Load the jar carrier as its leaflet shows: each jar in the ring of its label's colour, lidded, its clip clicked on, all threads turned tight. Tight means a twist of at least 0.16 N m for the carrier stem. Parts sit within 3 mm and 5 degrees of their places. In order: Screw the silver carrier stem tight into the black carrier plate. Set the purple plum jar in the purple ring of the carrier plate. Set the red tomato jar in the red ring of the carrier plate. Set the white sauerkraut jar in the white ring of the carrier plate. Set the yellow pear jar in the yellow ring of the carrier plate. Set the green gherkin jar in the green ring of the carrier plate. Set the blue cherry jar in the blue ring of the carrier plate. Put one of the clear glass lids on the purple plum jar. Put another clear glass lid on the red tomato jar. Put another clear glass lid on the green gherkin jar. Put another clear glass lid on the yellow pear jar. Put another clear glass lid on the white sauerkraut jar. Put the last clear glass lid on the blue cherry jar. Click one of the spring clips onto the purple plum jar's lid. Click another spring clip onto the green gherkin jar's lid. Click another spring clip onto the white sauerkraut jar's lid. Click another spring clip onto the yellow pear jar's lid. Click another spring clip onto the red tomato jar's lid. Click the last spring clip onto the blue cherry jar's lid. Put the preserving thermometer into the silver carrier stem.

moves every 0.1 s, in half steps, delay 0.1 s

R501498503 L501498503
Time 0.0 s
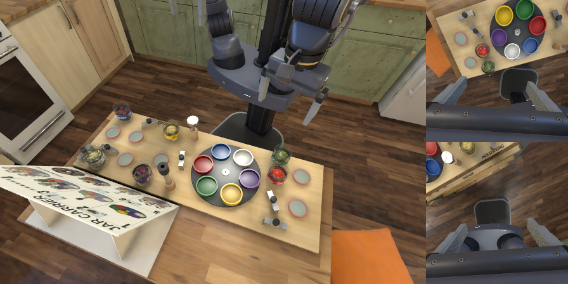C553 R481576428500600500425500566110e485531505 L542591342500600500425500566110e590536404

B503500505
B510501518
B520502535
R499502497 B528503550
B535505561
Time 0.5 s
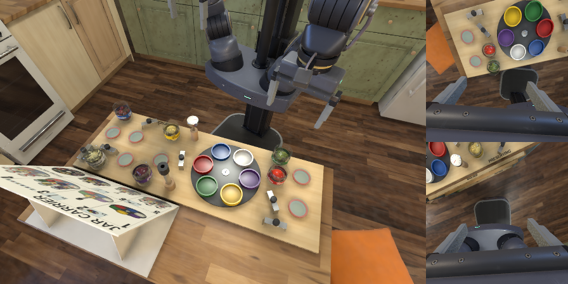C553 R482575416500600500419500558110e479531492 L551590336500600500419500558110e593536401

B537505566
B537505566
B535505562
B529504552
B522503539
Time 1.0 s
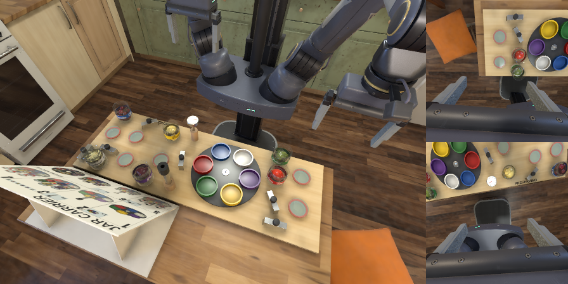C553 R490576384500600500408500539110e470531458 L575591321500600500408500538110e602536395

B512501522
hold
hold
hold
hold
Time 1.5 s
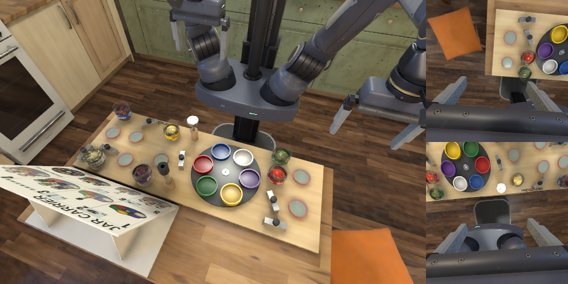C553 R492575380500600500406500535110e469531453 L580590320500600500406500535110e604536395

hold
hold
hold
R494508490500498500460
R485520471500496500460
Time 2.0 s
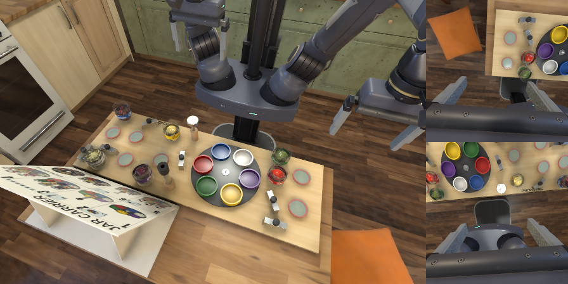C553 R492576378500600500406500534110e469532452 L580591320500600500406500535110e603536394

R469538443500494500460
R459552423500490500460
R454562411500486500463
R451568403498482499500
R451566403497482501500
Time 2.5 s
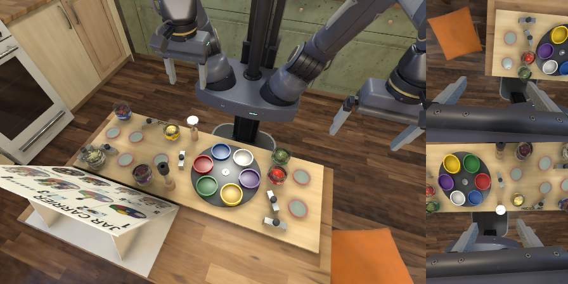C553 R483589360500600501403500526070e470534439 L580591320500600500406500535110e603536394

R449566403497480501500
R451566403497480501500
R452568406498482499500
R457570413500486500500
R461574424499488502500
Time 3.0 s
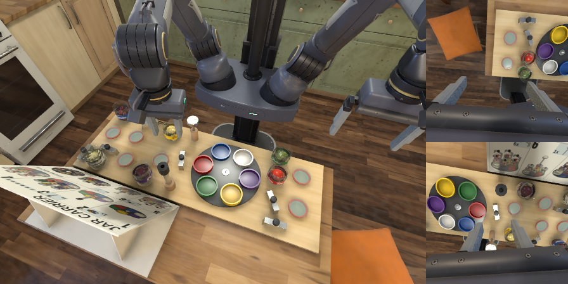C553 R470607334500600501400500509051e468546415 L580591320500600500406500535110e604536395

R473562450497490501500
R485542475
R497520492
hold
hold
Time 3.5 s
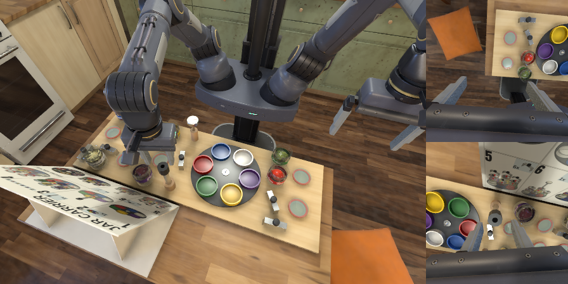C553 R465619324500600500400500504051e467557402 L580591320500600500406500535110e604536395

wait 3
R498496504
hold
R500498504
hold
hold
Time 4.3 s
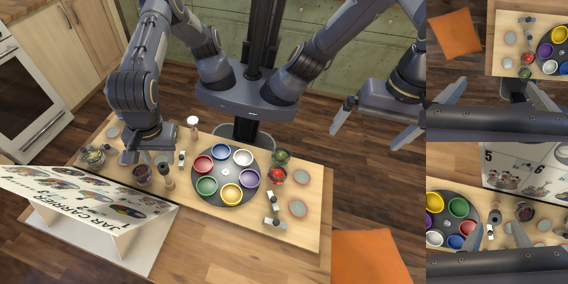C553 R465619324500600500400500504051e467556403 L580591320500600500406500535110e604536395

hold
R502508496
R503522493
R503542493
R501552498
R499542502
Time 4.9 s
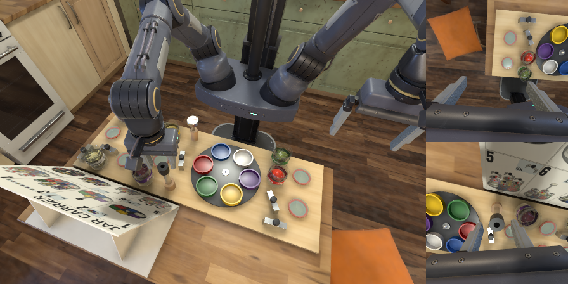C553 R466624323500600500400500504051e468558401 L580591320500600500406500535110e604536395

R498526504500500500460
R501512503500500500460
R501502503500500500460
R501498503500500500460
R499498502500500500468
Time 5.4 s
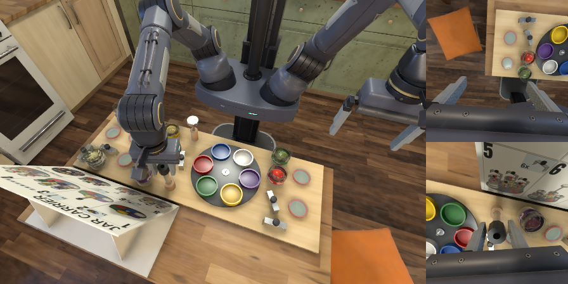C553 R466631323500600500400500504032e467559400 L580591320500600500406500535110e604536395

R499498502
R499494502
R499480502
R501462503498498499500
R506446505500494500500
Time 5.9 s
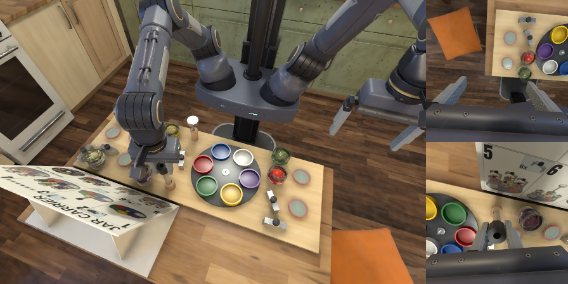C553 R465627323500600500400500503028e467559401 L580591320500600500406500535110e604536395

R514442507500484500500
R535456510500456500500
R557476516500426500500
R567490518500408500500
R565494518500402500500
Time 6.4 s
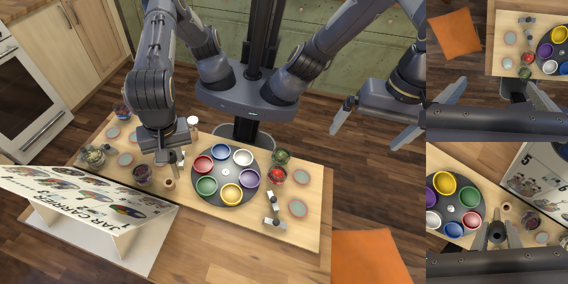C553 R474618325500600500406500465028e469556403 L580591320500600500406500535110e604536395

R561496516500400500500
R557498516500400500500
R552500516501402498500
R555500515501400498500
R555502515500402500500
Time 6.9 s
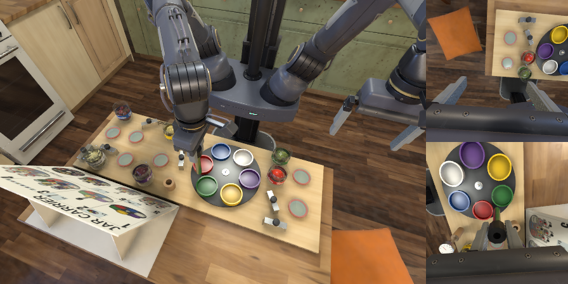C553 R490618328500600500471500404028e471554404 L580591320500600500406500535110e604536395

R557502516498402499500
R564504519500402500500
R567506518500406500500
R553512514500430500500
R532516511501456498500
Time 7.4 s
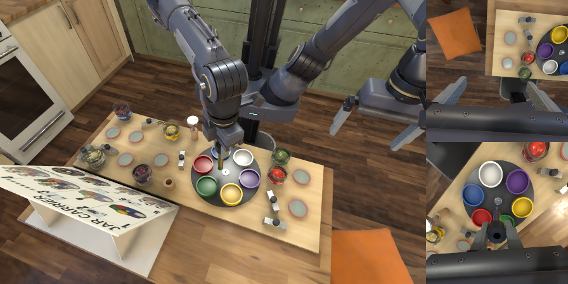C553 R506620332500600500555500416028e472554403 L580591320500600500406500535110e604536395

R514510507499480497500
hold
R499498502
hold
R499500502
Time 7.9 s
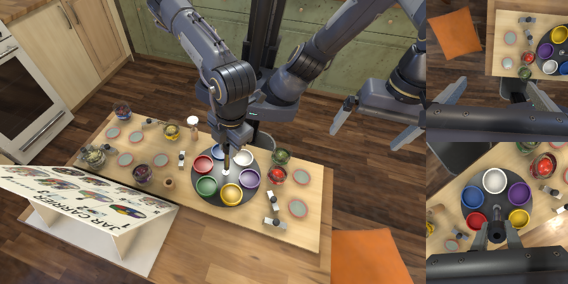C553 R509622333501600500566500425028e473555402 L580591320500600500406500535110e604536395

R496510503e494508493
R496522503e493512492
R497524501e495510491
R499518502e499506493
R498510504e498504495
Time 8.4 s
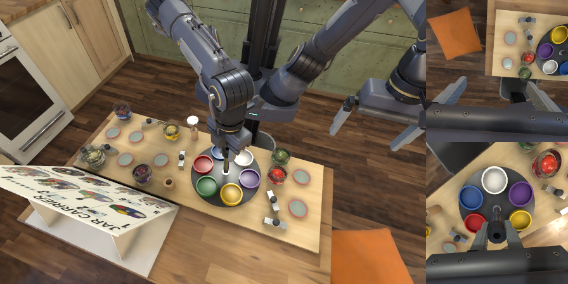C553 R509626333501600500565500424028e472556401 L580591320500600500406500535110e604536395

R497504501499500502500
hold
hold
R497504501499546502500
R497504501499592502500
R497504501499612502500
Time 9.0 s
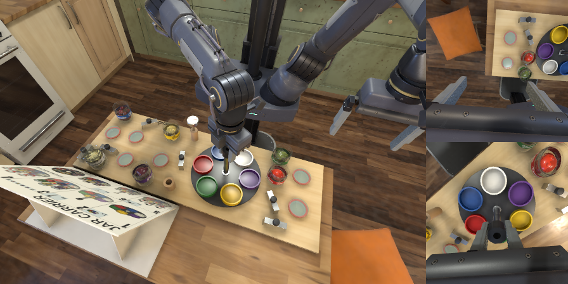C553 R509626333501600500548500412028e473555402 L580591320500600500406500535110e603536395

R497504501500616500500
R497504501500618500500
R497504501502616501500
R497504501502616501500
R497504501502618501500
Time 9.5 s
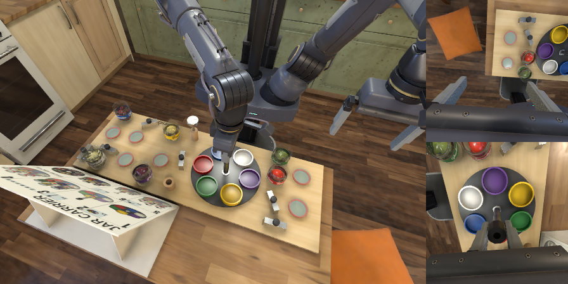C553 R509626333500600500458500409028e478552404 L580591320500600500406500535110e603536395

R497504501502616501500
R497504501502614501500
R497504501502616501500
R497504501500616500500
R497504501500614500500
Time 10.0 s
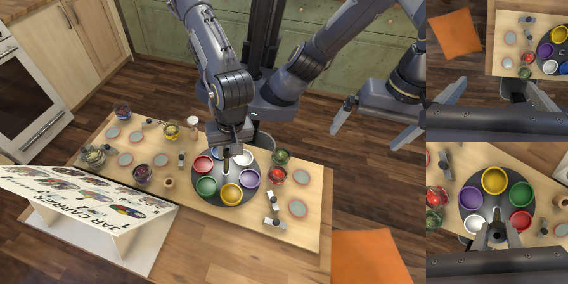C553 R509626333500600500400500492028e485549406 L580591320500600500406500535110e603536394

R497504501500614500500
R497504501500614500500
R496504500500614500500
R496504500500616500500
R496504500500618500500
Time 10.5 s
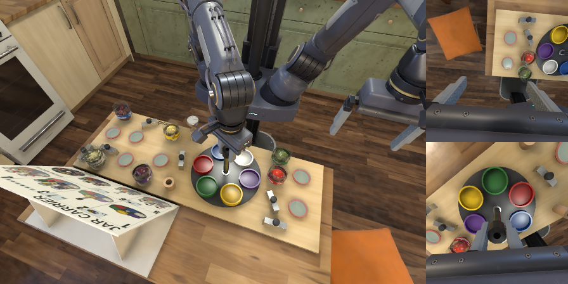C553 R509627333500600500442500582028e492548407 L580591320500600500406500535110e603536394

R496504500500618500500
R497504501500616500500
R497504501500616500500
R497504501500608500500
R496502500500568500500
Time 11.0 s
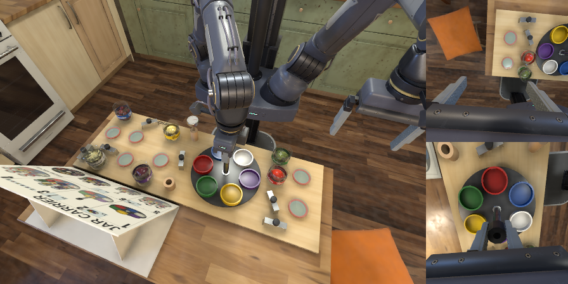C553 R509627333500600500551500586028e502547408 L580591320500600500406500535110e603536394

R497502501500528500500
hold
hold
R497504501500500500512
hold
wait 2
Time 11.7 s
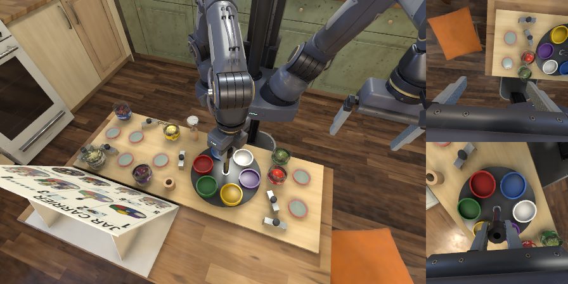C553 R509627333500600500568500573028e503548408 L580591320500600500406500535110e603536394

R496502503
hold
R498496504498492499500
R499498502498452499500
R499498502500408500500
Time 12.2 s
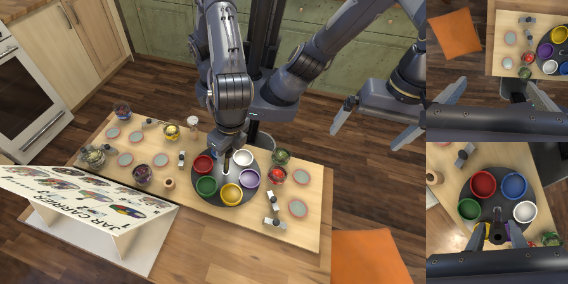C553 R509627333500600500566500575040e502547408 L580591320500600500406500535110e604536395

R499498502500386500500
R499498502500384500500
R498498504500382500500
R498496504500382500500
R499496502500382500500
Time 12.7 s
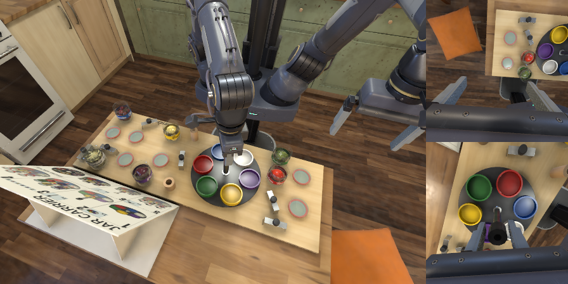C553 R509627333500600500476500597040e495547407 L580591320500600500406500535110e604536395

R499498502500382500500
R498498504500384500500
R498498504501382498500
R499500502500382500500
R499500502500382500500
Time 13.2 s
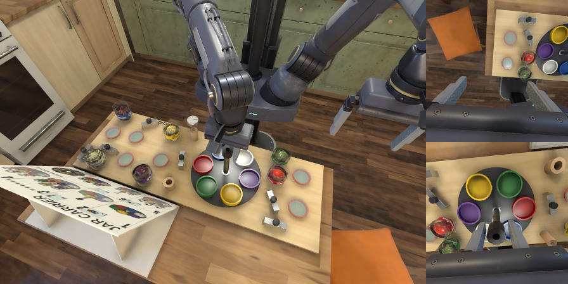C553 R509627333500600500403500524040e487549406 L580591320500600500406500535110e604536395

R501500503500382500500
R499498502500382500500
R498498504500380500500
R498498504500382500500
R499500502500384500500
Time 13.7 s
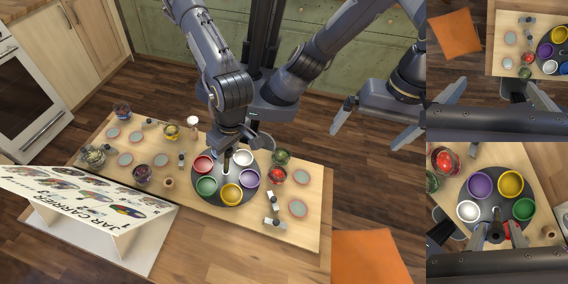C553 R509627333500600500434500425040e480551404 L580591320500600500406500535110e604536395

R499500502500384500500e470518488
R498498504500380500500
R498498504500380500500
R499500502500382500500
R499500502500382500500
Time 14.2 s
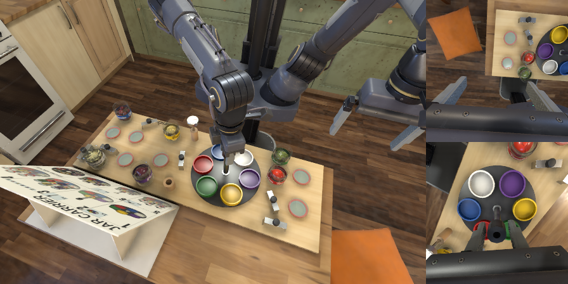C553 R509627333500600500536500407040e473555402 L580591320500600500406500535110e604536395

R499498502500380500500
R501498503500380500500
R501498503501380498500
R498500504501388498482
R498500504498430499500
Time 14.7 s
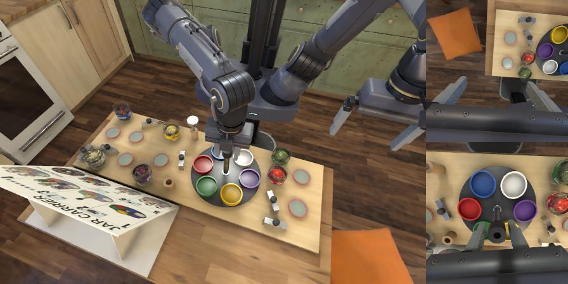C553 R509627333500600500599500488040e468560399 L580591320500600500406500535110e604536395

hold
R499498502500496500500
hold
hold
R497498501500510500500
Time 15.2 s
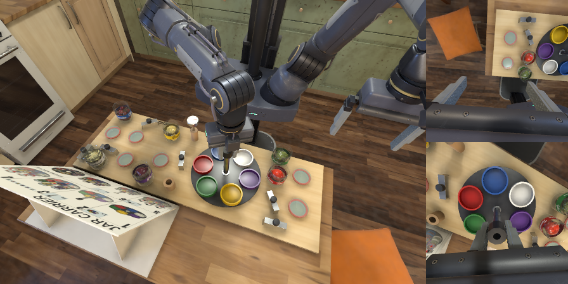C553 R509627333500600500598500520028e467561399 L580591320500600500406500535110e604536395

R497498501500550500500
R497498501500592500500
R497498501500614500500
R497498501500620500500
R497498501500622500500
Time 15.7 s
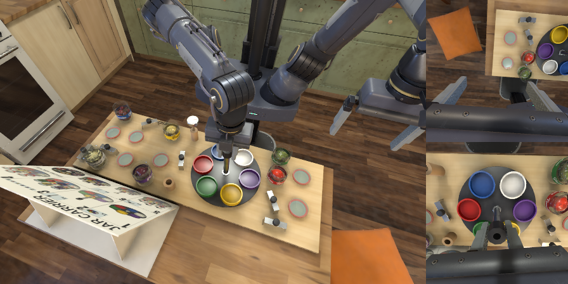C553 R509627333500600500594500466028e469558400 L580591320500600500406500535110e604536395

R497498501500622500500e517490506
R497498501500622500500
R497498501500620500500
R497498501500620500500
R497496501500620500500
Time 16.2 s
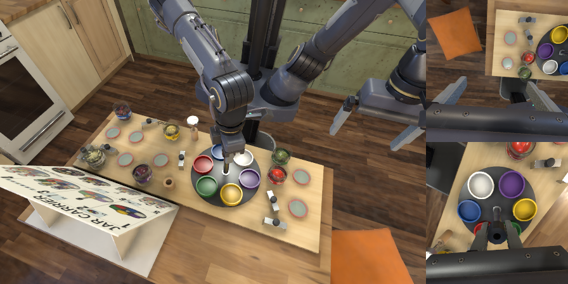C553 R509627333500600500513500401028e474555402 L580591320500600500406500535110e603536395

R497496501500622500500
R497496501500622500500
R497496501500622500500
R497496501500622500500
R497496501500624500500
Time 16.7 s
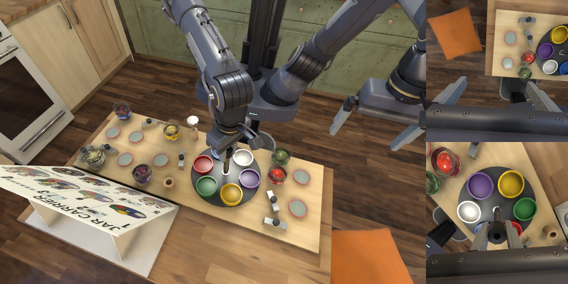C553 R509627333500600500419500441028e481551405 L580591320500600500406500535110e603536395

R497496501500622500500
R497496501500620500500
R497496501500620500500
R497496501500622500500
R497496501500618500500
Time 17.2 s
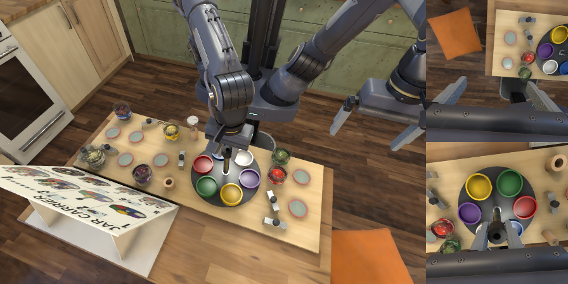C553 R509627333500600500411500546028e488548406 L580591320500600500406500535110e603536395

R497496501500620500500
R496496500500620500500
R496496500500620500500
R496496500500622500500
R496496500500620500500
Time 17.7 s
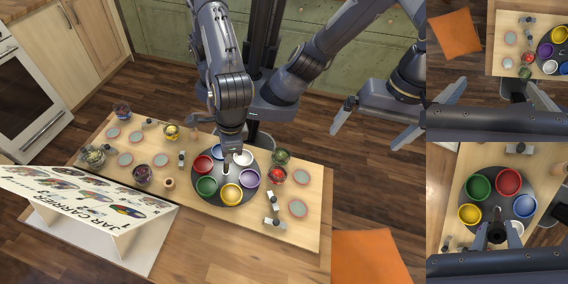C553 R509627333500600500500500600028e496547408 L580591320500600500406500535110e603536395

R497496501499614502500
R497496501499570502500
R497496501500526500500
R496496503500506500500
hold
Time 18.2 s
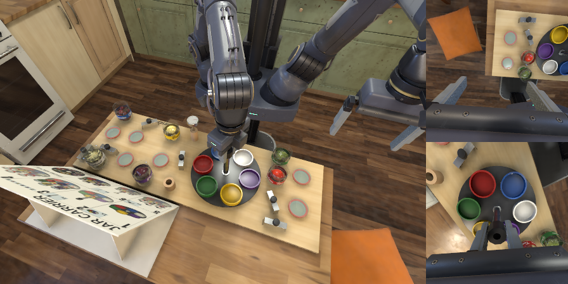C553 R509627333500600500568500574028e502547409 L580591320500600500406500535110e603536395

R497496501500500500512
hold
hold
hold
hold
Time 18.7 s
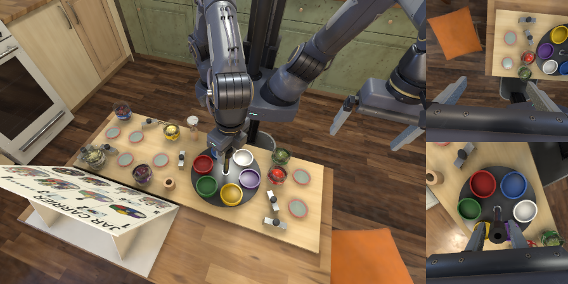C553 R509627333500600500568500573040e502547409 L580591320500600500406500535110e603536395

R498498504
R498498504500492500500
R498498504500452500500
R499500502500408500500
R499500502500386500500
R499500502500382500500
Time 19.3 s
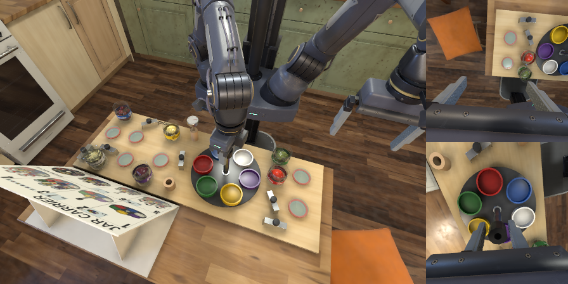C553 R509627333500600500540500592040e500547408 L580591320500600500406500535110e604536395

R498500504500380500500
R498500504500382500500
R498500504500384500500
R499500502500382500500
R499498502500382500500
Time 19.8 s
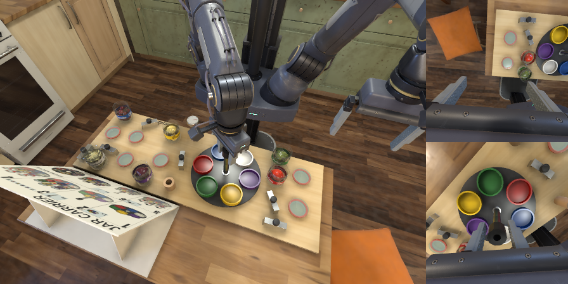C553 R509627333500600500437500578040e492548407 L580591320500600500406500535110e604536395

R501498503501380498500
R498498504501380498500
R498500504500382500500
R499500502500380500500
R499498502500382500500
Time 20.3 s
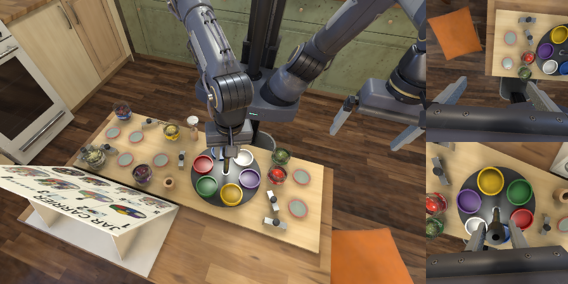C553 R509627333500600500404500471040e483551405 L580591320500600500406500535110e604536395

R499498502500380500500
R498498504500382500500
R498500504500382500500
R499500502498380499500e469518490
R499498502500380500500
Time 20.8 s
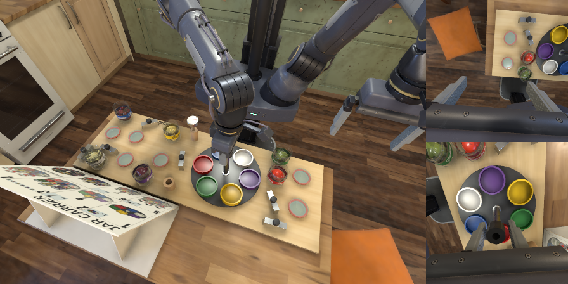C553 R509627333500600500482500402040e476554403 L580591320500600500406500535110e604536395

R498498504500384500500
R501498503500382500500
R499500502500382500500
R499498502500382500500
R498498504501380498500
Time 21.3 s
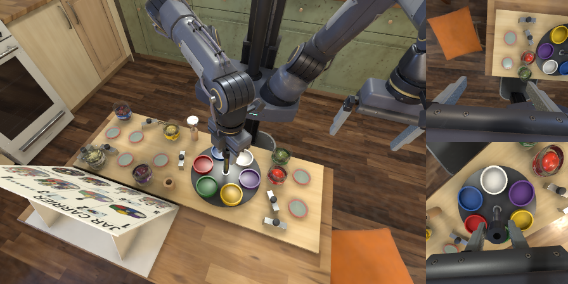C553 R509627333500600500571500430040e471557401 L580591320500600500406500535110e604536395

R500498504501382498500
R499500502500392500482
R499500502500430500500
hold
R501498503498496499500
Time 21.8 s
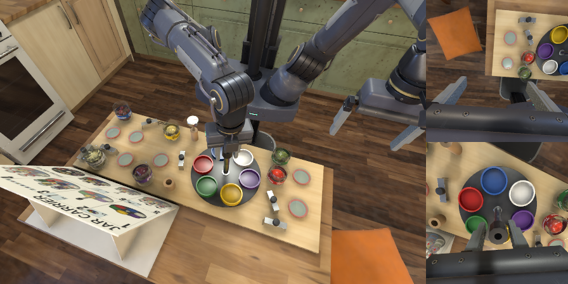C553 R509627333500600501598500517040e467561399 L580591320500600500406500535110e604536395

hold
hold
R496498503500508500500
R496498503500548500500
R496498503500592500500
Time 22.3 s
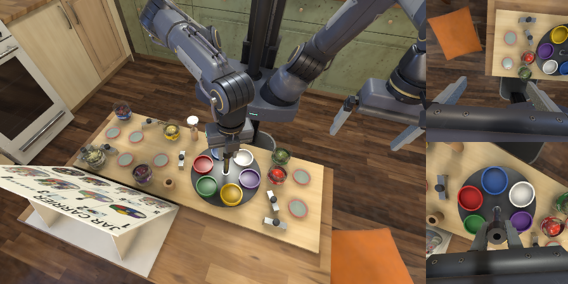C553 R509627333500600500598500518028e467561399 L580591320500600500406500535110e604536395

R496498503500614500500
R496498503500618500500
R496498503500624500500e515488505
R497498501500620500500
R497498501500620500500
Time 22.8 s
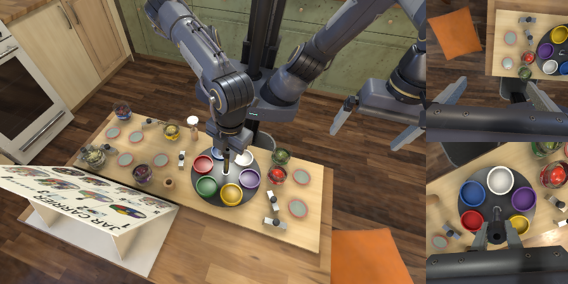C553 R509628333500600500562500421028e472557401 L580591320500600500406500535110e604536395

R497498501500620500500
R497498501500620500500
R497498501500620500500
R497498501500620500500
R497498501502620501500
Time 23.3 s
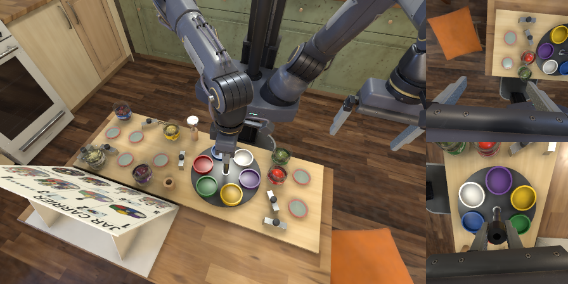C553 R509628333501600500469500405028e477553403 L580591320500600500406500535110e603536395

R497498501502618501500
R497498501500620500500
R497496501500620500500
R497496501500622500500
R497496501500618500500
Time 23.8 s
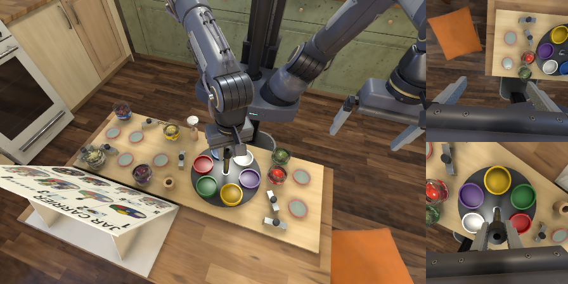C553 R509628333500600500401500483028e484550405 L580591320500600500406500535110e603536395

R496496500500618500500
R496496500500620500500
R496496500500622500500
R496496500500620500500
R496496500500620500500
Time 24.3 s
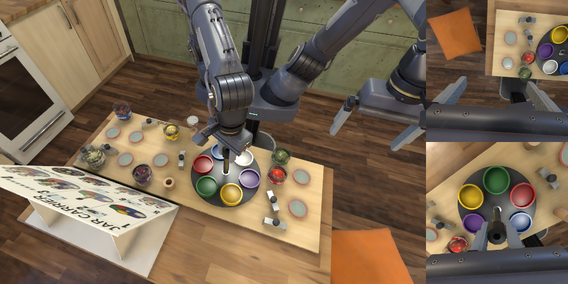C553 R510628333500600500439500579029e491548407 L580591320500600500406500535110e603536395

R496496500499620502500
R496496500499620502500
R495496502500620500500
R495496502500610500500
R495496502502570501500
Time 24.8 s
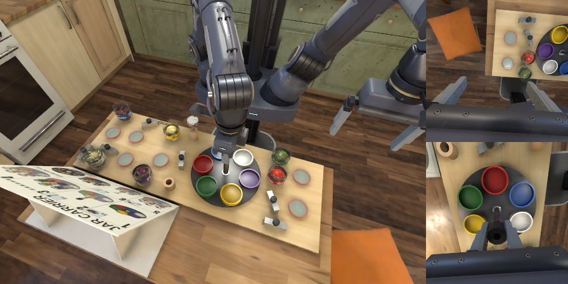C553 R510628333501600500542500591029e500547408 L580591320500600500406500535110e603536395

R495496502502528501500
hold
hold
R495496502500500500512
hold
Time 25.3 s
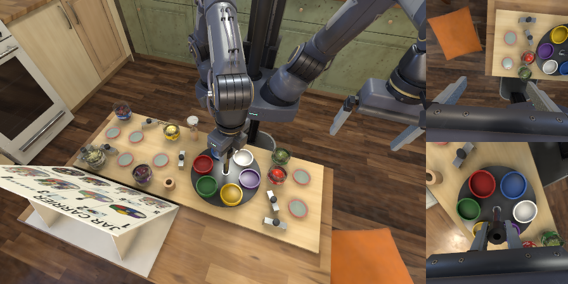C553 R509628333500600500568500573028e502548408 L580591320500600500406500535110e603536395

hold
hold
R501498503500492500500
R501498503500452500500
R501500503500408500500
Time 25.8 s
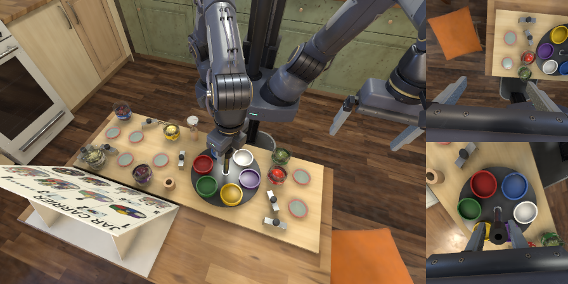C553 R509627333500600500563500577040e502548408 L580591320500600500406500535110e603536395

R499500502500386500500
R498500504500382500500
R498500504500382500500
R499500502500384500500
R499500502500382500500
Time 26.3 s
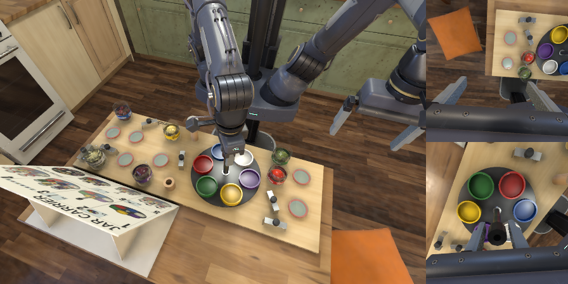C553 R509628333500600500466500594041e495548407 L580591320500600500406500535110e604536395

R499500502501380498500
R498500504501380498500
R498498504500380500500
R498498504500380500500
R501498503500380500500
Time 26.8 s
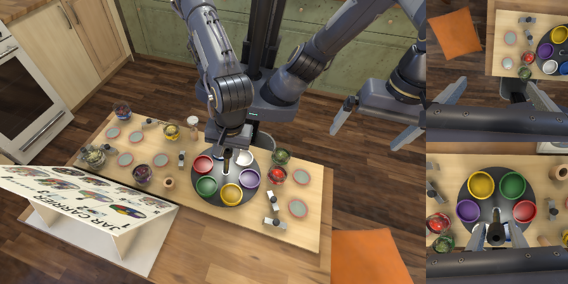C553 R509628333500600500401500514041e487549406 L580591320500600500406500535110e604536395

R499500502500382500500
R499498502500380500500
R498498504500382500500e468514489
R498498504500380500500
R499500502501382498500
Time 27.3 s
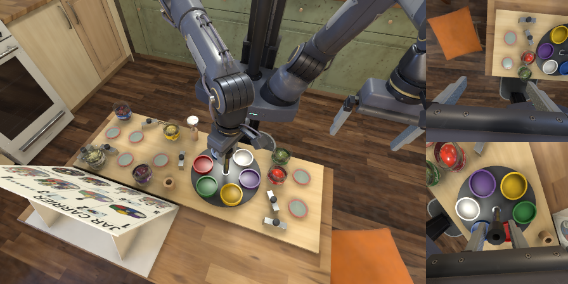C553 R509628333500600500442500419041e479552404 L580591320500600500406500535110e604536395

R499500502501380498500
R499498502500382500500
R500498504498382499500
R501498503498382499500
R499500502500382500500
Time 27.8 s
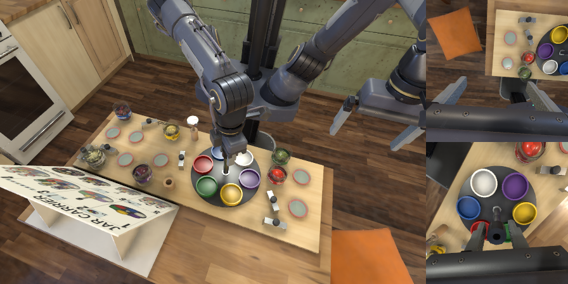C553 R509628333500600500545500411041e473556401 L580591320500600500406500535110e604536395

R499500502500382500500
R499498502500384500500
R498498504500384500500
R498498504500390500482
R499500502500430500500
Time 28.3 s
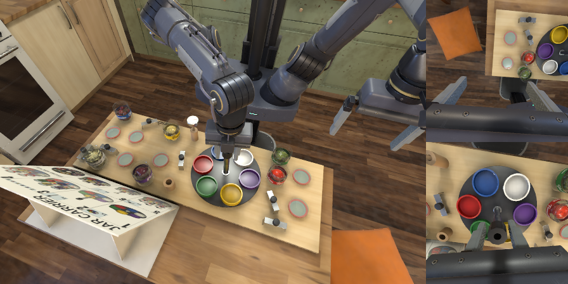C553 R509628333500600500600500498041e468560399 L580591320500600500406500535110e604536395

R499500502500472500500
hold
R496498503
hold
R496498503500508500500
R496498503500548500500
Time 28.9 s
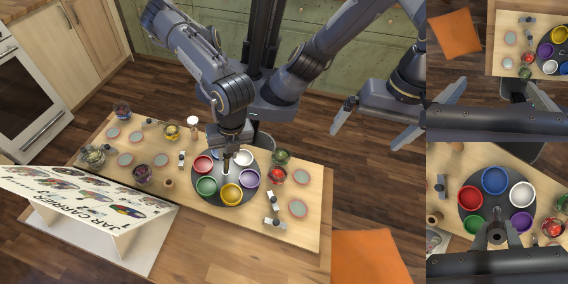C553 R509628333500600500598500520028e467562398 L580591320500600500406500535110e604536395

R496498503500594500500
R496498503500614500500
R496498503500620500500e514488507
R496498503499622502500
R496498503499620502500
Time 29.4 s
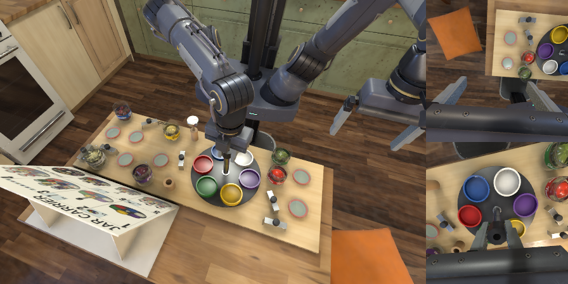C553 R509628333500600500584500446028e470558400 L580591320500600500406500535110e604536395

R497498501499622502500
R497498501499618502500
R497498501499616502500
R497498501499618502500
R497498501500620500500
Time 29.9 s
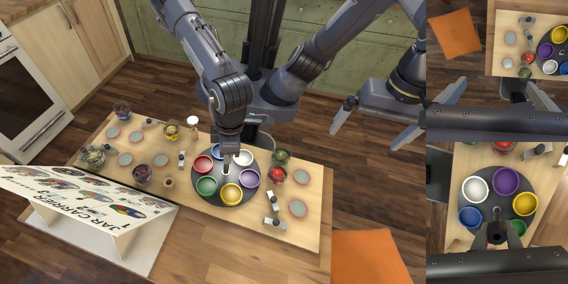C553 R509628333500600500491500400028e475554402 L580591320500600500406500535110e603536395

R497498501500618500500
R497498501500620500500
R497498501500620500500
R498496499500622500500
R498496499500620500500
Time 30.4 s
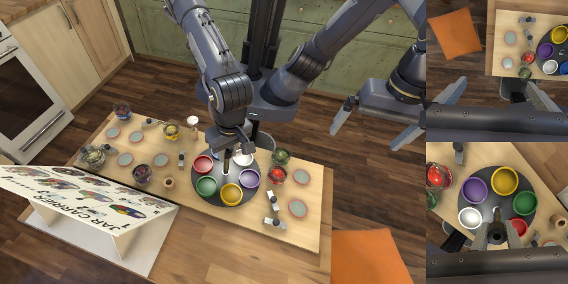C553 R509628333500600500408500462028e482551405 L580591320500600500406500535110e603536395

R498496499500620500500
R496496500500620500500
R496496500500618500500
R496496500500618500500
R496496500500620500500
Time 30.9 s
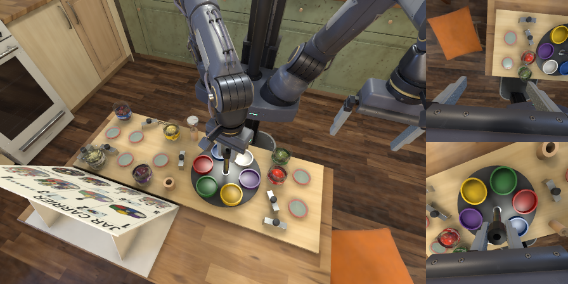C553 R510628333500600500423500564029e490548406 L580591320500600500406500535110e603536395

R496496500500620500500e524498500
R496496500500618500500
R496496500500622500500
R495496502501620503500
R495496502501610503500
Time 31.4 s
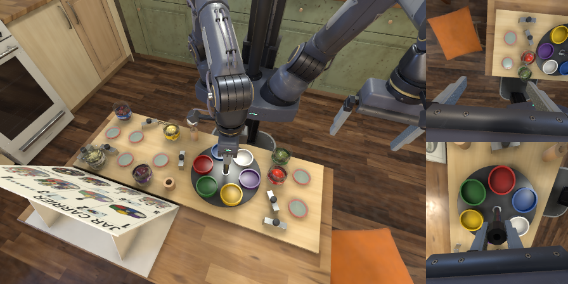C553 R510628333501600500522500598028e497547408 L580591320500600500406500535110e603536395

R495496502500570500500
R495496502500528500500
hold
hold
R495496502500498500512
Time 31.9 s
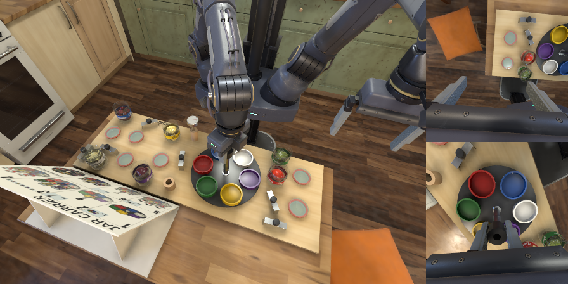C553 R510628333500600500569500573028e502548408 L580591320500600500406500535110e603536395

hold
hold
hold
hold
hold
R501498503500492500500
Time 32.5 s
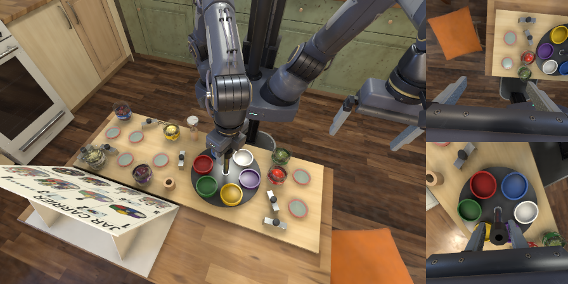C553 R509628333500600500568500573040e501548408 L580591320500600500406500535110e603536395

R501498503500452500500
R499500502500406500500
R498500504500384500500
R498500504500380500500
R499500502500380500500
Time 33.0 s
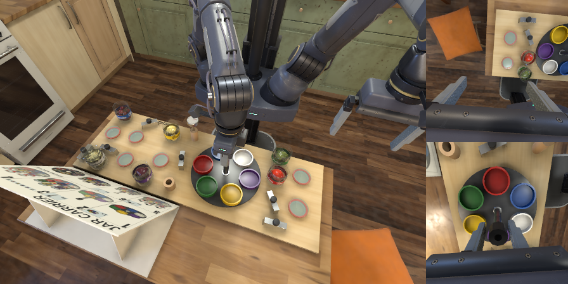C553 R509628333500600500519500598040e497548407 L580591320500600500406500535110e604536395

R499500502500380500500
R499500502501380498500
R498500504501380498500
R498500504500382500500
R498498504498380499500
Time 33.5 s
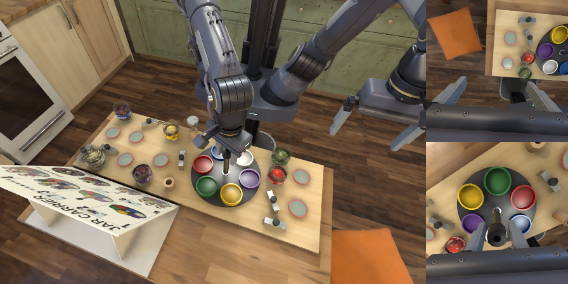C553 R509629333500600500421500561040e489549406 L580591320500600500406500535110e604536395

R499498502500380500500
R499498502500380500500
R501500503500378500500
R498500504500380500500
R498500504500378500500
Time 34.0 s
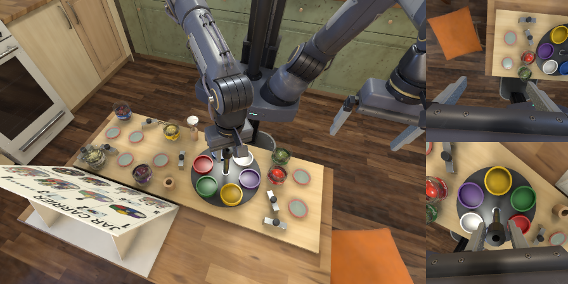C553 R509629333500600500409500458040e482551404 L580591320500600500406500535110e604536395

R499498502500380500500
R499498502500382500500
R499498502500382500500
R498500504500380500500
R500498504500386500482
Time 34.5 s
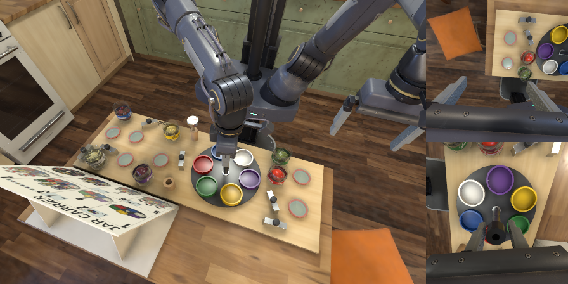C553 R509629333500600500496500400040e475554402 L580591320500600500406500535110e604536395

R499498502500430500500
R499498502500474500500
hold
hold
hold
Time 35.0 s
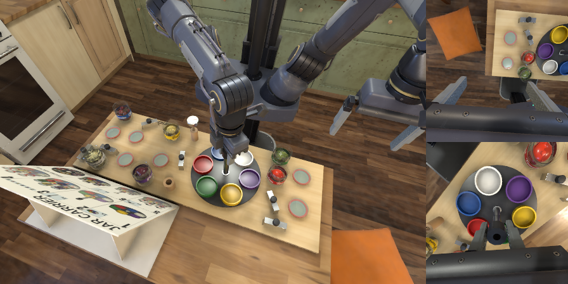C553 R509629333500600500549500413028e473556401 L580591320500600500406500535110e604536395

R499498502500508500500
R499498502500548500500
R499498502498592499500
R499498502500614500500
R499498502500616500500e518490504
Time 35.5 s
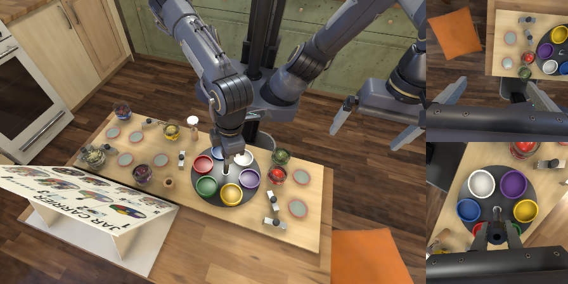C553 R509629333500600500517500401029e474555402 L580591320500600500406500535110e604536395

R499498502500618500500
R500498500499618502500
R500498500499620502500
R498498499500616500500
R498498499500616500500
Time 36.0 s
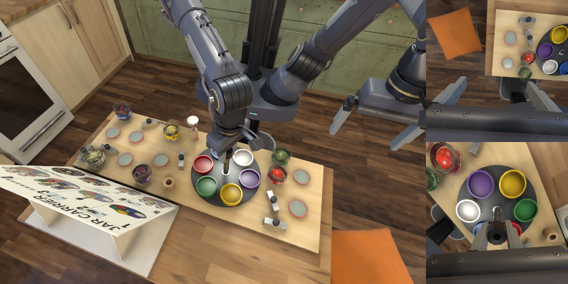C553 R509629333500600500415500448029e481551404 L580591320500600500406500535110e603536395

R498498499500616500500
R496498498500618500500
R496498498499618502500
R496498498499618502500
R496498498499616502500
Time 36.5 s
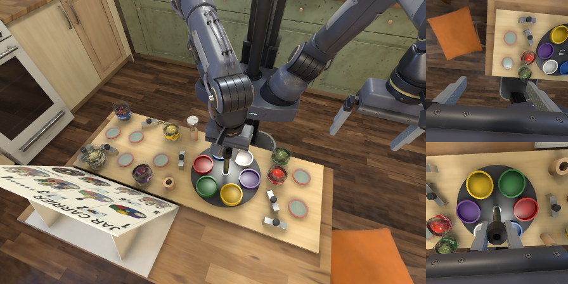C553 R510629333500600500408500540029e487549406 L580591320500600500406500535110e603536394

R495498497499620502500
R494498499500618500500
R494498499500620500500
R493498501499610502500
R493498501499572502500
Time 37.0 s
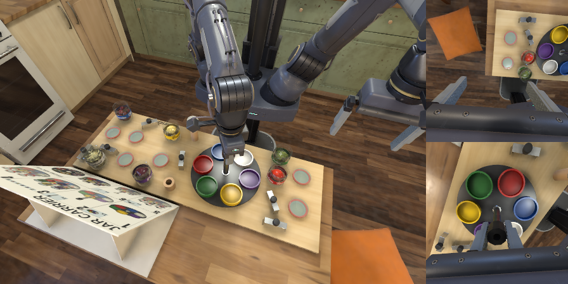C553 R510629333501600500491500600029e495548407 L580591320500600500406500535110e603536394

R499498502500528500500
hold
hold
R502498501500500500514
hold
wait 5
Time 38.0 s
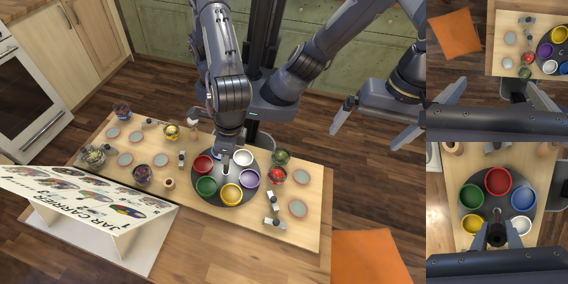C553 R509629333500600500523500597030e498547408 L580591320500600500406500535110e603536395

hold
hold
R498498504
R498496504 L499500502500500500464
R498482504 L503514499
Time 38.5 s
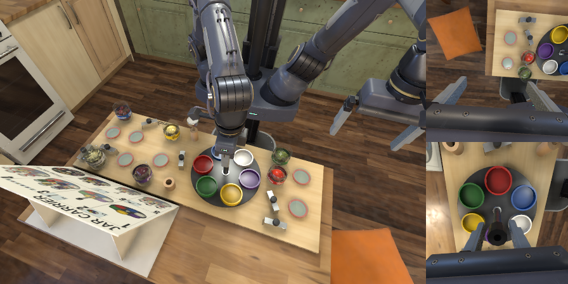C553 R509628333500600500523500597044e498547408 L580591320500600500406500535110e604536395

R496464503500500500530 L507532494
R488446501 L517560488
R478438500499498502500 L522586482498500499500
R447452499500496500500 L526604477
R414474499500496500500 L528610478
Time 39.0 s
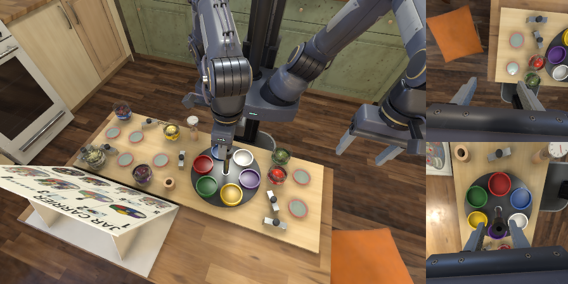C553 R506617333500600500521500598044e497546410 L584606316500600500406500535074e604537392

R391500497500496500500 L521606483
R378514495500492500500 L514602489
R376524496500492500500 L507576494
R375526498500492500500 L503548499
R377528499500492500500 L501520503
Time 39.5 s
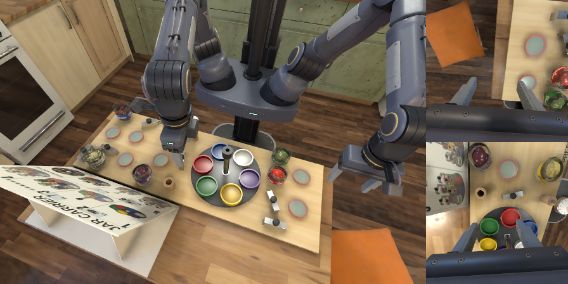C553 R476619331500600500516500599074e484547408 L588631312500600500406500535074e604542383

R379532498500492500500
R386538497499494502500
R402544497499494502500
R435540498
R464534501
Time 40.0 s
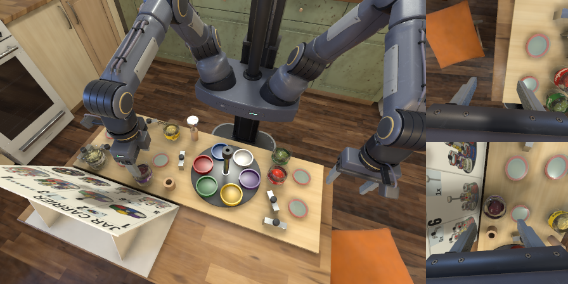C553 R447629330500600500509500600074e471554404 L588633312500600500406500535074e604542383

R490518502
hold
hold
R499498502
R499498502
hold
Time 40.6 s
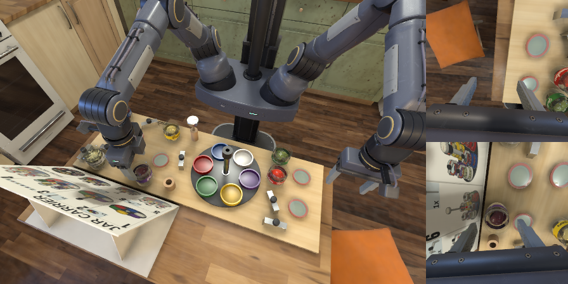C553 R444633329499600500509500600074e468557402 L588633312500600500406500535074e604542383

L498498504
L498496504
hold
hold
hold
R501516503
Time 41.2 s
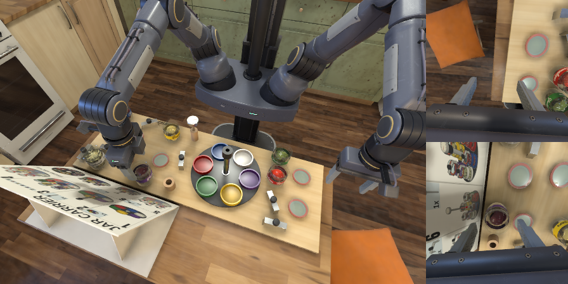C553 R444633329499600500509500600074e468557402 L588633312500600500406500535074e604542383

R501532503
R501536503
R501526503498500499460
R501514503498500499460
R499504502500500500460
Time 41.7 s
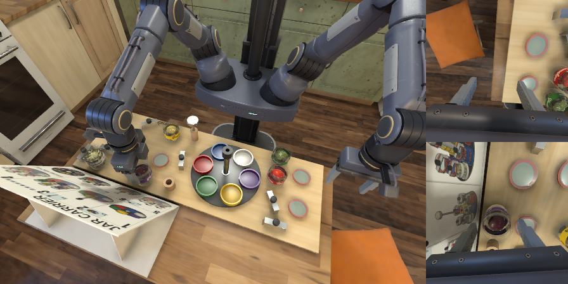C553 R445640329500600500509500600074e468558401 L588633312500600500406500535074e604542383

hold
hold
R499498502500500500460
R499498502500500500490
R499498502500500500490
R499496502498500499490
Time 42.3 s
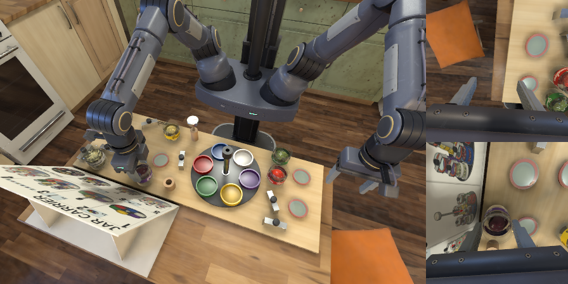C553 R445640329500600500509500600055e468558401 L588633312500600500406500535074e604542383

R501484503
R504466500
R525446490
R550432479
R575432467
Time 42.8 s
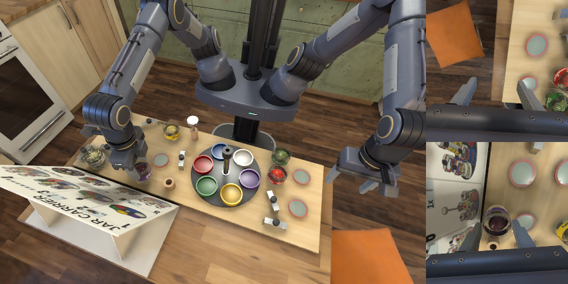C553 R446634328500600500509500600055e469557402 L588633312500600500406500535074e604542383

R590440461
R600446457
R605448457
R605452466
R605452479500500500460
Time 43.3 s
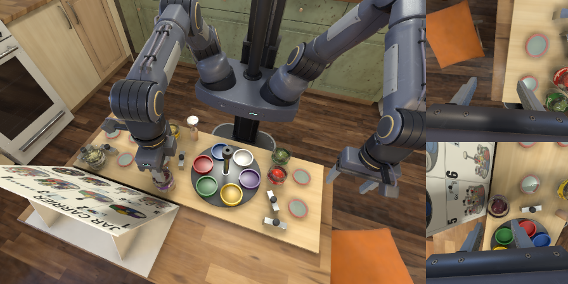C553 R471618318500600500509500600045e481560396 L588633312500600500406500535074e604542383

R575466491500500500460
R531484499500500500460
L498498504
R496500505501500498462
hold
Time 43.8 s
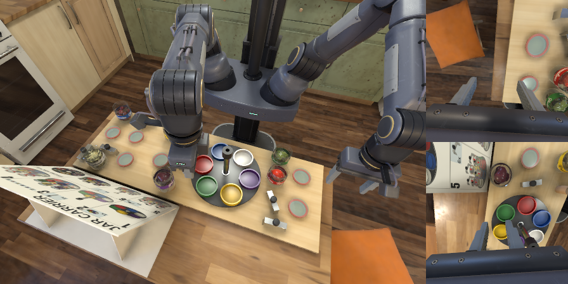C553 R486612314500600500509500600016e488564392 L588633312500600500406500535074e604542383

hold
R486502507500500500540
R470508512498500499540
R442516519498500499540
R421526527500500500540
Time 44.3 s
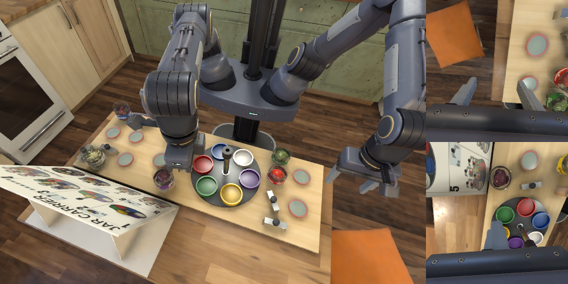C553 R483613315500600500509500600000e487562393 L588633312500600500406500535074e604542383

R414538528500500500540
R426544525500500500540
R453540515499500502540
R478532509499500502539
R496516505
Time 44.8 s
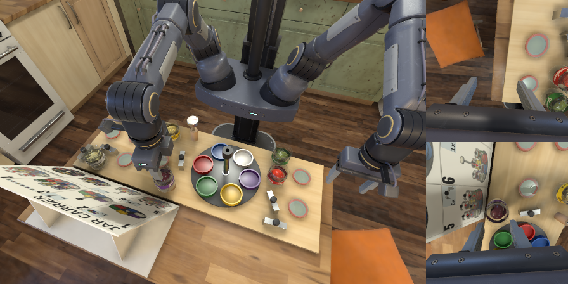C553 R465623320500600500509500600054e478558398 L588633312500600500406500535074e604542383

hold
R499500502
hold
hold
hold
R500516504
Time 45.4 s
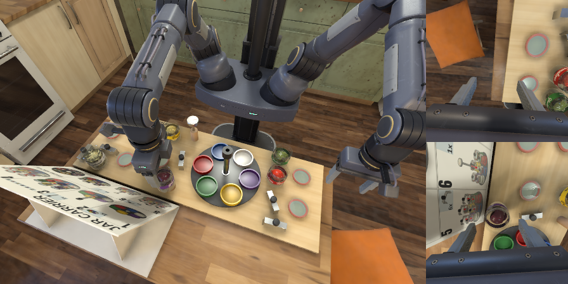C553 R464625321500600500509500600078e478558398 L588633312500600500406500535074e604542383

R498534504
R498540504
R498532504501500498460
R498516504501500498460
R499504502500500500460
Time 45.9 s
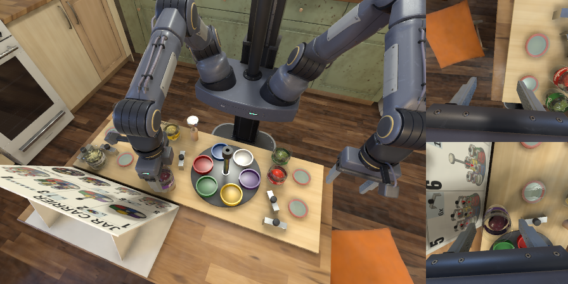C553 R464633321500600501509499600078e477559397 L588633312500600500406500535074e604542383

R501498503497500501460
R501498503498500499460
R499500502500500500490
R499496502500500500490
R499482502500500500490
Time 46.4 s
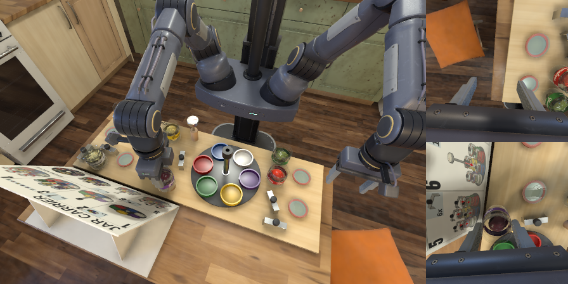C553 R464633321500600500509500600054e477559397 L588633312500600500406500535074e604542383

R502464501
R518446495
R538436485
R569444471
R596464462
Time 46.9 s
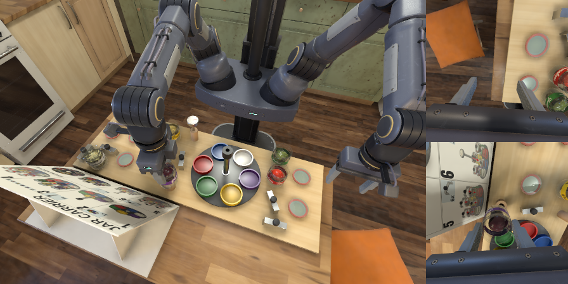C553 R469622318500600500509500600054e479559397 L588633313500600500406500535074e604542383

R612480460
R615486468
R617488492
R619488515
R613486541
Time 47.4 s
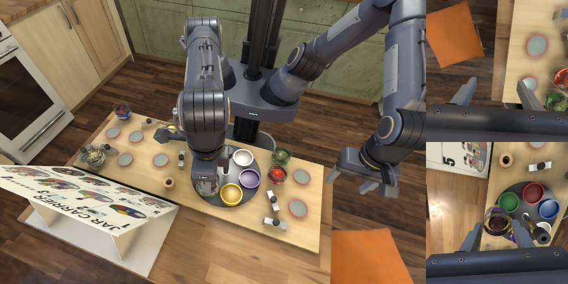C553 R500617311500600500509500600054e494569389 L588633312500600500406500535074e604542383

R604490556
R589506560
R573526552
R556552540
R536568526
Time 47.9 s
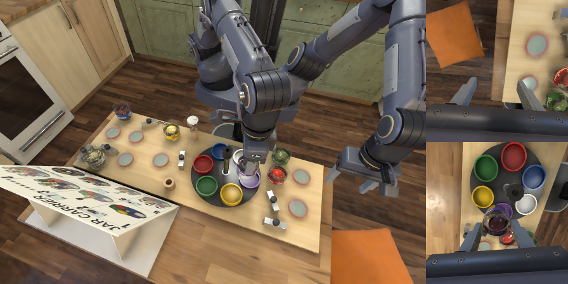C553 R524620324500600500509500600054e505556400 L588633312500600500406500535074e604542383

R515562514
R506544507
R500520504
hold
hold
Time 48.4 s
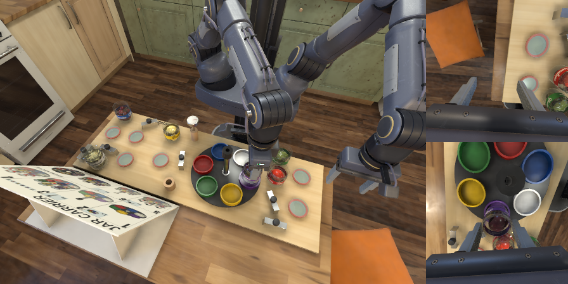C553 R528633326500600500509500600054e508556400 L588633312500600500406500535074e604542383

hold
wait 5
R496512503
R496524503
R497528501
R499522502
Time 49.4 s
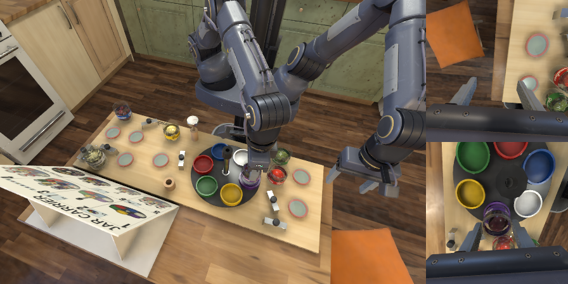C553 R527635326500600500509500600054e508557400 L588633312500600500406500535074e604542383

R498512504
R498502504
hold
hold
R499502502500500500515
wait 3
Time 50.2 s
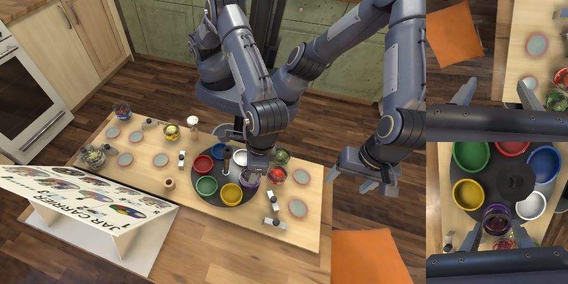C553 R528638326500600500509500600054e508558399 L588633312500600500406500535074e604542383

hold
hold
R498488504
R498472504
R494446504500496500505 L490498506
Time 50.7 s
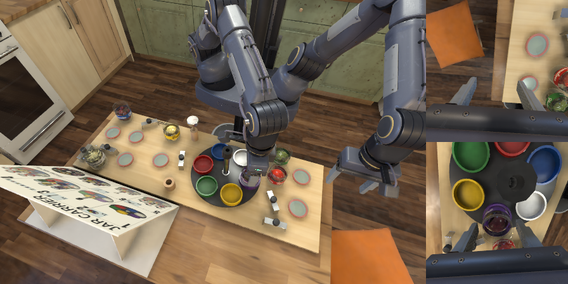C553 R527638326500600500509500600069e508557399 L588633312500600500406500535074e604542383

R487418505500490500500 L477496511500502500500
R468404507498484499500 L453494520500508500500
R441412512500480500500 L424492530500514500500
R414440517500478500500 L402490538500518500500
R392466517500476500500 L389490542500522500500
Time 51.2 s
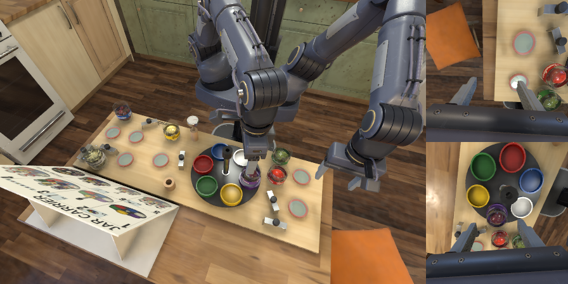C553 R521619327500600500499500600074e503552404 L579632316500600500408500540074e601541384

R381490521500474500500 L391494543500524500500
R379502522500470500500 L397498540500522500500
R377506521500468500500 L415502535500516500500
R377508521500468500500 L445508523500508500500
R375510520499466502500 L472510513500504500500
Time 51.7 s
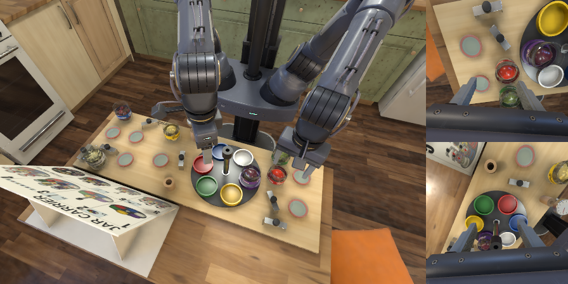C553 R490616332501600500474500596074e486546410 L552631326500600500417500556074e594540384

R380510520499466502500 L490506506
R381508521502466501500
R376508523502464501500
R377508521500464500500
R375508520499466502500
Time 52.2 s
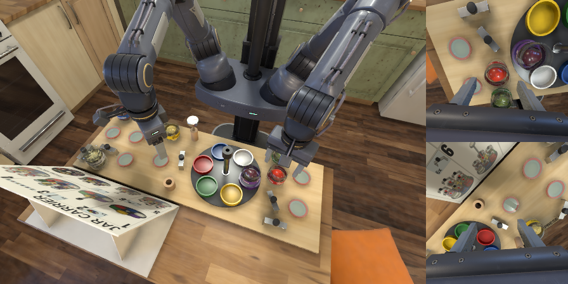C553 R458618337500600500445500583074e470546413 L548633327500600500418500558074e592540383

R380508520499468502500
R380508520500470500500
R380510520500472500500
R380516520500474500500
R389526520499476502500
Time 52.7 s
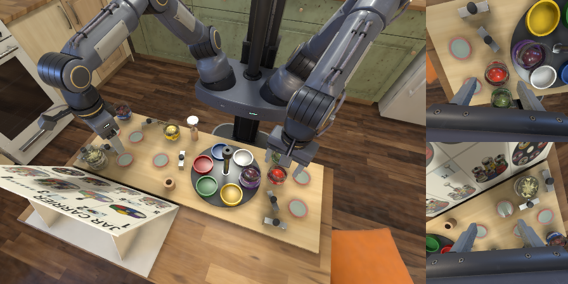C553 R425621341501600500423500564074e456553413 L548633327500600500418500558074e592540383

R403540518499480502500
R432546512500486500500
R463544509500492500500
R488528503499496502500 L502498501
R499512502499498502500
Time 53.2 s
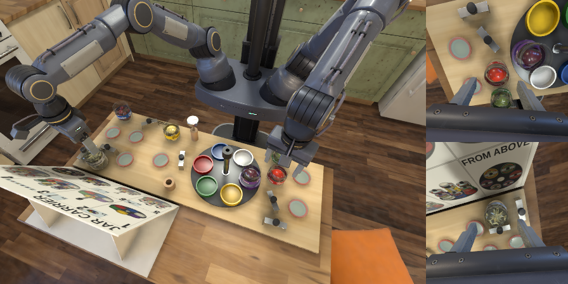C553 R402632345501600500414500551074e445564410 L548633327500600500418500558074e592540383

hold
hold
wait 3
R504496502
hold
R504498502
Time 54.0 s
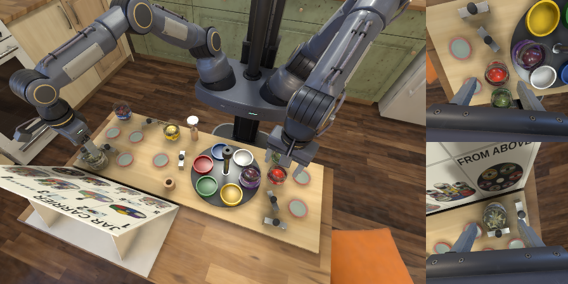C553 R402633345500600500414500550074e445564410 L548633327500600500418500558074e592540383

hold
hold
L502516501
L502532501
L502536501
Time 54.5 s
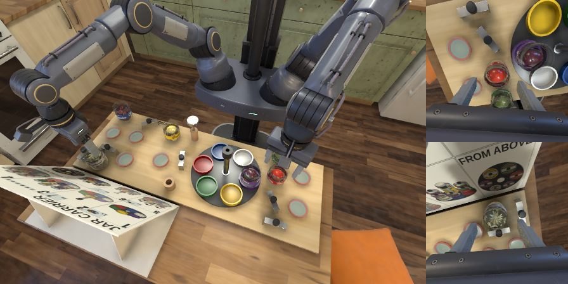C553 R402633345500600500414500550074e445564410 L548635327500600500418500558074e592540382

L501530503500500500460
L501516503500500500460
L501506503499500502460
hold
L502498501500500500460
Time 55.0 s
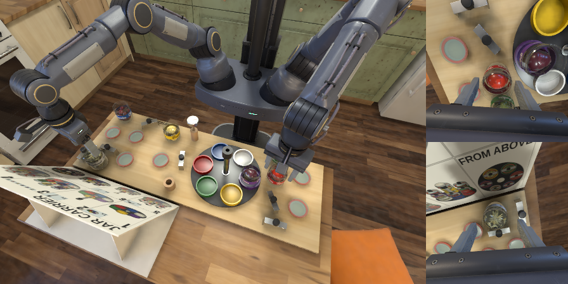C553 R402633345500600500414500550074e445564410 L548641327500600500418500558057e591542380

L502498501500500500490
L502494501500500500490
L501480503500500500490
L499460502
L492426503500504500500
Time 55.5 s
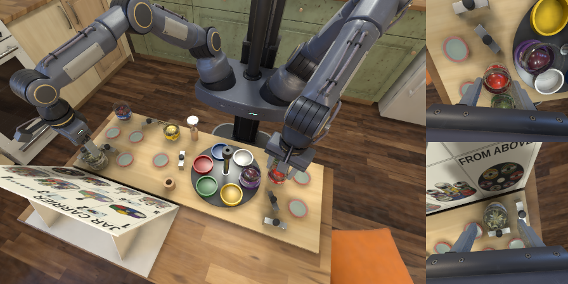C553 R402633345500600500414500550074e445564410 L548638327500600500418500558054e591541380

L487396505500506500500
L470384508500506500500
L449386513500508500500
L424406519500510500500
L405422523500510500500
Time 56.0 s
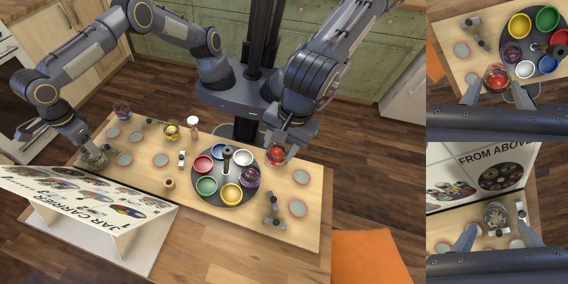C553 R402633345500600500414500550074e445564410 L540612329500600500422500562054e591538387

L390440527500510500500
L387456528499510502500
L389468529499510502500
L391480528500510500500
L404508525500510500500
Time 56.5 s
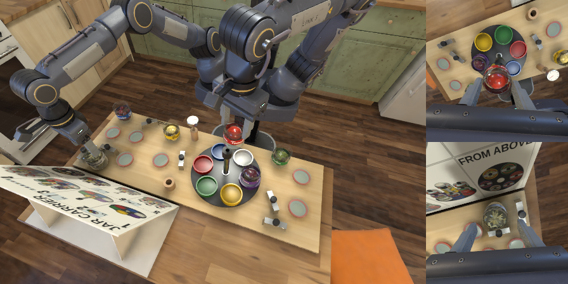C553 R402633345500600500414500550074e445564410 L508599336500600500429500570054e571542382

L419540521499510502500
L442576515499508502500
L459602512500508500500
L474616508500508500500
L487610505499506502500
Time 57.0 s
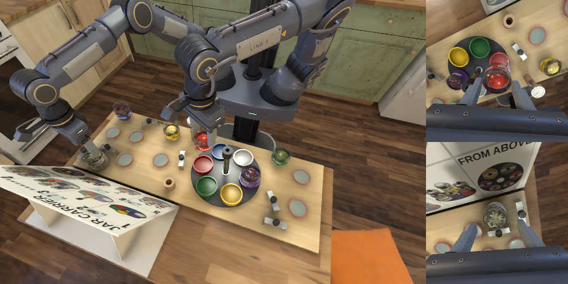C553 R402633345500600500414500550074e445564410 L492616340501600500434500575054e560547379

L499582502499504502500
L504552502
L504522502
L502504501
hold
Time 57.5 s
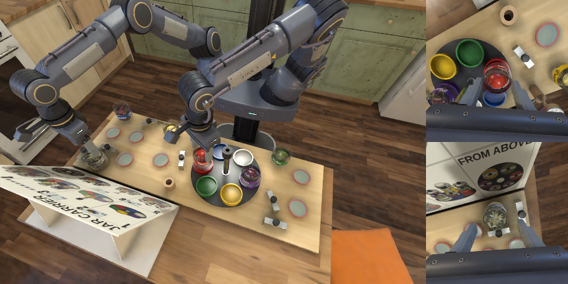C553 R402633345500600500414500550074e445564410 L491633340500600500436500577054e557551376

hold
R505514498 L504510502
R508530497 L505522503
R507536499 L504528502
R504528500 L503522504
R502514501 L503510504
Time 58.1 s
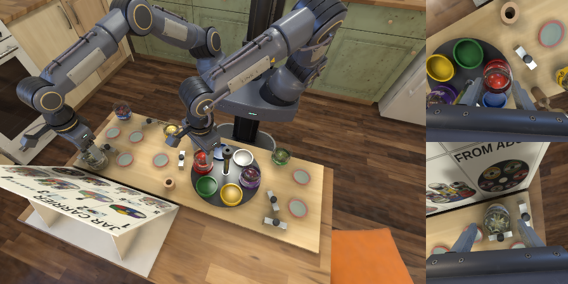C553 R403638344500600500414500550074e445565409 L491637340500600500436500577054e557552375

L504502502
hold
R504498502
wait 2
R502498501500500500460 L502500501500500500515
R502498501500500500460
R502498501500500500460
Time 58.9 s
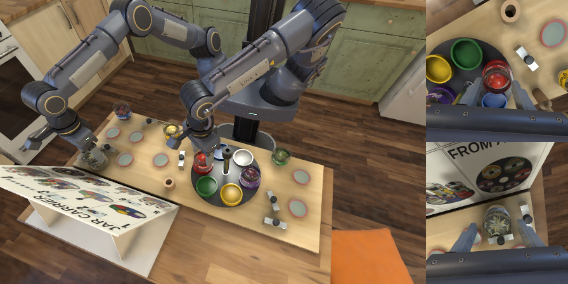C553 R403640344500600500414500550074e444565409 L491639340500600500436500577054e557552375

hold
R504498502500500500460
R504498502500500500490
R504496502500500500490 L502496501
R504482502500500500490 L502482501
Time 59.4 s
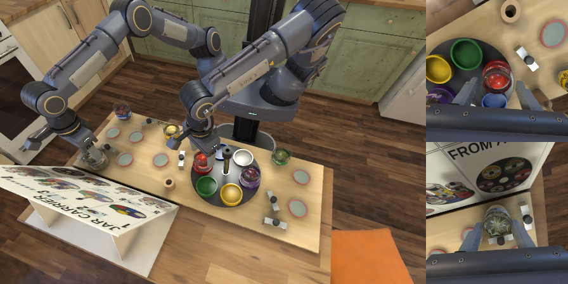C553 R403640344500600500414500550054e444565409 L491639340500600500436500577069e556552375

R504462502 L504460502500500500505
R507426503 L507426503
R517400506 L513402502500498500500
R534392512 L527406499500496500500
R554402517 L543426498500496500500
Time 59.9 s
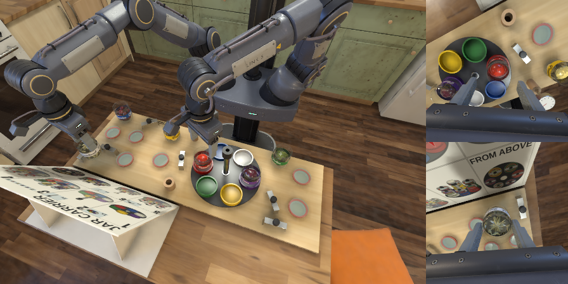C553 R405624345500600500414500550054e446562411 L493622340500600500435500576074e559548378

R577424524 L565462498500496500500
R597446529 L586494497500494500500
R612470534 L606514495500494500500
R617488534 L618522494500494500500
R621496533 L624526495500492500500
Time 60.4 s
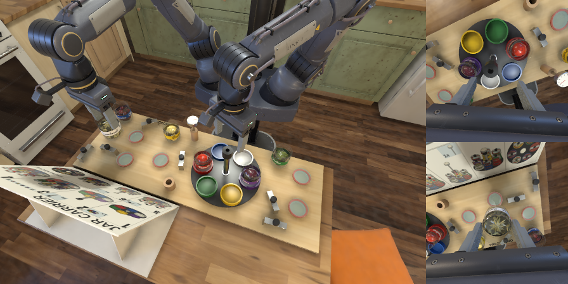C553 R429610352500600500414500550054e457546423 L514617339500600500432500573074e574541382

R623496530 L627526494500492500500
R624496524 L627524494500492500500
R622498514 L624524495501492498500
R625498507 L626524496501492498500
R624496499 L622524494500494500500
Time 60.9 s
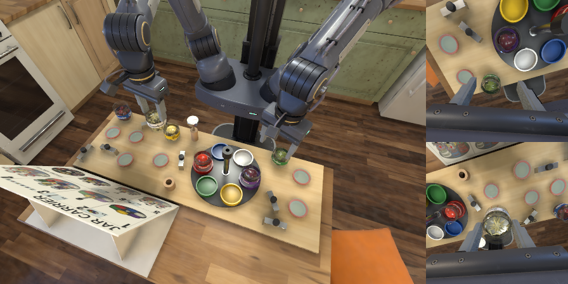C553 R461610358500600500414500550054e466537434 L547624337500600500426500568074e594536390

R625496493 L620524495500496500500
R621498487 L608522496500496500500
R620500480 L581514497501496498500
R621498474 L552508498
R617502469 L524504500
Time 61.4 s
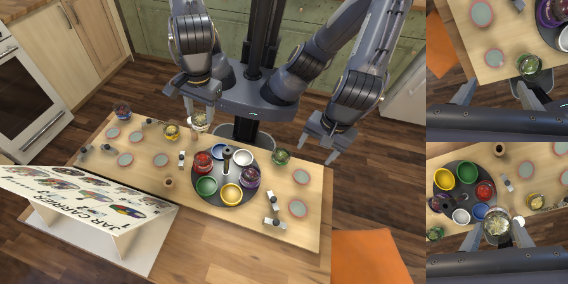C553 R494610354500600500414500550054e475536430 L574630336500600500424499565074e605535398

R617510469
R606530473
R591554477
R561576483
R538588489
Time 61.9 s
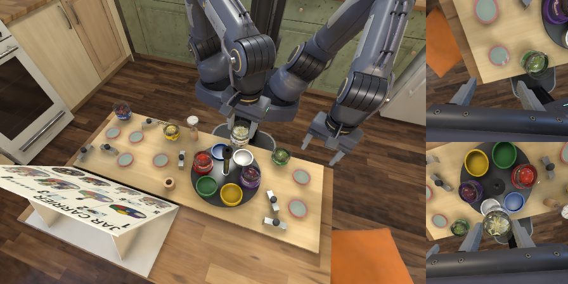C553 R521619346500600500414500550054e489540417 L576630336500600500424500565074e606535398

R514572498
R504546502
R499520502
hold
hold
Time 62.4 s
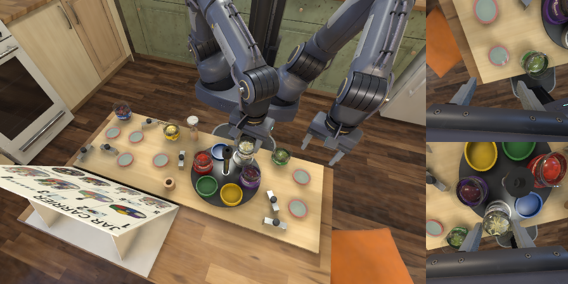C553 R525633345500600500414500550054e494544411 L576630336500600501424500565074e606535398

R498496504
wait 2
R496498503
L496498503
hold
R498496504
hold
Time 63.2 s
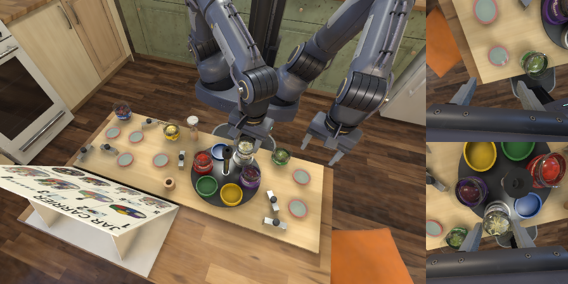C553 R525633345500600500414500550054e493544411 L575630336500600501424500565074e606535398

hold
R499510502
R496524503
R496528503
R498524504
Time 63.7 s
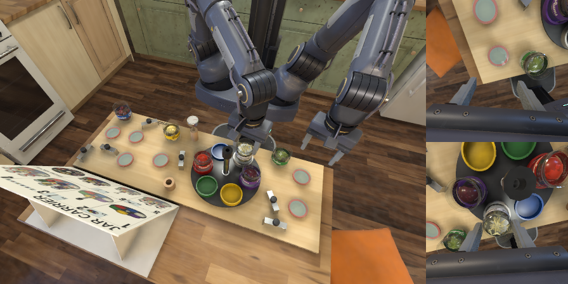C553 R524636345500600500414500550054e493545410 L575630336500600501424500565074e606535398

R499512502
hold
hold
R499500502500500500515
hold
hold
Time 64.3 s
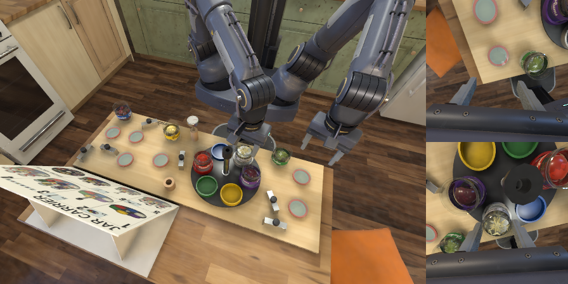C553 R524638345500600500414500550054e494546409 L575630336500600501424500565074e606535398

hold
hold
hold
R498490504 L493496506
R498474504 L482496509497502501500
R487460509499500502505 L463496518497508501500
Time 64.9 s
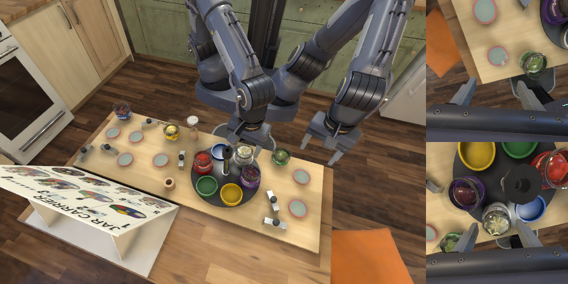C553 R524636346500600500414500550069e493545410 L574630336500600500424500565074e606535398

R463452518 L441498527500514500500
R433454530500502500500 L423500532500518500500
R404462538501504498500 L420502533500520500500
R389470547500504500500 L436506527500516500500
R387476550500504500500 L461512517500508500500
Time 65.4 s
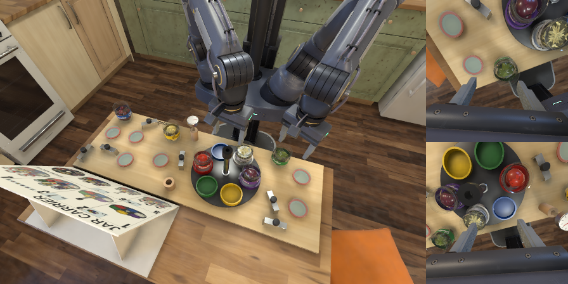C553 R508627352500600500414500552074e485540419 L558631343500600500434500575074e602535397

R387480550500506500500 L481512511500504500500
R386480550500506500500 L493506506
R388486549500504500500
R388496549502504501500
R400514543502504501500
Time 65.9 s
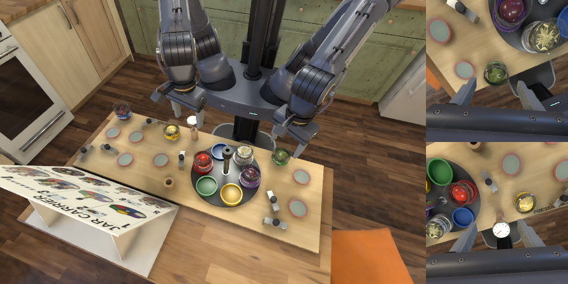C553 R478622365501600500417501555074e471534436 L554633344500600500436500577074e600535395

R425534533
R449546522499502502500
R474544512499502502500
R491530505
R499514502
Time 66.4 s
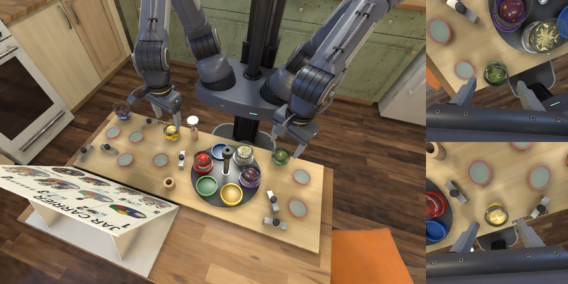C553 R462632371500600500418500557074e466535440 L554633344500600500436500577074e600535394

hold
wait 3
R502498501
R503498499 L502500501
hold
hold
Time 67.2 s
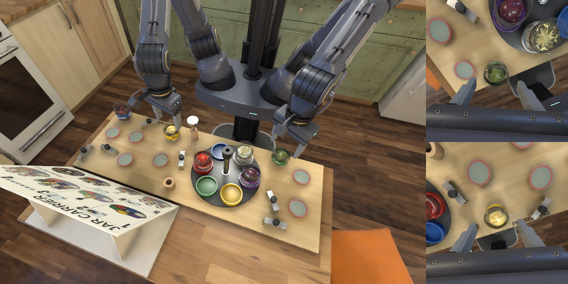C553 R463633370500600500418500557074e466535439 L554633344500600500436500577074e600535395

hold
R501516503
R503534504
R503538504
R501528503500500500460
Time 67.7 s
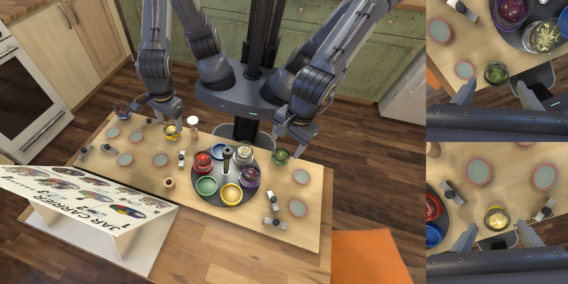C553 R463638370500600500418500557074e466536437 L554633344500600500436500577074e600535394

R501514503500500500460
R501504503500500500460
hold
R499498502500500500460
R499498502500500500460
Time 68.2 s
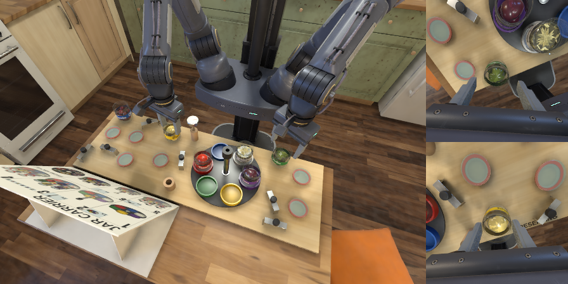C553 R463640371500600500418500557055e465537435 L554633344500600500436500577074e600535394

R499496502500500500490
R502482501500500500490
R503460499500500500490
R503426493
R507402481
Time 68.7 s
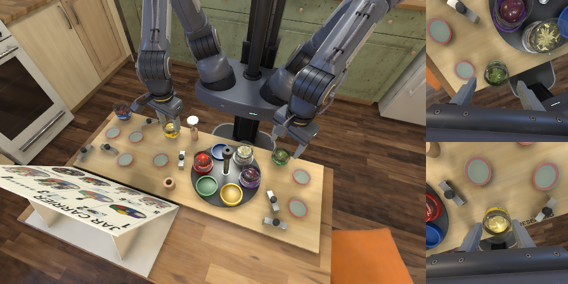C553 R463635370500600501418500557055e466536436 L554633344500600500436500577074e600535394

R514402458
R520418434
R527450411
R534474392
R546492385
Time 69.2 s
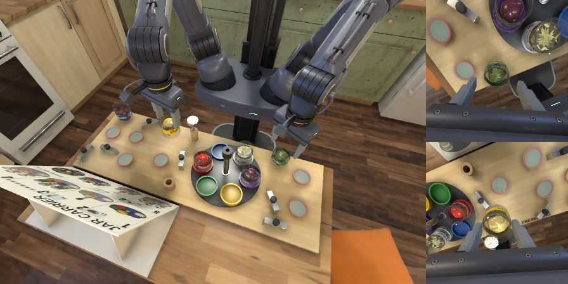C553 R468615353500600501418500557055e469537432 L554633344500600500436500577074e600535394

R556498392
R571498401 L501498503
R587496411
R600496426
R606500440
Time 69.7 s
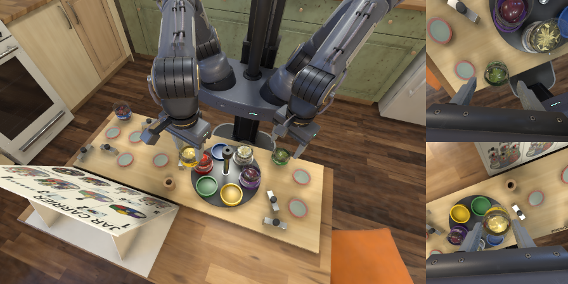C553 R489615325500600501418499557055e483552402 L554633344500600500436500577074e600535395

R606514451
R598532458
R572556470
R549574481
R521564492
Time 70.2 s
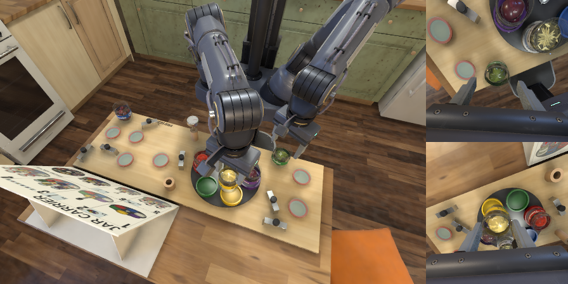C553 R511624315500600501418499557055e495564392 L554633344500600500436500577074e600535395

R507544499
R501520503
hold
hold
hold
hold
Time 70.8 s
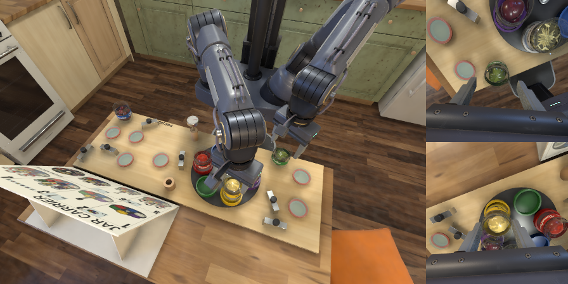C553 R513633314500600501418500557055e497567390 L554633344500600500436500577074e600535395

hold
R496498503
R496498505
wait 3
R499510502 L499516502
R499522502 L499532502
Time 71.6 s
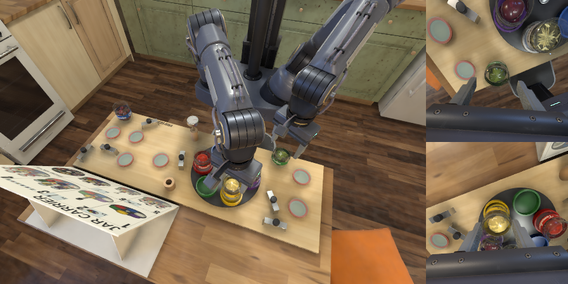C553 R513633314500600501418500557055e496567390 L554633344500600500436500577074e600535395

R499526502 L499536502
R498522504 L499526502
R500512504 L501514503
L500504504
hold
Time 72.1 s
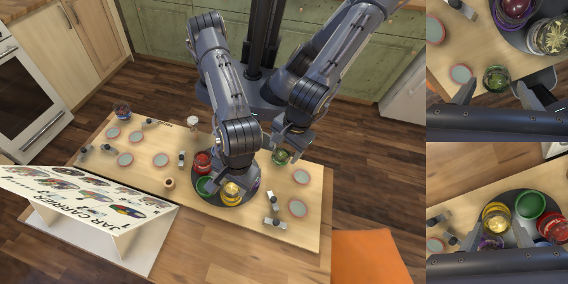C553 R513638314500600500418500557055e496568390 L554640344500600500436500577074e598536391

hold
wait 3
L497498501
hold
hold
hold
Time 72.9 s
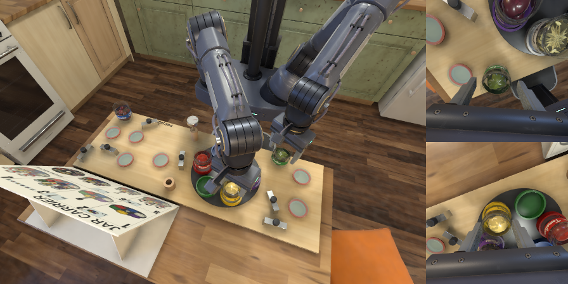C553 R513638314500600500418500557055e496568390 L554640344500600500436500577074e598537391

R498500504500500500514 L501498503500500500460
L501498503500500500460
L499498502500500500460
hold
L499498502500500500460
R499498502 L498498504500500500490
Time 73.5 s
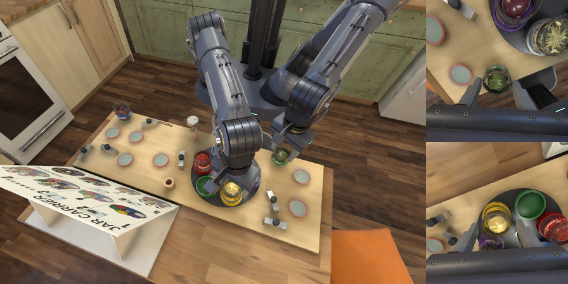C553 R513639314500600501418500557069e496568390 L554640344500600500436500577056e598537391

R499488502 L498490504500500500490
R499474502498500499500 L498474504500500500490
R490456511498500499505 L496446498499494502500
R475444524 L492412494500484500500
R451446543 L482396482498476499500
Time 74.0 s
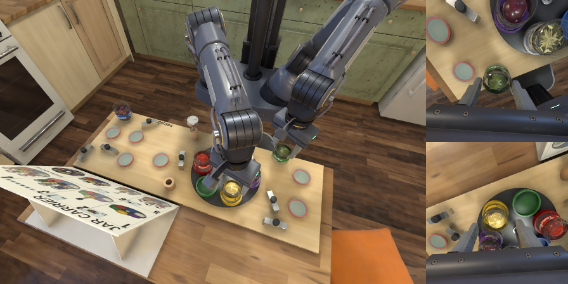C553 R511631316500600500418500557071e494563393 L554630343499600500432499573056e600535395

R423464563 L467402467498470499500
R408482576 L452430448500466500500
R401494581 L436454430500460500500
R401500581 L422476421500456500500
R400502583 L409484421500454500500
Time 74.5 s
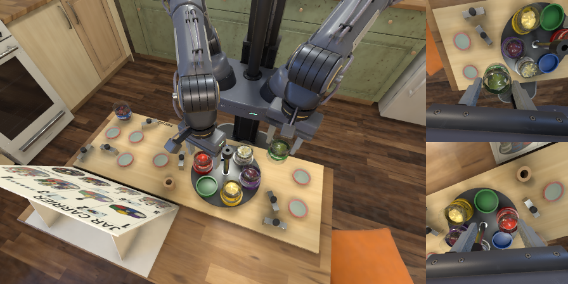C553 R490626332500600500418500557074e482549406 L542613330500600500414500550056e594536390

R402502584 L396488439497452501500
R405504583 L387488464497452501500
R404502585 L383490486497452501500
R403502582 L381494503497454501500
R403502582 L395508512497460501500
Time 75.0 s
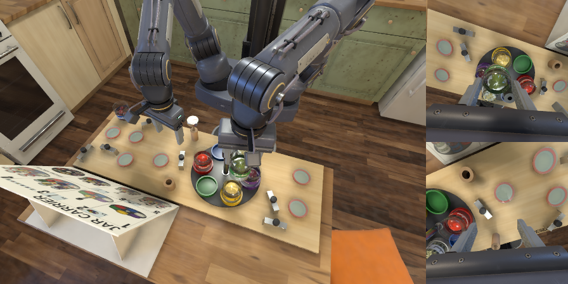C553 R464627354500600500418501557074e469539425 L513611318500600500400500509056e569546376

R406504581 L413532514500466500500
R406502581 L438560510500470500500
R404502581 L459586507499472502500e468532483
R407502580 L480582504499478502500
R408504580 L496562503500486500500
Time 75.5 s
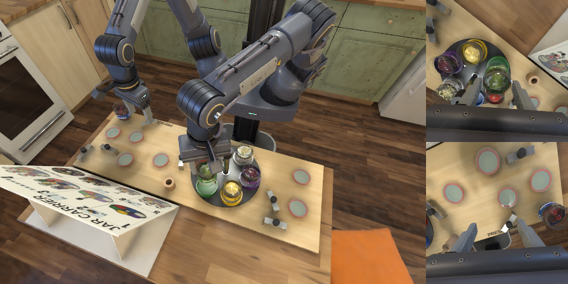C553 R437629375501600500418501557074e461536442 L494626321500600500402500479056e553555373

R411506580 L502532501500494500500
R413508576 L504512502
R430512559
R454514540
R479512521
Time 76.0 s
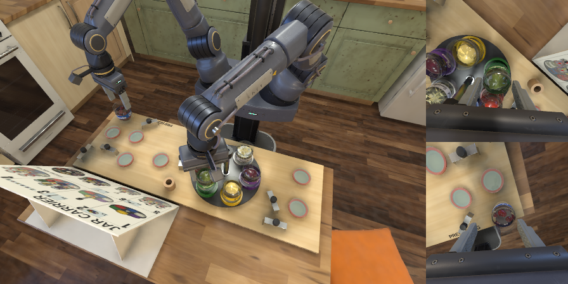C553 R415631394501600500418501557074e457536450 L494633321500600500403500475056e551557372

hold
R501500503
hold
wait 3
R505498498 L504498500
R507498499
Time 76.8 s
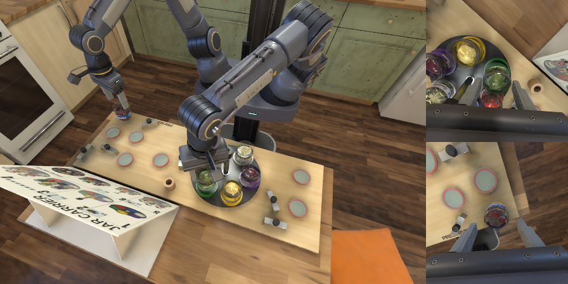C553 R413633395500600500418500557074e456537450 L494633321500600500403500475056e552557372

hold
L504496502
hold
R502498501
R501510503 L502508501
R499528502499502502500 L502522501
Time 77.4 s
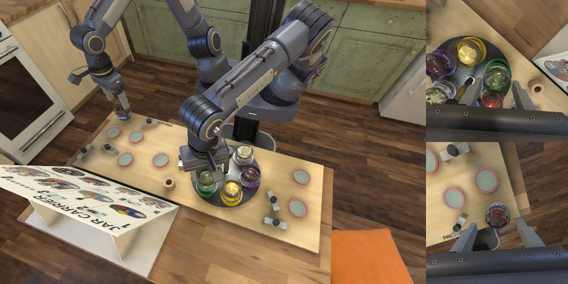C553 R414633395500600500418500557074e456537450 L494633321500600500403500475056e552557372

R499534502 L504528502
R501530503 L504524502
R503518504 L504512502
L502504501
hold
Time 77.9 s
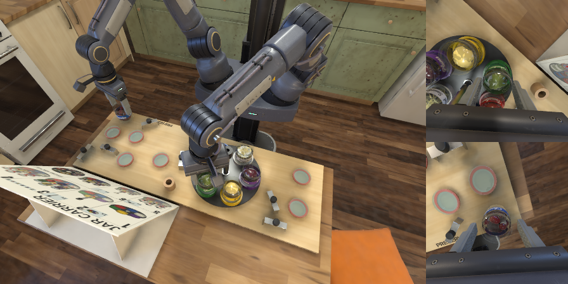C553 R413640395500600500419500558074e454538447 L495638321500600500403500475056e551558371

hold
R502498501500500500460 L502502501500500500514
R502498501500500500460
R502498501500500500460
hold
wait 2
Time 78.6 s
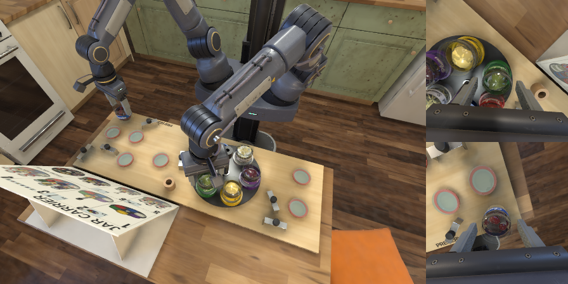C553 R413640395500600500419500558074e454538447 L494639321500600500403500475070e551559371

R502498501500500500460
R502498501500500500490
R502492501500500500490 L504492502
R504476500500500500490 L504478502
R512454497 L512466499499502502503
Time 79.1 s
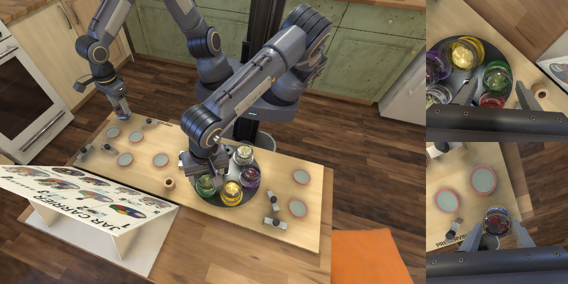C553 R413640395500600500419500558055e454538447 L494638321500600500403500475070e551559371

R532434489500502500500 L534460494499510502500
R556426476500504500500 L562464485500518500500
R582434462500506500500 L593476478500528500500
R603444452500508500500 L613488472502538501500
R613454450500510500500 L620496471500544500500
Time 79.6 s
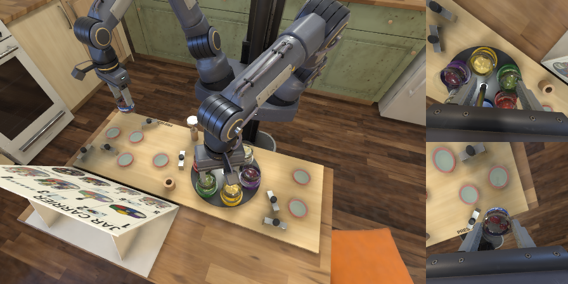C553 R424625390500600500420500560055e459535453 L506630318500600499401500487073e561553372

R613460450500510500500 L623500470500548500500
R613464450500510500500 L620502471500550500500
R611464449498512499500 L618504470501548498500
R611464449498512499500 L618508472501546498500
R611464449500512500500 L615516473500544500500
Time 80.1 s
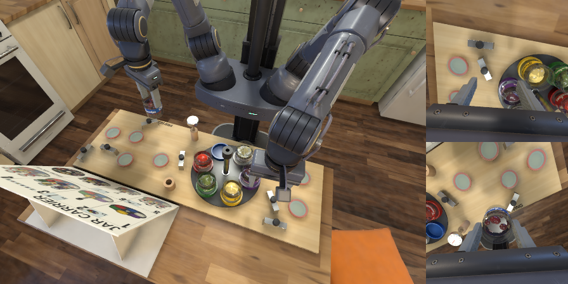C553 R457614375500600500427500569055e465533449 L541631309500600500406500534073e585548371

R610464451500512500500 L600532477500536500500
R610464451498512499500 L575542482500526500500
R610464451499512497500 L541542493498516499500
R607474451501510498500 L516530499498510499500
R599494454500508500500 L504514502
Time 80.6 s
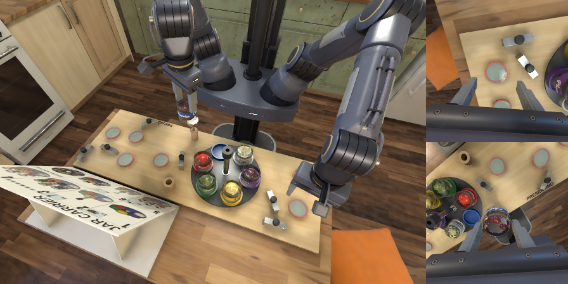C553 R483605363500600500434500576055e471533439 L561639304499600500417499556073e593550369

R585524461498508499500
R567560470498508499500 L499498502
R550588479498508499500
R530604488500508500500
R513596495500506500500
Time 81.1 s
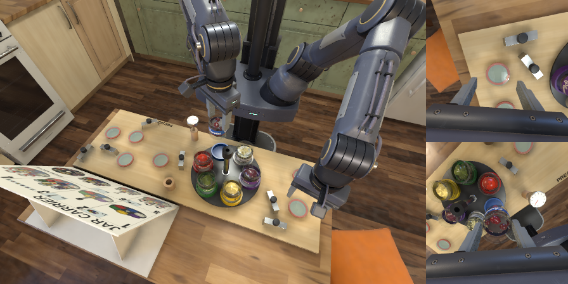C553 R504616353500600500440500580055e481537425 L561641304500600500418500558073e593551369

R503574499
R499542502
R498516504
hold
hold
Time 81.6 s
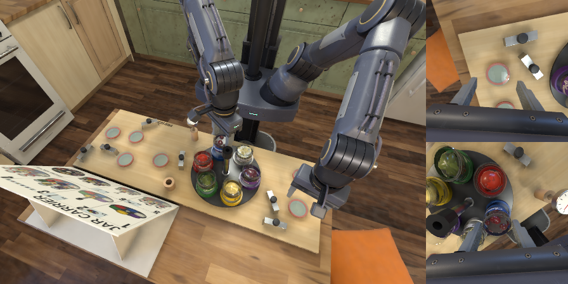C553 R507633352500600500443500582055e483540419 L561641304500600500418500558073e593551369

hold
hold
R496498503
R496498505 L496498503
hold
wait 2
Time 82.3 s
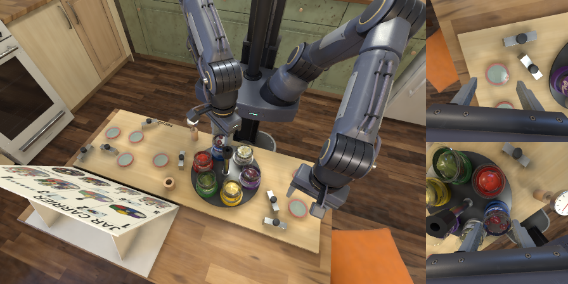C553 R506633352500600500443500582055e483540419 L561641304500600500418500558073e593551369

R499510502 L498510504
R499524502 L496522503
R499528502 L497538501
R501522503 L499544502
R501512503 L501536503
L501522503
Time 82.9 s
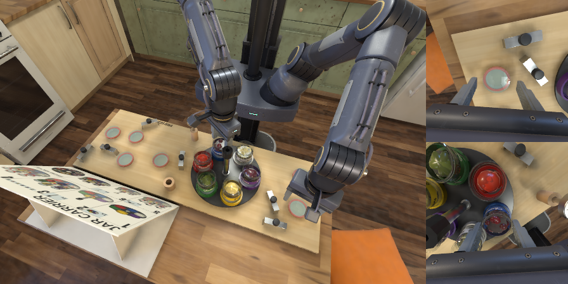C553 R506638352500600500443500582055e483541417 L560648304500600500418500558073e592553366

L499510502
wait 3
R498502504500500500514 L499498502500500500460
L499498502500500500460
L499498502500500500460
hold
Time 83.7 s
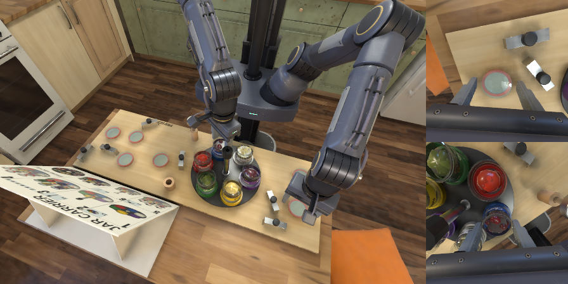C553 R506638352500600500443500582055e483541417 L561652304500600500418500558073e592554365

L499498502500500500460
L499498502500500500490
R499490502 L498488504500500500490
R499474502 L498474504500500500490
R494452504498500499503 L489452510500504500500
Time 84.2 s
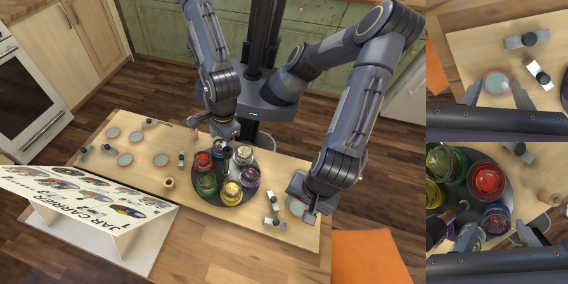C553 R506638352500600500443500582069e483541417 L560651304500600500418500558055e592554365

R486432507 L472432522500508500500
R464428511 L448422539498514499500
R439442517 L426428553501518498500
R412470522500498500500 L413440561501522498500
R395496525 L407450564500522500500
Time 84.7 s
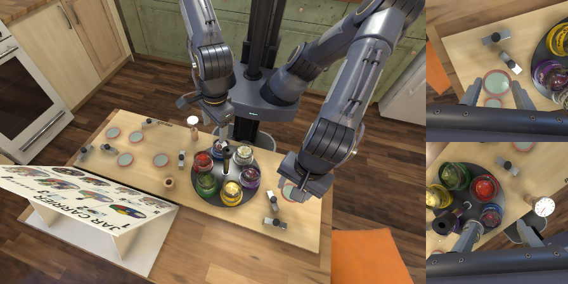C553 R499623354500600500443501582072e479537425 L550635311500600500424500565055e590547372

R386514530500496500500 L412462564500518500500
R383522531 L422476556500514500500
R386524530500498500500 L445496540500510500500
R386526530501496503500 L468514525502506501500
R386526530501496503497 L488518512
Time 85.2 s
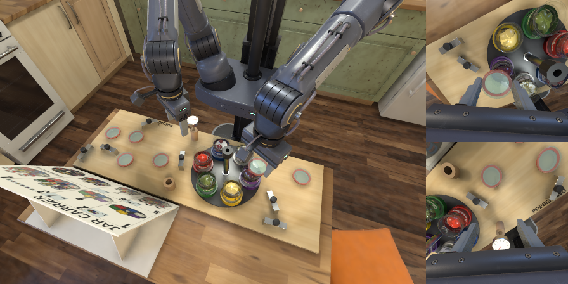C553 R469626361501600499440501580072e468536433 L529627325501600500435501576055e583544377

R389526529
R384524529500498500500 L499500502
R386524530500496500500
R389526529500496500503
R386526530
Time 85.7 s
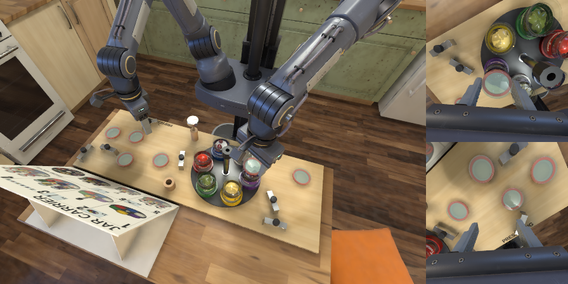C553 R438633368500600500438500578069e459539435 L527630326500600501436500577055e582544376

R391524528499498502500
R397522526
R414518523
R441514516
R469506510
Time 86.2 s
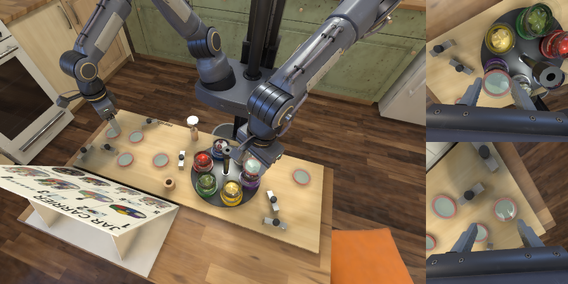C553 R410640375500600500437500577073e449545433 L527630326500600501436500577055e582544376

hold
R499498502
hold
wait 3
R504498500 L504500502
hold
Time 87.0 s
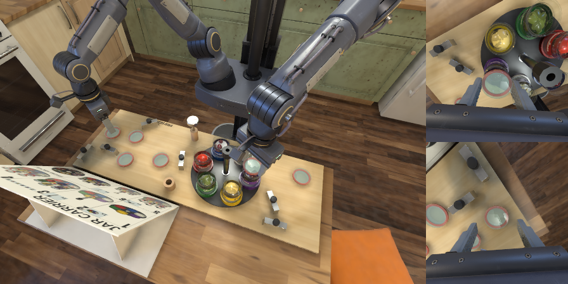C553 R406641376500600500437500577073e447546432 L527630326500600501436500577055e582544376

R504498500
hold
hold
R501508503500498500500 L504508502
R501522503 L504516502
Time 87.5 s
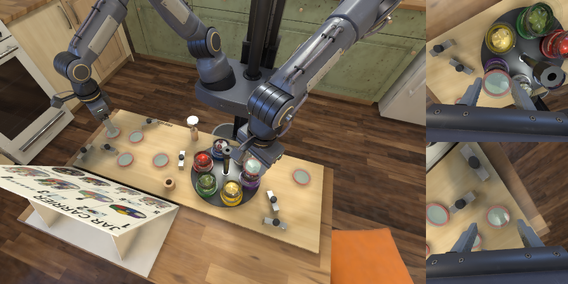C553 R406641376500600500437500577073e448546432 L527630326500600501436500577055e582544376

R501536503 L502518501
R502544501 L502514501
R502536501 L502508501
R501522503
R503510504
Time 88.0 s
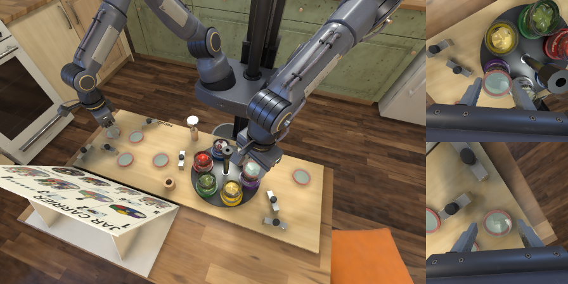C553 R406650376500600500436500577073e445549429 L528634326500600501436500577055e582545375

hold
hold
hold
R502498501500500500460 L503500504500500500513
R502498501500500500460
R502498501500500500460
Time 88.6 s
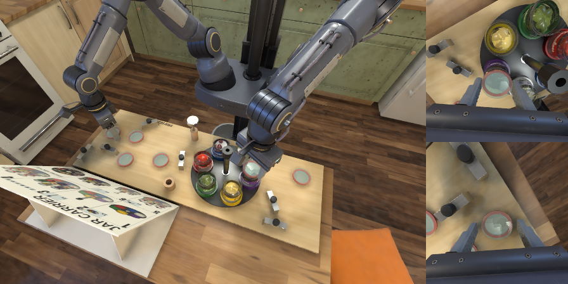C553 R406652376500600500436500577073e445550429 L528634326500600500436500577055e582545375

L502500501
R502498501500500500460
R502498501500500500460
R502498501500500500490
R502498501500500500490
R502488501500500500490 L502492501
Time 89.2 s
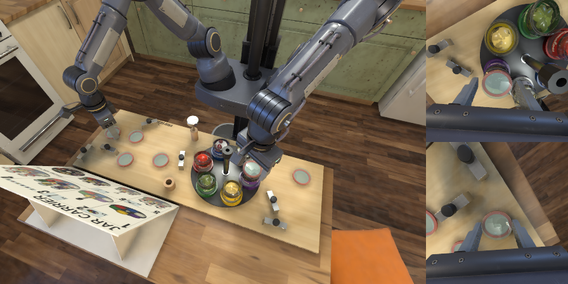C553 R406652376500600500436500577055e445550429 L528634326500600501436500577068e581545375

R504474500 L504480502
R524460491 L516472503497500501500
R554452479 L540474504
R585452465 L569490504
R605460457 L593506505
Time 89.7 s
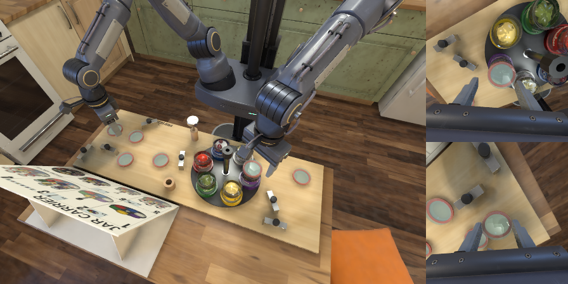C553 R414643373500600500436500577055e449546431 L533629327500600499436500577068e585543378

R614468452 L606520506500500500504
R616472451 L609528508
R616476451 L605532508
R616476451 L599534507
R615476453 L577532506
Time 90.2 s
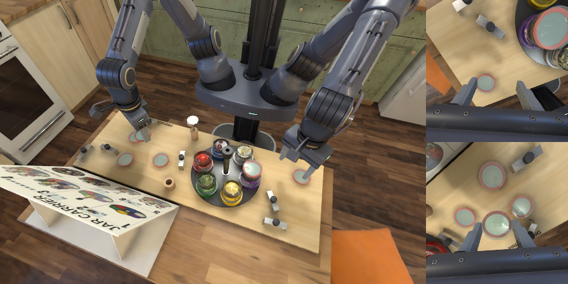C553 R444636360500600500436500577055e460542428 L561636328500600499436500577072e599540385

R616474451 L548526505
R616476451 L523516502
R616476451 L508506502
R613480454
R607484456498500499500
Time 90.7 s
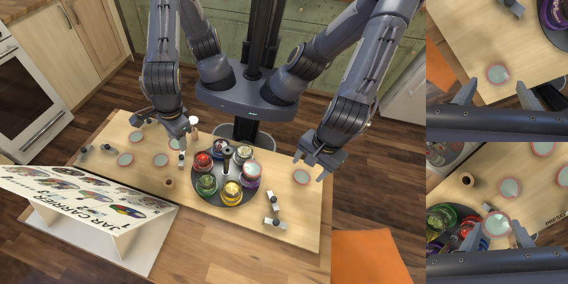C553 R478629345500600501436499577055e474542418 L570641329500600499436500577072e603540387

R583494466
R552506480
R524510491
R508504497
hold
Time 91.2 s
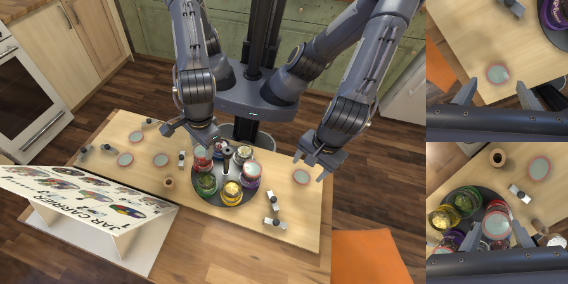C553 R491630340500600500436500577055e480544413 L570641329500600499436500577072e603540387

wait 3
R496498503
R496498505
L496498503
hold
L499500502
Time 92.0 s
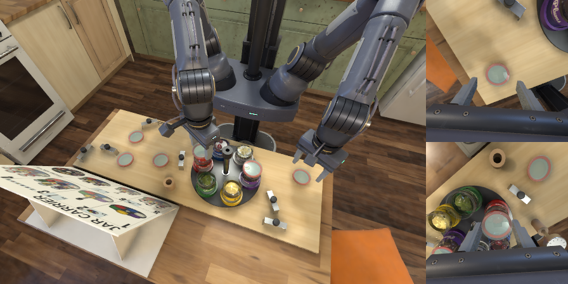C553 R491630340500600500436500577055e480544413 L570641329500600499436500577072e603540387

hold
R501504503
R503514504
R503520504
R501518503
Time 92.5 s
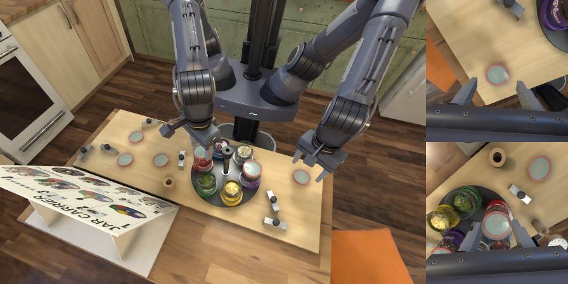C553 R491631340500600500436500577055e480544413 L570641329500600499436500577072e603540386

R499510502
R499504502
hold
L499498502
hold
R499502502500500500513
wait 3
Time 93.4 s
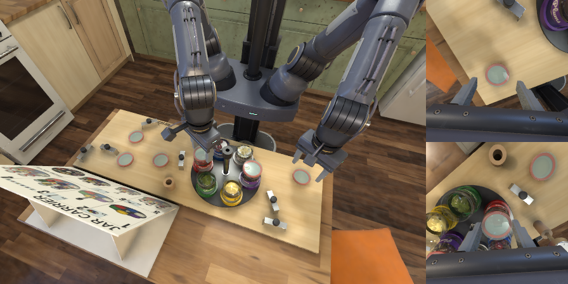C553 R491634340500600500436500577055e480545412 L570641329500600499436500577072e603540386

hold
hold
R498490504
R494476504500498500500
R476470504500490500500
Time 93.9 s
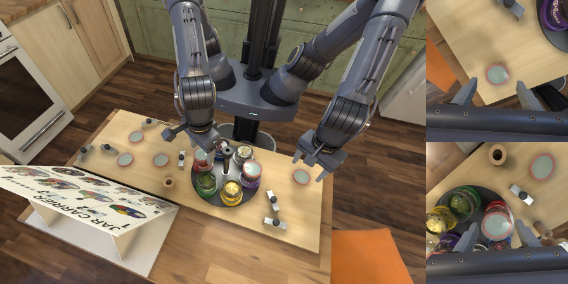C553 R491634340500600500436500577068e480545412 L570641329500600499436500577072e603540386

R446476507500482500500
R413490511500470500500
R389508514500456500500
R378520515500446500500
R372526517500440500500
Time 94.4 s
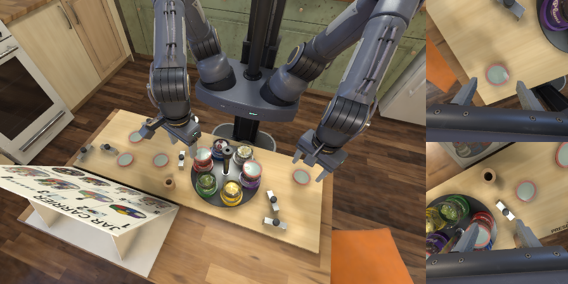C553 R474630342500600500421500561068e471545415 L570641329500600499436500577072e603540386

R372526517498438499505
R378526515498440499500
R378528515499444502500
R382528515499450502500
R404522512500464500500
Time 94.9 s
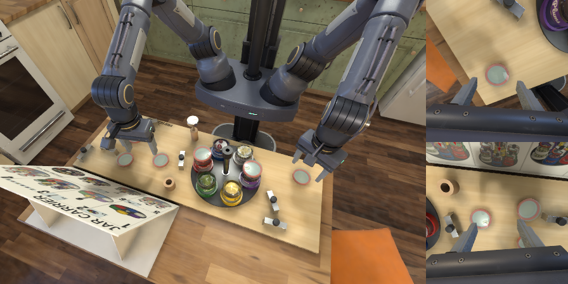C553 R441638345500600500401500511073e455551417 L570641329500600499436500577072e603540386

R433514510500478500500
R464506505499488502500
R488500503
hold
hold
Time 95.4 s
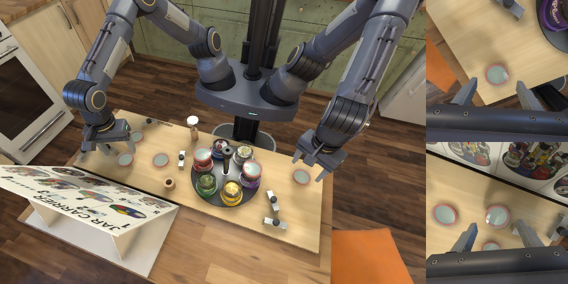C553 R425641347500600500400500491073e448555417 L569641329500600499436500577072e603540386

R501500503
hold
R499504502
R500514500
R500530500
R501544503
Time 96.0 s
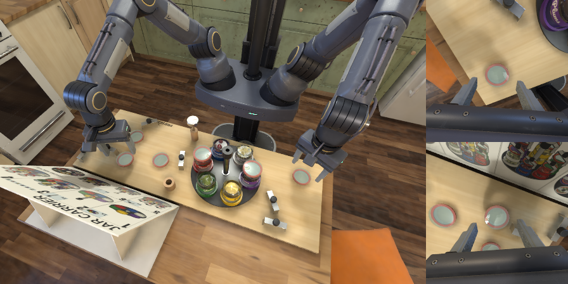C553 R425643347500600500400500492073e448556417 L569641329500600499436500577072e603540386

R501542503
R501530503
R500516500500500500460
R502504501500500500460
R502500501500500500460
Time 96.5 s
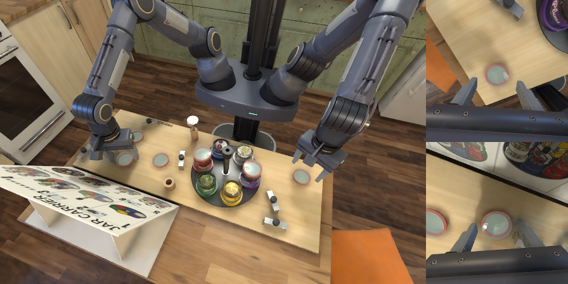C553 R425652347500600500400500492073e446559414 L569641329500600499436500577072e603540386

R502498501500500500460
R501498503500500500460
R501498503500500500490
R502488501500500500490
R502472501500500500490
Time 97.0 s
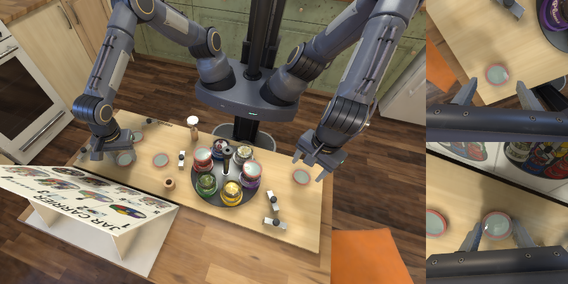C553 R425652347500600500400500492054e446559414 L569641329500600499436500577072e603540386

R518452495
R543436485500498500500
R572436474
R597446464500496500500
R612458460500496500500
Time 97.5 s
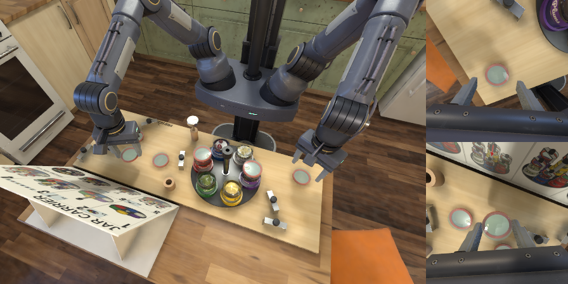C553 R436638342500600500400500490054e451554415 L569641329500600499436500577072e603540386

R617466458500496500500
R617470458498496499500
R618470457498494499500
R618472457500494500500
R617474458500496500500
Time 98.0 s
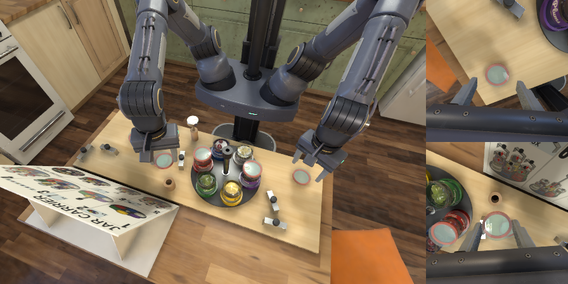C553 R467630331500600500401500486054e464553408 L570641329500600499436500577072e603540386

R610480459500496500500
R602490462
R579506473
R547520485
R518520495498498499500
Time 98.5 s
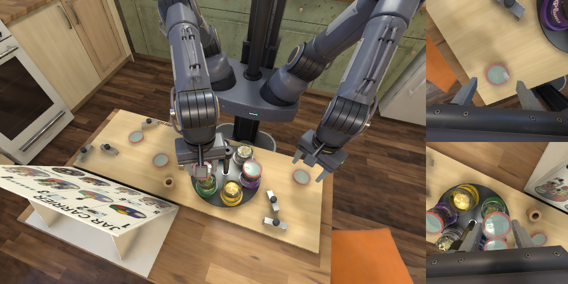C553 R493628321499600501401500484054e479558398 L570641329500600499436500577072e603540386

R504510500
hold
hold
R498506504
R499514506
R499518506
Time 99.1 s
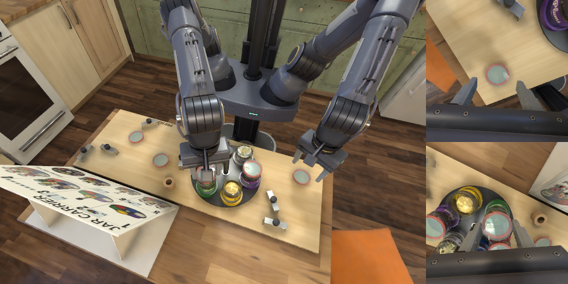C553 R495631321500600500402500483054e480559397 L570641329500600499436500577072e603540387

R498514504
R499508502
R499502502
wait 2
R499500502500500500514
hold
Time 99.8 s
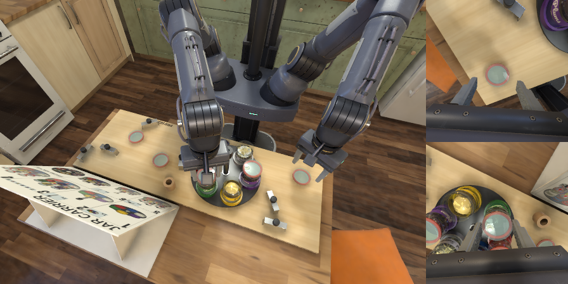C553 R495634321500600500402500483054e480559397 L570641329500600499436500577072e603540386

hold
hold
hold
hold
R498488504
R496472505
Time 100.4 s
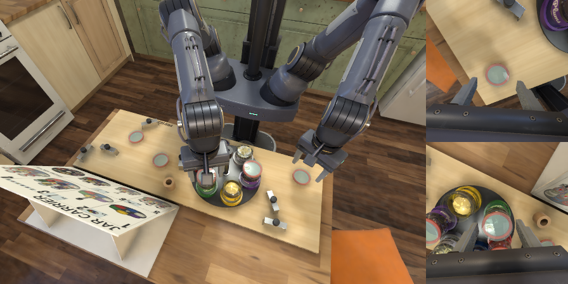C553 R495634321500600500402500483068e480560396 L570641329500600499436500577072e603540386

R483460512500502500504
R461456526e470478526
R432468545500504500500
R409490561500506500500
R394510569500508500500
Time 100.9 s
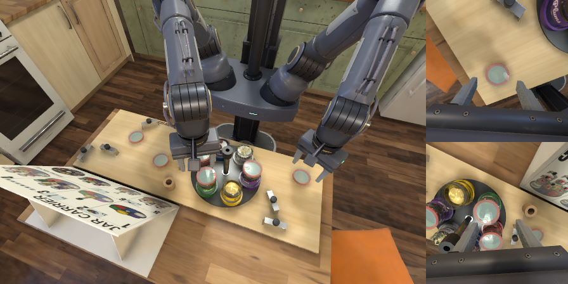C553 R487626326500600500401500484072e474554402 L570641329500600499436500577072e603540386

R390522572500508500500
R397538568500506500500
R409552561500506500500
R435554542
R464548525
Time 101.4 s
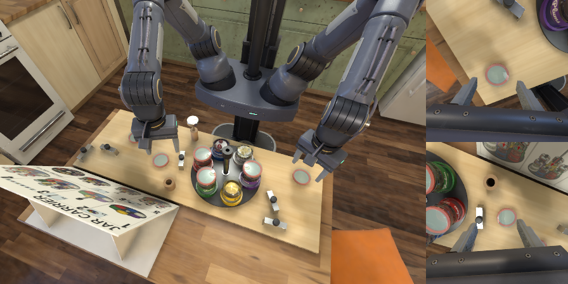C553 R460634343500600500400500491072e460548417 L570641329500600499436500577072e603540386

R488534512
hold
R499500502500502500500
hold
hold
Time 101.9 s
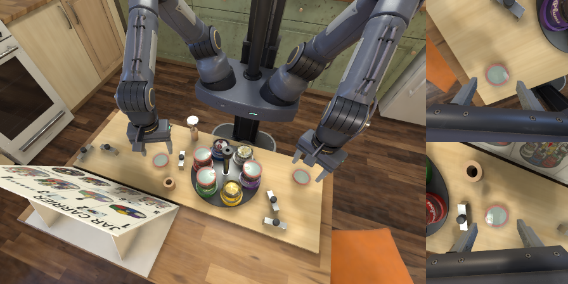C553 R455641346500600500400500492072e458549417 L570641329500600499436500577072e603540386

R502498501
hold
R504498500
hold
hold
hold
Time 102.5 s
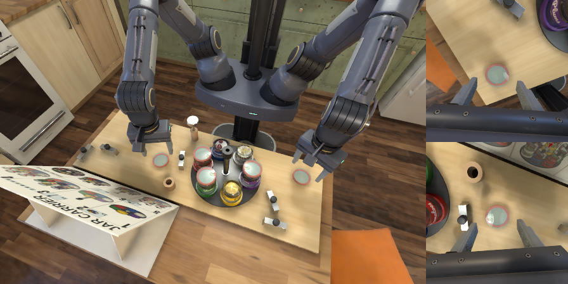C553 R455641346500600500400500492072e458549417 L570641329500600499436500577072e603540386

R499510502
R499522502
R499538502
R501546503500498500500
R501540503
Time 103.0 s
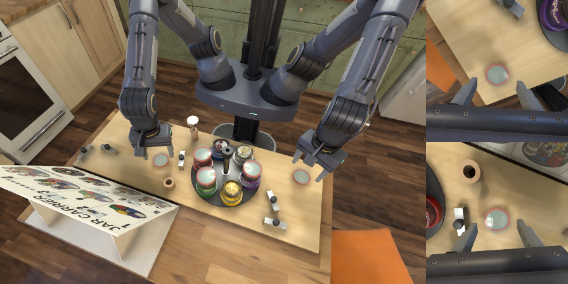C553 R455647345500600500400500492072e457550415 L570641329500600499436500577072e603540386

R499524502500500500460
R499510502500500500460
R501502503500500500460
hold
hold
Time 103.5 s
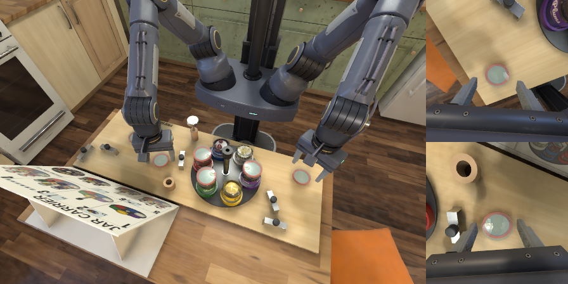C553 R455652346500600500400500491069e457553413 L570641329500600499436500577072e603540386

R499498502500500500460
R499498502500500500490
R499498502500500500490
R501494503500500500490
R502482501
R503462499
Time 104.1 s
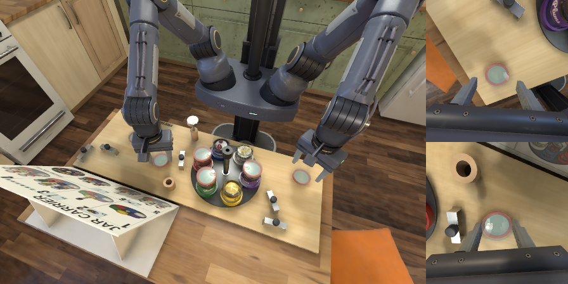C553 R455652346500600501400500491054e457552413 L570641329500600499436500577072e603540386

R507434490
R514412480500498500500
R529416458
R541432438500498500500
R556454420500496500500
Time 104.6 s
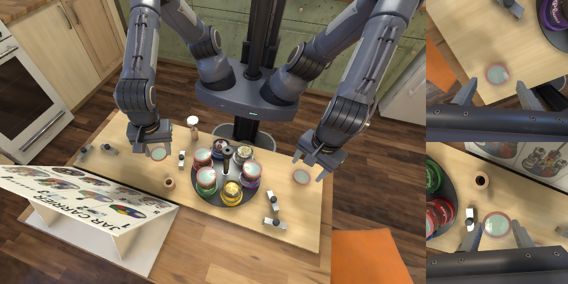C553 R458635340500600500400500491054e460550414 L570641329500600499436500577072e603540386

R567470410
R581476414497496501500
R593476425497494501500
R605474446
R613478467500496500500
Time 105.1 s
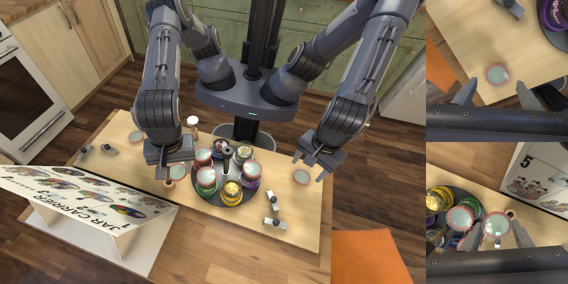C553 R478626319500600500401500487054e473561397 L570641329500600499436500577072e603540386

R620480484
R615488495498496499500
R595506501
R572528503
R539538503
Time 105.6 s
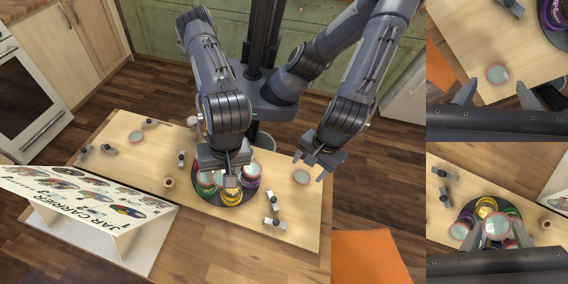C553 R507623314500600500401500483054e490566391 L570641329500600499436500577072e603540386

R517536501500498500500
R502518501
R498506504
hold
hold
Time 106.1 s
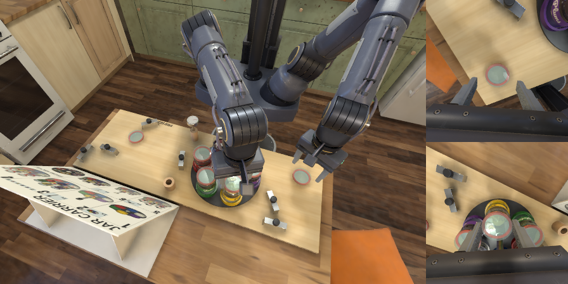C553 R513630314500600500402500483054e493568390 L570641329500600499436500577072e603540386

hold
hold
R498498504
R496498505
hold
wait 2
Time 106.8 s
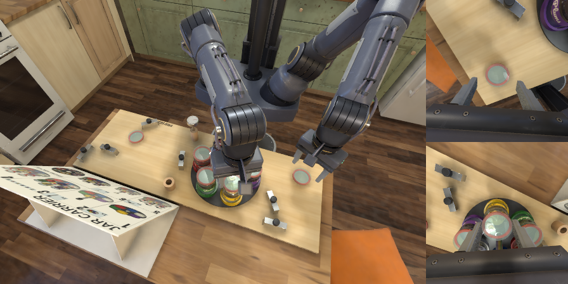C553 R512630314500600500401500483054e492567390 L570641329500600499436500577072e603540386

R501506503 L498510504502502501500e503508488
R501516503 L498522504e502512481
R499520502 L498536504501500498500
R498516504 L498544504
L498538504
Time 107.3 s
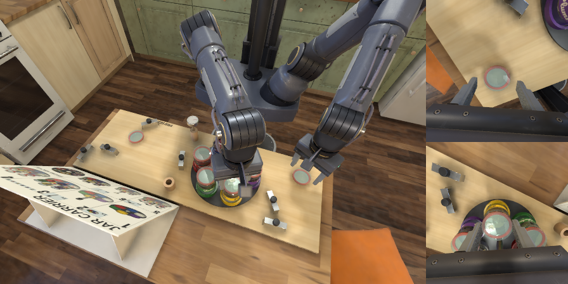C553 R513634314500600500401500483054e492568389 L569648329500600500436500577072e602542382

L501524503
L501510503
hold
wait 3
R499500502500500500514 L499498502500500500460
L499498502500500500460
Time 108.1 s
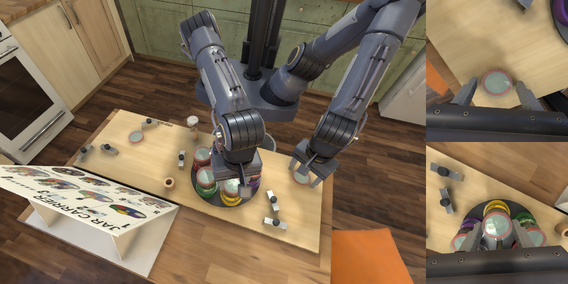C553 R513634314500600500401500483054e492568389 L570652329500600500436500577072e602543380

L499498502500500500460
hold
L499498502500500500460
L498498504500500500460
R498496504 L498496504500500500490
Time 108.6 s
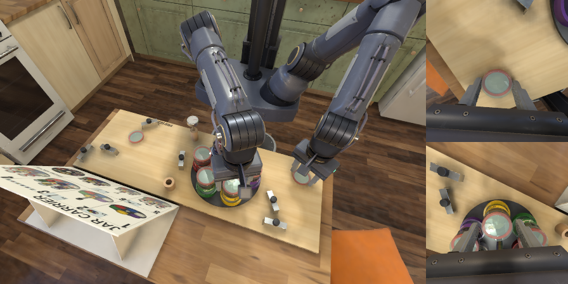C553 R513634314500600500401500483068e492568389 L570652329500600501436500577055e602543380

R496482505 L496484503500500500490
R488468506501500498504 L495468502497500501490
R461466512 L480448508
R430472522 L460434519500500500500
R399486530 L434432526
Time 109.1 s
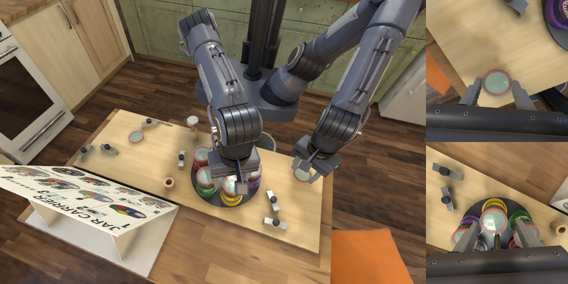C553 R507629315500600501402500483072e487564392 L567644330500600500436500577055e602540385

R383496535500500500496 L416440533
R375504538 L402450538
R380508543 L401458539
R383510551 L400464539
R388510558 L400468539
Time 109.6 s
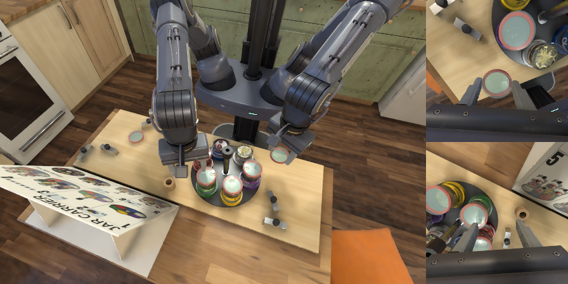C553 R477629324501600501402501483068e469556403 L544630338500600500436500577055e594538387

R392510568 L409480537
R400508579 L428494530
R408508587 L456510519
R412510596499500502504 L477518511
R421510600 L494514504
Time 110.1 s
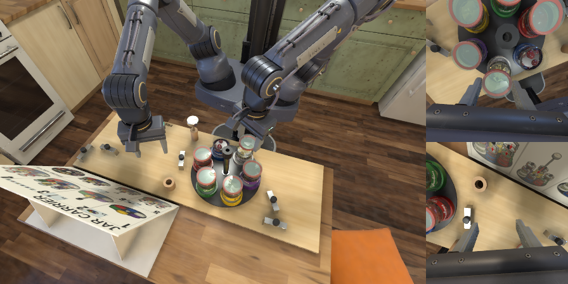C553 R452632342500600500402501483068e458549416 L525628345500600500436500577055e586539384

R428512601
R432520596
R439528586
R458532560
R479528530
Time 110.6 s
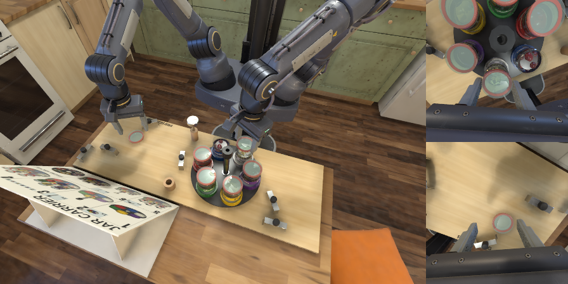C553 R432637367500600500402500483072e451543435 L524630346500600500436500577055e585539384

R492516512 L502500501
R500504504
hold
R502498501
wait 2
R503498499
R504498500 L504498502
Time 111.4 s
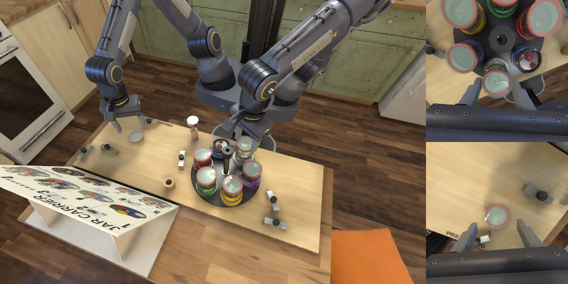C553 R429641371500600500402500483072e450543435 L524630346500600500436500577055e585539384

hold
hold
hold
R501510503 L502508501
R501524503 L504518502
R501538503 L504520502
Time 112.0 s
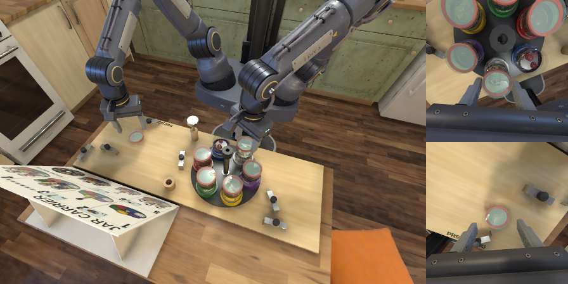C553 R429642371500600500402500483072e450543435 L524630346500600500436500577055e585539383

R501544503e482518482 L501516503
R501536503
R502524501
R502510501 L502500501
hold
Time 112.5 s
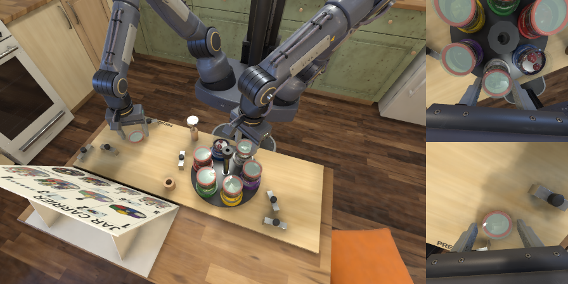C553 R429651371500600500402500483072e447547432 L524634346500600500436500577055e584540382

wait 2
R502498501500500500460 L502500501500500500513
R502498501500500500460
R502498501500500500460
hold
R502498501500500500460
R502498501500500500460
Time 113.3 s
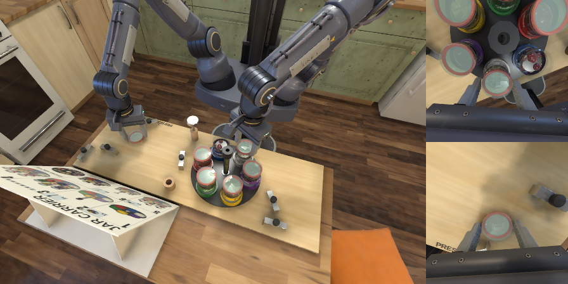C553 R429652371500600500402500483055e447547432 L524634346500600501436500577064e584540382

R501498503500500500490
R501498503500500500490
R502488501500500500490 L502492501
R503472499 L504478502
R516452490 L512468497498504499468
R536434475 L532468489500510500500
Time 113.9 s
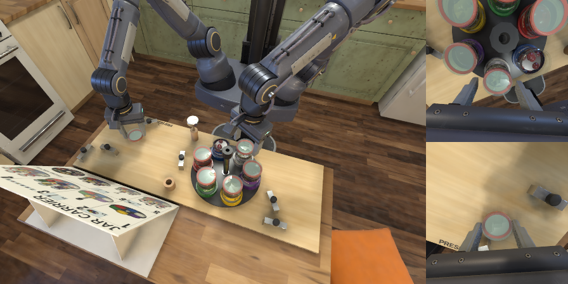C553 R429648370500600500402500483054e448546433 L525631346500600500436500577068e585540383

R562432454 L559482475500516500500
R585444438 L583502464500522500510
R597458431 L586516455500526500500
R604464430 L576522443500528500500
R610468442 L549524430500530500500
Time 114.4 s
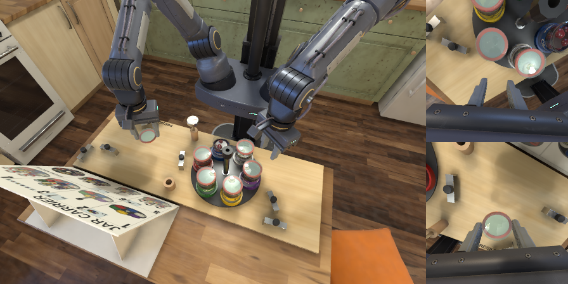C553 R452633354500600501402500483054e457544426 L544631335500600500454500589036e595540384

R615468458 L516524415500530500500
R618468475 L492524405498528499489
R624468490 L479526404498526499500
R625470508 L481526424500520500500
R626472518 L487526454499512502500
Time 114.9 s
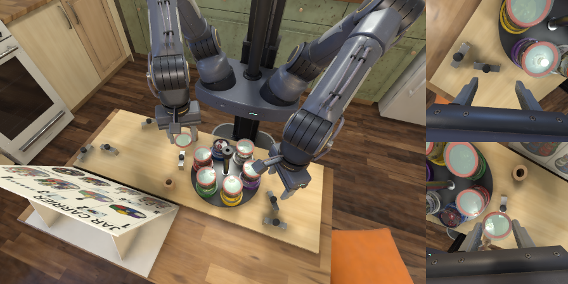C553 R484625348500600500402500483054e468542421 L544638311500600501477499597057e589551368

R613486523 L493516481497506501500
R594510521 L497506496
R568526515
R534534507
R512528503 L499498502
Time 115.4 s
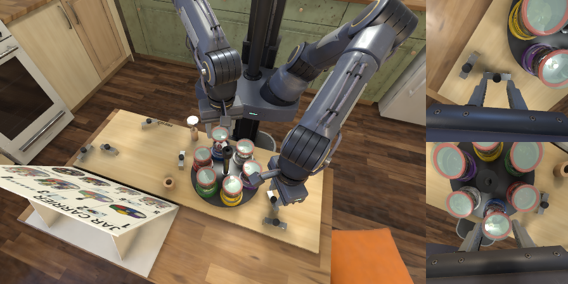C553 R505627352500600500402500483054e476540420 L543641308500600500480500598036e588553366

R503516504
R499502502 L499498502
hold
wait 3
R498498504 L498498504
hold
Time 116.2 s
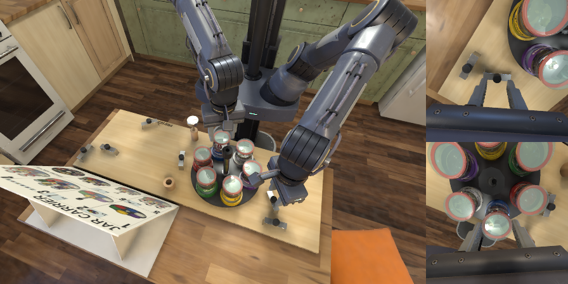C553 R506630352500600500402500483054e476541418 L543641308500600500480500598036e588553366

hold
hold
R499508502 L499512502500502500500
R499516502 L499528502
R499518502 L499532502
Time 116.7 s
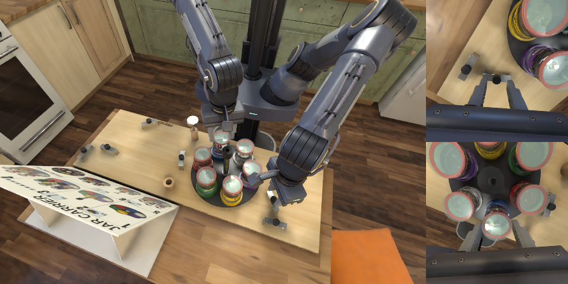C553 R506631352500600500402500483054e476541418 L542643308500600500480500598036e588553365

R499516502 L501526503
L501514503
hold
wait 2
R501500503498502499514 L499498502500500500464
hold
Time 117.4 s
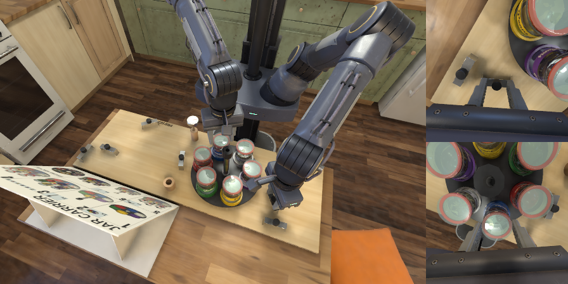C553 R506634352500600500401500483054e476542417 L542647308500600500480500598036e587555364

R501500503500500500500
hold
hold
hold
hold
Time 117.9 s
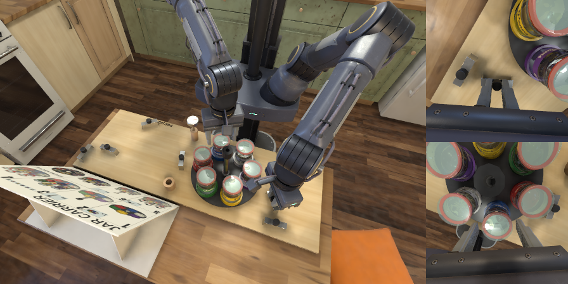C553 R506634352500600500401500483068e476542417 L542647308500600500480500598017e587555364

hold
R496490503 L501490503
R495476502500498500500 L501478503498498499500
R479468503500494500468 L498456504498484499500
R449470505500490500500 L495430506500464500500
R417480502498484499500 L490412513500442500500
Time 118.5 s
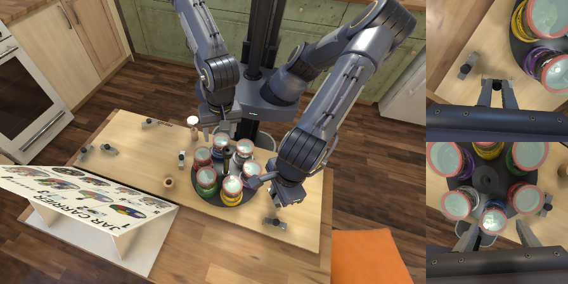C553 R503629352500600500402500480068e475541419 L542641309500600500472500596016e587553365

R392492504500478500500 L482408524500428500500
R377504503500472500510 L471420537500422500500
R374508504500468500511 L461442550500424500500
R377510503500466500500 L455468558500432500500
R377512503499462502500 L452486564500440500500
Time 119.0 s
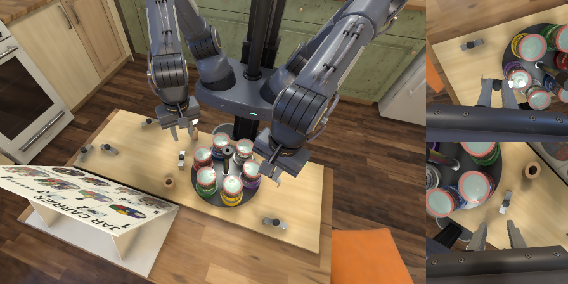C553 R473629353501600500409501458036e463542425 L535622317500600499420500560016e584545375

R378512504499460502500 L460500552502456501500e487492514
R378510504499460502500 L476512533502474501500
R379512502500460500500 L489514515500488500500
R382512501500460500500 L497506507500496500500
R379512502499462502500
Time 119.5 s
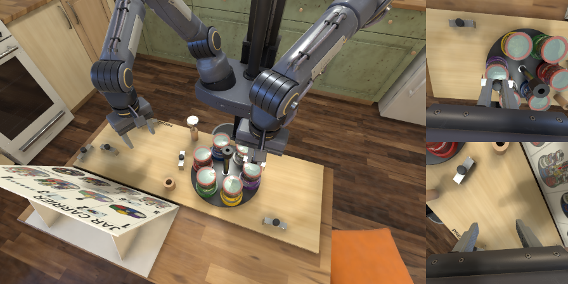C553 R440632353501600500430501428068e451547426 L527623326500600500406500535016e581542380

R377510503499462502500
R377510503499464502468
R377512503500466500500
R386514503500470500500
R387518504499474502500
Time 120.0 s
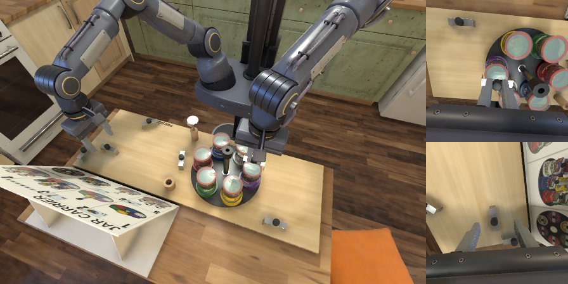C553 R407636353501600501457501410054e439558423 L527623327500600500406500535016e581542380

R408518503499482502500
R444518502499490502500
R473514501499494502500
R490506502
hold
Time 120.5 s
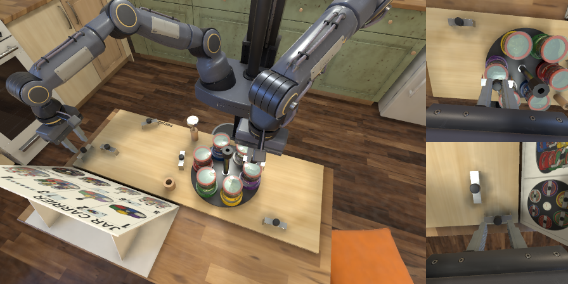C553 R390641353501600500468501405036e432571419 L527623327500600500406500535016e581542380

hold
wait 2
R504498500 L503500499
R507496499
hold
hold
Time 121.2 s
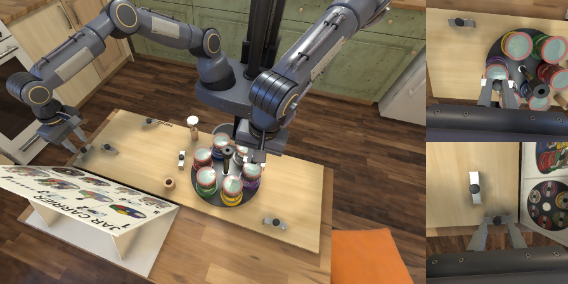C553 R390640353500600500468500405036e432570418 L527623326500600500406500535016e581542379

hold
L504512502
L504524502
L504532502
L502532501
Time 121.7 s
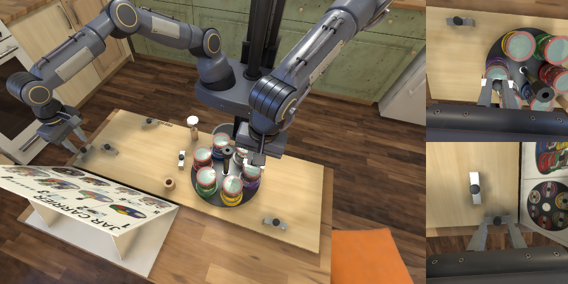C553 R390640353500600500468500405036e432570418 L528627326500600500406500535016e581543379

L501530503
L501524503
L502522501
L503528504
hold
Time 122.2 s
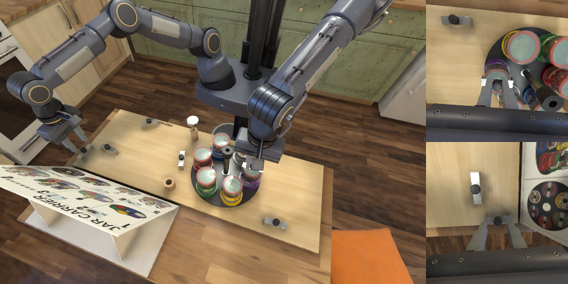C553 R390640353500600500468500405036e432570418 L528631326500600499406500535017e580543377

L503526504
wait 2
L503512504
L503500504
L503492504
L503486504
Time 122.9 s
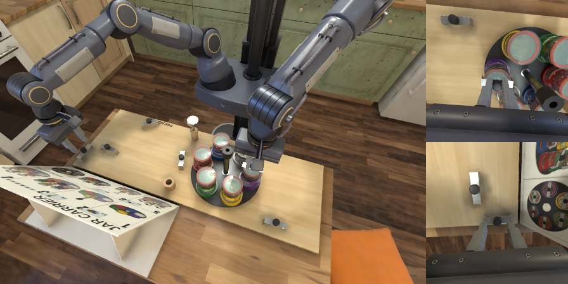C553 R390641353500600500468500405036e432571418 L528631326500600500406500535016e580544377

L501484503
hold
hold
hold
R499516502 L502504501
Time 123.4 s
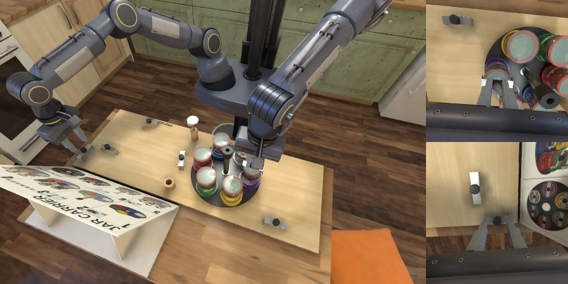C553 R390640353500600500468500405036e432570418 L528629326500600500406500535016e580543378

R498530504 L502510501
R499534502 L503508499
R502526501500500500464 L504502502500498500518
R502516501
L504498502500500500500
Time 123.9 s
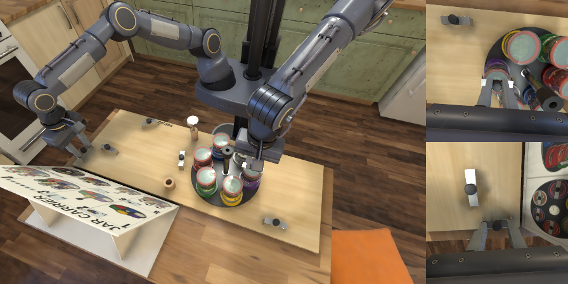C553 R390647353500600500468500405036e431573418 L528631326500600500406500534016e580543377

L502498501
hold
hold
R501494503 L501498503
R504480502500502500500 L502486501
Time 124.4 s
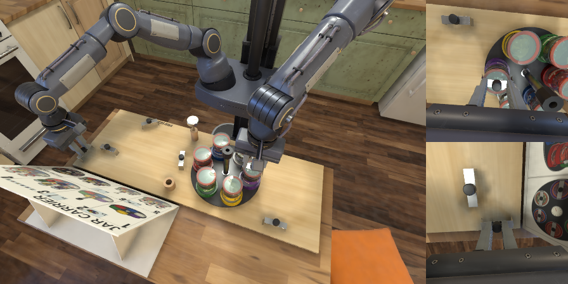C553 R390648353500600500468500405016e431573418 L528631326500600500406500534034e580543377

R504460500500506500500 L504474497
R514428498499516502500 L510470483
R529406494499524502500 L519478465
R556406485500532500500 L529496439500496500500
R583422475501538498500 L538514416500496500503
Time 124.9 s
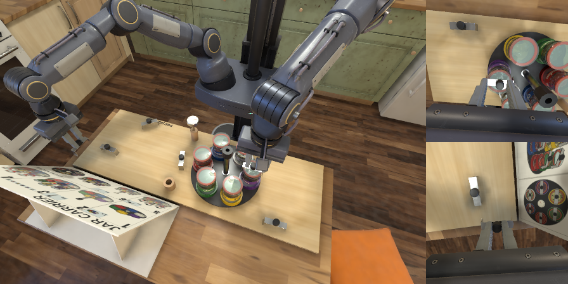C553 R392634352500600500458500409016e434567419 L529626322500600500406500534034e581544377

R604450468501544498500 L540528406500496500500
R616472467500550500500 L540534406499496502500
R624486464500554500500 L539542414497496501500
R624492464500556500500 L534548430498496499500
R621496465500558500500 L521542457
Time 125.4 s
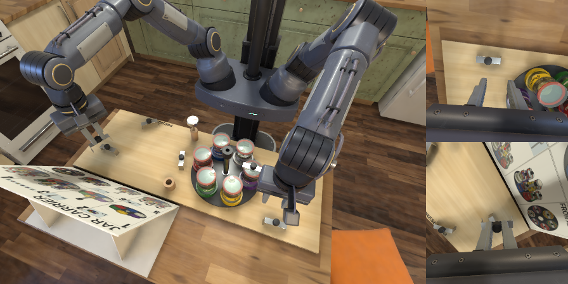C553 R419622344500600500425500434016e446556418 L539633299500600500405500530037e578555364

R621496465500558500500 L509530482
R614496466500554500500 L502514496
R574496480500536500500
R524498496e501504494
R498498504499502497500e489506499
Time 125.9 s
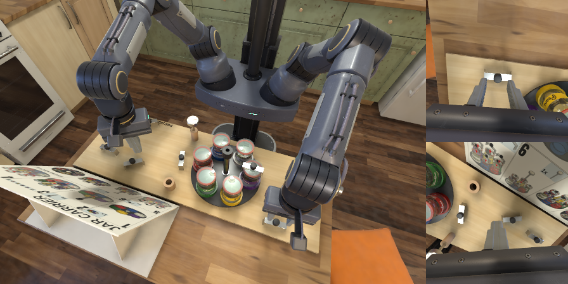C553 R448621335499600500403499475000e459552412 L542641292500600500404500530037e577561359

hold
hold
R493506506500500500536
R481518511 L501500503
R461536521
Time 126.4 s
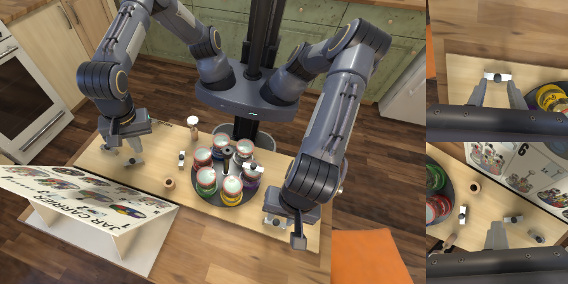C553 R447622335500600500403500476000e457552413 L542640292500600500404500529037e577561360

R445550527500498500500
R444562529
R456566523500498500500
R473556516
R488536506
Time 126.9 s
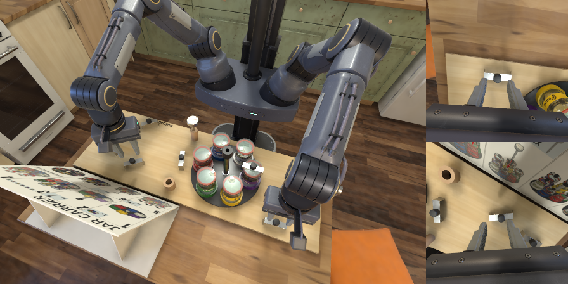C553 R435636341500600501403501475036e451555414 L542641292500600500404500529037e577561360

R498516504
R501504503
hold
hold
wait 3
R499500502
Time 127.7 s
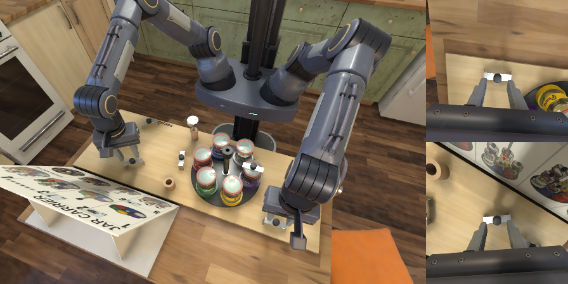C553 R434641342500600501403500475036e450556414 L542641292500600500404500529037e577561360

hold
hold
hold
R503512504497498501500
R503526504
R500532504500498500500
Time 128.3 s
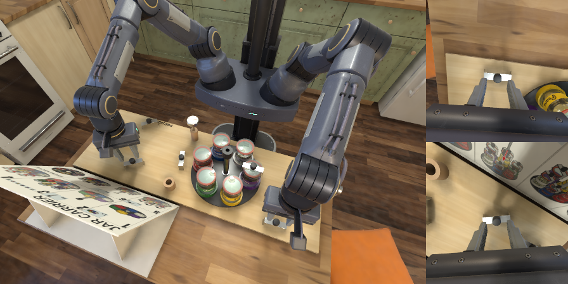C553 R433642342500600500403500474036e449556414 L542641292500600500404500529037e577561360

R499526502500500500464
R501514503500500500500
hold
hold
hold
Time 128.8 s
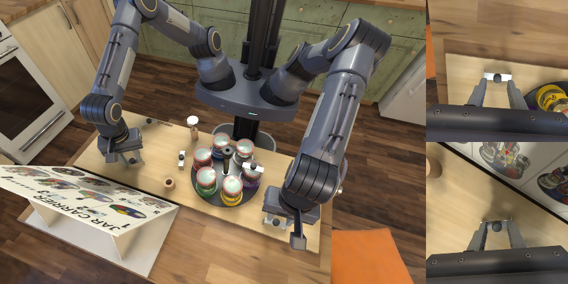C553 R433647342500600500404500473029e449558413 L542641292500600500404500529037e577561360

hold
R501496503
R502484501
R507470499500502500500
R529454490500508500500
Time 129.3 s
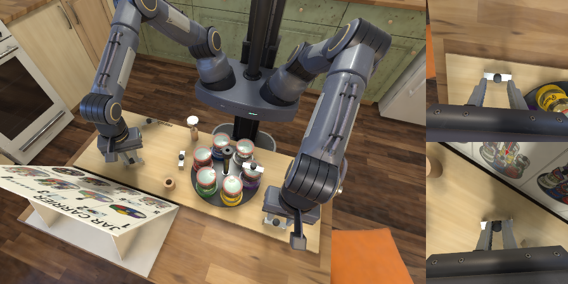C553 R433646342500600500404500473016e449557413 L542641292500600500404500529037e577561360

R555444482500516500500
R581442474500522500500
R597448469500528500500
R605454466500532500500
R602460467500534500500
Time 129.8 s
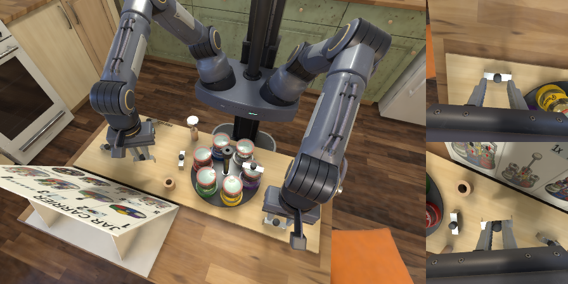C553 R449633336500600500401500489016e458553412 L542641292500600500404500529037e577561360

R603462465500534500500
R606460464500534500500
R608462465500534500500
R603466465498530499500
R595478468498524499500
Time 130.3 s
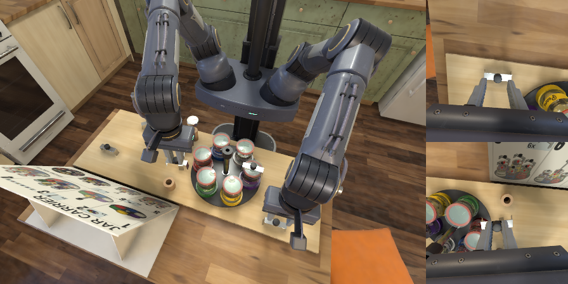C553 R477623327500600500402500520016e473553404 L542641292500600500404500529037e577561360

R578492475500518500500
R551508487500512500500
R522518495
R507514499
hold
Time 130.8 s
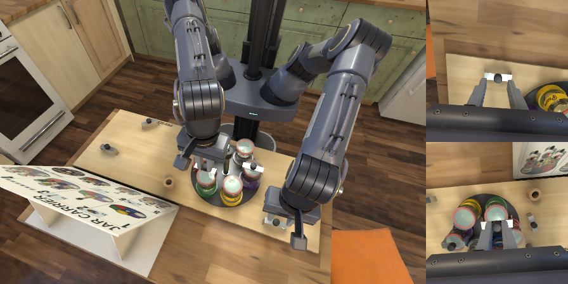C553 R494622321500600500406499534016e483556398 L542641292500600500404500529037e577561360

hold
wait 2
R498500504
R496500505
hold
hold
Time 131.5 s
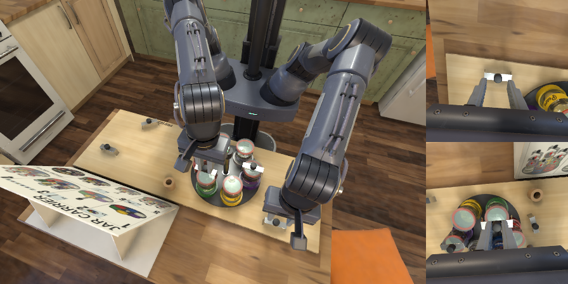C553 R494623321500600500406500534016e483557398 L542641292500600500404500529037e577561360

hold
R501510503500502500500
R503524504
R501532503
R499532502
R498530504
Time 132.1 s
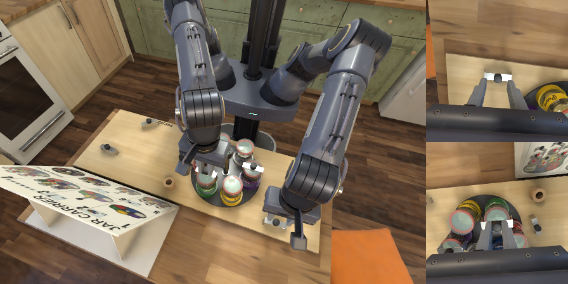C553 R495627321500600500406500535016e483557398 L542641292500600500404500529037e577561360

R500524504
R501522503
R501530503
hold
R500528504
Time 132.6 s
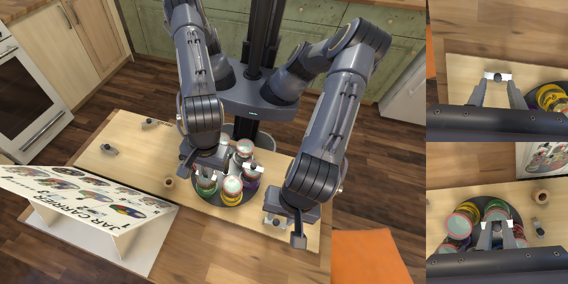C553 R494631321500600499406500535017e482558397 L542641293500600500404500530037e577561359

hold
hold
R500512504
R500500504
R500490504
R500484504
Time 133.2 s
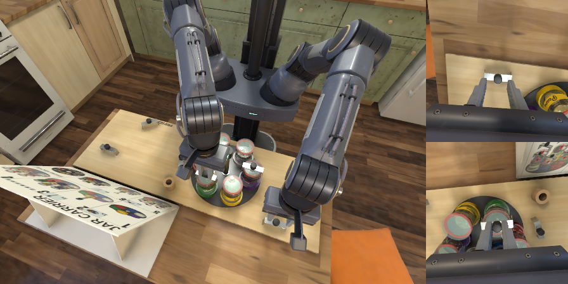C553 R494631321500600500406500535016e482558397 L542641292500600500404500529037e577561359

hold
hold
hold
hold
R499502502
R499508502
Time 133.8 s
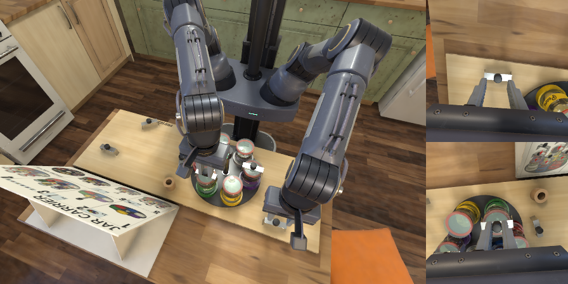C553 R494630321500600500406500535016e483557398 L542641292500600500404500529037e577561360

R499508502
R499502502498500499518
hold
hold
hold
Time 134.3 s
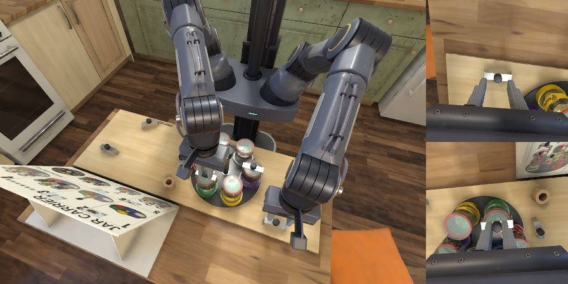C553 R494631321500600499406500535016e482558398 L542641292500600500404500529037e577561360

hold
hold
R499496502
R499484502500502500500
R497470507500508500500
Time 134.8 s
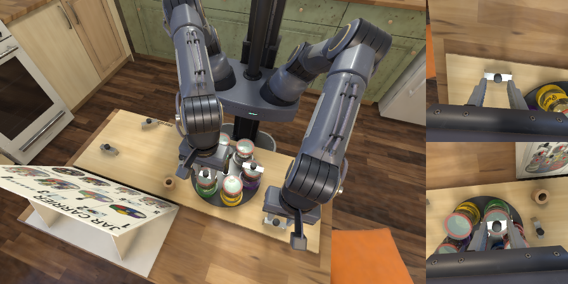C553 R494630321500600500406500535034e482558398 L542641292500600500404500529037e577561360

R483464523500524500500
R466468544500544500503
R448484562500566500500
R440500571500584500500
R437516572500592500500
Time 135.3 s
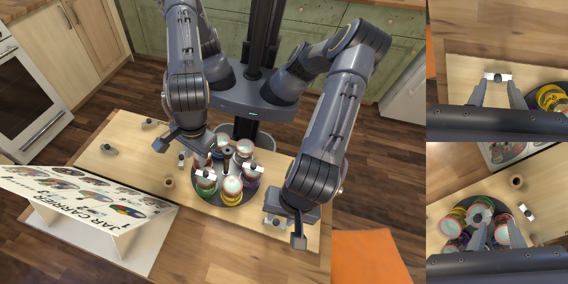C553 R484625332500600499433500574037e478547409 L542641292500600500404500529037e577561360

R441528567500592500500
R454550555500588500500
R467564542500576500500
R479560525500554500500
R492542512500530500500
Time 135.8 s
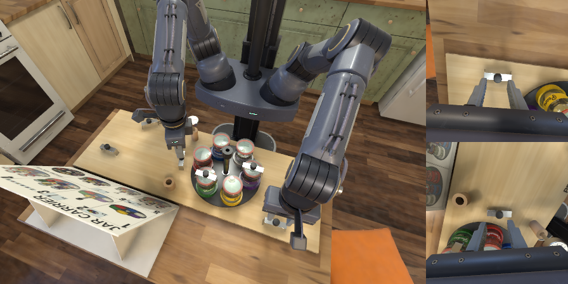C553 R474636344500600500495500600037e477543415 L542641292500600500404500529037e577561359

R498520504500512500500
hold
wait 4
R502498501
hold
R502498501
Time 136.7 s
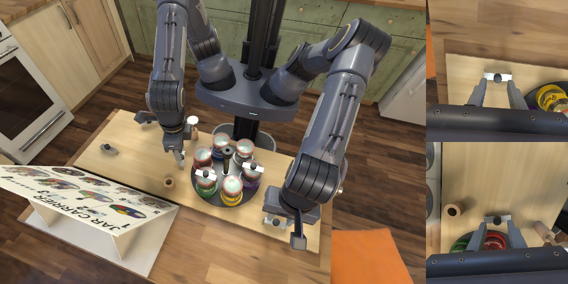C553 R473640345500600500503500600037e478544414 L542641292500600500404500529037e577561360

hold
hold
R501516503
R503532504
R501534503
R501526503500500500463
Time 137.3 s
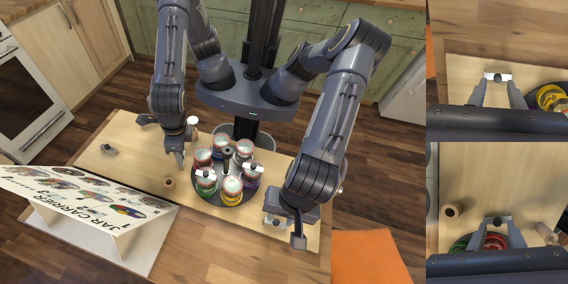C553 R473644345500600500503500600037e478545413 L542641292500600500404500529037e577561360

R500516504
hold
R499498502
hold
hold
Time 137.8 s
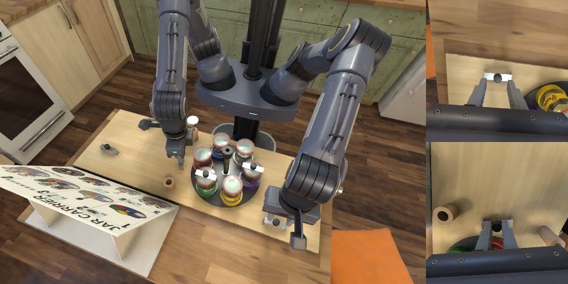C553 R474647345500600500503500600017e478546411 L542641292500600500404500529037e577561360

R499496502
R499482502500498500500
R501460503500494500500e491492514
R503424504500482500500
R505394504500470500500
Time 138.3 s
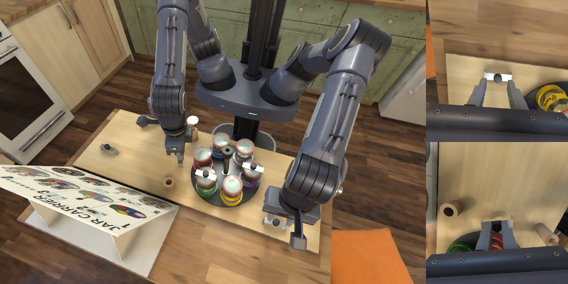C553 R474642345500600500500500600016e477545413 L542641292500600500404500529037e577561360

R512376508500460500500
R517378515502452501500
R527394522502452501500
R539418530500454500500
R558460541500456500500
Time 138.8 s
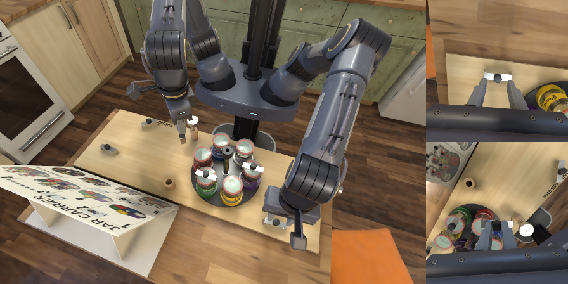C553 R478612348500600500461500592016e475538424 L542641292500600500404500529037e577561359

R573496550500454500500
R591518546500450500500
R606528533501444498500
R611530500503444499500
R609530466500448500500
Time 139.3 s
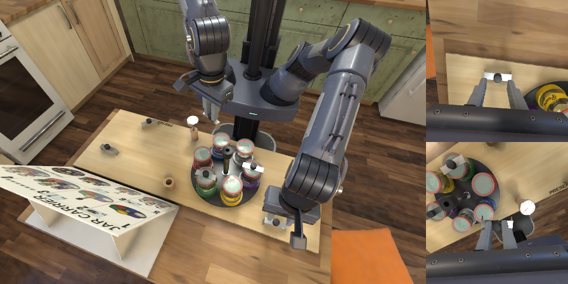C553 R501613358500600500423500564016e478534432 L542641292500600500404500529037e577561359

R603532447500456500500
R590532446500464500500
R563532461498476499500
R532528480498488499500
R510516494
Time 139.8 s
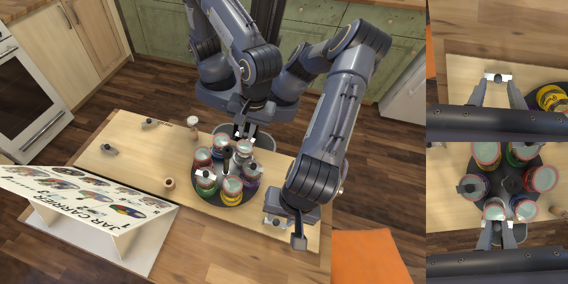C553 R524622346499600500407499536016e490542415 L542641292500600500404500529037e577561359

R503504499
hold
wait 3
R496500503
hold
R498498504
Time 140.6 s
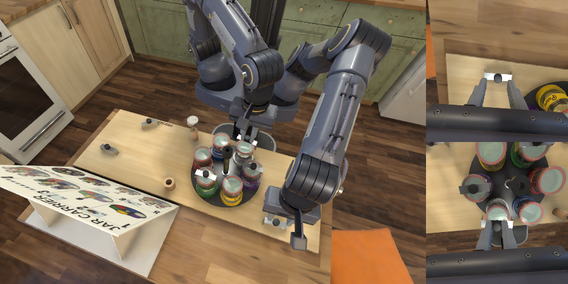C553 R525623345500600500406500535016e491543413 L542641292500600500404500529037e577561359

hold
hold
R498510504500486500500
R498524504500474500500
R498532504500480500500
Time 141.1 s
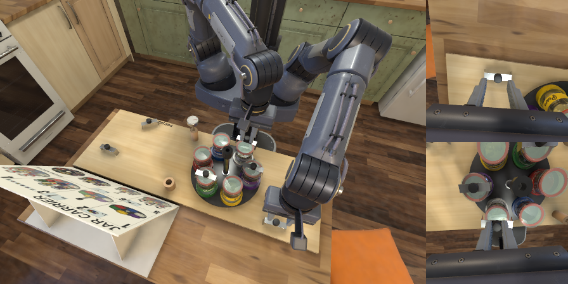C553 R524626346500600500403500526016e490543412 L542641292500600500404500529037e577561359

R499534502
R499530502
R499526502
R498526504
R498532504
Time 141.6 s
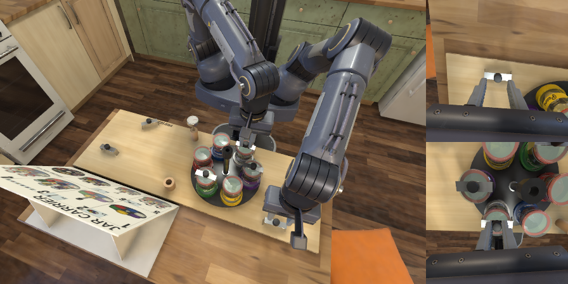C553 R524630346500600499403500523016e490544411 L542640293500600500404500530037e577561359

R498532504
hold
hold
R498512504
R498500504503500499500
R498492504
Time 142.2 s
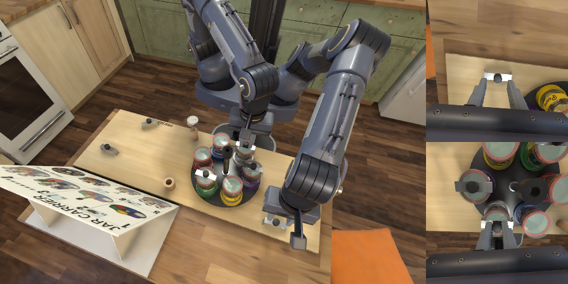C553 R524631346500600500403500523016e490545411 L542641292500600500404500529037e577561359

R498486504500500500500
R500484504
hold
hold
hold
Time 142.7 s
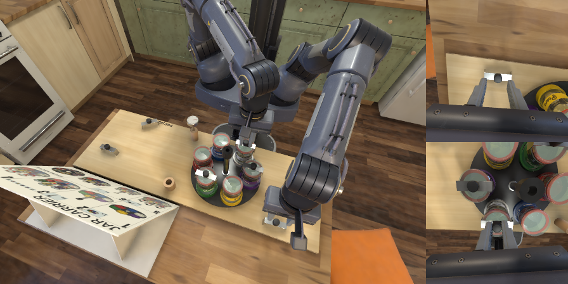C553 R524629346500600500403500523016e490544411 L542641292500600500404500529037e577561360

R499506502 L496514503
R500512500 L495530502500502500500
L496534503
R499500502500500500518 L499526502500502500463
L501514503
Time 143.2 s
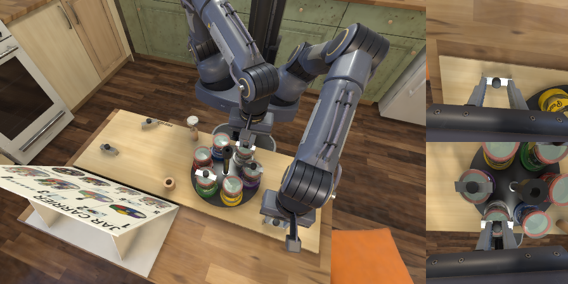C553 R524631345500600500403500523016e490545411 L541646292500600500405500530037e577563358

hold
hold
hold
hold
R499496502 L499496502
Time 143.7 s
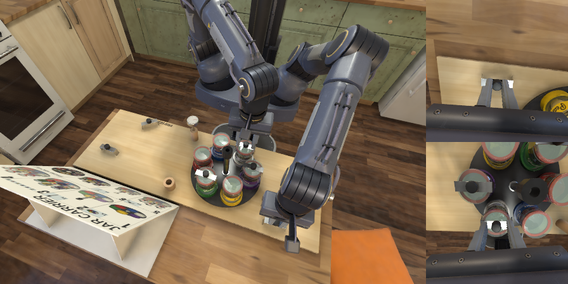C553 R524631346500600500403500523034e490545411 L542648292500600500405500531016e577563358

R499484502 L499482502
R492470503 L496464505
R465466508 L487436514
R434470508500502500500 L472416522500502500500
R402484511 L449414538
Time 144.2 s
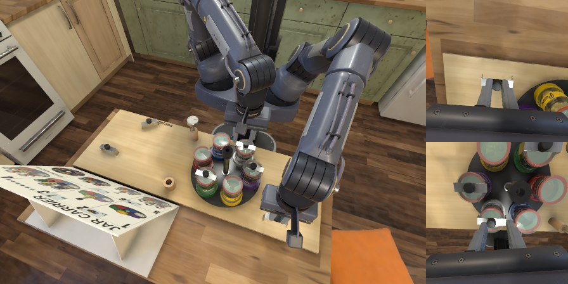C553 R520626346500600500403500523034e488543413 L540638294500600500405500531016e577561360

R383498513500504500500 L430426553500502500500
R371506514 L416436564500504500500
R375510516500504500500 L415450568
R373512515500506500500 L422468562
R373512515500506500500 L435486553500502500500
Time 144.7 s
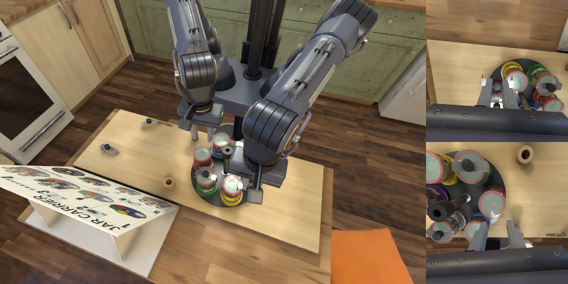C553 R488626349500600500403500526034e474540420 L520621308500600500406500533016e570553368

R377510512500506500500 L459508534
R379512513499506502500 L482518516
R376512514499506502500 L496516505
R378512515
R376510514500504500500
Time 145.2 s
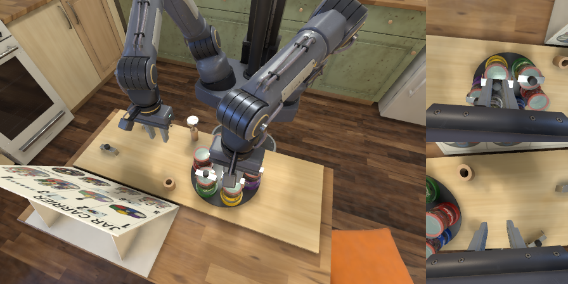C553 R455630352500600500405500531034e462542425 L512623314500600500406500534016e566552370

R377512512500506500500
R377512512500506500500
R376516514499504502500
R385522514499504502500
R399530512
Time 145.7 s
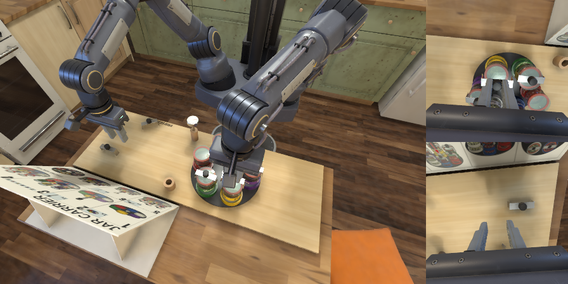C553 R418635355501600500407500535034e449550423 L512623314500600500406500534016e566552370

R432532508
R467528504499502502500
R490516502 L503498504
hold
hold
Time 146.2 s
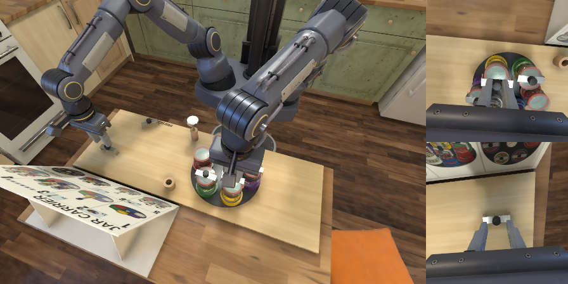C553 R408641356500600500407500536034e445555421 L512623314500600500406500534016e566552370

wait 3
R504498500
hold
R504498500
hold
hold
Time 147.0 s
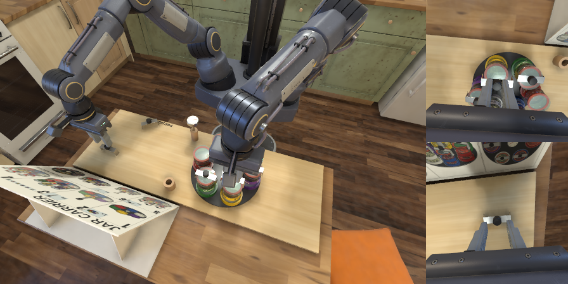C553 R409641356500600500407500537034e445555421 L512623314500600500406500534016e566552370

hold
L504510502
L506524501
L506532501
L504534502
L502530501
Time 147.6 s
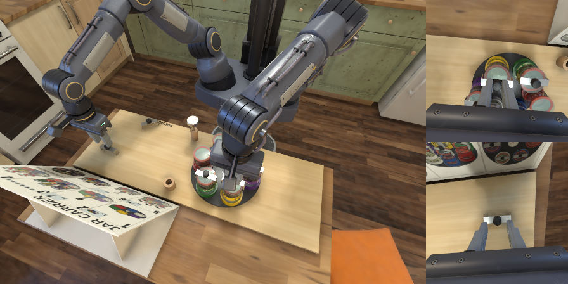C553 R409641356500600500407500537034e445555420 L513627314500600500406500534016e566553370

L501524503
L502522501
L502528501
L502528501
hold
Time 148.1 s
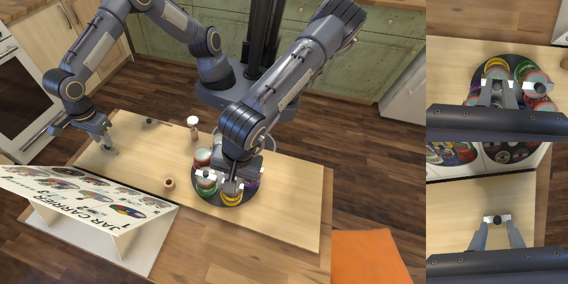C553 R409640356500600500407500537034e445555420 L513631314500600499406500534017e566553369

hold
L504512502
L504500502
L503492504
L503486504
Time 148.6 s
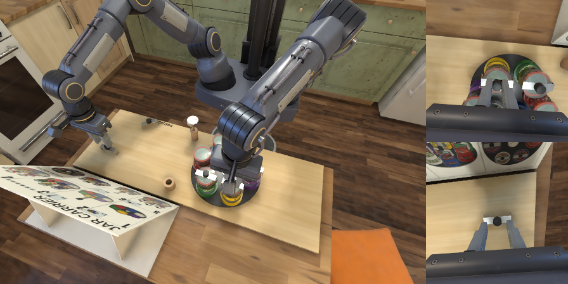C553 R409641356500600500407500537034e445555420 L513631314500600500406500534016e565554369

L501484503
hold
hold
hold
R503514504 L504504502
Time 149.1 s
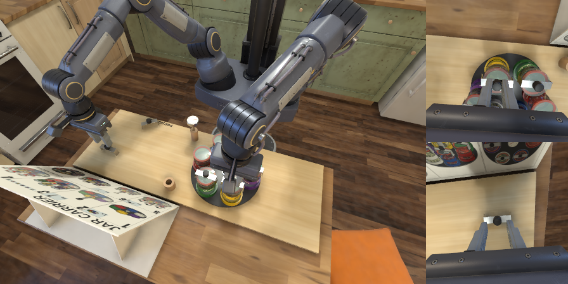C553 R409641356500600500407500537034e445555421 L513630314500600500406500534016e566553369

R503530504500498500500 L504510502
R501534503 L504508502
R501526503500500500466 L502502501500500500518
R501512503
hold
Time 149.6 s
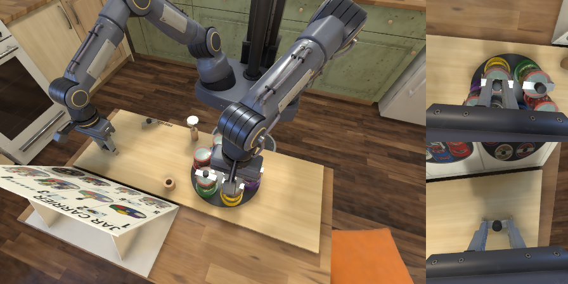C553 R409647356500600500407500536034e444556419 L513631314500600500406500534016e566553369

hold
hold
L501498503
R502496501 L501496503
R504484500 L503484504
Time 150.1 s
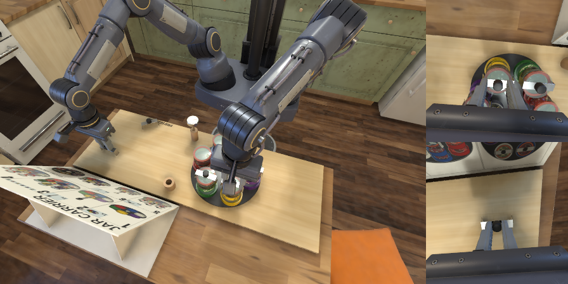C553 R409647356500600500407500536016e444557419 L513631314500600500406500534034e566553369

R510468498 L509470504499500502540
R536456495 L531458508
R562450490 L559456515
R592452484 L590460521
R610458479 L609468527
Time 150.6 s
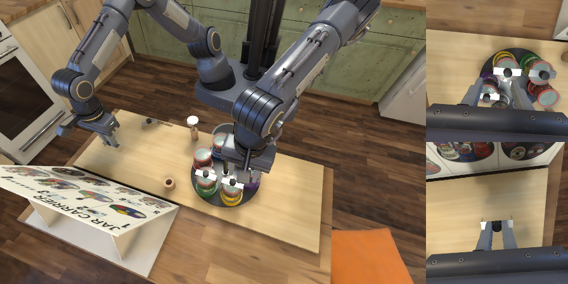C553 R418638354500600500407500536016e448552421 L521622316500600500406500534058e571549373

R617466478501498498500 L617474529
R617470478 L617478529
R614472479 L617482529
R617472478 L618482532
R617472478 L610482530
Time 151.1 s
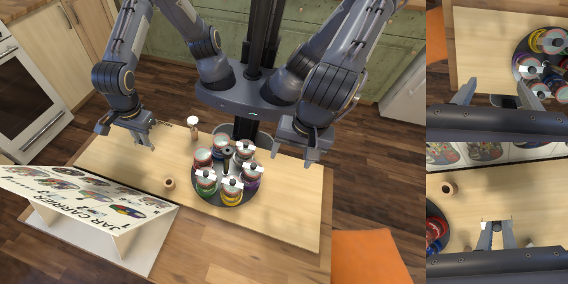C553 R448630348500600500406500535016e459545422 L552617324499600500406500534074e592538386

R617472478500498500500 L601484526
R614472479 L574488517
R615474477 L547492513
R608480478 L521496508
R592488484 L507498503
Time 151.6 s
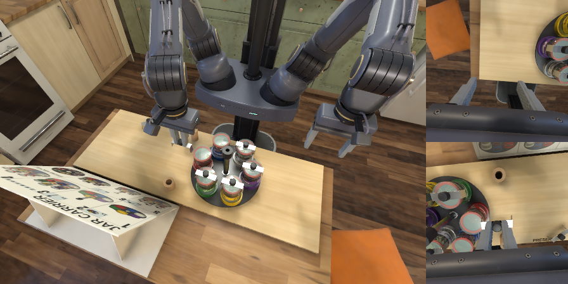C553 R479623342500600500406500535016e471543418 L572614329499600500406499534074e604535398

R562498490
R537506496
R513506500
R504502502
hold
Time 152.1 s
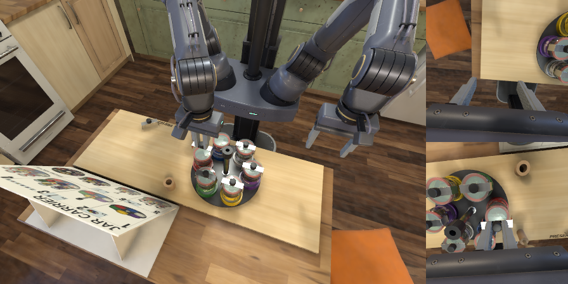C553 R491623340500600500406500535016e477544414 L572614329500600500406500534074e604535398

hold
hold
hold
R496500503 L496498503
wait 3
R499510502
R500522504
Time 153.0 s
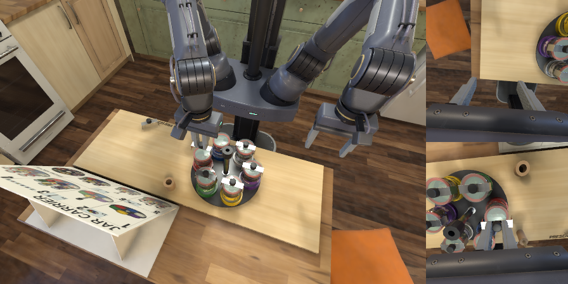C553 R491623340500600500406500535016e477544414 L572614329500600500406500534074e604535398

R500532504e492508489
R498534504
R499530502
R499524502
R499522502
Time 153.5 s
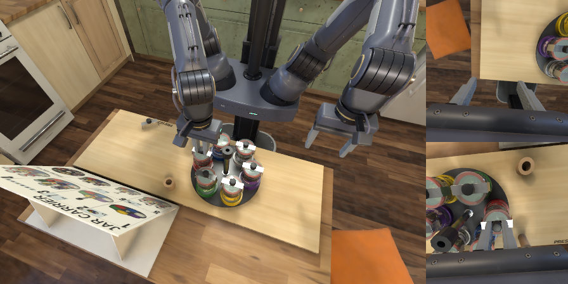C553 R491631340500600500406500534016e476545412 L572614329500600500406500534074e604535398

R501528503 L499498502
hold
R501526503
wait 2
R501512503
R501500503
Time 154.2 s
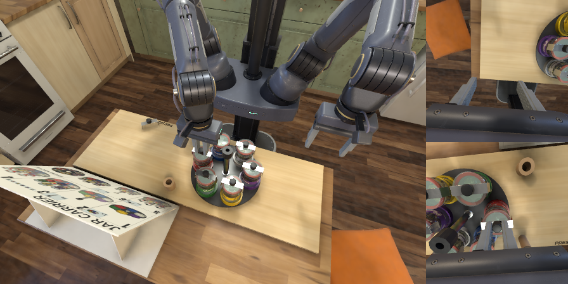C553 R491631340500600499406500535016e476545412 L572613329500600500406500534074e604535398

R501492503
R501486503
R500484504
hold
hold
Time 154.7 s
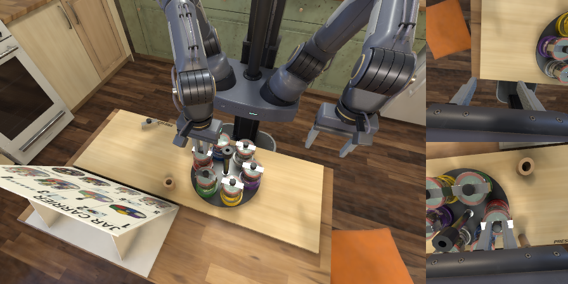C553 R491630340500600500406500535016e476545413 L572613329500600500406500534074e604535398

hold
R500504500
R500510500
R497508501
R498502504499500502518
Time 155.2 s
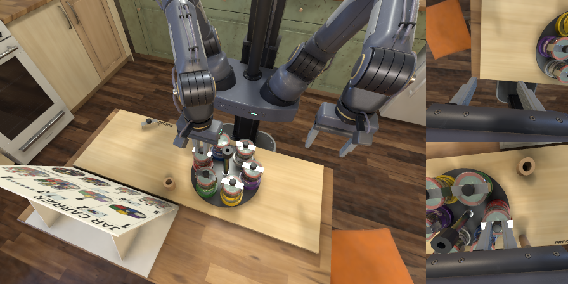C553 R491631340500600500406500534016e476545412 L572613329500600500406500534074e604535398

hold
hold
R499500502
hold
hold
R499496502
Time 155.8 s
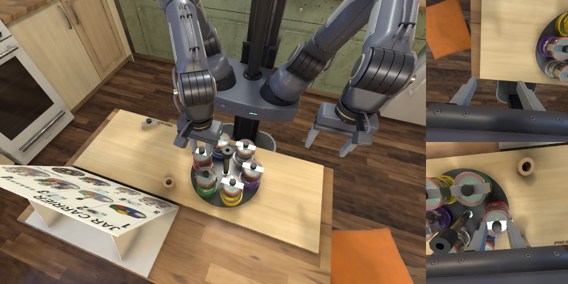C553 R491631340500600500406500534034e476545412 L572613329500600500406500534074e604535398

R499484502
R495472506500498500500
R479468521500492500503
R459474540500488500500
R436488560500480500500
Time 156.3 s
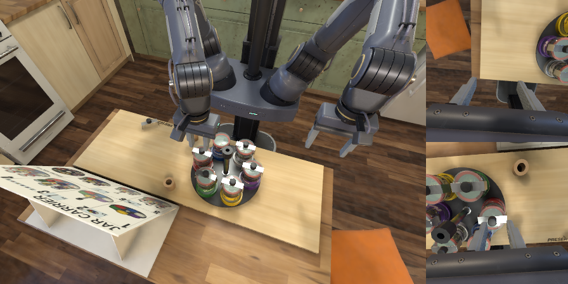C553 R488626342500600500405500531034e475544415 L572613329500600500406500534074e604535398

R419502572500472500500
R412512578500466500497
R410516581500462500500
R412518582500462500500
R413520580500462500500
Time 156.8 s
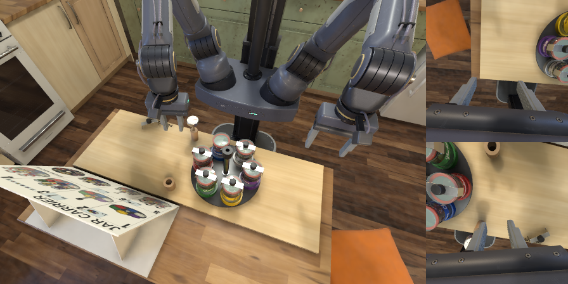C553 R466628361500600499400500503034e464538432 L572613329500600500406500534074e604535398

R413522580500462500500
R414522579502464501500
R422528571502470501500
R431536562500474500500
R453538544500482500503
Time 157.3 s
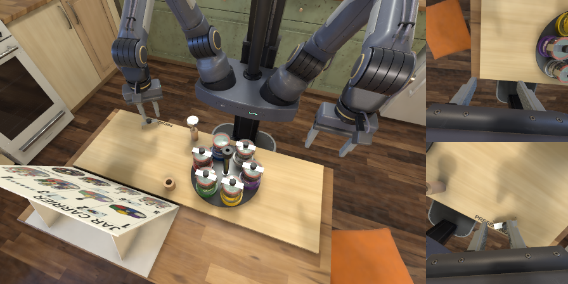C553 R444635381500600500404500472034e457536447 L572613329500600500406500534074e604535398

R475530524
R493518510502496501500
hold
R502498501499500502500
hold
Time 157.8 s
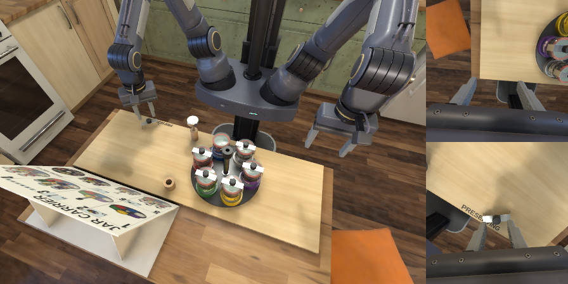C553 R439641386500600500406500465037e455537448 L572613329500600500406500534074e604535398

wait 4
R502500501
hold
hold
hold
R502514501
R502528501
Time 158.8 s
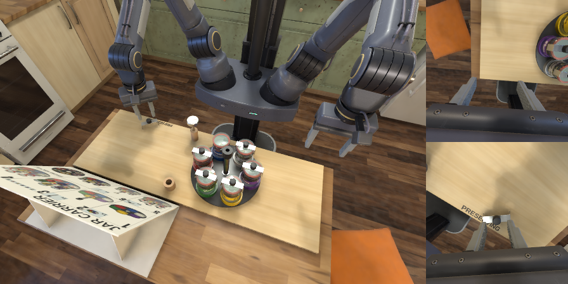C553 R439641385500600500406500466037e455537448 L572613329500600500406500534074e604535398

R502532501
R501526503500500500463
R501514503
hold
hold
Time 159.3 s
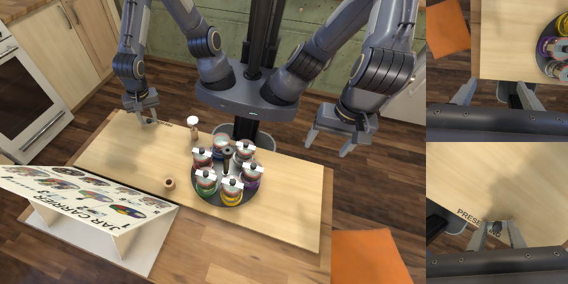C553 R439647385500600500406500466031e454539444 L572613329500600500406500534074e604535398

hold
hold
R501496503
R502482501
R506462496500504500500
R520440476500510500500
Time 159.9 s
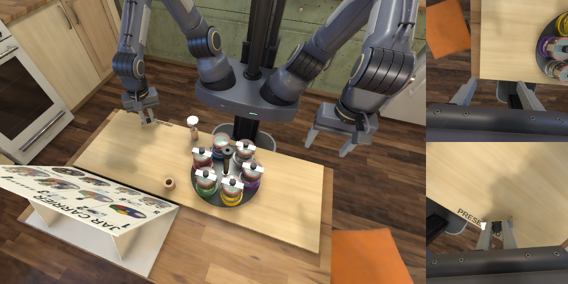C553 R440646385500600500406500466016e454538445 L572613329500600500406500534074e604535398

R538426454500514500500
R555430431500520500500
R570442414500526500500
R580454412500530500500
R588458413498532499500
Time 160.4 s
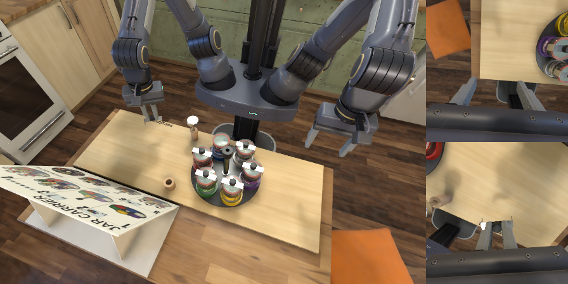C553 R453628368500600500401500484016e460538438 L572613329500600500406500534074e604535398

R596458428498532499500
R608456445498532499500
R616456467500532500500
R622458481500532500500
R619468492500530500500
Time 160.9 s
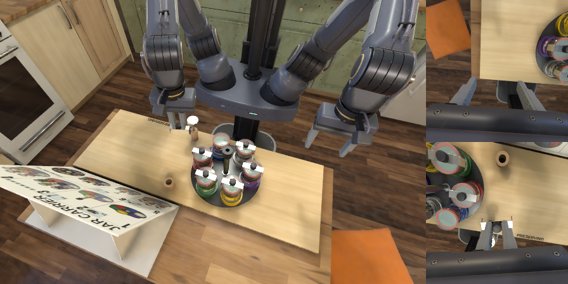C553 R478618354500600500401500510016e468538429 L572613329500600500406500534074e604535398

R616478498499528497500
R591508499499520497500
R569536500500514500500
R538548500500510500500
R514542502498506499500
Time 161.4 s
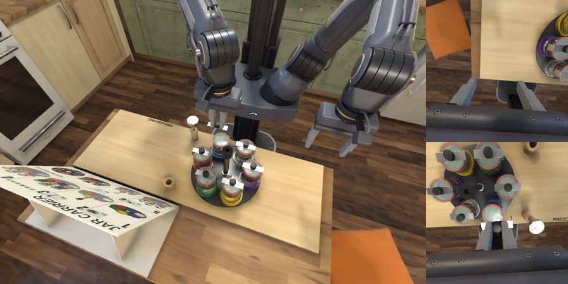C553 R504617352500600500405500531016e479538423 L572613329500600500406500534074e604535398

R500524504
R498508504500502500500
hold
hold
hold
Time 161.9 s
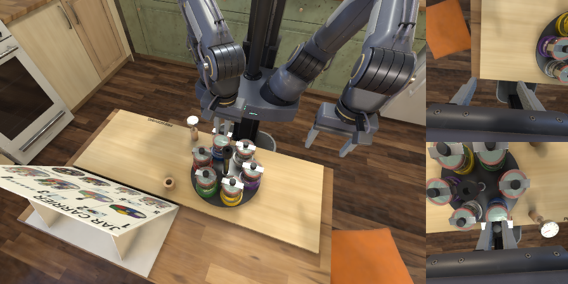C553 R506623352500600500406500535016e480539421 L572613329500600500406500534074e604535398

hold
hold
R496498503
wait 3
R501512503
R499524502
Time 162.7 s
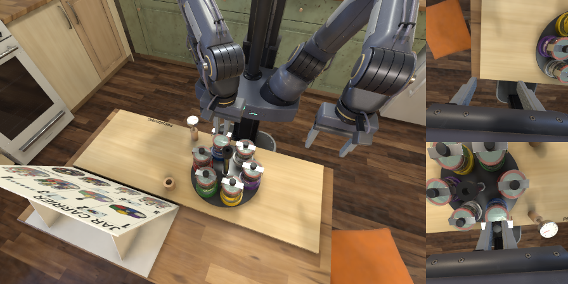C553 R506623352500600500406500535016e480539422 L572613329500600500406500534074e604535398

R499532502
R499534502
R501530503
R499524502
R499522502
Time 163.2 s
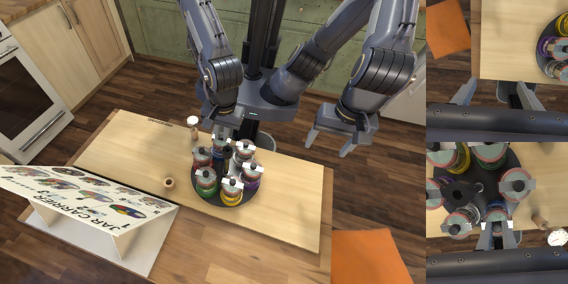C553 R506631352500600500406500535016e480540419 L572613329500600500406500534074e604535398

R498528504
R498530504
hold
hold
R498512504
R498500504
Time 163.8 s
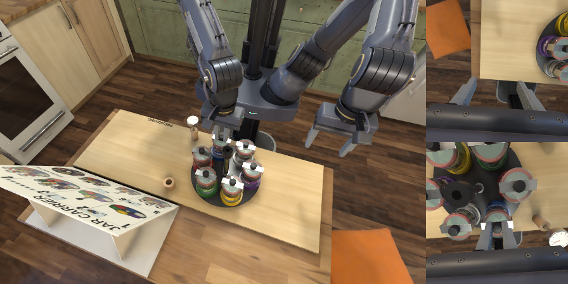C553 R506631352500600499406500535016e480540419 L572613329500600500406500534074e604535398

R498490504
R500486504
R501484503
R501490503
hold
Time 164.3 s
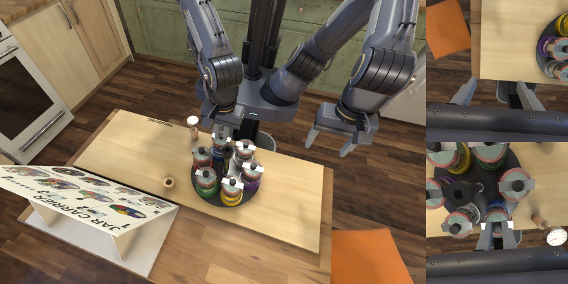C553 R506630352500600500406500535016e480540419 L572613329500600500406500534074e604535398

hold
R499504502
R499510502
R498508504
R500502504498498499518
hold
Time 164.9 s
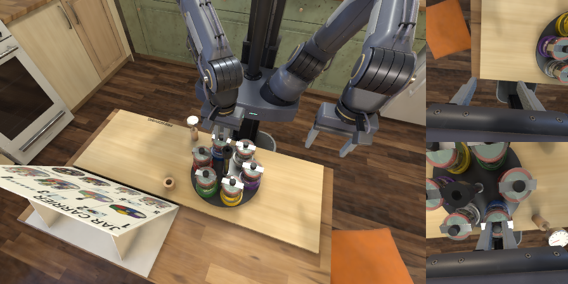C553 R506631352500600500406500535016e480540419 L572613329500600500406500534074e604535398

R499498502500500500500
R499498502
hold
hold
R499498502
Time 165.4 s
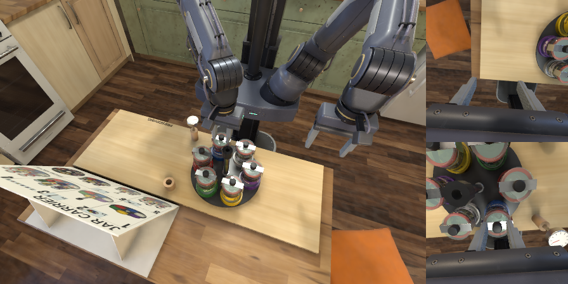C553 R506631352500600500406500534034e480540419 L572613329500600500406500534074e604535398

R499486502
R497474505500500500524
R484466515
R468466525
R444476542
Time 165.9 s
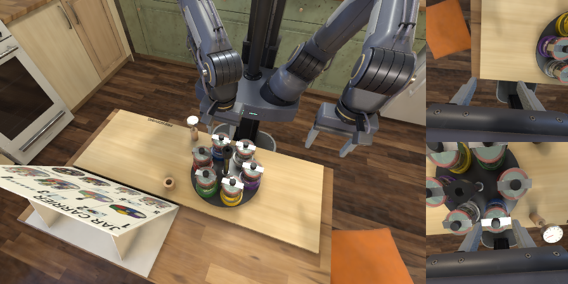C553 R505627353500600500406500534058e479539422 L572613329500600500406500534074e604535398

R426490558
R422500561
R427504556
R446504543
R467502527
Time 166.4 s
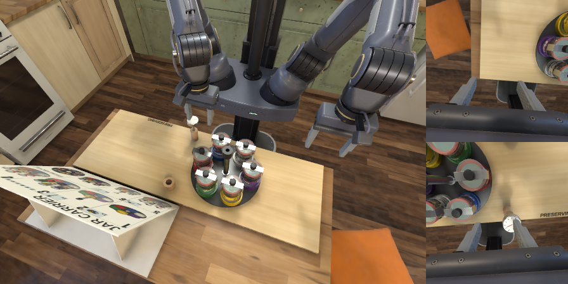C553 R487624366500600499406500534058e470534436 L572613329500600500406500534074e604535398

R485502513
hold
hold
hold
hold
R501516503
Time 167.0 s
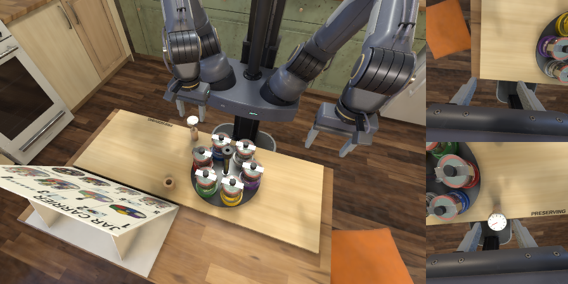C553 R483625369500600500406500534058e469534440 L572613329500600500406500534074e604535398

R500534504
R498540504
R499532502500500500460
R499518502500500500460
R501504503500500500460
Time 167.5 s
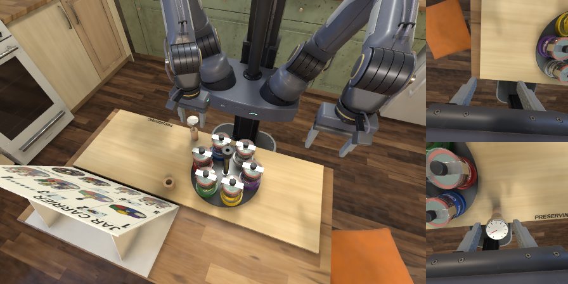C553 R483633369500600500406500534058e469535436 L572613329500600500406500534074e604535398

hold
hold
R499500502500500500460
R499500502500500500490
R499500502500500500490
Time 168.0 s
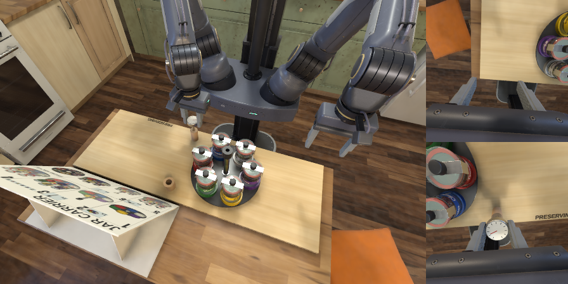C553 R483633370500600500406500534038e469535436 L572613329500600500406500534074e604535398

R501496503498500499490
R501482503
R501462503500500500500
R500430500
R502404496
R515402483
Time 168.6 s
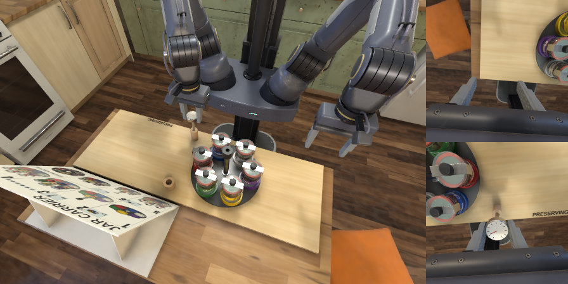C553 R483625369500600500406500534038e469534440 L572613329500600500406500534074e604535398

R532410460
R549428435
R560440416
R569450407
R572456406
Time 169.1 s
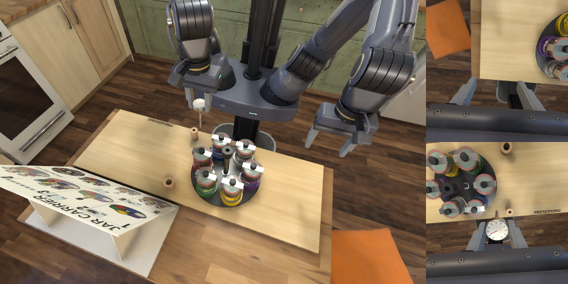C553 R494602354500600500406500534038e476537427 L572613329500600500406500534074e604535398

R565466414
R557476423
R542492445
R524504469
R508504488
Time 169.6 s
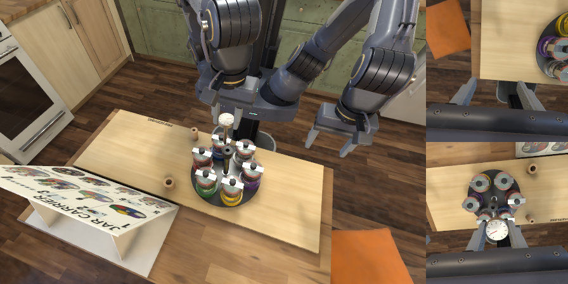C553 R508596335500600501406500534038e487545410 L572613329500600500406500534074e604535398

R501502498
hold
hold
R496508503
R496518503
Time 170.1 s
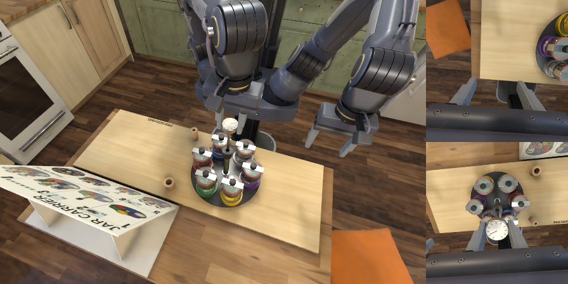C553 R510597333500600500406500534038e488547408 L572613329500600500406500534074e604535398

R498522504
R500518504
R498510504
hold
R499498502
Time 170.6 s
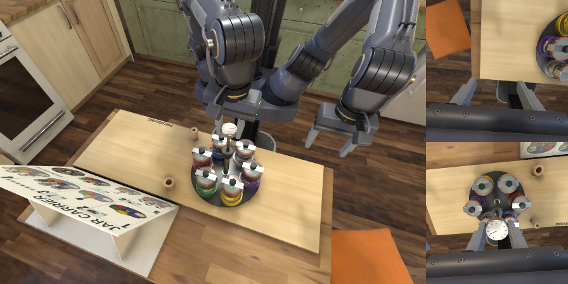C553 R509601333500600500406500534038e487546409 L572613329500600500406500534074e604535398

hold
R501500503
R498514504
R498532504
R499550502
R499562502
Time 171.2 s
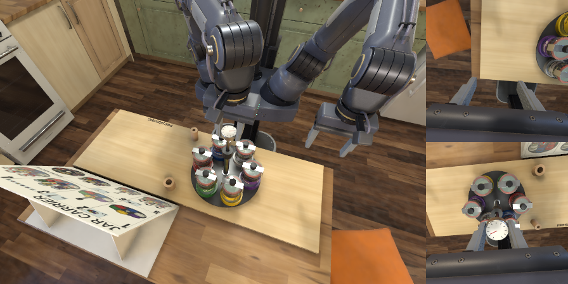C553 R509605333500600500406500534038e487546409 L572613329500600500406500534074e604535398

R499566502
R498560504
R498542504
R498524504
R499508502
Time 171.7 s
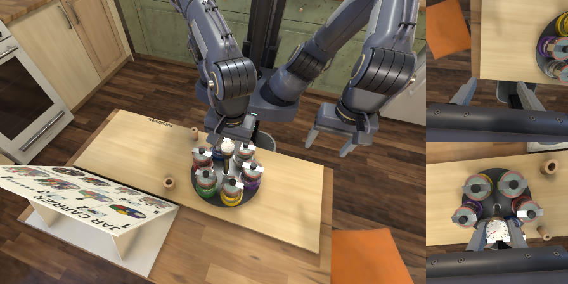C553 R509620333500600500406500534038e486548407 L572613329500600500406500534074e604535398

hold
hold
R499504502500500500516
hold
hold
hold
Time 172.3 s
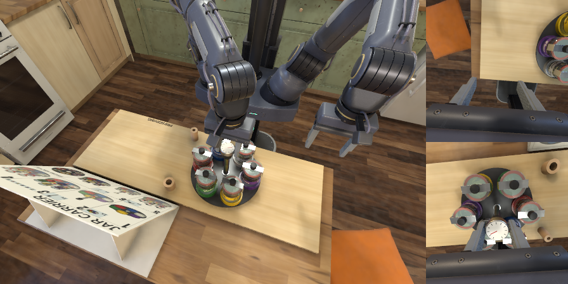C553 R509622333500600500406500534049e486548407 L572613329500600500406500534074e604535398

hold
hold
R500486504
R498470504
R490454513498500499520
R475444530
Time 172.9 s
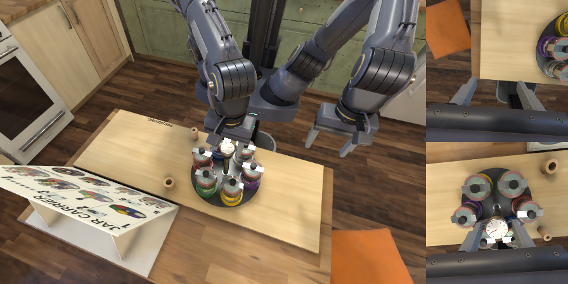C553 R509619333500600500406500534054e486547407 L572613329500600500406500534074e604535398

R454444555500500500500
R432454578
R421466591
R417472596
R434478579
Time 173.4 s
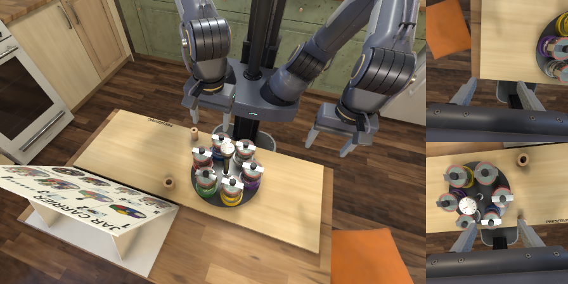C553 R496607348500600499406500534074e477538424 L572613329500600500406500534074e604535398

R454484554
R474492532
R489496515
hold
hold
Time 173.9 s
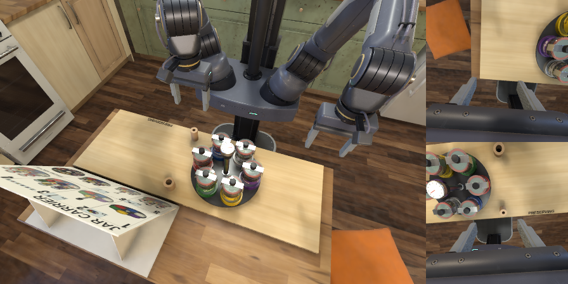C553 R485604361500600500406500534074e471534437 L572613329500600500406500534074e604535398

hold
hold
hold
R499500502
hold
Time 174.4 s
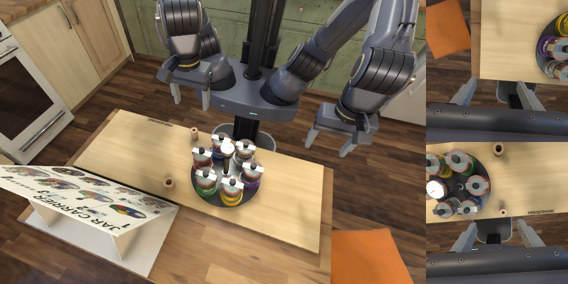C553 R485603361500600500406500534074e471534437 L572613329500600500406500534074e604535398

hold
hold
hold
hold
hold
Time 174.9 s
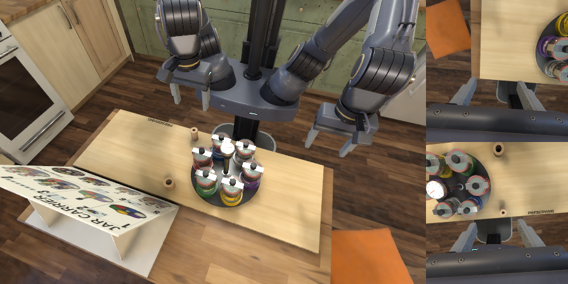C553 R485604361500600500406500534074e471534437 L572613329500600500406500534074e604535398

done
